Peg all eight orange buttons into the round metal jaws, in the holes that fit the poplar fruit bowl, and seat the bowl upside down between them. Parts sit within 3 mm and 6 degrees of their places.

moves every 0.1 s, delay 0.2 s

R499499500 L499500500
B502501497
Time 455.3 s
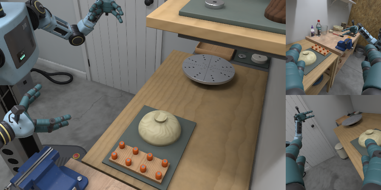C540 R429614381556512582571543445112t519434631i519566631m481566631r481434631e337643366 L459592507506511401401487492112t519566631i519434631m481434631r481566631e403642562

B507503488
B515505475
L501500501 B523508462
B530510451
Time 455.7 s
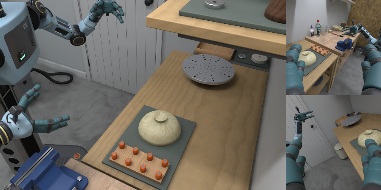C540 R428614379559511580569543442112t519434631i519566631m481566631r481434631e336643367 L462592504503512401401487495112t519566631i519434631m481434631r481566631e409642561

B536512442
B541513434
B544514427
B547514421
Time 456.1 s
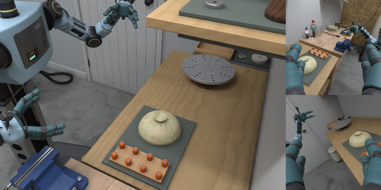C540 R428614371571512569559544432112t519434631i519566631m481566631r481434631e335643374 L482592489487511401402487511112t519566631i519434631m481434631r481566631e438642553

B549514419
B550515419
B549515421
R499500501 B546514424
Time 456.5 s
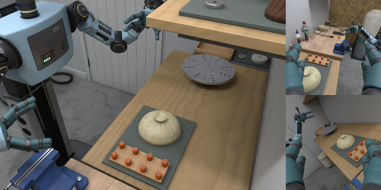C540 R425614360585512551542544420112t519434631i519566631m481566631r481434631e335643384 L504592463465511407407487534112t519566631i519434631m481434631r481566631e476642535

B542513430
B537512438
B532510447
B526508458
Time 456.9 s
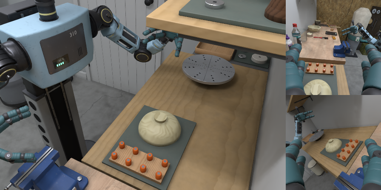C540 R420614351594512533525544414112t519434631i519566631m481566631r481434631e336643393 L518592435447511416416487552112t519566631i519434631m481434631r481566631e505642512

B519506469
B511504482
hold
hold
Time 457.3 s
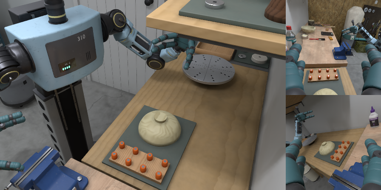C540 R417614347596512524516544412112t519434631i519566631m481566631r481434631e338643397 L523593421439511422421487560112t519566631i519434631m481434631r481566631e518642499

hold
hold
hold
hold
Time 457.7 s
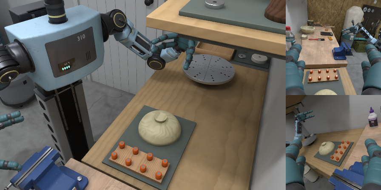C540 R416614347596512524517544411112t519434631i519566631m481566631r481434631e338643397 L522592421439512422421487560112t519566631i519434631m481434631r481566631e518642499

hold
hold
hold
hold
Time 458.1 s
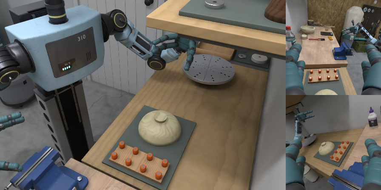C540 R417614347596512524516544412112t519434631i519566631m481566631r481434631e338643396 L523592421439511422421487560112t519566631i519434631m481434631r481566631e518642499

hold
L499500500
L499501495502500501500
L497505485506501504500
L494510470512501507500e505495481
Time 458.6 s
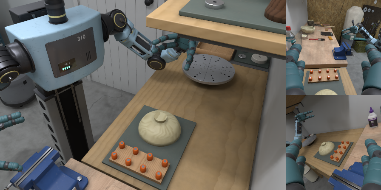C540 R417614347596512524516544412112t519434631i519566631m481566631r481434631e338643396 L523592421439512422421487560112t519566631i519434631m481434631r481566631e518642499

L489517453519502510500e506493470
L482524437526501511500e508489460
L473531424532500510500e509483453
L463539417539497507500
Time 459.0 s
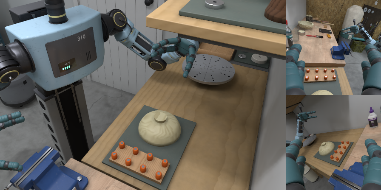C540 R417614347596512524516544411112t519434631i519566631m481566631r481434631e338643396 L521596410436517425424472558112t519566631i519434631m481434631r481566631e520640490

L456547416543494501500
L455555420546489494500e505462444
L460561428545484486500e502458446
L472564440542479478500e499454450
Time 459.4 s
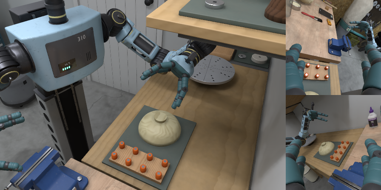C540 R417614347596512524516544412112t519434631i519566631m481566631r481434631e338643396 L509610384435543437426445539112t519566631i519434631m481434631r481566631e522631473

L488561452537475471500e496453456
L506553464529472467500e494454461
L521542474522472465500e492458468
L530529482514474467500e492463474
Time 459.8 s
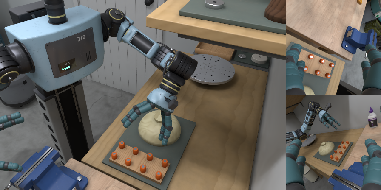C540 R417614347596512524516544412112t519434631i519566631m481566631r481434631e338643397 L500631364461581455411455496112t519566631i519434631m481434631r481566631e521616457

L532517488509478471500e492468480
L528508492505484478500e493477486
L519502496502490485500e495486491
L510500499e498492496
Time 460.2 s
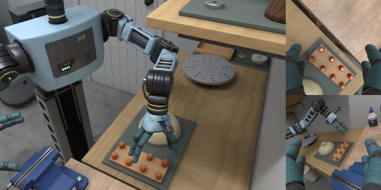C540 R417614347596512524516544412112t519434631i519566631m481566631r481434631e338643397 L510641357503594466407491465112t519566631i519434631m481434631r481566631e519606450

hold
hold
hold
hold
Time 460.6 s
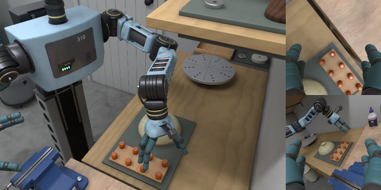C540 R417614347596512524516544412112t519434631i519566631m481566631r481434631e338643397 L514642356514594468409500459112t519566631i519434631m481434631r481566631e518604449

hold
L500499502
L500499503
hold
L500499503
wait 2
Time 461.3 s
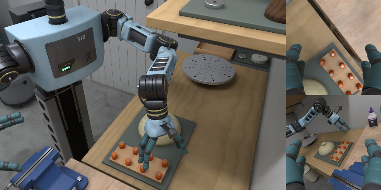C540 R417614347596512524516544412112t519434631i519566631m481566631r481434631e338643397 L514642357514594468409500459112t519566631i519434631m481434631r481566631e519604449

hold
L500509502t500490500i500510500m500510500r500490500
L500520502t500488500i500512500m500512500r500488500
L500536502t500489500i500512500m500512500r500488500
L500546502t500489500i500511500m500511500r500489500
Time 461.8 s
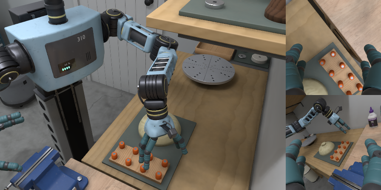C540 R417614347596512524516544412112t519434631i519566631m481566631r481434631e338643397 L514644357514594468409500459101t519558632i519441632m481441632r481559632e519605450

L499551502t500489500i500511500m500511500r500489500
L499549502t500489500i500511500m500511500r500489500
L499541502t500500499i500501500m500501500r500499500
L499531502t500492500i500514500m500514500r500486500
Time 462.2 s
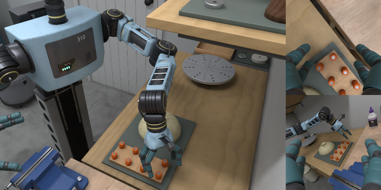C540 R417614347596512524516544412112t519434631i519566631m481566631r481434631e338643397 L514660357514594468409500459076t519545631i519453631m481453631r481547631e518611451

L500518502t500496500i500504500m500504500r500496500
hold
Lt500491499i500512498m500512498r500489498
L500500501t500501500i500499500m500499500r500501500
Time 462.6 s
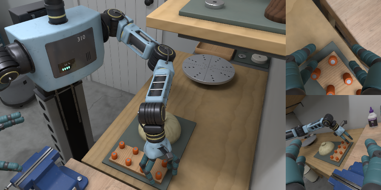C540 R417614347596512524516544412112t519434631i519566631m481566631r481434631e338643397 L514668357514594468409500459064t519540631i519460632m481460632r481540632e517615451

Lt500502500
Li500494500m500494500r500505500
hold
L500503502t500488500i500512500m500512500r500488500
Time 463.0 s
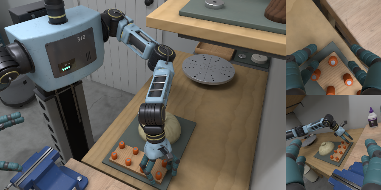C540 R417614347596512524516544412112t519434631i519566631m481566631r481434631e338643397 L514668357514594468409500459064t519540631i519460631m481460631r481540631e517615451

L500512502t500488500i500512500m500512500r500488500
L501517502t500488500i500512500m500512500r500488500
L500517502t500488500i500512500m500512500r500488500
L500511501t500488500i500513500m500513500r500487500
Lt500487500i500513500m500513500r500487500
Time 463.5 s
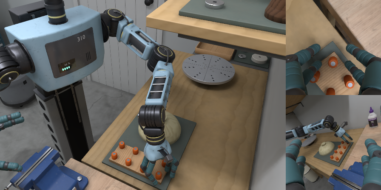C540 R417614347596512524516544412112t519434631i519566631m481566631r481434631e338643397 L514672357514594468409500459041t519528631i519471631m481471631r481529631e516617451

Lt500497499i500504499m500504499r500496499
Lt500494498i500509497m500509497r500491497
L500495502t500498499i500503499m500503499r500497499
L500487502t500494499i500507498m500508498r500492498
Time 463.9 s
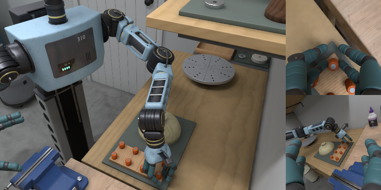C540 R417614347596512524516544412112t519434631i519566631m481566631r481434631e338643397 L514674357514594468409500459018t519517631i519482631m481482631r481518631e516617451

L500475502t500495499i500506498m500509497r500491497
L500462502
L503452507500499500500m500509497r500491497
L508446517500497500500i500502500
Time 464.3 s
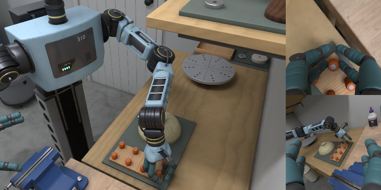C540 R417614347596512524516544412112t519434631i519566631m481566631r481434631e338643397 L514669357514593468409500459005t519511629i519489629m481483631r481517631e517615451

L514450531500494500500e521484522
L521460544500491500500e525491534
L525473555500489500500
L528484561501487500500
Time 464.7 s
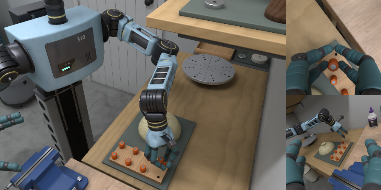C540 R417614347596511524517544412112t519434631i519566631m481566631r481434631e338643397 L517653363516593468410500456002t519510629i519492628m481483631r481517631e524609457

L529492564501485500500
L528497565501485501500
L528499565501484501500
L527500566501484500500
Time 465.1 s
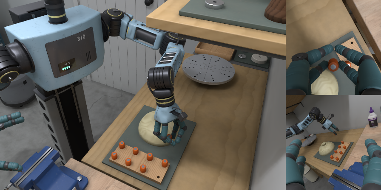C540 R417614347596512524517544412112t519434631i519566631m481566631r481434631e338643397 L526647382521593470418500443002t519510629i519492629m481483631r481517631e532609474

L527500567501484500500
L526501567501485500500
L525500567501485500500
L524501567501485500500
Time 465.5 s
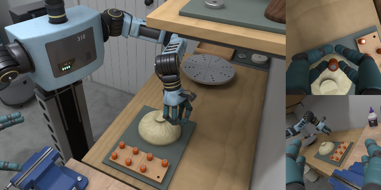C540 R417614347596512524517544412112t519434631i519566631m481566631r481434631e338643397 L535647403525593474429500430002t519510629i519492629m481483631r481517631e535608494

L523500567501484500500
L522500568501484501500
L522500568501484501500
L521500568501484501500
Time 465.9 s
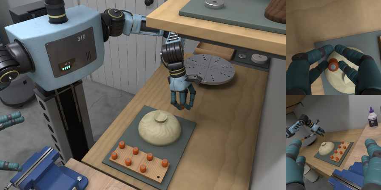C540 R417614347596512524517544412112t519434631i519566631m481566631r481434631e338643397 L543647424529593479441500419002t519510629i519492629m481483631r481517631e533605514

L521500568501484500500
L520500568501485500500
L519500568501485500500
L518500568501485500500
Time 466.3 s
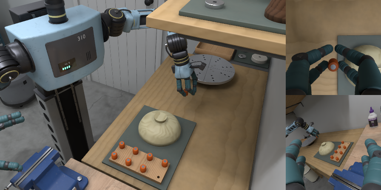C540 R417614347596512524517544412112t519434631i519566631m481566631r481434631e338643397 L550647446532593484457500410002t519510629i519492629m481483631r481517631e524598533

L517499568500484500500
L516499569500484500500e457476535
L515499569500484500500
L515499568501485500500
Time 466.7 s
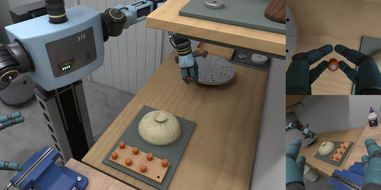C540 R417614347596512524517544412112t519434631i519566631m481566631r481434631e338643396 L556648468534593490473500404002t519510629i519492629m481483631r481517631e511589547

L514499568501485500500
L514500568501485500500
L513501568501486500500e463488515
L512504568500488500500
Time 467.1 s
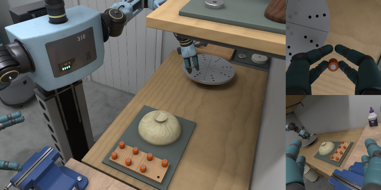C540 R417614347596512524517544412112t519434631i519566631m481566631r481434631e338643396 L561647490535594496489500401002t519510629i519492629m481483631r481517631e497583555

L510510561500491500500
L508518551500494500500
L506523536
L503523520501498500500
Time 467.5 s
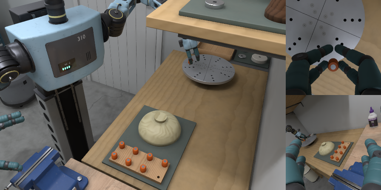C540 R417614347596512524517544411112t519434631i519566631m481566631r481434631e338643396 L565649512535594500502499400002t519510629i519492629m481483631r481517631e487580558

L501517508
L499510502
hold
hold
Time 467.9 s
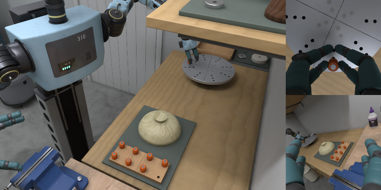C540 R417614347596512524516544411112t519434631i519566631m481566631r481434631e338643396 L567656519535594501504500400002t519510629i519492629m481483631r481517631e487580558

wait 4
L500499499
L500499498
hold
hold
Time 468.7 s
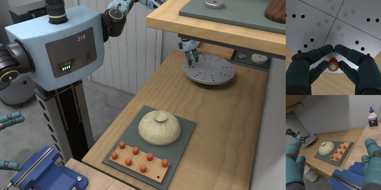C540 R417614347596512524516544411112t519434631i519566631m481566631r481434631e338643396 L566657519535594502505500400002t519510629i519492629m481483631r481517631e488580558

hold
L501502500
L502505501
L502505501
L501504501
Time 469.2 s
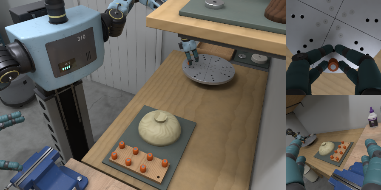C540 R417614347596512524516544411112t519434631i519566631m481566631r481434631e338643396 L567657518535594502505500400002t519510629i519492629m481483631r481517631e488580558

L500503500
L500503500
L500504500
L500505500
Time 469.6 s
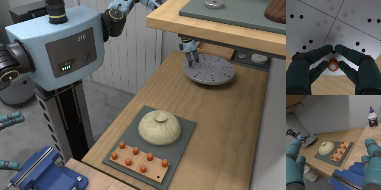C540 R417614347596512524516544411112t519434631i519566631m481566631r481434631e338643396 L567659519535594502505500400002t519510629i519492629m481483631r481517631e489580558

L499506500
L499506500
hold
hold
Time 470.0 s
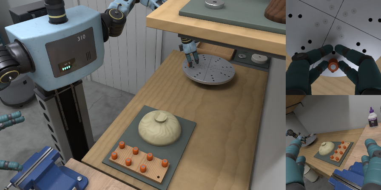C540 R417614347596512524516544411112t519434631i519566631m481566631r481434631e338643396 L567660518535594502505500400002t519510629i519492629m481483631r481516631e489580558

hold
L500501500t500501500i500499500r500492498
L500499500t500508502i500492502m500501500r500499500
L500490500t500521503i500478503m500487501r500513501
L500480498t500528502i500470503m500478501r500523501e493501503
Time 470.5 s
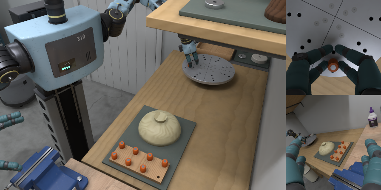C540 R417614347596512524516544411112t519434631i519566631m481566631r481434631e338643396 L567661518535594502505500400002t519510629i519491629m481483631r481516631e490580558

L497469485500501499500t500523500i500474501m500477500r500523500
L494465469500503499500m500485499r500516499
L490473452500506500500m500493499r500507499
L487484440500510500500
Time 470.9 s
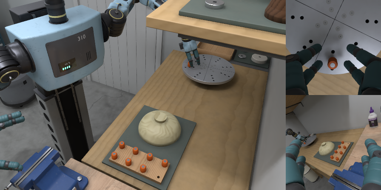C540 R417614347596512524516543411112t519434631i519566631m481566631r481434631e338643396 L567654516536593501504500400057t519538631i519464632m481464632r481536632e488581558

L486494432500513500500
L484498430500515500500
L483500430500516500500
L482500430499516500500
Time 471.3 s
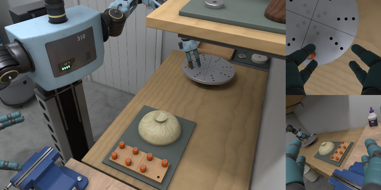C540 R417614347596512524516544411112t519434631i519566631m481566631r481434631e338643396 L563649497536593498493501400064t519540631i519460631m481460631r481540631e497583555

L482500430499516500500
L482500430499516500500
L481500430499517500500
L480500430499517500500
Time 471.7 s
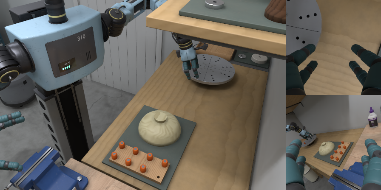C540 R417614347596512524516544411112t519434631i519566631m481566631r481434631e338643396 L557649474535593492476501403064t519540631i519460631m481460631r481540631e511589547

L479500430499517500500
L478499430499516500500e537527446
L477499431500516500500e533524443
L477499432500516500500e528521440
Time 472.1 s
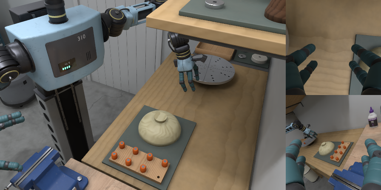C540 R417614347596512524516544411112t519434631i519566631m481566631r481434631e338643396 L551649451532593485458500409064t519540631i519460631m481460631r481540631e525599532

L476499432499517500500
L476499432499517500500
L475499433499517500500
L475500433499516499500
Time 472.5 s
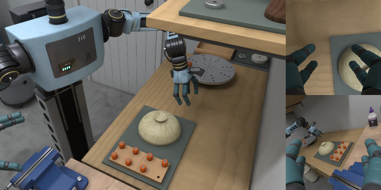C540 R417614347596512524516544412112t519434631i519566631m481566631r481434631e338643396 L544649428529594480442500418064t519540631i519460631m481460631r481540631e533606512

L474500433499516499500
L474501433499516499500
L473503434499516500500
L473507435499516500500
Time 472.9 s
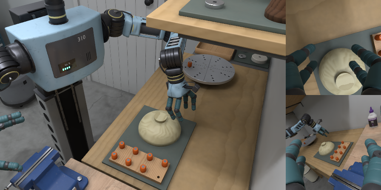C540 R417614347596512524516544411112t519434631i519566631m481566631r481434631e338644396 L536649405525594475428501430064t519540631i519460631m481460631r481540631e535609491

L473513437498516500500
L474521440498515500500
L478532448498513500500
L482540458499509500500
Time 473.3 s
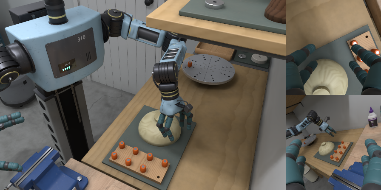C540 R417614347596512524516544412112t519434631i519566631m481566631r481434631e338644396 L527652383520594471417501444064t519540631i519460631m481460631r481540631e530611472

L489541474499506500500
L494535487
L499523497
L500512501
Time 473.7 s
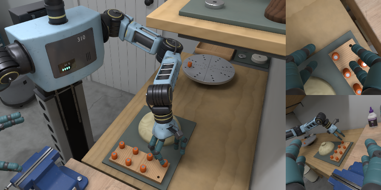C540 R417614347596512524516544412112t519434631i519566631m481566631r481434631e338644396 L521664370517594469412501453064t519540631i519460631m481460631r481540631e525616462

hold
hold
hold
hold
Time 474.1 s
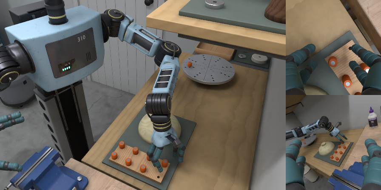C540 R417614347596512524516544412112t519434631i519566631m481566631r481434631e338644396 L520668369516593469411500454064t519540631i519460631m481460631r481540631e524617462

hold
hold
L501499503
hold
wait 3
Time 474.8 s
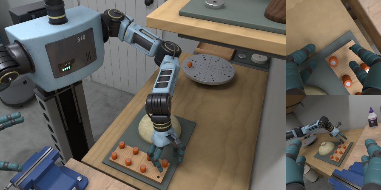C540 R417614347596512524516544412112t519434631i519566631m481566631r481434631e338644396 L521668369516593468411500454064t519540631i519460631m481460631r481540631e525617463

L499508501t500488500i500512500m500512500r500488500
L499515502
L499518502t500488500i500512500m500512500r500488500
L499514502t500488500i500512500m500512500r500488500
Lt500488500i500512500m500512500r500488500
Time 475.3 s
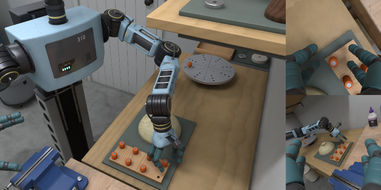C540 R417614347596512524516544412112t519434631i519566631m481566631r481434631e338644396 L520671370516593468411500454046t519531631i519468631m481468631r481532631e524618463

L500503501t500488500i500512500m500512500r500488500
L500501501t500497500i500504500m500503500r500497500
L500499501t500496499i500507498m500507498r500493498
L500491501t500497500i500505500m500505500r500495500
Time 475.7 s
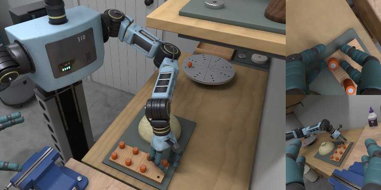C540 R417614347596512524516544412112t519434631i519566631m481566631r481434631e338644396 L520674370516593468411500454020t519517631i519481631m481481631r481519631e524619463

L500481501t500497499i500504499m500504499r500496499
L501466502t500495499i500507498m500508498r500492498
L501455505500499500500m500508497r500492497
L505447514500498500500
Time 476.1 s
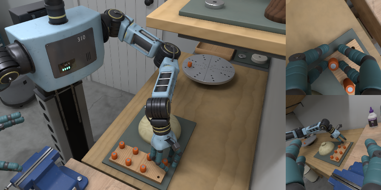C540 R417614347596512524516544412112t519434631i519566631m481566631r481434631e338644396 L520671369516593468411500454012t519514631i519486631m481483631r481517631e525617463

L511446526500496500500t500499499i500502499
L518455542500492500500
L523466554500489500500
L525480562500486500500
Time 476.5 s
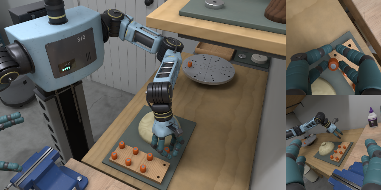C540 R417614347596511524517544412112t519434631i519566631m481566631r481434631e338644396 L522654374517593468413500452004t519511629i519490629m481483631r481517631e529611468

L527489566501485500500
L527495567501485500500
L527498568501484500500
L526500569501484500500
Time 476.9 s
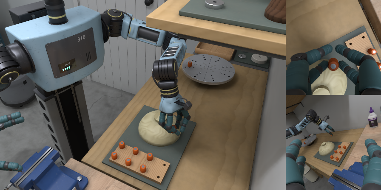C540 R417614347596512524517544412112t519434631i519566631m481566631r481434631e338644396 L531647393522593471421500439004t519511629i519491628m481483631r481517631e534609486

L525500569501484500500
L525501570501484501500
L524500570501484501500
L524500570501484501500
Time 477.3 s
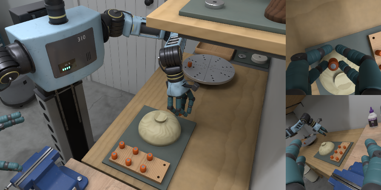C540 R417614347596512524517544412112t519434631i519566631m481566631r481434631e338644396 L539647415527593475432500426004t519511629i519491628m481483631r481517631e534607506

L523500570501484500500
L523500570501484500500
L523500570501483500500
L522500570501483500500
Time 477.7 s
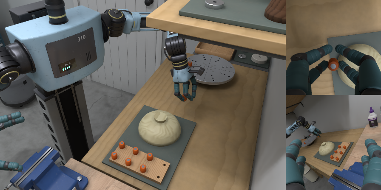C540 R417614347596512524517544412112t519434631i519566631m481566631r481434631e338644396 L547647437530593480446499416004t519511629i519491628m481483631r481517631e528601527

L521500570501484500500
L520500570501484500500
L519499570501484500500
L519499569500484500500
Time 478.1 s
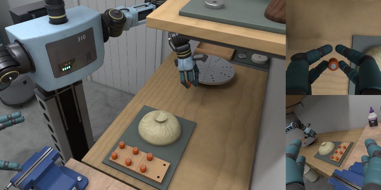C540 R417614347596512524517544412112t519434631i519566631m481566631r481434631e338644396 L555647460533593486463500407004t519511629i519491628m481483631r481517631e516593543

L519499569500484500500
L519499569500484500500
L518499570501484500500e463484518
L518499570501484500500e466487515
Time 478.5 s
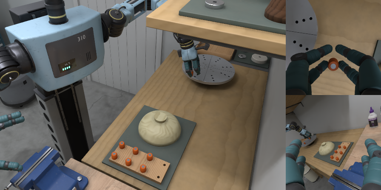C540 R417614347596512524517544412112t519434631i519566631m481566631r481434631e338644396 L561647483535593492480499402004t519511629i519491628m481483631r481517631e502585553

L517499570501484500500e470491512
L516500570501484500500e474493509
L516500570501485500500
L515503569501487500500
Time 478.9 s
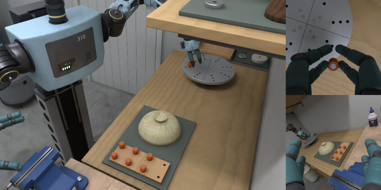C540 R417614347596512524517544411112t519434631i519566631m481566631r481434631e338643396 L567647506536593499498500400004t519511629i519491628m481483631r481517631e491581557

L515507567501489499500
L512515557501492499500
L509523545
L505525527500497500500
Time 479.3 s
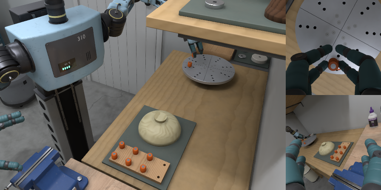C540 R417614347596512524516544411112t519434631i519566631m481566631r481434631e338643396 L573649528535593504512500401004t519511629i519491628m481483631r481517631e486580559

L502522513
L500514504e504505500
hold
hold
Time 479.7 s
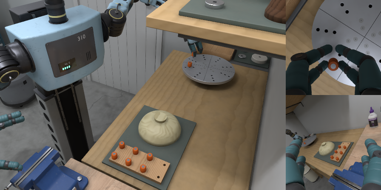C540 R417614347596512524516543411112t519434631i519566631m481566631r481434631e338643396 L575656537535593505516499401004t519511629i519491628m481483631r481517631e487580559

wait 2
L500500500
hold
L500501499
L499503498
L498504498
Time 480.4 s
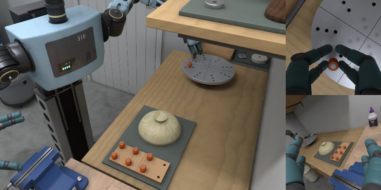C540 R417614347596512524516544411112t519434631i519566631m481566631r481434631e338643396 L575658537535593505516500401004t519511629i519491628m481483631r481517631e487581559

L499505499
L499504500
L500505500
L499505500
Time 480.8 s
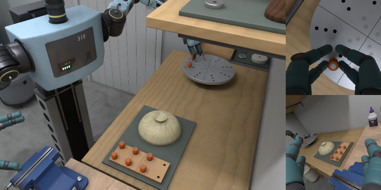C540 R417614347596512524516544411112t519434631i519566631m481566631r481434631e338643396 L574659537535593505516500401004t519511629i519491628m481483631r481517631e488581559

L499506500
hold
L500504500
hold
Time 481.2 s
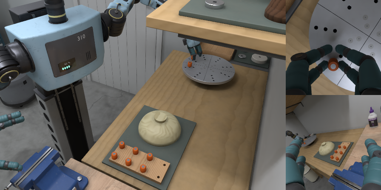C540 R417614347596512524516544411112t519434631i519566631m481566631r481434631e338643396 L574660537536593505516500401004t519511629i519491628m481483631r481517631e488581558

hold
hold
hold
hold
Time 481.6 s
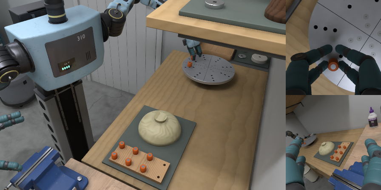C540 R417614347596512524516544411112t519434631i519566631m481566631r481434631e338643396 L574661537535593505516500401004t519511629i519491628m481483631r481517631e488581558

hold
L500501500
L500498500t500505501i500494501m500502499r500498499
L500490500t500517503i500482503m500489501r500511501
L500480497t500527503i500472503m500479501r500521501
L497470485500501500500t500524501i500474502m500478500r500523500
L493465470501503500500i500482500e495497501
L489473453500505500500r500509499
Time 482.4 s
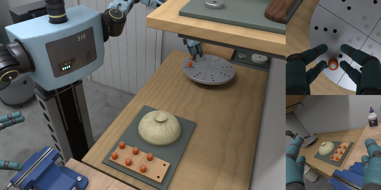C540 R417614347596512524516543411112t519434631i519566631m481566631r481434631e338643396 L575657537535593505516500401041t519530632i519473631m481472632r481528632e487580559

L487483441500508500500r500503500
L486494434500511500500t500501500
L484498431500514500500
L483500430500516500500
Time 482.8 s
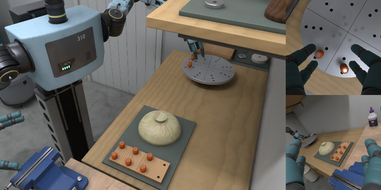C540 R417614347596512524516544411112t519434631i519566631m481566631r481434631e338643396 L571649522536593504510500400064t519540631i519460631m481460631r481540631e489580558

L481500431499516500500e525511492
L480500431499516500500e529513489
L479500431499516500500e532516487
L478500431499517500500e535517483
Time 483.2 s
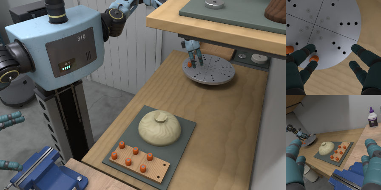C540 R417614347596512524516544411112t519434631i519566631m481566631r481434631e338643396 L566649499536593498493501400064t519540631i519459631m481460631r481540631e497583555

L478500432499517500500
L477500433499517500500
L476499433499516500500
L474499433499516500500
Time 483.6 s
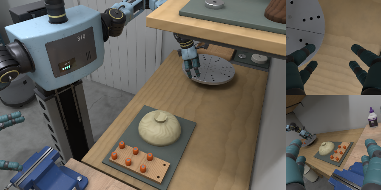C540 R417614347596512524516544411112t519434631i519566631m481566631r481434631e338643396 L559649476535593491475501403064t519540631i519459631m481460631r481540631e509589549

L473499433499516500500
L472500434499516500500
L471500435499517500500
L471500435499517499500
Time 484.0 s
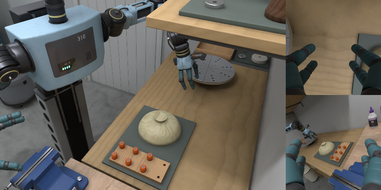C540 R417614347596512524516544411112t519434631i519566631m481566631r481434631e338643396 L551649454533593485458500409064t519540631i519459631m481460631r481540631e522597536

L470500436499517499500e526521444
L469499436499516500500e522518441
L468499436499516500500e517516438
L466499437499516500500
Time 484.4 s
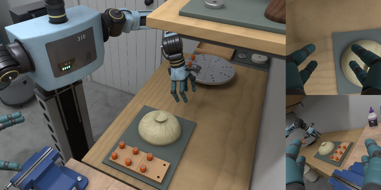C540 R417614347596512524516544412112t519434631i519566631m481566631r481434631e338643396 L541649432530593479441500419064t519540631i519459631m481460631r481540631e531605518

L465499438499516499500
L464500439499516499500
L464500439499517500500
L464500439499517500500
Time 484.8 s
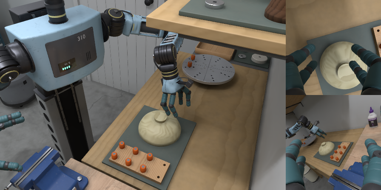C540 R417614347596512524516544411112t519434631i519566631m481566631r481434631e338643397 L530649411526593474428500431064t519540631i519459631m481460631r481540631e535610497

L463501440499517500500
L462504441499516500500
L462508442499516500500
L462514444499515500500
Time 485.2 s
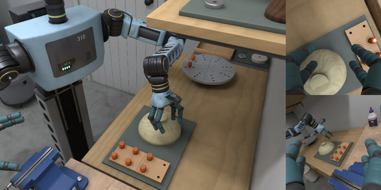C540 R417614347596512524516544412112t519434631i519566631m481566631r481434631e338643397 L518649391520593469416500445064t519540631i519459631m481460631r481540631e532612476

L463521447499514500500
L468531455498511500500
L474540465498508500500
L484540478
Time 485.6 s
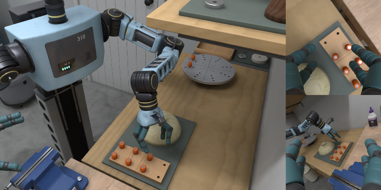C540 R417614347596512524516544412112t519434631i519566631m481566631r481434631e338643397 L506654372515593467408501460065t519540631i519459631m481460631r481540631e524613460

L492535490
L498522497
L500512501
hold
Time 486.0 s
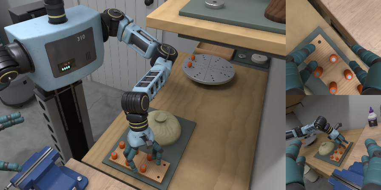C540 R417614347596512524516544412112t519434631i519566631m481566631r481434631e338643397 L500666364513593465406500465065t519540631i519459631m481460631r481540631e519618455

hold
hold
hold
L501507501t500488500i500512500m500512500r500488500
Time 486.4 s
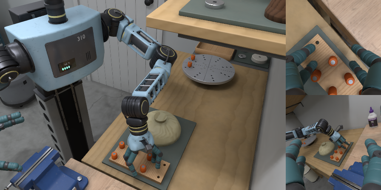C540 R417614347596512524516544412112t519434631i519566631m481566631r481434631e338643397 L500668364513593465406500465065t519540631i519459631m481460631r481540631e519618456

L501514501
L501517501t500488500i500512500m500512500r500488500
L501514501t500487500i500512500m500512500r500488500
Lt500487500i500512500m500512500r500487500
Lt500487500i500512500m500512500r500487500
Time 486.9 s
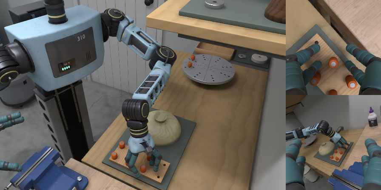C540 R417614347596512524516544412112t519434631i519566631m481566631r481434631e338643397 L500672364513593465406500465041t519528631i519471631m481471631r481529631e519620456

Lt500494500i500511500m500511500r500494500
L500498501t500496500i500505500m500505500r500494500
L500489501t500498499i500501499m500501499r500497499
L500477501t500495498i500504498m500506498r500491497
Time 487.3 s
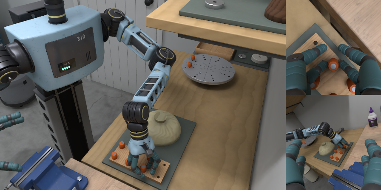C540 R417614347596512524516544412112t519434631i519566631m481566631r481434631e338643397 L501674364513593465406500465015t519515631i519484631m481483631r481518632e519620456

L501459504t500495498i500506497m500508497r500490496
L504445509500499500500t500495499i500507498m500509497r500490497
L515440525500496500500t500497499r500491497
L526444543500493500500r500491497
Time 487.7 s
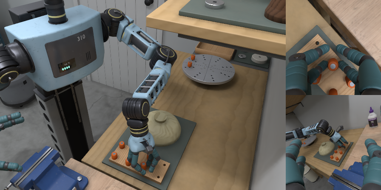C540 R417614347596512524516544412112t519434631i519566631m481566631r481434631e338643397 L501666364513593465406500465006t519510630i519488629m481482631r481516631e521616456

L537460561501488500500t500505502i500496503m500505500r500497500
L543475572501485500500t500505502r500496500
L546489578501482500500i500496502m500506500
L547495580501481500500m500507499r500494499
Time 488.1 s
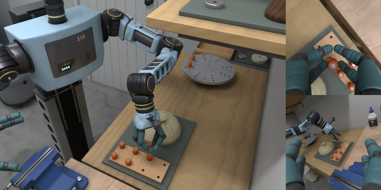C540 R417614347596511524517544412112t519434631i519566631m481566631r481434631e338643397 L509649378516592465410500457004t519511630i519490630m481482632r481517632e530610470

L546499581501480500500m500508498r500493498
L546500582501480500500m500508498
L545501582501480500500m500509497r500492497
L545500583501480500500m500510497r500491497
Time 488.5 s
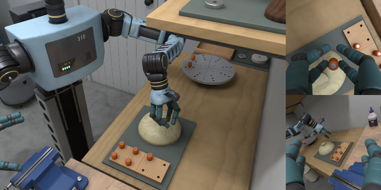C540 R417614347596512524517544412112t519434631i519566631m481566631r481434631e338643397 L524647403523592469420499440010t519513631i519487631m481483633r481517632e535609495

L544500583501480500500r500490497
L544500583501480500500m500511496
L543500584501480500500r500489496
L542500584501479500500m500512495
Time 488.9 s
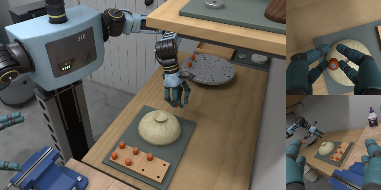C540 R417614347596512524517544412112t519434631i519566631m481566631r481434631e338643397 L539647429529592475435499424010t519513631i519487631m481483633r481517632e530603522

L541500584501480500500m500512495r500488496
L540499583501480500500m500513495r500487495
L540499583501480500500m500513495
L539499583501480500500r500486495e457476533
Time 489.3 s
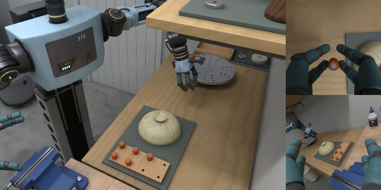C540 R417614347596512524517544412112t519434631i519566631m481566631r481434631e338643396 L553647456533592482454499411010t519513631i519487631m481484632r481517632e516593543

L538499584501480500500m500514494r500485494e461480525
L538499584501480500500m500515494e466486520
L538499584501480499500r500484494
L537499584501481499500m500516494
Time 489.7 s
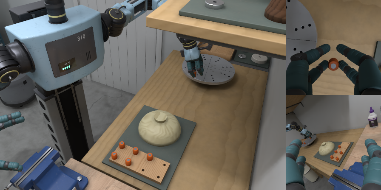C540 R417614347596512524517544412112t519434631i519566631m481566631r481434631e338643396 L566647483536593490475499403010t519513631i519487631m481484632r481517632e503585552

L536499585501481500500m500516493r500483493
L535499585501481500500m500517493
L535501585501482500500r500482493e496501502
L534505582501484499500m500518493e502505500
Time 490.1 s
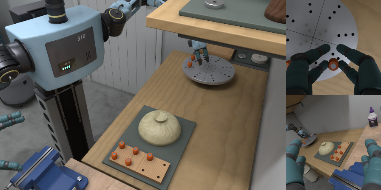C540 R417614347596512524516544411112t519434631i519566631m481566631r481434631e338643396 L579647511537593498496499400010t519513631i519487631m481484632r481516632e496582555

L530513573501488499500m500518492r500481492e505508499
L524522559501492499500m500519492
L515526538r500480492
L508525520r500479491
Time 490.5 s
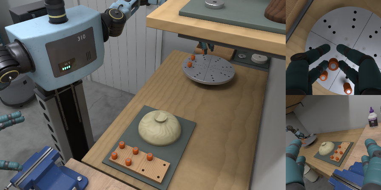C540 R417614347596512524516544411112t519434631i519566631m481566631r481434631e338643396 L590649537537593504513499401010t519513631i519487631m481484632r481516632e497584555

L503518506m500520491
hold
Lm500521491r500478490
hold
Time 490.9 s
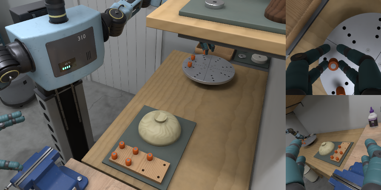C540 R417614347596512524516544411112t519434631i519566631m481566631r481434631e338643396 L593657545537593506516500401010t519513631i519487631m481484632r481516632e500585554

Lm500522490r500477489
hold
Lm500523490r500476489
hold
L498499498m500524489
Lr500475488
L498499498
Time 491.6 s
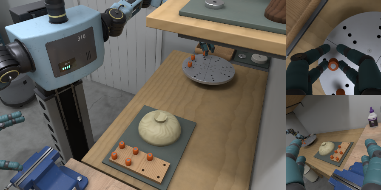C540 R417614347596512524516544411112t519434631i519566631m481566631r481434631e338643396 L593658545537593506516500401010t519513631i519487631m481484632r481516632e500585554

Lm500525488r500474488
hold
Lm500526488r500473487
hold
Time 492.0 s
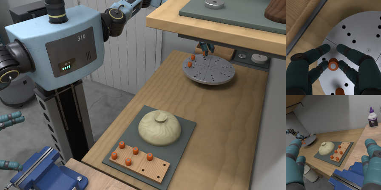C540 R417614347596512524516544411112t519434631i519566631m481566631r481434631e338643396 L592657544537593506516500401010t519513631i519487631m481484632r481516632e500585554

L499500500m500527487
L499501501r500472486
L499502502
L499502502m500528486
L499502501r500471486
L499502500m500529486r500471485
L499503500m500529485r500470485
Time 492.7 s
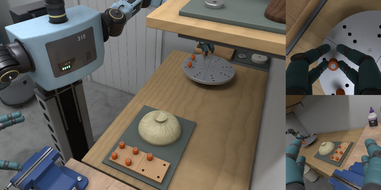C540 R417614347596512524516544411112t519434631i519566631m481566631r481434631e338643396 L592658545537593506516500401010t519513631i519487631m481484632r481516632e500585554

L499504500
L499505500m500530485
L499506500m500530484r500469484
L500506500m500531484
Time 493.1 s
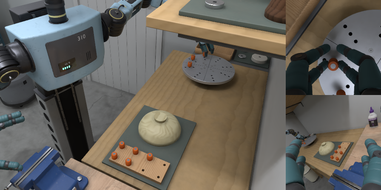C540 R417614347596512524516544411112t519434631i519566631m481566631r481434631e338643396 L592659545537593506516500401010t519513631i519487631m481484632r481516632e500585554

L500505500
Lm500532483r500468483
hold
hold
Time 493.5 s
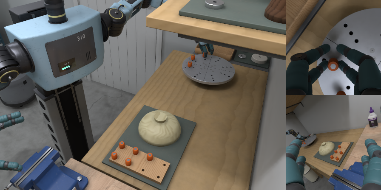C540 R417614347596512524516544411112t519434631i519566631m481566631r481434631e338643396 L592660545537593506516500401010t519513631i519487631m481484632r481516632e500586554

L500502500t500510500i500490500m500523486r500477486
L500501500t500522500i500478500m500511491r500490491
L500500500t500526500i500474500m500501494r500499494
L500496500m500497496r500503496
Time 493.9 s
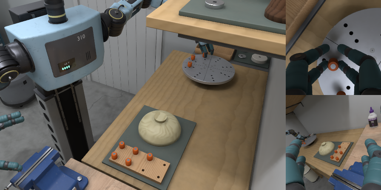C540 R417614347596512524516544411112t519434631i519566631m481566631r481434631e338643396 L592661545537593506516500401026t519522631i519479631m481484630r481516630e500586554

L499486500m500493498r500507498
L497476497m500490501r500510501
L493469485500501500500m500484503r500516503
L488467469500502500500m500483504r500517504
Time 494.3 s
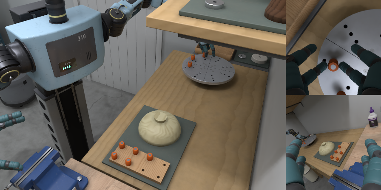C540 R417614347596512524516543411112t519434631i519566631m481566631r481434631e338643396 L592658544537593506516500401063t519540631i519461631m481478627r481522627e499585554

L482475453500505500500m500486503r500514503e492495503
L478485442500508500500e495498502
L475493436500511500500
L473498433500513500500m500498500r500502500
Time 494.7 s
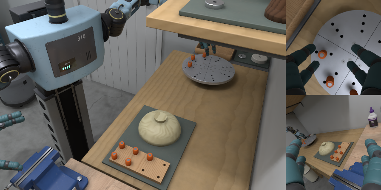C540 R417614347596512524516544411112t519434631i519566631m481566631r481434631e338643396 L588649532538592505511500401064t519540631i519460631m481462631r481538631e497583555

L471500432499515501500
L470501432499516501500r500501500
L470500432499517501500
L469500433499517500500e514509494
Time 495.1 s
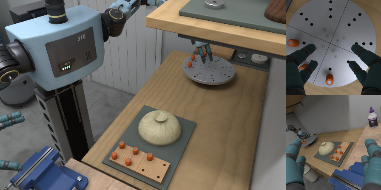C540 R417614347596512524516544411112t519434631i519566631m481566631r481434631e338643396 L579649510538592499496501400064t519541631i519460631m481460631r481540631e497582555

L468500433499517500500
L467500434499516500500
L467500434499516501500
L466500435500516501500
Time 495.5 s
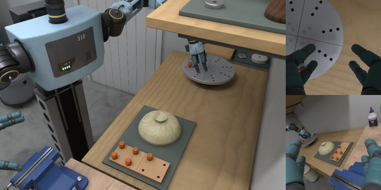C540 R417614347596512524516544411112t519434631i519566631m481566631r481434631e338643396 L569649488537592492478500403064t519541631i519460631m481460631r481540631e502585553

L465500436500517501500
L464500437499517500500
L464500437499517500500
L463500437499516500500
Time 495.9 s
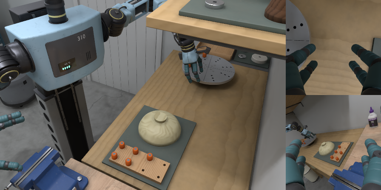C540 R417614347596512524516544411112t519434631i519566631m481566631r481434631e338643396 L558649467535593486460501408064t519541631i519460631m481460631r481540631e512590546

L462500438499516500500
L461499439499516500500
L460499439499516500500
L459499440499516500500e527526445
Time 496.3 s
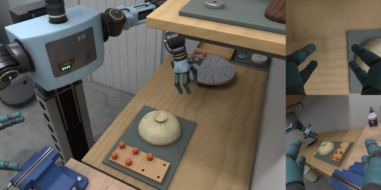C540 R417614347596512524516544411112t519434631i519566631m481566631r481434631e338643396 L546649446532593479444500417064t519541631i519460631m481460631r481540631e523598534

L459499440499516500500e524522441
L458499441499516500500
L457499442500517500500
L456499442500517500500
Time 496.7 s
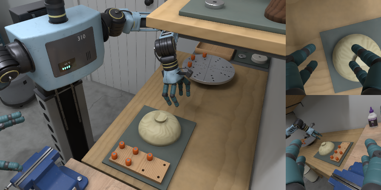C540 R417614347596512524516544412112t519434631i519566631m481566631r481434631e338643396 L532649426527593474430500428064t519541631i519460631m481460631r481540631e532607515

L456500443500517500500
L455500443499516500500
L455500444499516500500
L454501445499516500500
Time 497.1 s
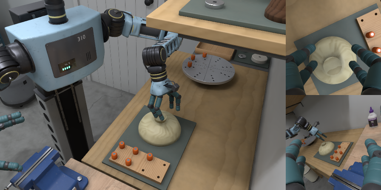C540 R417614347596512524516544412112t519434631i519566631m481566631r481434631e338643396 L518649407522593470418501443064t519541631i519460631m481460631r481540631e534612493

L454503446499516500500
L453507447499516500500
L454513449499515500500
L455520451498514500500
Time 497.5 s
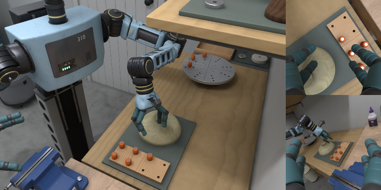C540 R417614347596512524516544412112t519434631i519566631m481566631r481434631e338643396 L503650388516593467409501458064t519541631i519460631m481460631r481540631e530613473

L461531458498511501500
L468539467499508501500
L480540479
L490535490
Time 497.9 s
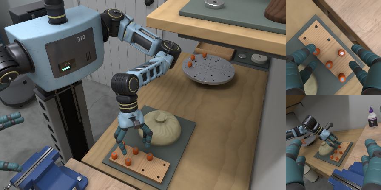C540 R417614347596512524516544412112t519434631i519566631m481566631r481434631e338643396 L489658373511593465404501471064t519541631i519460631m481460631r481540631e522617458

L497523497
L500512501
hold
L500501502499500500500
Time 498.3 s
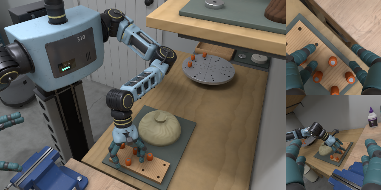C540 R417614347596512524516544412112t519434631i519566631m481566631r481434631e338643396 L486668370511593464404500472064t519541631i519460631m481460631r481540631e519620456

hold
hold
L501499501
hold
L501501501t500494500i500506500m500506500r500494500
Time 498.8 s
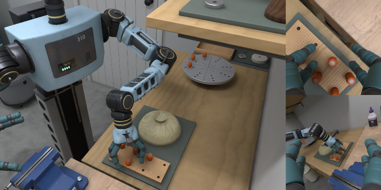C540 R417614347596512524516544412112t519434631i519566631m481566631r481434631e338643396 L486668370511592463404500472064t519541631i519460631m481460631r481540631e519620457

L501508502t500488500i500512500m500512500r500488500
L501515503t500488500i500512500m500512500r500488500
L501517503t500488500i500512500m500512500r500488500
L501514503t500488500i500512500m500512500r500488500
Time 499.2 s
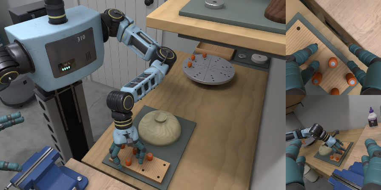C540 R417614347596512524516544412112t519434631i519566631m481566631r481434631e338643396 L487670370511592463404500472046t519531631i519468631m481468631r481532631e519621457

L500508502t500488500i500512500m500512500r500488500
Lt500489500i500512500m500512500r500488500
Lt500496499i500505499m500505499r500495499
L500498501t500496500i500504500m500504500r500496500
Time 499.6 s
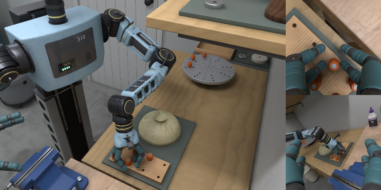C540 R417614347596512524516544412112t519434631i519566631m481566631r481434631e338643396 L487674371511592463404500472020t519517631i519481631m481481631r481519631e519622458

L500489501t500498499i500503499m500505498r500495498
L501476502t500495498i500508497m500510497r500490497
L502457504
L506443509500499500500t500497499m500509497r500491497
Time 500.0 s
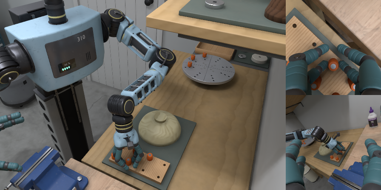C540 R417614347596512524516544412112t519434631i519566631m481566631r481434631e338643396 L487671371511592463404500472011t519513630i519486630m481483631r481517631e519621457

L518439524500496500500i500502499
L532445541500492500500
L546461557500488500500
L554477567500484500500
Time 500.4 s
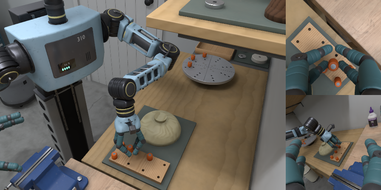C540 R416614347596511524517544412112t519434631i519566631m481566631r481434631e338643396 L492653376512592463405500469003t519510629i519491628m481483631r481517631e525614461

L557489572501482500500
L558496574501481500500
L558499575502480500500
L558500576501480500500
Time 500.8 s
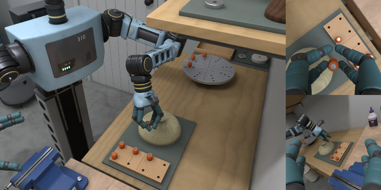C540 R417614347596512524517544412112t519434631i519566631m481566631r481434631e338643396 L510647398518592465412499452003t519510629i519491628m481483631r481517631e534611484

L557500576501480500500
L557500576501480500500
L557500577501480500500
L557500576501480500500
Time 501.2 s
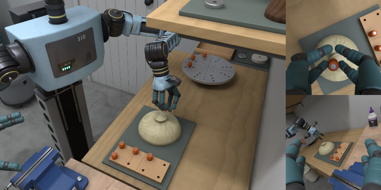C540 R417614347596512524517544412112t519434631i519566631m481566631r481434631e338643396 L528647422525592470425499434003t519510629i519491628m481483631r481517631e533607512

L556500576501480500500
L555500576501480499500
L555499576501480499500
L555499577501480499500
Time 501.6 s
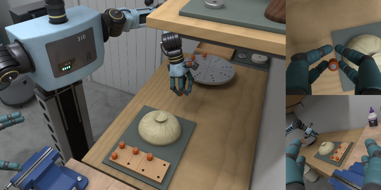C540 R417614347596512524517544412112t519434631i519566631m481566631r481434631e338643396 L547647447530592476441499419003t519510629i519491628m481483631r481517631e522598536

L554499577501481500500
L554499577501481500500
L554499576501481500500
L554499576501480499500e482490512
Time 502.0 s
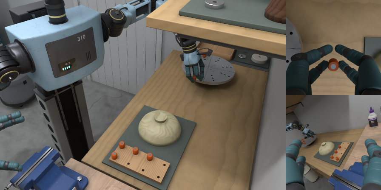C540 R417614347596512524517544412112t519434631i519566631m481566631r481434631e338643396 L565647471534593484460499409003t519510629i519491628m481483631r481517631e511589547

L553499576501480499500e488496508
L552499577501480499500e493500505
L552499577501480499500
L552500577501481499500
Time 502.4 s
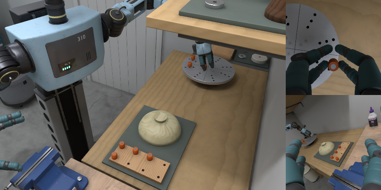C540 R417614347596512524516544412112t519434631i519566631m481566631r481434631e338643396 L583647496537593492481499402003t519510629i519491628m481483631r481517631e506586551

L552502576501482499500
L550504574501484499500
L544512566500488499500
L536521555
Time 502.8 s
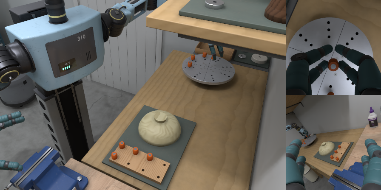C540 R417614347596512524516544411112t519434631i519566631m481566631r481434631e338643396 L601648522538593500501500400003t519510629i519491628m481483631r481517631e509588549

L524527536501496500500
L513526519
L504518506
L500510500501500499500
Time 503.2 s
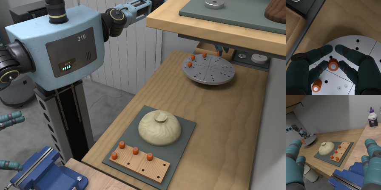C540 R417614347596512524516544411112t519434631i519566631m481566631r481434631e338643396 L610655537537593502508499400003t519510629i519491628m481483631r481517631e515592544

hold
hold
hold
hold
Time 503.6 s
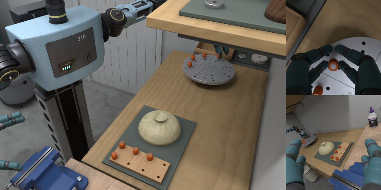C540 R417614347596512524516544411112t519434631i519566631m481566631r481434631e338643396 L611658537538592503508500400003t519510629i519491628m481483631r481517631e515593544

L499501499
L498503499
L498504499
L498504500
L499504500
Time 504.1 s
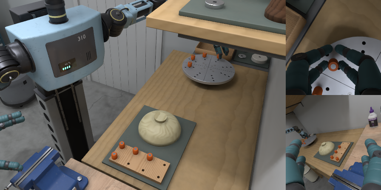C540 R417614347596512524516544411112t519434631i519566631m481566631r481434631e338643396 L611659537538592503508500400003t519510629i519491628m481483631r481517631e515593544

L499504500
L499505500
L499506500
hold
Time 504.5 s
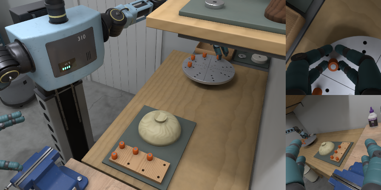C540 R417614347596512524516544411112t519434631i519566631m481566631r481434631e338643396 L610660537538592503508500400003t519510629i519491628m481483631r481517631e515593544

hold
hold
hold
L500502500m500508497
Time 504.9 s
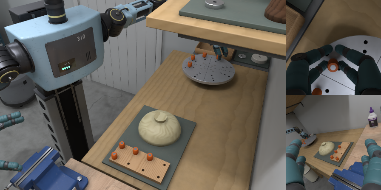C540 R417614347596512524516544412112t519434631i519566631m481566631r481434631e338643396 L610660537538592503508500400003t519510629i519491628m481483631r481516631e515593544

L500499500t500507501i500492502m500501499r500500499
L500490500t500520503i500479504m500487501r500514501
L499480498t500528502i500470503m500478501r500523501
L492469487500501500500t500524500i500475501m500478500r500522500
L482465474500502500500t500514499
L472472459500504500500m500493499e482489514
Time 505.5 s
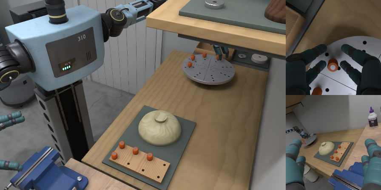C540 R417614347596512524516544411112t519434631i519566631m481566631r481434631e338643396 L610657536538592503508500400044t519532632i519471632m481470632r481530632e514592545

L466483448500507500500i500497500
L462493442500510500500
L461498440499513500500
L460500439499514501500
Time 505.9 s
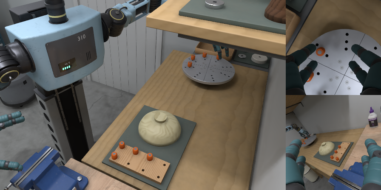C540 R417614347596512524516544411112t519434631i519566631m481566631r481434631e338643396 L602649523539592502503500400064t519541631i519460631m481460631r481540631e509588549

L460500439499515501500
L460500438499515501500
L460500438499515501500
L459501438499515501500
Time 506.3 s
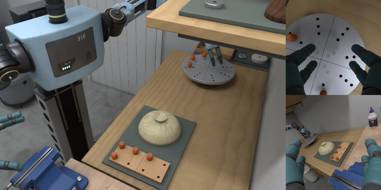C540 R417614347596512524516544411112t519434631i519566631m481566631r481434631e338643396 L590649504539592496488500401065t519541631i519460631m481459631r481540631e507586550

L459500439500515501500
L459500439500515500500
L460500439500515500500
L460500439499515501500
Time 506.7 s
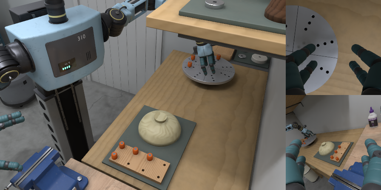C540 R417614347596512524516544411112t519434631i519566631m481566631r481434631e338643396 L577649484537592490471501404065t519541631i519460631m481459631r481540631e510588548

L460500439499515501500
L460500440499515501500
L460500440499515500500
L460500440499515500500
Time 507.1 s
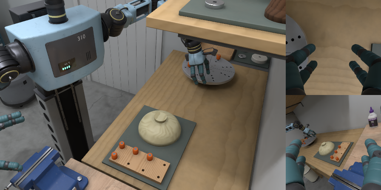C540 R417614347596512524516544411112t519434631i519566631m481566631r481434631e338643396 L564649463535592484456501410065t519541631i519460631m481459631r481540631e517593542

L460499440499515500500e528524460
L460499440500515500500e527524456
L460499440500515500500e525522451
L460499440500515500500e522522446
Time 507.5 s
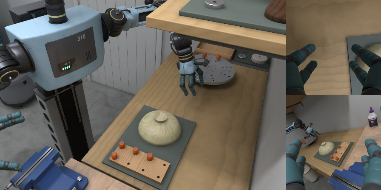C540 R417614347596512524516544411112t519434631i519566631m481566631r481434631e338643396 L551649443531592478442500419065t519541631i519460631m481459631r481540631e526601530

L460500440499515500500e518520443
L460499441499515500500e515516442
L460499441499515500500e510515439
L460500441499514500500e506513438
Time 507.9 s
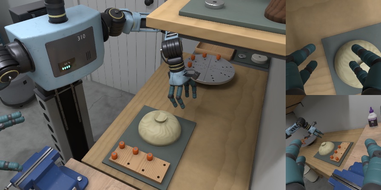C540 R417614347596512524516544412112t519434631i519566631m481566631r481434631e338643397 L538649423527592473429501430065t519541631i519460631m481459631r481540631e533608511

L459501441499514500500
L460503442499515500500
L460507442499515500500
L461513443499514500500
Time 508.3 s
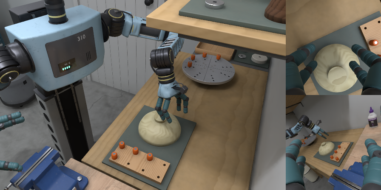C540 R417614347596512524516544412112t519434631i519566631m481566631r481434631e338643397 L525649404523592469419501442065t519541631i519460631m481459631r481540631e534612490

L463520446499512500500
L468531454499510500500
L475539463499507500500
L484541477
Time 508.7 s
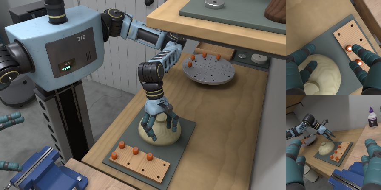C540 R417614347596512524516544412112t519434631i519566631m481566631r481434631e338643397 L513654385518593466411501455065t519541631i519460631m481459631r481540631e530615472

L491535489
L497523497
hold
hold
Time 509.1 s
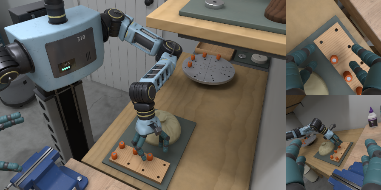C540 R417614347596512524516544412112t519434631i519566631m481566631r481434631e338643397 L507666376516593466409501459065t519541631i519460631m481459631r481540631e526620467

hold
hold
hold
hold
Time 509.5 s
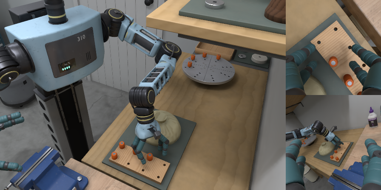C540 R417614347596512524516544412112t519434631i519566631m481566631r481434631e338643397 L507668376516592465409500459065t519541631i519460631m481459631r481540631e526620467

hold
L501500503
L501500504
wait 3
L500499501
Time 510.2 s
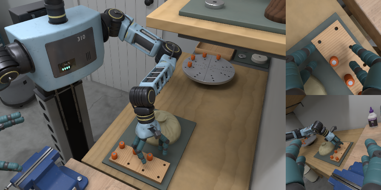C540 R417614347596512524516544412112t519434631i519566631m481566631r481434631e338643397 L507668377516592465409500459065t519541631i519460631m481459631r481540631e526620468

hold
L500502501t500490500i500509500m500510500r500490500
L499510500t500488500i500512500m500512500r500488500
L498516500t500488500i500512500m500512500r500488500
L499517500t500488500i500512500m500512500r500488500
L499512500t500488500i500512500m500512500r500488500
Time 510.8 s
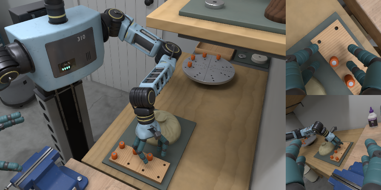C540 R417614347596512524516544412112t519434631i519566631m481566631r481434631e338643397 L507670377516592465409500459045t519530631i519469631m481469631r481531631e525621468

Lt500488500i500513500m500512500r500488500
Li500512500m500512500r500489500
L500500502t500497499i500506498m500506499r500495499
L500497502t500495498i500509497m500509497r500492497
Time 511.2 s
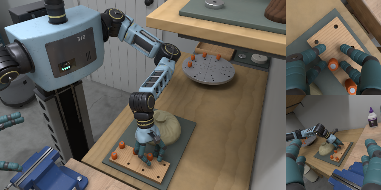C540 R417614347596512524516544412112t519434631i519566631m481566631r481434631e338643397 L507674376516592465409500459018t519517631i519482632m481482631r481518631e525622467

L500489502t500495498
L500478501t500495499i500506498m500509497r500491497
L500464502
L503454505
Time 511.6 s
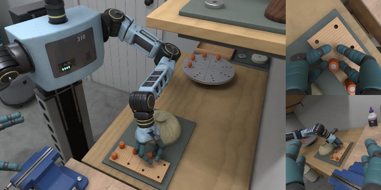C540 R417614347596512524516544412112t519434631i519566631m481566631r481434631e338643397 L507671376516592465409500459005t519512629i519490629m481483631r481517631e525621467

L510448513500499500500
L518449524500496500500
L528458536500493500500
L535469546500491500500
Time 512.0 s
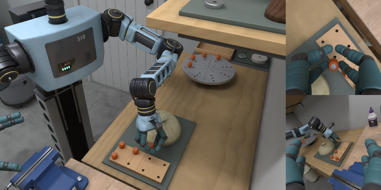C540 R417614347596511524517544412112t519434631i519566631m481566631r481434631e338643397 L509655379516592465409500458003t519510629i519491628m481483631r481517631e528615469

L540481552501489500500
L543490554501487500500
L543496555501486500500
L544499556501486500500
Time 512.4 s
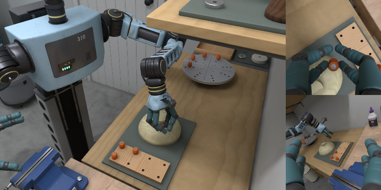C540 R417614347596512524517544412112t519434631i519566631m481566631r481434631e338643397 L521647394520592467414500449003t519510629i519492628m481483631r481517631e534611484

L543500557500486500500
L543500557500486500500
L543500556500486500500
L543500556501486500500
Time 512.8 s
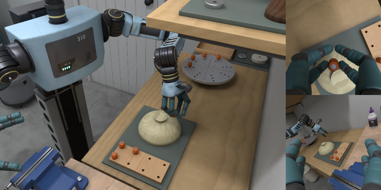C540 R417614347596512524517544412112t519434631i519566631m481566631r481434631e338643396 L535647412525592470423500436003t519510629i519492628m481483631r481517631e534609503

L543500555501486500500
L542500556501486500500
L542499555501486500500
L542499556501486500500
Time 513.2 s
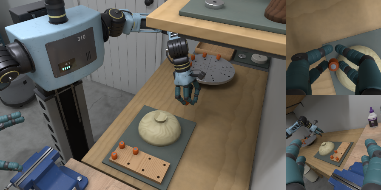C540 R417614347596512524517544412112t519434631i519566631m481566631r481434631e338643396 L550647430529592474434500425002t519510629i519492628m481483631r481517631e530604520

L542499556501486500500
L542500555500487500500
L542500555500487500500
L542499555500486499500
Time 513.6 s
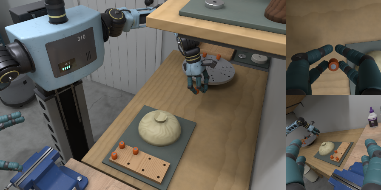C540 R417614347596512524516544412112t519434631i519566631m481566631r481434631e338643396 L564647448532592479447500415002t519510629i519492628m481483631r481517631e524599533

L542499556500486499500
L542499556501486499500
L541499556501486500500
L541499555501487500500
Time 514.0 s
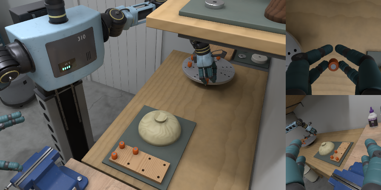C540 R417614347596512524516544412112t519434631i519566631m481566631r481434631e338643396 L578647466535592484460499408002t519510629i519492628m481483631r481517631e519594540

L541499555500486500500
L541499555500486499500
L541499556500486499500
L541499556501487499500
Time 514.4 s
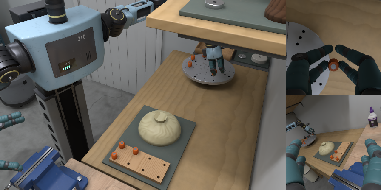C540 R417614347596512524516544412112t519434631i519566631m481566631r481434631e338643396 L592647484536593490475499403002t519510629i519492628m481483631r481517631e517593542

L541500555501487499500
L541501554501487499500
L540504553500489499500
L537510549500491499500
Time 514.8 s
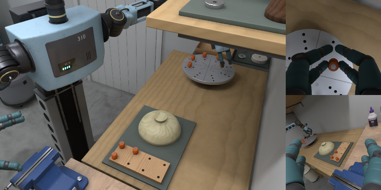C540 R417614347596512524516544411112t519434631i519566631m481566631r481434631e338643396 L606647502538593496489500401002t519510629i519492628m481483631r481517631e518594541

L530518541
L522523530501497499500
L512523517
L505519507
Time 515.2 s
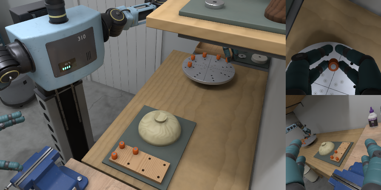C540 R417614347596512524516544411112t519434631i519566631m481566631r481434631e338643396 L617652517538592498497499400002t519510629i519492628m481483631r481517631e522597537

L500512501
hold
hold
hold
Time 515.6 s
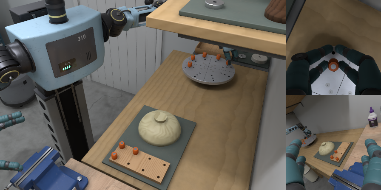C540 R417614347596512524516544411112t519434631i519566631m481566631r481434631e338643396 L618658519538592499497500400002t519510629i519492628m481483631r481517631e523599535

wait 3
L498498499
hold
hold
L498499500
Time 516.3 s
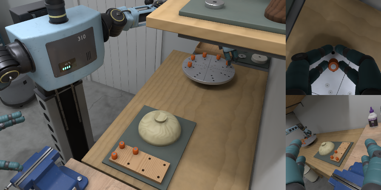C540 R417614347596512524516544411112t519434631i519566631m481566631r481434631e338643396 L618657518539592499497500400002t519510629i519492628m481483631r481517631e523599535

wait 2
L499501500
L499502501
L499504501
L498504501
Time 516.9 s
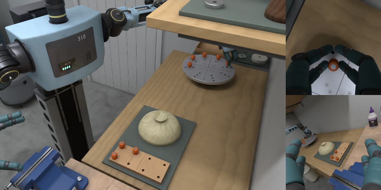C540 R417614347596512524516544411112t519434631i519566631m481566631r481434631e338643396 L618658518539592499497500400002t519510629i519492628m481483631r481517631e523599535

L498504500
L498504500
L499504500
L499505500
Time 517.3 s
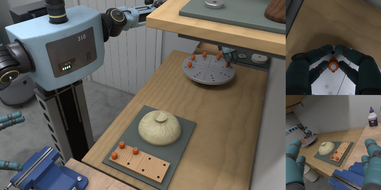C540 R417614347596512524516544411112t519434631i519566631m481566631r481434631e338643396 L618659518539592499497500400002t519510629i519492628m481483631r481517631e522599535

hold
L500504500
hold
hold
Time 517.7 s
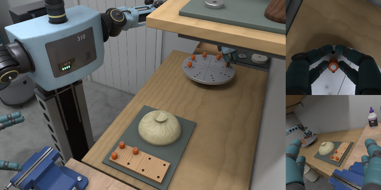C540 R417614347596512524516544411112t519434631i519566631m481566631r481434631e338643396 L618660518539592499497500400002t519510629i519492628m481483631r481517630e523599535

hold
L499500500m500508497r500492498
L499497500t500507501i500493502m500500499r500499499
L499489500t500520502i500479503m500487500r500513501
L498479498t500528502i500470503m500478501r500522501
L489469489t500523500i500474501m500478500r500523500
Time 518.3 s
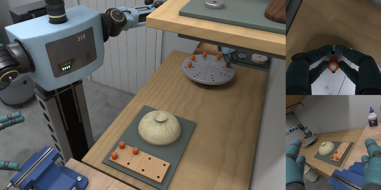C540 R417614347596512524516544411112t519434631i519566631m481566631r481434631e338643396 L618660518538592499497500400008t519514630i519489629m481482631r481517631e523599535

L478465477500502500500t500514500i500483500r500515500
L466473464500504500500
L458483454500507500500t500502500m500497500
L453493449500510501500
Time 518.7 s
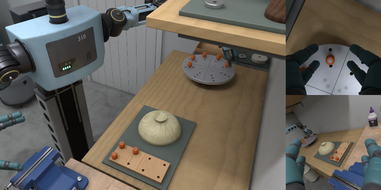C540 R417614347596512524516544411112t519434631i519566631m481566631r481434631e338643396 L614651514539592499496500400061t519540631i519462631m481461631r481539631e520595539

L451498446500513501500e488491513
L450500446499515501500e490495510
L450500446499515501500
L449500447499515501500
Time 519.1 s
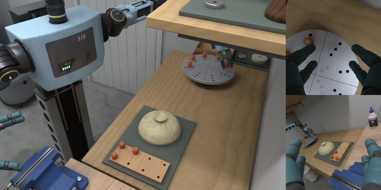C540 R417614347596512524516544411112t519434631i519566631m481566631r481434631e338643396 L600648498539592495485501401064t519541631i519460631m481459631r481540631e515592544

L449500447500515501500
L449500447500516501500
L449500447500516501500
L448500447499516501500
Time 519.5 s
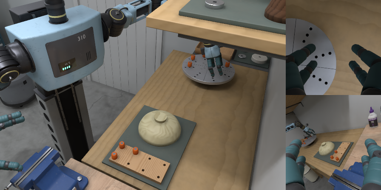C540 R417614347596512524516544411112t519434631i519566631m481566631r481434631e338643396 L584648481537592489469501405064t519541631i519460631m481459631r481540631e514591544

L448500448499516502500
L448500448499516501500
L448500448500516501500
L447500449500515501500
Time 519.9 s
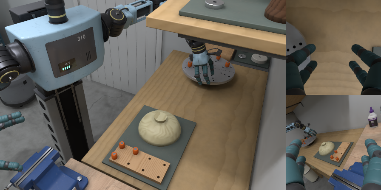C540 R417614347596512524516544411112t519434631i519566631m481566631r481434631e338643396 L568648463534592483453501412064t519541631i519460631m481459631r481540631e517593542

L448500449500515501500
L447499450500515501500
L447500450499515501500e522520463
L447499451499515500500e521520457
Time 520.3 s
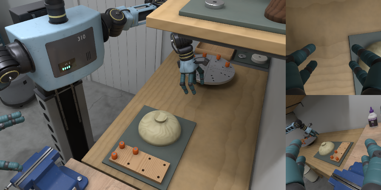C540 R417614347596512524516544411112t519434631i519566631m481566631r481434631e338643396 L551649446530593478439501421064t519541631i519460631m481459631r481540631e524600533

L447500451499516500500e520519452
L447499452500516500500
L447500452500515501500
L446499452500515501500
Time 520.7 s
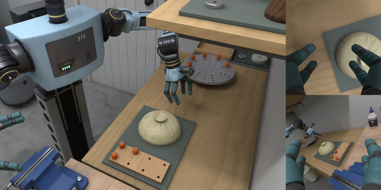C540 R417614347596512524516544412112t519434631i519566631m481566631r481434631e338643396 L534649430526593473426501433064t519541631i519460631m481459631r481540631e531607518

L446500453500515501500
L445499453499516500500
L445499454499515500500
L445500454499515500500
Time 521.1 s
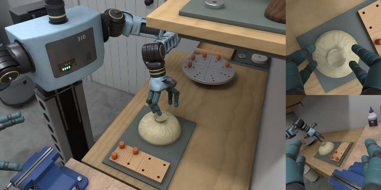C540 R417614347596512524516544412112t519434631i519566631m481566631r481434631e338643396 L516649414520593470416501446064t519541631i519460631m481459631r481540631e534612497

L445501454500515501500
L445504455500516501500
L446507455499515501500
L447514457499514500500
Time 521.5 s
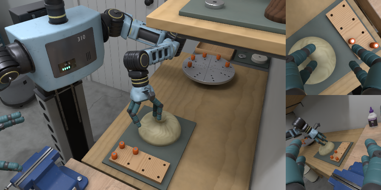C540 R417614347596512524516544412112t519434631i519566631m481566631r481434631e338643396 L498649398515593467408501461064t519541631i519460631m481459631r481540631e531615476

L449521459499513500500
L456532465499510500500
L464540472499507501500
L477540483
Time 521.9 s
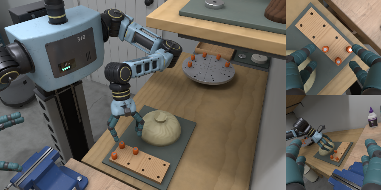C540 R417614347596512524516544412112t519434631i519566631m481566631r481434631e338643396 L481654383510593465403501476064t519541631i519460631m481459631r481540631e522618459

L488534492
L496522498
L500512501
hold
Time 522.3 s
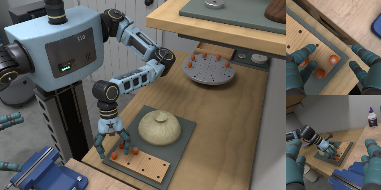C540 R417614347596512524516544412112t519434631i519566631m481566631r481434631e338643396 L473666377508593465402501480064t519541631i519460631m481459631r481540631e518622455

hold
hold
hold
hold
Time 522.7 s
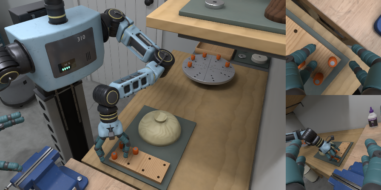C540 R417614347596512524516544412112t519434631i519566631m481566631r481434631e338643396 L473668377507593464402500480064t519541631i519460631m481459631r481540631e518623456

L501499502
L502499503
hold
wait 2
L500500501
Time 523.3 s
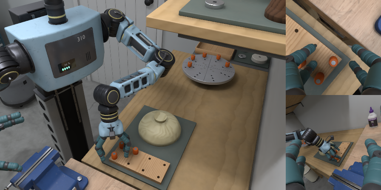C540 R417614347596512524516544412112t519434631i519566631m481566631r481434631e338643396 L473668378507593464402500480064t519541631i519460631m481459631r481540631e518623456

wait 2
L499508502t500489500i500511500m500511500r500490500
L499515502t500488500i500512500m500512500r500488500
L499517502t500488500i500512500m500512500r500488500
L500514501t500488500i500512500m500512500r500488500
Lt500488500i500513500m500512500r500487500
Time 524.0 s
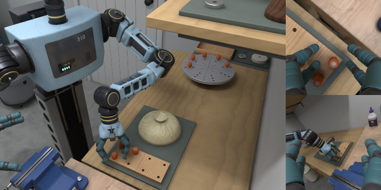C540 R417614347596512524516544412112t519434631i519566631m481566631r481434631e338643396 L473672378507593464402500480044t519530631i519470631m481469631r481531631e518624457

Lt500488500i500513500m500513500r500487500
Lt500495500i500506500m500507500r500494500
L500498502t500496499i500507498m500507498r500493498
L499491502t500494498i500509497m500509497r500491497
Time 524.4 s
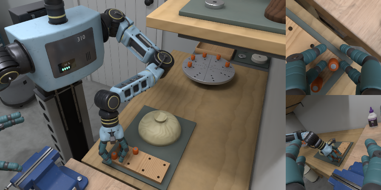C540 R417614347596512524516544412112t519434631i519566631m481566631r481434631e338643396 L473674378507593464402500480018t519517631i519482631m481481631r481518632e517625457

L500482501m500509497r500490497
L500468501r500491497
L502456503
L509448509500499500500
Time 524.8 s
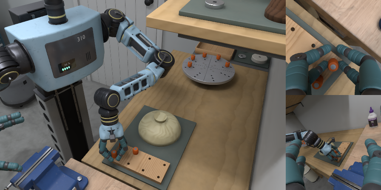C540 R417614347596512524516544412112t519434631i519566631m481566631r481434631e338643396 L473669378507593464402500480005t519512629i519490629m481483631r481516631e518623456

L520446517500497500500
L533454528500493500500
L543466536500490500500
L550479542500487500500e524495545
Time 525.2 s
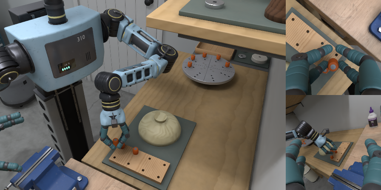C540 R416614347596511524517544412112t519434631i519566631m481566631r481434631e338643396 L478653382508593464402500478004t519511629i519491629m481483631r481516631e523616459

L553489545500486500500
L554495546501485500500
L555499547501485499500
L555500547501485499500
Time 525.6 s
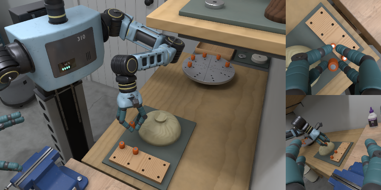C540 R417614347596512524517544412112t519434631i519566631m481566631r481434631e338643397 L495647395513593465407499464004t519511629i519491629m481483631r481516631e531615475

L555500547501485499500
L554500548501484500500
L554500548501484500500
L554500548500484500500
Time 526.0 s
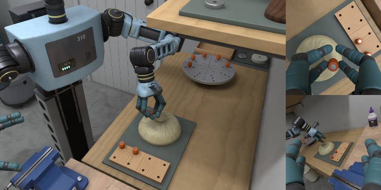C540 R417614347596512524517544412112t519434631i519566631m481566631r481434631e338643397 L513647410519593468414500449004t519511629i519491629m481483631r481516631e534612495

L553500548500485500500
L553500548500485500500
L553499548501485500500
L553499548501485499500
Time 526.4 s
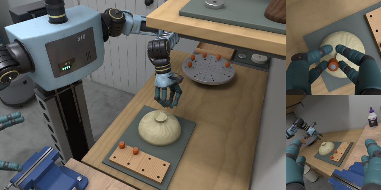C540 R417614347596512524517544412112t519434631i519566631m481566631r481434631e338643397 L530647425523593471424499435004t519511629i519491629m481483631r481516631e532607515

L553499548501485499500
L552500548500485499500
L551500548500484500500
L551499548500484500500
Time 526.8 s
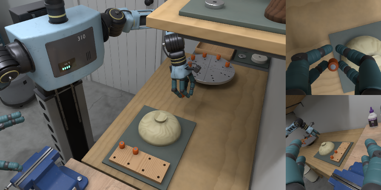C540 R417614347596512524517544412112t519434631i519566631m481566631r481434631e338643397 L548647441528593476436500423004t519511629i519491629m481483631r481516631e526601530

L551499548501485499500
L551499549501485499500
L551499549501485499500
L550499549500485499500
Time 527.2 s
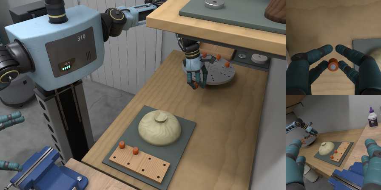C540 R417614347596512524516544412112t519434631i519566631m481566631r481434631e338643396 L565647456532593482450500413004t519511629i519491629m481483631r481516631e521596538

L550499549500485499500
L550499549500485499500
L550499549500485500500
L550499549500485500500
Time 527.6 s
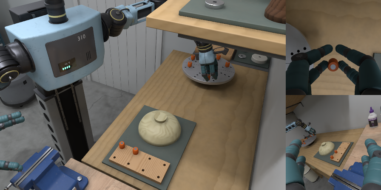C540 R417614347596512524516544412112t519434631i519566631m481566631r481434631e338643396 L582647472534593487466500406004t519511629i519491629m481483631r481516631e518593541

L549500549500485499500
L548503549501487499500
L546508547501489499500
L539516540
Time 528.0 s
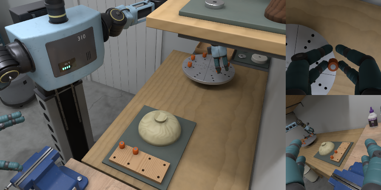C540 R417614347596512524516544412112t519434631i519566631m481566631r481434631e338643396 L599647488536593492481499402004t519511629i519491629m481483631r481516631e519594540

L530523531501496499500
L518524518
L508521509
L502514502
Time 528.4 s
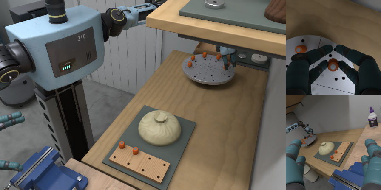C540 R417614347596512524516544411112t519434631i519566631m481566631r481434631e338643396 L610654500536593495488500401004t519511629i519491629m481483631r481516631e522598537

hold
hold
hold
hold
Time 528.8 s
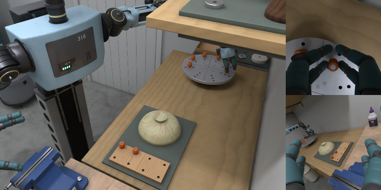C540 R417614347596512524516544411112t519434631i519566631m481566631r481434631e338643396 L611657500537593496488500401004t519511629i519491629m481483631r481516631e522598536

hold
hold
L497499499
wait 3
L499501500
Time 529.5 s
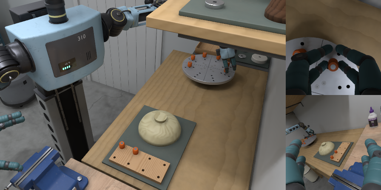C540 R417614347596512524516544411112t519434631i519566631m481566631r481434631e338643396 L611657500537593496488500401004t519511629i519491629m481483631r481516631e522598536

L499503500
L499504500
L499504500
L499504500
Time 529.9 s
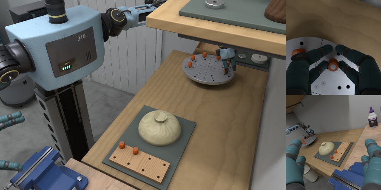C540 R417614347596512524516544411112t519434631i519566631m481566631r481434631e338643396 L611658500537593496488500401004t519511629i519491629m481483631r481516631e522599536

L499505500
L499505500
L499505500
hold
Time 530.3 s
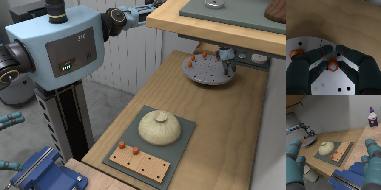C540 R417614347596512524516544411112t519434631i519566631m481566631r481434631e338643396 L611660500537593496488500401004t519511629i519491629m481483631r481516631e522599536

L499504500
hold
hold
hold
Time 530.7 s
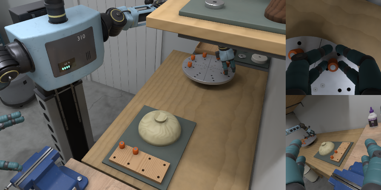C540 R417614347596512524516544412112t519434631i519566631m481566631r481434631e338643396 L610660500537593496488500401004t519511629i519491629m481483631r481516631e522599536

hold
L499500501t500503500i500497500m500506498r500495498
L499498501t500513502i500486502m500494500r500507500
L499489500t500525503i500473503m500482501r500520501
L498479498t500526501i500471502m500477500r500523500
L489469490t500518500i500479501r500520500
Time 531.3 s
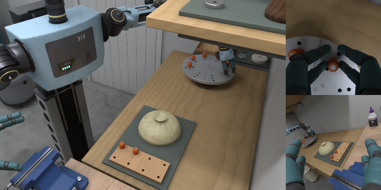C540 R417614347596512524516544412112t519434631i519566631m481566631r481434631e338643396 L610660500537593496488500401026t519523631i519481630m481478631r481521631e522599536

L477466479500502500500
L465473467500505500500r500505500
L456483458500508500500
L451492452500511501500
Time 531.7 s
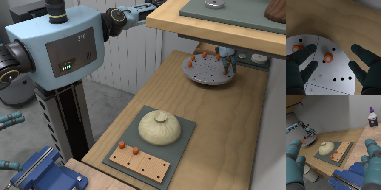C540 R417614347596512524516544411112t519434631i519566631m481566631r481434631e338643396 L605650494537593495486500401063t519540631i519461631m481460631r481540631e520596538

L449498450500513501500
L448500449499515501500
L448500449499515501500
L448500449499516501500
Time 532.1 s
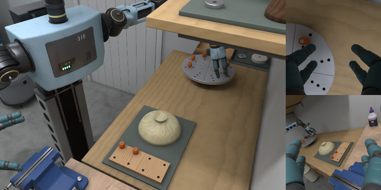C540 R417614347596512524516544412112t519434631i519566631m481566631r481434631e338643396 L589649478536593491473501404064t519540631i519460631m481459631r481541631e519594540

L448500449500516501500
L448500449500516501500
L448500449500515501500
L448500449500515501500e515514481
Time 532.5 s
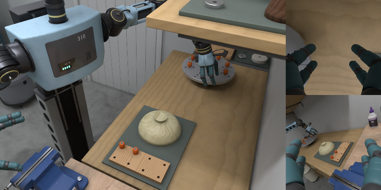C540 R417614347596512524516544411112t519434631i519566631m481566631r481434631e338643396 L573649462534593485457501410064t519540631i519460631m481459631r481541631e520596538

L448500449500515501500e517514477
L448499449500515501500
L448499450500515501500
L448499450500515501500
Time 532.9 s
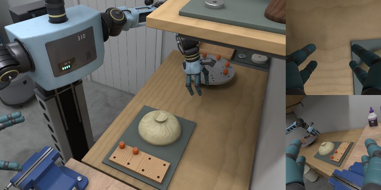C540 R417614347596512524516544412112t519434631i519566631m481566631r481434631e338643397 L556649445530593480442501418064t519540631i519460631m481459631r481541631e525600531

L448500451499515501500
L448500451499516500500
L448499451499515500500
L448499450500515500500
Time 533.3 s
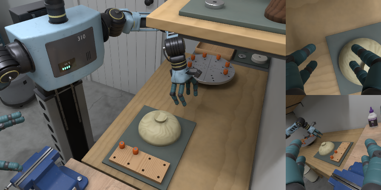C540 R417614347596512524516544412112t519434631i519566631m481566631r481434631e338643396 L539649428526593475429501429064t519540631i519460631m481459631r481541631e531607518

L448500450500515501500
L449500450500515501500
L449501451499515501500
L449504452499515500500
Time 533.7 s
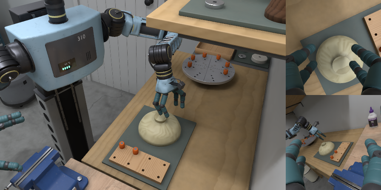C540 R417614347596512524516544412112t519434631i519566631m481566631r481434631e338643397 L522649411521594472418501442064t519540631i519460631m481459631r481541631e534613498

L449507452499515500500
L450513453500515500500
L452521455500514501500
L459532462499511501500
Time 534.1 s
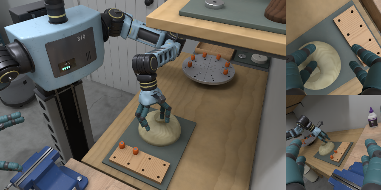C540 R417614347596512524516544412112t519434631i519566631m481566631r481434631e338643397 L506651395516594469410501456064t519540631i519460631m481459631r481541631e531616479

L467539470499508501500
L479540482
L489534491
L496522498
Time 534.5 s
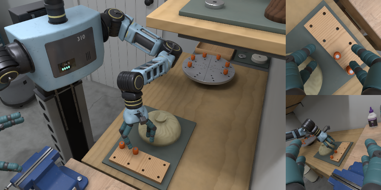C540 R417614347596512524516544412112t519434631i519566631m481566631r481434631e338643397 L494662384512594468406500466064t519540631i519460631m481459631r481541631e525621467

L499512501
hold
hold
hold
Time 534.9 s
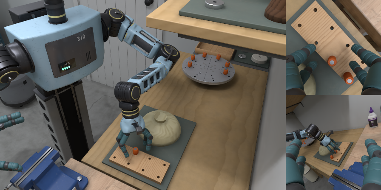C540 R417614347596512524516544412112t519434631i519566631m481566631r481434631e338643397 L493668383512594467406500467064t519540631i519460631m481459631r481541631e524623467

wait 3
L501499502
L502500503
hold
L501500502
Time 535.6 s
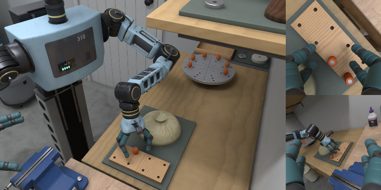C540 R417614347596512524516544412112t519434631i519566631m481566631r481434631e338643397 L493668383512594467406500467064t519540631i519460631m481459631r481541631e524623467

hold
hold
L500507501t500489500i500510500m500511500r500489500
L500515501t500488500i500512500m500513500r500488500
L500517501t500488500i500512500m500512500r500488500
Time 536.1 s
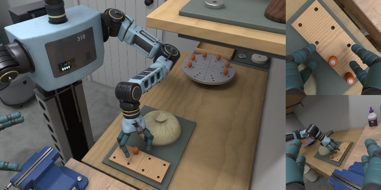C540 R417614347596512524516544412112t519434631i519566631m481566631r481434631e338643397 L493668383512594467406500467061t519539631i519461631m481461631r481539631e524623468

L500514502t500488500i500512500m500512500r500488500
Lt500488500i500513500m500512500r500488500
Lt500488500i500513500m500512500r500487500
L500501501t500494500i500508500m500511500r500489500
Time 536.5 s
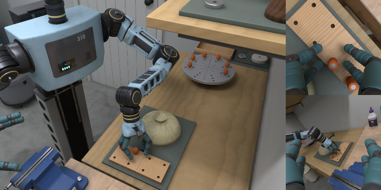C540 R417614347596512524516544412112t519434631i519566631m481566631r481434631e338643397 L493673383511594467406500467030t519523631i519476632m481476631r481525631e524625468

L500499501t500494500i500506500m500505500r500494500
L500492501t500499499i500502499m500501499r500498499
L500482501t500496499i500506498m500505498r500494498
L501468502t500496498i500508497m500508497r500491496
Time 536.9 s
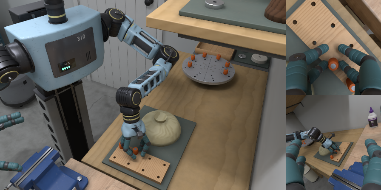C540 R417614347596512524516544412112t519434631i519566631m481566631r481434631e338643397 L493673383512594467406500467014t519515631i519485631m481482632r481518632e524625468

L502456503t500495498m500509497
L508449510500498500500t500497499i500505498r500491497
L517447519500496500500
L528455531500492500500
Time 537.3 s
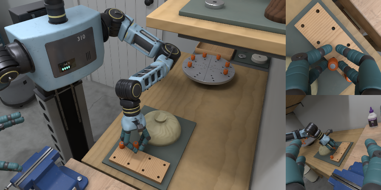C540 R417614347596512524516544412112t519434631i519566631m481566631r481434631e338643397 L494661384512594467406500466002t519510629i519492629m481482631r481516631e526620468

L537466541500489500500
L543479548500486500500
L546488551501485500500
L547495553501484500500
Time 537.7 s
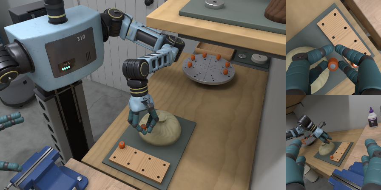C540 R417614347596512524517544412112t519434631i519566631m481566631r481434631e338643397 L504649395515593468410499457001t519510629i519492628m481482631r481516631e531615478

L547498553501484500500
L548500554501484499500
L548500554501484499500
L548500554501484500500
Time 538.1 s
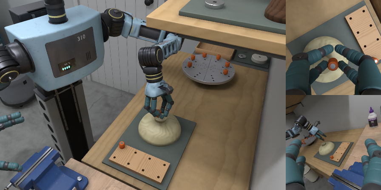C540 R417614347596512524517544412112t519434631i519566631m481566631r481434631e338643397 L520647411520594471419499442001t519510629i519492628m481482631r481516631e534612498

L547500553501484500500
L546500553500484500500
L547500553500484499500
L546500553500484499500
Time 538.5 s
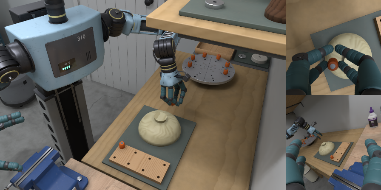C540 R417614347596512524517544412112t519434631i519566631m481566631r481434631e338643397 L535647428525594475430499428001t519510629i519492628m481482631r481516631e531607517

L547499553501485500500
L546499553501485500500
L546499553501485500500
L546499553500484499500
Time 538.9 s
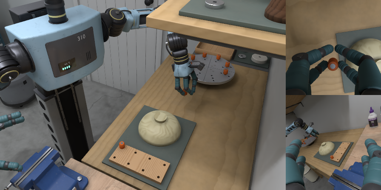C540 R417614347596512524517544412112t519434631i519566631m481566631r481434631e338643396 L551648446528594480444499417001t519510629i519493628m481482631r481516631e525600532

L546499553500484499500
L546499553500484499500
L545499553501484500500
L545499553501484500500
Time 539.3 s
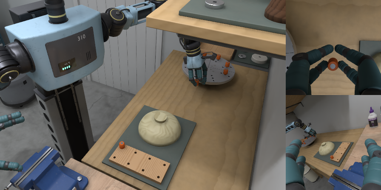C540 R417614347596512524516544412112t519434631i519566631m481566631r481434631e338643396 L566647463532594485459499409001t519510629i519493628m481482631r481516631e518593541

L545501553501485500500
L545504552500486499500
L543508550500488499500
L536515542500491499500
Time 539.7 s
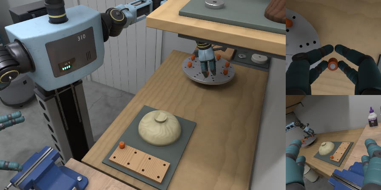C540 R417614347596512524516544412112t519434631i519566631m481566631r481434631e338643396 L582648480533594491476500403001t519510629i519493628m481482631r481516631e515591544

L528522533
L517524520
L508521510
L501514503
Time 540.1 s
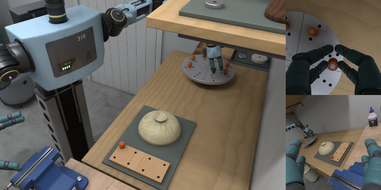C540 R417614347596512524516544411112t519434631i519566631m481566631r481434631e338643396 L592654492534594494483499401001t519510629i519493628m481482631r481516631e515591544

hold
hold
hold
hold
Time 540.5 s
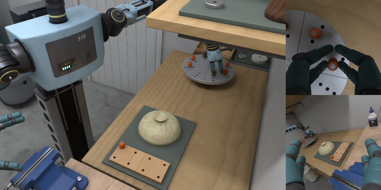C540 R417614347596512524516544411112t519434631i519566631m481566631r481434631e338643396 L593658493534594494483500401001t519510629i519493628m481482631r481516631e515591543

hold
hold
L498499499
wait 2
L499499499
hold
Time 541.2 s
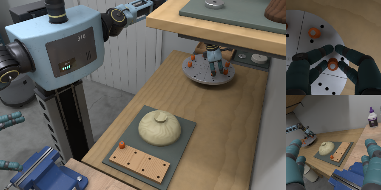C540 R417614347596512524516544411112t519434631i519566631m481566631r481434631e338643396 L593658493534594494483500401001t519510629i519493628m481482631r481516631e515591543

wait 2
L499501501
L498503501
L498504501
L498504500
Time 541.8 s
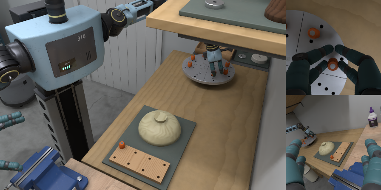C540 R417614347596512524516544411112t519434631i519566631m481566631r481434631e338643396 L593658492534594494483500401001t519510629i519493628m481482631r481516631e516592543

L499504500
L499505500
L499505500
L499506501
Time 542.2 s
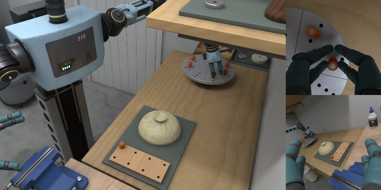C540 R417614347596512524516544411112t519434631i519566631m481566631r481434631e338643396 L593659492534594494483500401001t519510629i519493628m481482631r481516631e516592543

hold
hold
hold
L500501500r500492497
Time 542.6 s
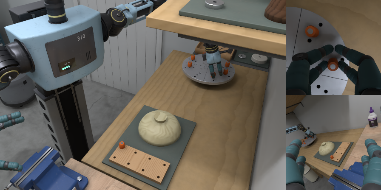C540 R417614347596512524516544412112t519434631i519566631m481566631r481434631e338643396 L592660492534594494483500401001t519510629i519493628m481483631r481516631e516592543

L500499500t500507501i500492502m500501499r500500499
L500490500t500521503i500478504m500487501r500514501
L498480499t500529502i500469503m500478501r500523501
L490470489500501500500i500473501m500478500r500522500e497499504
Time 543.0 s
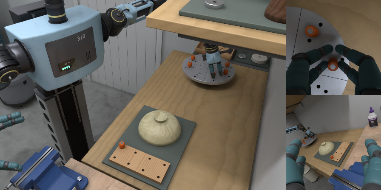C540 R417614347596512524516544412112t519434631i519566631m481566631r481434631e338643396 L592660492534594494483500401014t519517631i519486630m481481631r481518631e516592543

L480466477500502500500t500513499
L469473463500506500500t500505499m500493499
L461484454500509500500
L456493448500513500500
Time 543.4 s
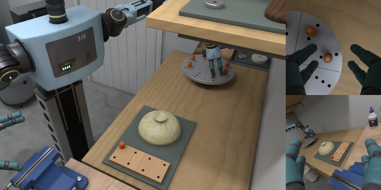C540 R417614347596512524516544411112t519434631i519566631m481566631r481434631e338643396 L588650486534594493481500402063t519540631i519461631m481460631r481539631e515591544

L453498446500515500500
L452500447500517501500
L451500447500517501500
L450500448500517501500
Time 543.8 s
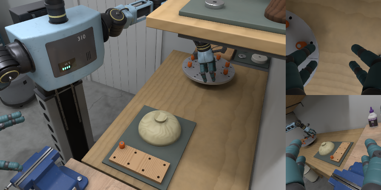C540 R417614347596512524516544411112t519434631i519566631m481566631r481434631e338643396 L573649469533594489466501406064t519540631i519460631m481459631r481540631e517593542

L450500448500517501500
L449500450500517501500
L449499450500517501500
L448500451500517501500
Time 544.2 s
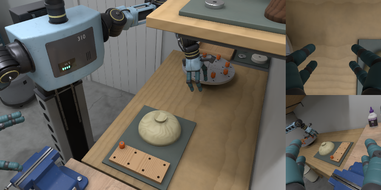C540 R417614347596512524516544411112t519434631i519566631m481566631r481434631e338643396 L557649452530594483449501414064t519540631i519459631m481459631r481540631e522598536

L448500452500517501500e520518461
L447500453500517501500e519518458
L446499453500517500500
L445499454499517500500
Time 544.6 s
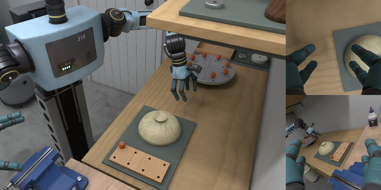C540 R417614347596512524516544412112t519434631i519566631m481566631r481434631e338643396 L540649436526594479434501425064t519540631i519459631m481459631r481540631e529605524

L445499454499517500500
L444500456500516501500
L444500456500516501500
L444500457500516501500
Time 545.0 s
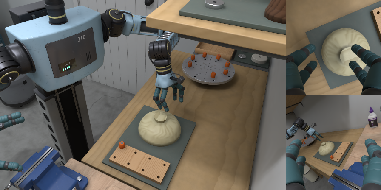C540 R417614347596512524516544412112t519434631i519566631m481566631r481434631e338644396 L522649420521594474421501439064t519540631i519459631m481459631r481540631e533611506

L443501458500517501500
L443504459499517501500
L442508461499517501500
L443514462499516501500
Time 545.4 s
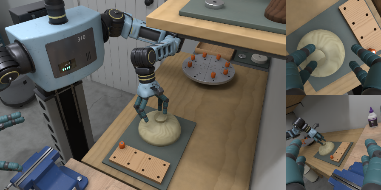C540 R417614347596512524516544412112t519434631i519566631m481566631r481434631e338644396 L504650406515595472411501455064t519540631i519459631m481459631r481540631e533615486

L445521464500516501500
L453531470500513500500
L462539476499509500500
L476539486499505500500
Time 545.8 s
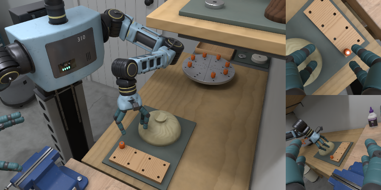C540 R417614347596512524516544412112t519434631i519566631m481566631r481434631e338644396 L486656393510595470404501471064t519540631i519459631m481459631r481540631e527619469

L487534494
L496522499499501501500
hold
hold
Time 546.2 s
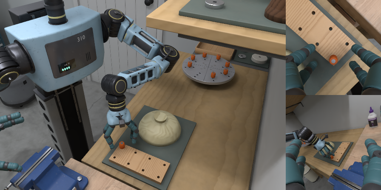C540 R417614347596512524516544412112t519434631i519566631m481566631r481434631e338644396 L479667389509595469403501475064t519540631i519459631m481459631r481540631e523624465

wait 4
L500500502
L501500503
hold
hold
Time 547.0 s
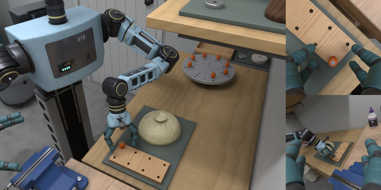C540 R417614347596512524516544412112t519434631i519566631m481566631r481434631e338644396 L480668389508595469403500475064t519540631i519459631m481459631r481540631e523624466

hold
hold
L499507501t500488500i500512500m500512500r500488500
L499515501
L499517501t500488500i500512500m500512500r500488500
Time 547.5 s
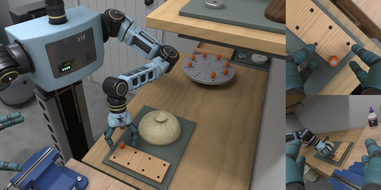C540 R417614347596512524516544412112t519434631i519566631m481566631r481434631e338644396 L480668390508595469403500475064t519540631i519460631m481459631r481540631e523624466

L500514502t500488500i500512500m500512500r500488500
L500508502t500488500i500512500m500512500r500488500
Lt500488500i500512500m500512500r500488500
Lt500495500i500511500m500511500r500489500
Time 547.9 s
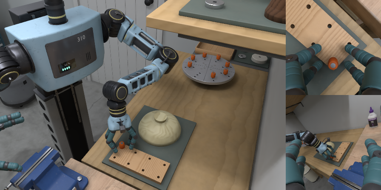C540 R417614347596512524516544412112t519434631i519566631m481566631r481434631e338644396 L480673390508595469403500475034t519524631i519474631m481474631r481526631e523626467

L500498501t500495500i500505500m500505500r500495500
L500491501t500499500i500501500m500501500r500499500
L500482501t500496499i500504498m500505498r500495498
L500468501t500496498i500506497m500508497r500492497
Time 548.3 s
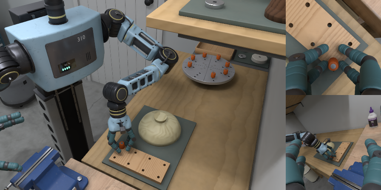C540 R417614347596512524516544412112t519434631i519566631m481566631r481434631e338644396 L480674390508595469403500475014t519515631i519485631m481482632r481518632e523626467

L503456502t500494498i500508497m500510497r500490497
L512449507500498500500t500496499
L524448513500495500500m500509497r500491497
L538456521500491500500i500501500e516483523
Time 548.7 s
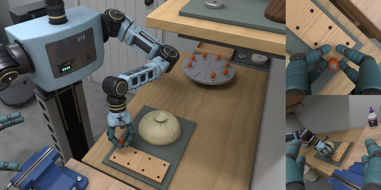C540 R417614347596512524516544412112t519434631i519566631m481566631r481434631e338644396 L480663390508595468403500475004t519510629i519490629m481483631r481517631e525621466

L550467527500487500500
L557479533501484500500
L560488537501483500500
L560494539501482500500
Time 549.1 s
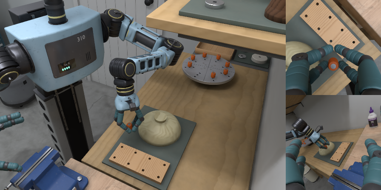C540 R417614347596511524517544412112t519434631i519566631m481566631r481434631e338643396 L492650396511594469406499466001t519509629i519492628m481483631r481517631e530616475

L559498541500482499500
L557500544500482499500
L556500546500482499500
L554500547501482500500
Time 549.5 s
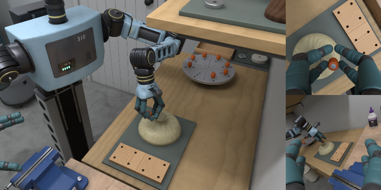C540 R417614347596512524517544412112t519434631i519566631m481566631r481434631e338643396 L512647408516595472415499448001t519509629i519492628m481483631r481517631e534613494

L553500549501482500500
L551500550501482500500
L549499552500482499500
L546499554500482499500
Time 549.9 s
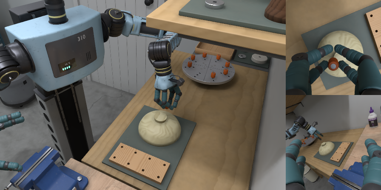C540 R417614347596512524517544412112t519434631i519566631m481566631r481434631e338643396 L530648423521595476427499432001t519509629i519492628m481483631r481517631e532609513

L544499555500482499500
L542500557501482500500
L541499558501482500500
L539499560501482500500
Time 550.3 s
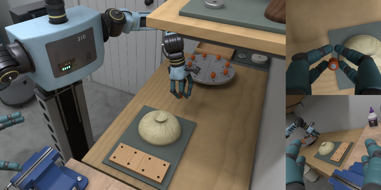C540 R417614347596512524517544412112t519434631i519566631m481566631r481434631e338643396 L545648441526594480442499419001t519509629i519492628m481483631r481517631e526602529

L537499561501482499500
L534499563500483499500
L532499564500483499500
L529499565500482500500
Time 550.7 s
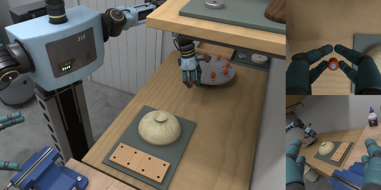C540 R417614347596512524517544412112t519434631i519566631m481566631r481434631e338643396 L558648460529595487459500409001t519509629i519492628m481483631r481517631e517593542

L527500565501482500500
L525503565501484500500e474483517
L523508563501487500500e476487515
L518515554500491500500
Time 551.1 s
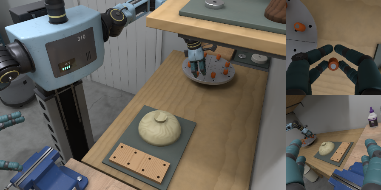C540 R417614347596512524516544412112t519434631i519566631m481566631r481434631e338643396 L568648481531595492478499402001t519509629i519492628m481483631r481517631e508585549

L513522543500494500500
L507524527
L503521514
L500514505
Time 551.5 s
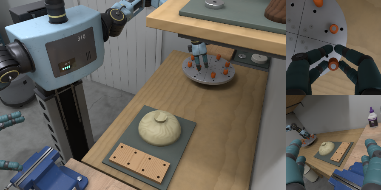C540 R417614347596512524516544411112t519434631i519566631m481566631r481434631e338643396 L574653498532595495488499401001t519509629i519492628m481483631r481517631e503583552

hold
hold
hold
hold
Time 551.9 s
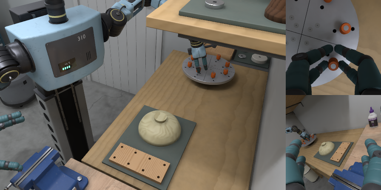C540 R417614347596512524516544411112t519434631i519566631m481566631r481434631e338643396 L575658501532595496489500401001t519509629i519492628m481483631r481517631e503583552

hold
L500499499
L499499498
hold
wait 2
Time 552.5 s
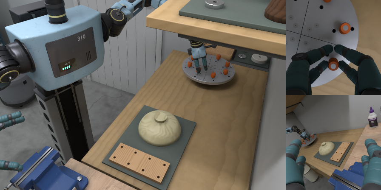C540 R417614347596512524516544411112t519434631i519566631m481566631r481434631e338643396 L575658500532595496489500401001t519509629i519492628m481483631r481517631e503583552

hold
L499502500
L499503500
L499505499
L499504500
L499505500
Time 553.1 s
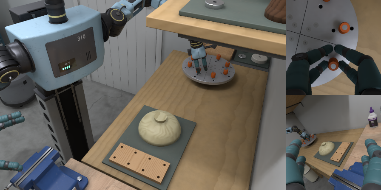C540 R417614347596512524516544411112t519434631i519566631m481566631r481434631e338643396 L575658500532595496489500401001t519509629i519492628m481483631r481517631e504583551

L499505501
L499506500
L499506500
hold
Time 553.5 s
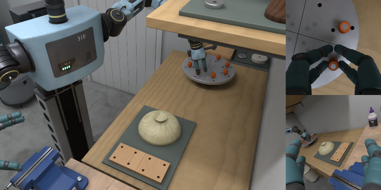C540 R417614347596512524516544411112t519434631i519566631m481566631r481434631e338643396 L575660500532595496489500401001t519509629i519492628m481483631r481517631e504583551

hold
hold
L500500500
L500498500t500505501i500496501m500504498r500496498
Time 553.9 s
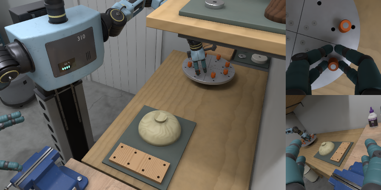C540 R417614347596512524516544411112t519434631i519566631m481566631r481434631e338643396 L574661500532595496489500401001t519509629i519492628m481483631r481516631e504583551

L500491500t500512502i500487503m500496500r500504500
L500484500t500517502i500482503m500491500r500510500
L500479500500500499500t500514501i500484502m500490500r500511500
L499479501r500508500
L499486500m500496500
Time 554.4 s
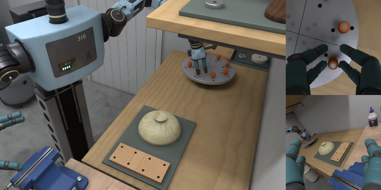C540 R417614347596512524516544411112t519434631i519566631m481566631r481434631e338643396 L575657500532595496489500401030t519524631i519477631m481476631r481524631e503582552

Lr500501500
hold
hold
hold
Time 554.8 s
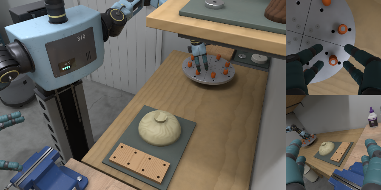C540 R417614347596512524516544411112t519434631i519566631m481566631r481434631e338643396 L575654500532595496489500401038t519527631i519473631m481473631r481527631e502582552

L499499501
Lt500495500i500505500m500505500r500495500
L498497503500499500500
L498497504t500495500i500505500r500495500
L497496507500498500500t500495500i500505500m500505500r500495500
L495497511500498500500t500495500i500505500m500505500r500495500
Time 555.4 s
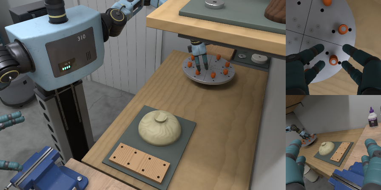C540 R417614347596512524516544411112t519434631i519566631m481566631r481434631e338643396 L574653500532595496490500401029t519523631i519477631m481477631r481523631e502581552

L493498516500496500500t500495500i500505500r500495500
L491499521500495500500t500495500i500505500m500505500r500495500
L490499525500494501500t500495500i500505500m500505500r500495500e483494507
L489499527500494501500t500495500i500505500r500495500
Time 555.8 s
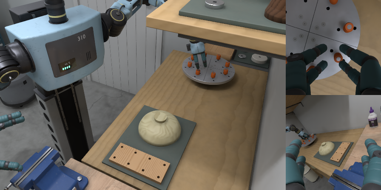C540 R417614347596512524516544411112t519434631i519566631m481566631r481434631e338643396 L573653505533595497493500400018t519517631i519482631m481482631r481518631e499579554

L489500528500494501500t500495500i500505500m500505500r500495500
L490501525500495500500t500495500i500505500m500505500r500495500
L492501521500495500500t500495500i500505500r500495500
L493502516t500495500i500505500m500505500r500495500
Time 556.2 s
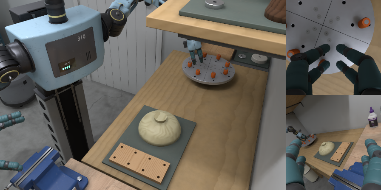C540 R417614347596512524516544411112t519434631i519566631m481566631r481434631e338643396 L569653514532595499500499400007t519511631i519488631m481487631r481512631e492577556

L495503511t500495500i500505500m500505500r500495500
L497505507500498501500t500496500i500505500m500505500r500495500
L498505504i500504500m500505500r500496500
L499507502t500495498i500507497m500505498r500494498
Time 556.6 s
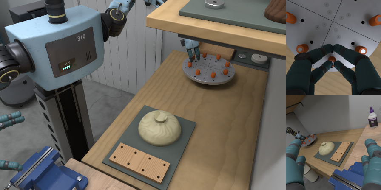C540 R417614347596512524516544411112t519434631i519566631m481566631r481434631e338643396 L568654518532595500503499400000t519506632i519492632m481492631r481507631e489576556

L500509501501500500500i500507497m500505498
L500513500
L501517500i500507497m500505498r500495498
L501518500
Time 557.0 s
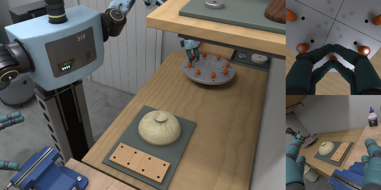C540 R416614347596512524517544412112t519434631i519566631m481566631r481434631e338643396 L567656518532595501504500400000t519505631i519493632m481493631r481505631e490576556

L502515501t500496498i500506497
L500511501r500496498
L500505501m500504499r500497499
L500502501t500497498
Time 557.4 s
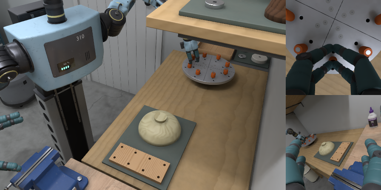C540 R416614347597511524517544412112t519434631i519566631m481566631r481434631e338643397 L568657518532595501504500400000t519505631i519493632m481493630r481505630e492576556

Lm500503499r500497499
L499502501i500505497
Lr500497499
Lt500497499i500505498
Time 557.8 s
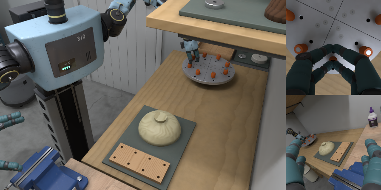C540 R417614347596512524516544412112t519434631i519566631m481566631r481434631e338643396 L568657518531595501504500400000t519506631i519493631m481493630r481506630e491576556

Lm500502499r500497499
L500501501i500505498r500498499
L501496503
L502491507500499499500
L507487518500497499500t500498499e492500503
L511486530500495498500e490501504
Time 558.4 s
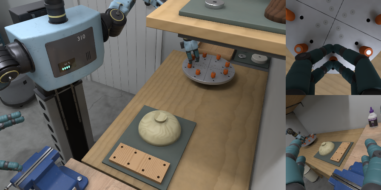C540 R417614347596512524516544411112t519434631i519566631m481566631r481434631e338643396 L568657519531595501504500400000t519506631i519493631m481493630r481506630e490576556

L515490541500493498500i500504498
L516495545500492498500
L513501537500493499500
L509505526500495499500
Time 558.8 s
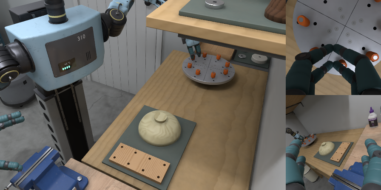C540 R417614347596512524516544411112t519434631i519566631m481566631r481434631e338643396 L571653529533594503509500400000t519506631i519493631m481493630r481506630e488576557

L505506513
L502506505m500503499
L500508501r500497499
L499511500
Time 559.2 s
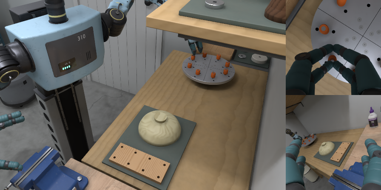C540 R417614347596512524516544411112t519434631i519566631m481566631r481434631e338643396 L575654537533594504515499401000t519506631i519493631m481493630r481506630e488576557

L500514500
L501517500
L502516501
L501513501
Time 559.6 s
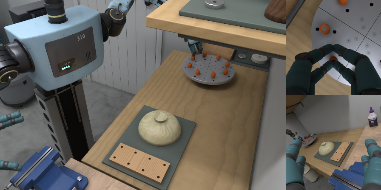C540 R416614347596511524517544412112t519434631i519566631m481566631r481434631e338643396 L575657537534594505515500401000t519506631i519493631m481493630r481506630e489577557

L500508501
L499503501m500502500
L499501501r500498500
Lt500498499
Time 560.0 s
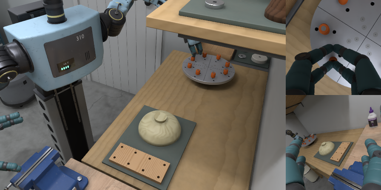C540 R416614347596511524517544412112t519434631i519566631m481566631r481434631e338643397 L575657537534594505515500401000t519506631i519493631m481493629r481505629e490577557

Lr500498499
Lr500498499
Li500503498
Lm500501499r500498499
L501499501
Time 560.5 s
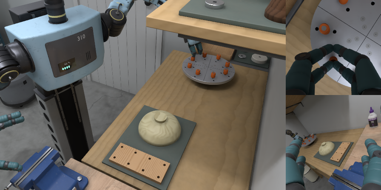C540 R417614347596512524516544411112t519434631i519566631m481566631r481434631e338643396 L575657537534594505515500401000t519506631i519493631m481493630r481506630e489577557

L503493502
L512488505500500499500t500499499
L523485509501500498500
L534488514501500497500e519512496
L541493517m500502499e525517494
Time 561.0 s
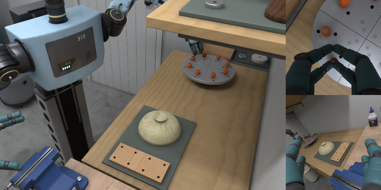C540 R417614347596512524516543411112t519434631i519566631m481566631r481434631e338643396 L578654539534594505515500401000t519506630i519493630m481492630r481506630e490577557

L539499516500500497500t500498499
L530504512m500503499
L518506508r500497499
L508506504
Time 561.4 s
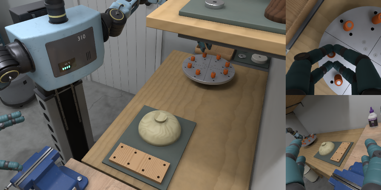C540 R417614347596512524516544411112t519434631i519566631m481566631r481434631e338643396 L590653544536593505515499401000t519506630i519493630m481493630r481506630e498582555

L502506501
L500508500
L500511500
L500515500
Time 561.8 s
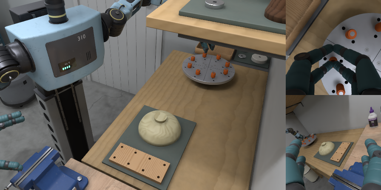C540 R417614347596512524516544411112t519434631i519566631m481566631r481434631e338643396 L593655544537593505515499401000t519506630i519493630m481493630r481506630e500583554

L501517500i500504499
L502516501
L501511501
L500504501
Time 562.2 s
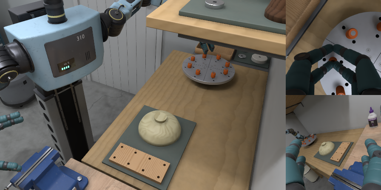C540 R416614347596511524517544412112t519434631i519566631m481566631r481434631e338643396 L593657544538593505515499401000t519506630i519493630m481493629r481505629e501584553

L500501501r500499500
Lm500501500
hold
L499501500
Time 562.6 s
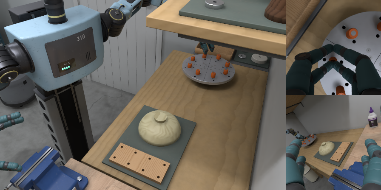C540 R417614347596512524516544412112t519434631i519566631m481566631r481434631e338643396 L593657544537593505515500401000t519506630i519493631m481493629r481506629e500583553

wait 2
L502495499
L506490497
L517486492500502499500
L528486487500503499500
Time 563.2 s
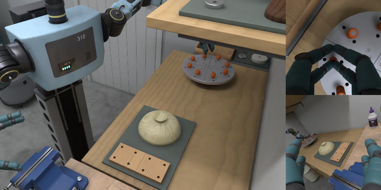C540 R417614347596512524516544411112t519434631i519566631m481566631r481434631e338643396 L593656544537593505515500401000t519506630i519493631m481493629r481506629e501583553

L539490483501505498500
L543495481501505498500
L535500484501504499500m500503499
L524503489500503499500
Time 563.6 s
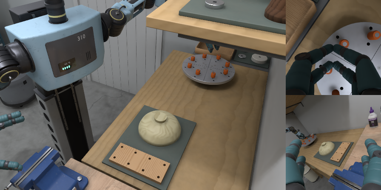C540 R417614347596512524516543411112t519434631i519566631m481566631r481434631e338643396 L602652540538592504511500401000t519506630i519493631m481493629r481506629e509588549

L512504494r500497499
L504504498i500503498
L500508499
L499512501
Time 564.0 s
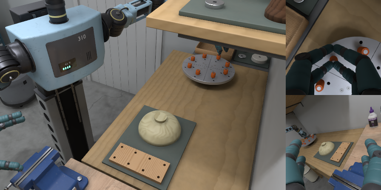C540 R417614347596512524516544411112t519434631i519566631m481566631r481434631e338643396 L611653537539592503508500400000t519506630i519493631m481493629r481506629e514592545

L500516500m500503500
L501519500r500497500
L502518501
hold
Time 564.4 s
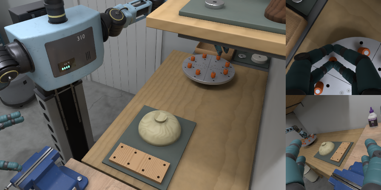C540 R416614347596511524517544412112t519434631i519566631m481566631r481434631e338643396 L610656537539592503508500400000t519506630i519493630m481493629r481506629e515592544

L500508500m500502500r500498500
L500503500m500501500
L500501500r500499500
hold
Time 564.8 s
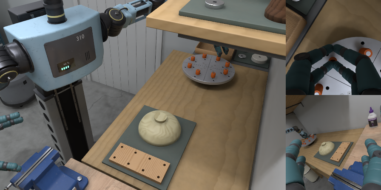C540 R416614347596511524517544412112t519434631i519566631m481566631r481434631e338643396 L610657537539592503508500400000t519506630i519493630m481493629r481505629e515592544

hold
hold
L501496498
L503490494500501500500
L508487482500503500500
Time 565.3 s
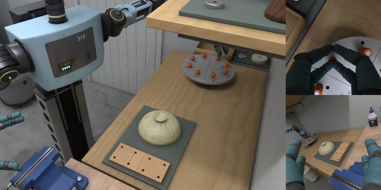C540 R417614347596512524516544411112t519434631i519566631m481566631r481434631e338643396 L610657537539592503508500400000t519506630i519493630m481493630r481506630e515592544

L512487470500505500500
L515491459500507499500r500498499
L517495456500507499500
L514501463500506499500
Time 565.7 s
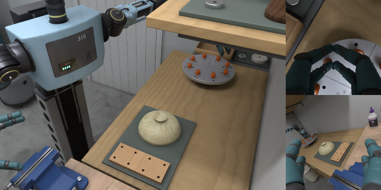C540 R417614347596512524516543411112t519434631i519566631m481566631r481434631e338643396 L613653531539592501504500400000t519506630i519493630m481493630r481506630e518594541

L510504475500504500500
L504505487
L501505495
L499507499m500503499r500497499
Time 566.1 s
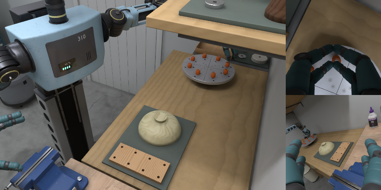C540 R417614347596512524516544412112t519434631i519566631m481566631r481434631e338643396 L618654519539592499498500400000t519506630i519493630m481493630r481506630e522598536

L499510500
L500512500
L500515500
L501514500
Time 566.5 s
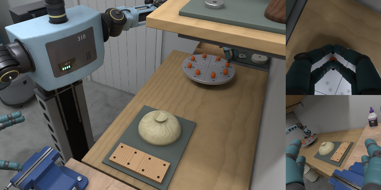C540 R417614347596512524516544411112t519434631i519566631m481566631r481434631e338643396 L618656518539592499498500400000t519506630i519493630m481493630r481506630e523598535

hold
L500507500
L500502501
L500501501m500502500r500499500
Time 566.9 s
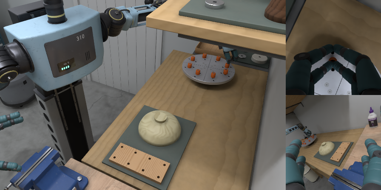C540 R416614347596511524517544412112t519434631i519566631m481566631r481434631e338643397 L618657518539592499498500400000t519506630i519493630m481493629r481505629e523599535

hold
hold
L500501501
hold
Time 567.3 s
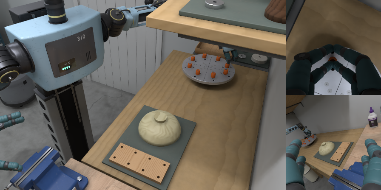C540 R417614347596512524516544411112t519434631i519566631m481566631r481434631e338643396 L618657518539592499498500400000t519506630i519493630m481493629r481506629e523599535

Lm500501500
L499498500
L498493497500501499500
L495488489500502499500r500499499
L490487477500504500500m500502499
L484489465500505500500r500498499
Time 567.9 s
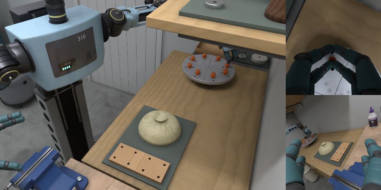C540 R417614347596512524516544411112t519434631i519566631m481566631r481434631e338643396 L618655517539592499497500400000t519506630i519493630m481492630r481506630e522598536

L480493457500507500500i500504499
L481497459500506500500m500502499
L485501468500505500500
L491503481m500503499
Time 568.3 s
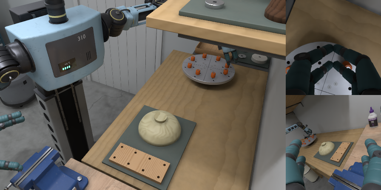C540 R417614347596512524516544411112t519434631i519566631m481566631r481434631e338643396 L613653505539592496490500400000t519506630i519493630m481493630r481506630e521597537

L495505491
L498507497r500497499
L499510500
L499512501
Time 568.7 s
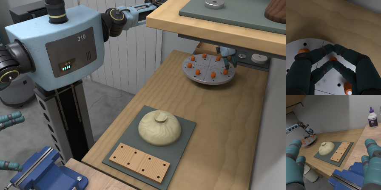C540 R417614347596512524516544411112t519434631i519566631m481566631r481434631e338643396 L611654500539592496488500401000t519506630i519493630m481493630r481506630e521597537

L500516501
L501516500
L502514500
L500510501m500502500r500498500
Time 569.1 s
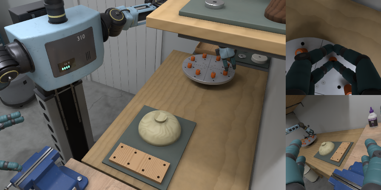C540 R416614347596511524517544412112t519434631i519566631m481566631r481434631e338643396 L611657500539592495488500401000t519506630i519493630m481493629r481506629e522598537

L500504501m500502500
L499501501
Lr500499500
Lm500502500
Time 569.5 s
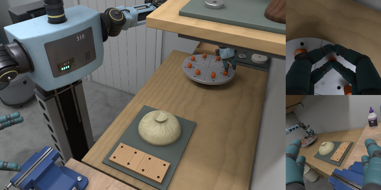C540 R416614347596511524516544412112t519434631i519566631m481566631r481434631e338643396 L610657500539592495488500401000t519506630i519493630m481493629r481505629e522598537

hold
hold
L498496500
L493490498500501500500
L482487494500502501500
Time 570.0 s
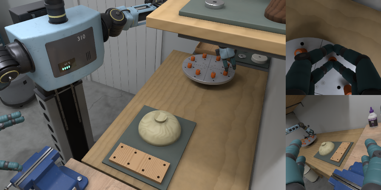C540 R417614347596512524516544411112t519434631i519566631m481566631r481434631e338643396 L610657500539592495488500401000t519506630i519493630m481493630r481506630e521598537

L470487488m500502499
L460491484500503502500i500503498
L456496482500503503500
L463500485e489493513
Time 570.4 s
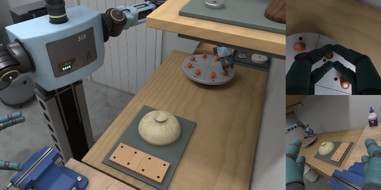C540 R417614347596512524516544411112t519434631i519566631m481566631r481434631e338643396 L603653496538592495486500401000t519506630i519493630m481493630r481506630e518594541

L474503490i500503499
L486504495500501502500
L493506498
L497508500m500503499r500497499
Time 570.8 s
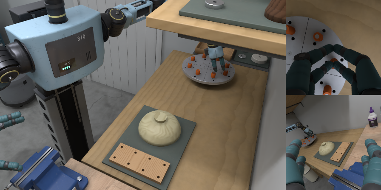C540 R417614347596512524516544412112t519434631i519566631m481566631r481434631e338643396 L593654492536593494484500401000t519506630i519493630m481493630r481506630e515592544

L499512500
L500514500
L500517500
L501515500
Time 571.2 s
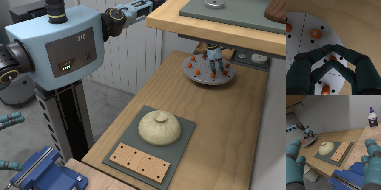C540 R416614347596512524516544412112t519434631i519566631m481566631r481434631e338643396 L593656492535593494483500401000t519506630i519493630m481493630r481506630e515593544

L501513501
L500507501500500500500m500502500
L500502502r500499500
L500501502m500502500
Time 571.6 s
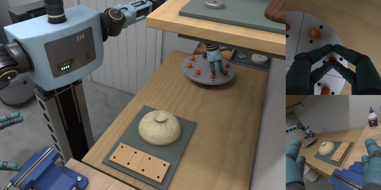C540 R416614347596511524517544412112t519434631i519566631m481566631r481434631e338643397 L593657492536593494483500401000t519506630i519493630m481493629r481505629e516593543

hold
L500501501i500504499m500501500
hold
hold
L498496502
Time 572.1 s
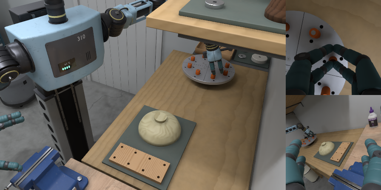C540 R417614347596512524516544411112t519434631i519566631m481566631r481434631e338643396 L593657492535593494483500401000t519506630i519493631m481493629r481506629e515593544

L493490504
L482487508500499501500
L470487513500497502500
L460492517500496502500
L456497519500496503500m500502499
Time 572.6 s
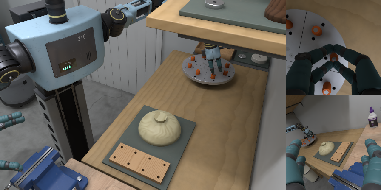C540 R417614347596512524516544412112t519434631i519566631m481566631r481434631e338643396 L588654494535594494484500401000t519506630i519493631m481493630r481506630e512590547

L463501515500497502500
L474504511500498502500e483494510
L486506506r500497499e491498505
L494506502m500503499
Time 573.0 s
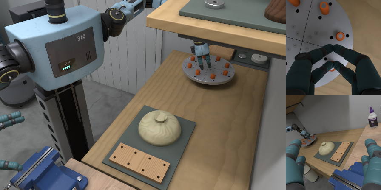C540 R417614347596512524516544411112t519434631i519566631m481566631r481434631e338643396 L576654499533594496488500401000t519506630i519493631m481493630r481506630e503584552

L498508501
L499510500
L500513500
L500515500
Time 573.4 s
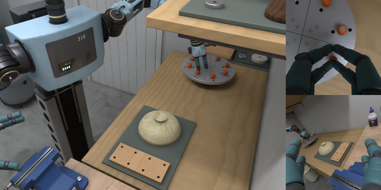C540 R417614347596512524516544412112t519434631i519566631m481566631r481434631e338643396 L575656500533594496488500401000t519506630i519493631m481493630r481506630e503585552

L501514500
L501513501
L500508501r500498500
L500502501
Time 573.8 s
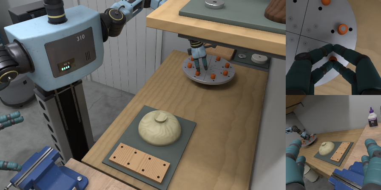C540 R416614347596511524517544412112t519434631i519566631m481566631r481434631e338643396 L575657500533594496488500401000t519506630i519493631m481493629r481505629e504585552

L500501501
Lm500502500
Li500503498
Lr500499500
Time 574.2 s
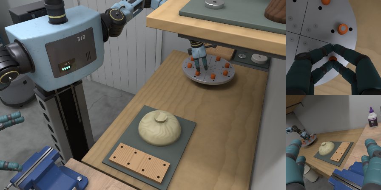C540 R417614347596512524516544412112t519434631i519566631m481566631r481434631e338643396 L575657500532595496488500401000t519506630i519493631m481493629r481506629e503585552

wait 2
L499491498t500501500i500501499m500499500r500502500
L497482493t500512501i500490501m500489502r500512502
L490478478501503501500t500523501i500478501m500478502r500523502
L482483462502506502500t500524500i500475501m500476501r500525501
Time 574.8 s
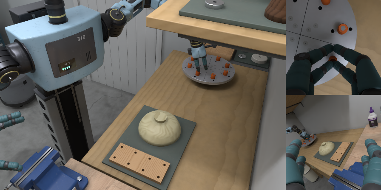C540 R417614347596512524516544411112t519434631i519566631m481566631r481434631e338643396 L575655499532594496488500401001t519509630i519492630m481491630r481508630e503584552

L476490448502511504500t500516500i500482500m500483500r500518500
L473496442503514505500i500491500
L471499440503517506500m500498500r500503500
L468501441504518507500t500499500i500499500
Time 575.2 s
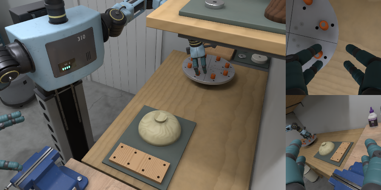C540 R417614347596512524516544411112t519434631i519566631m481566631r481434631e338643396 L568651485529596495479502402046t519531631i519469631m481469631r481531631e508587549

L466501442503518507500t500499500i500501500r500499500
L464501443503518507500
L463500444503518507500
L461500444503519506500t500499500i500501500m500501500r500499500e530524457
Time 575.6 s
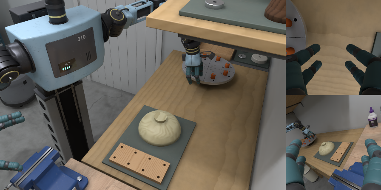C540 R417614347596512524516544411112t519434631i519566631m481566631r481434631e338643396 L557651466520598495460503409046t519531631i519469631m481469631r481532631e519595540

L460501446504519506500r500499500e528521453
L458501447504519506500
L456501449504518507500
L455501450503518507500
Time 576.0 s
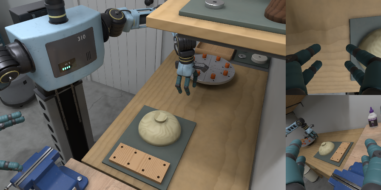C540 R417614347596512524516544411112t519434631i519566631m481566631r481434631e338643396 L545652447513599496441504419045t519530631i519469631m481469631r481531631e528602525

L453502451503518507500
L453503453503518506500
L453506456503515506500
L456508461502512504500
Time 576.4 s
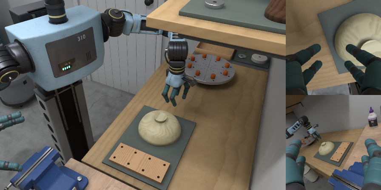C540 R417614347596512524516544411112t519434631i519566631m481566631r481434631e338643396 L530652431504600498426502433044t519530631i519469631m481469631r481531631e534609507

L466512471501507503500
L478514482
L489511492
hold
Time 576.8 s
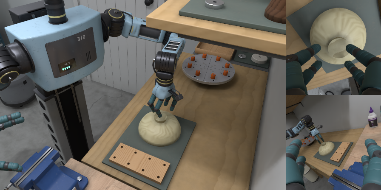C540 R417614347596512524516544412112t519434631i519566631m481566631r481434631e338643397 L518656420501600501419501441044t519530631i519469631m481469631r481531631e534613493

hold
L500501501
hold
L500500501
hold
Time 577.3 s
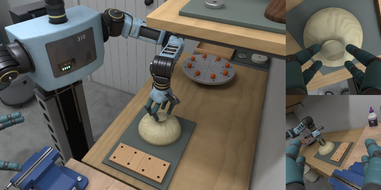C540 R417614347596512524516544412112t519434631i519566631m481566631r481434631e338643397 L516658419500600500419500442044t519530631i519469631m481469631r481531631e534614492

hold
L500499502
hold
L500500502
L500500502
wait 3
L500504500
L500508499
L500511499
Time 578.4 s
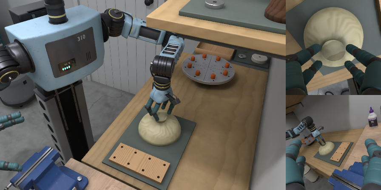C540 R417614347596512524516544412112t519434631i519566631m481566631r481434631e338643396 L517658419500600500419500442044t519530631i519469631m481469631r481531631e534614493

L501511500
L500510501
L500508502
hold
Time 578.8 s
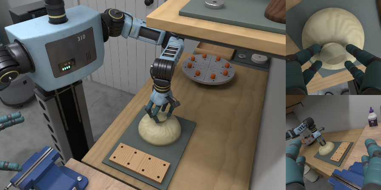C540 R417614347596512524516544412112t519434631i519566631m481566631r481434631e338643397 L517661419500600500419500442044t519530631i519469631m481469631r481531631e533615493

L500503501
hold
hold
hold
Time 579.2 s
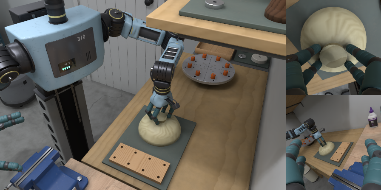C540 R417614347596512524516544412112t519434631i519566631m481566631r481434631e338643397 L517663419500600500419500442044t519530631i519469631m481469631r481531631e533615493

Lt500495500i500505500m500505500r500495500
L500498502
Lt500495500i500505500m500505500r500495500
L500496501t500495500i500506500m500505500r500495500
L499491501t500497499i500505499m500504499r500496499
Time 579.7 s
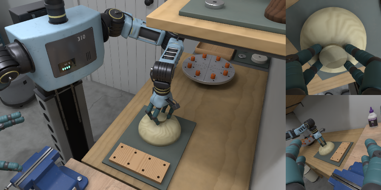C540 R417614347596512524516544412112t519434631i519566631m481566631r481434631e338643397 L517663419500600500419500442038t519527631i519473631m481473631r481527631e533615493

L499484501t500493498i500511497m500511497r500490497
L500474502t500489497i500517495m500517495r500484495
L503463504500499500500t500489496i500518494m500518494r500483494
L510454510500497500500t500488496i500519494m500519494r500482494
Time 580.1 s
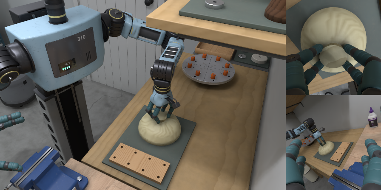C540 R417614347596512524516544412112t519434631i519566631m481566631r481434631e338643397 L517660419500600500419500442034t519525631i519474631m481475631r481525631e534614493

L518450518500494500500r500482494e506471515
L528455529500490500500e504471527
L536463538500487500500e501474538
L541474545500485500500e497481545
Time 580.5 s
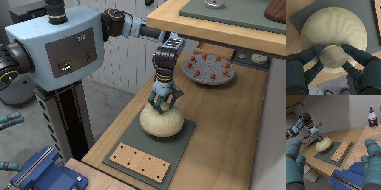C540 R417614347596512524516544412112t519434631i519566631m481566631r481434631e338643397 L520646422500600500421500438032t519524630i519475631m481475631r481524631e535606497

L544482548500484500500
L544490550500484500500
L544494551500484500500
L543497552501484500500
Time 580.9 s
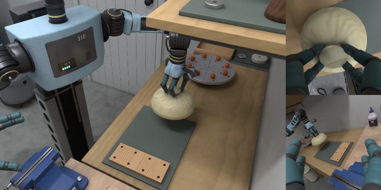C540 R417614347596512524516544412112t519434631i519566631m481566631r481434631e338643396 L534637436500600499433500426032t519524630i519475631m481475631r481524630e534601512

L543499553501484500500
L542499554501484500500
L541499555500484499500
L540499556500484499500
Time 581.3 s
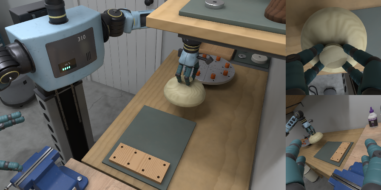C540 R417614347596512524516544412112t519434631i519566631m481566631r481434631e338643396 L548637453499600500447499415032t519524630i519475631m481475631r481524630e528598526

L539499556500484499500
L537499556501484499500
L536499557501484500500
L535499557501484500500
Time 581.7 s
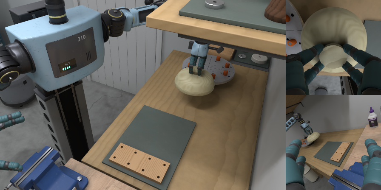C540 R417614347596512524516544412112t519434631i519566631m481566631r481434631e338643396 L562637471500600499463499407032t519524630i519475631m481475631r481524630e522595536

L535499558501484499500
L533499559501485499500
L532499559501485499500i500519493
L531498559500486499500
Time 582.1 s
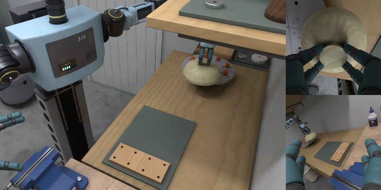C540 R417614347596512524516544412112t519434631i519566631m481566631r481434631e338643396 L574637489499600500481499402032t519524630i519475631m481475631r481524630e518593541

L529499557500487499500
L525501551501491499500
L520504543501494499500
L513507530
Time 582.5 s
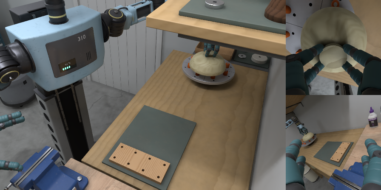C540 R417614347596512524516544411112t519434631i519566631m481566631r481434631e338643396 L584637508500600499496499400032t519524630i519475631m481475631r481524631e517593542

L507509518
L503508508
L500504503
hold
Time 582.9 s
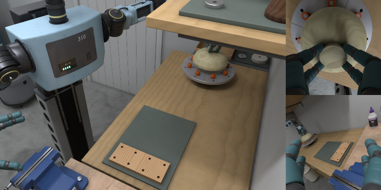C540 R417614347596512524516544411112t519434631i519566631m481566631r481434631e338643396 L589639518500600500500500400032t519524630i519475631m481475631r481524631e517593542

hold
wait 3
L498498499
L497498498t499489497m501519493r501482494
hold
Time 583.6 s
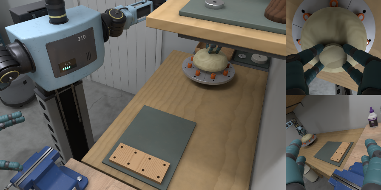C540 R417614347596512524516544411112t519434631i519566631m481566631r481434631e338643396 L589640519500600500500500400032t519524630i519475631m481475631r481524631e517593542

hold
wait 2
L499500501
L498502501
L498504502
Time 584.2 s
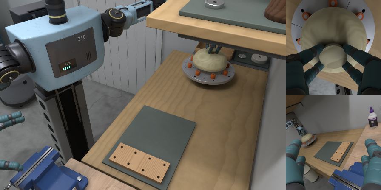C540 R417614347596512524516544411112t519434631i519566631m481566631r481434631e338643396 L589640518500600500500500400032t519524630i519476631m481476631r481524631e516593543

L498505501
L498505501
L498506500
L498506500
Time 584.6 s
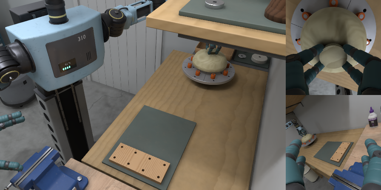C540 R417614347596512524516544411112t519434631i519566631m481566631r481434631e338643396 L589642518500600500500500400032t519524630i519476631m481476631r481524631e516593543

L499506500
L499505500
L499505500
L499505500
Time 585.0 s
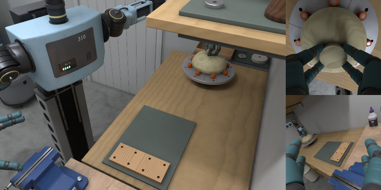C540 R417614347596512524516544411112t519434631i519566631m481566631r481434631e338643396 L589644519500600500500500400032t519524630i519476631m481476631r481524631e516593543

L498506500
L498506500
L498506500
L499504500
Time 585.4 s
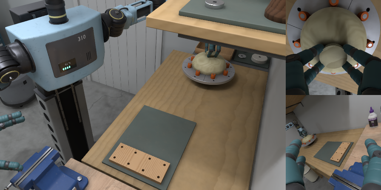C540 R417614347596512524516544411112t519434631i519566631m481566631r481434631e338643396 L589647518500600500500500400032t519524630i519476631m481476631r481524631e516593543

L499502501
hold
hold
hold
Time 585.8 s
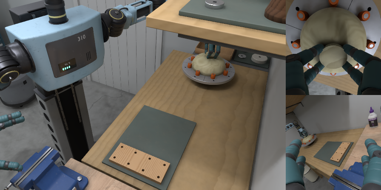C540 R417614347596512524516544411112t519434631i519566631m481566631r481434631e338643396 L588648518501600500500500400032t519524630i519476631m481476630r481524631e516593543

Lt500494498i501510497m501510497r501490497
L499500500t500499500i500501500m500501500r500499500
L499496500t500502500i500498500m500498500r500502500
L499490501t500504500i500496500m500496500r500504500
L499481501t500509500i500491500m500491500r500509500
L498471500t500520500i500480500m500480500r500520500
L492463499500500495500t500517500i500483500m500483500
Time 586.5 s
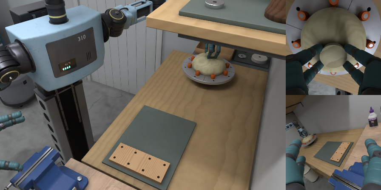C540 R417614347596512524516544411112t519434631i519566631m481566631r481434631e338643396 L589645519500600500500500400042t519529630i519471631m481471631r481529631e516592543

L484458497500500490500t500510500i500489500m500489500r500511500
L472460496500500485500i500497500e462483529
L461467494500500483500e452485533
L456476493500500483500
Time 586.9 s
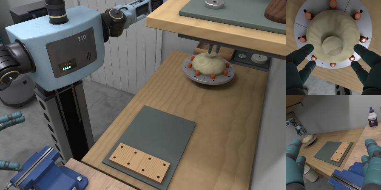C540 R417614347596512524516544412112t519434631i519566631m481566631r481434631e338643396 L585633518509600500500500400072t519545631i519456631m481456631r481544631e510589548

L457484492499500485500
L465490493499500490500
L474493494499500494500
L485497496
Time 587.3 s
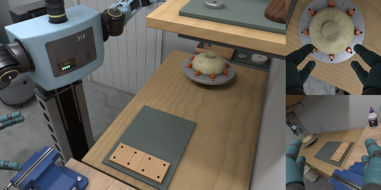C540 R417614347596512524516543411112t519434631i519566631m481566631r481434631e338643396 L572626516528596500500500400072t519544631i519456631m481456631r481544631e494585557

L493499498
hold
hold
hold
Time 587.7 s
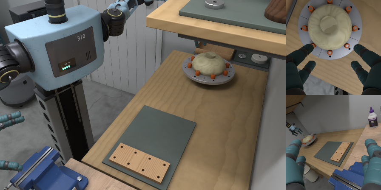C540 R417614347596512524516544411112t519434631i519566631m481566631r481434631e338643396 L569625515530596500500500400072t519544631i519456631m481456631r481544631e491585558

hold
hold
L500499500
hold
hold
L500500501
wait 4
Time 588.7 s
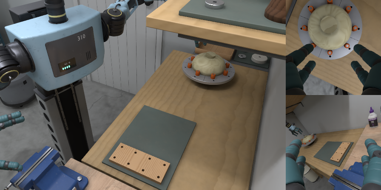C540 R417614347596512524516544411112t519434631i519566631m481566631r481434631e338643396 L569625515529596500500500400072t519544631i519456631m481456631r481544631e491585558

hold
hold
hold
hold
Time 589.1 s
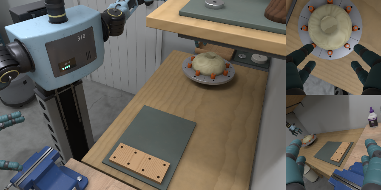C540 R417614347596512524516544411112t519434631i519566631m481566631r481434631e338643396 L569625515529596500500500400072t519544631i519456631m481456631r481544631e491585558

hold
hold
hold
hold
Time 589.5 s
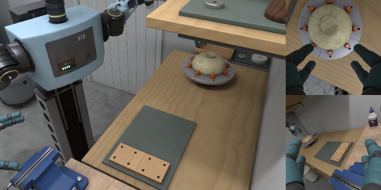C540 R417614347596512524516544411112t519434631i519566631m481566631r481434631e338643396 L569625515529596500500500400072t519544631i519456631m481456631r481544631e491585558

done
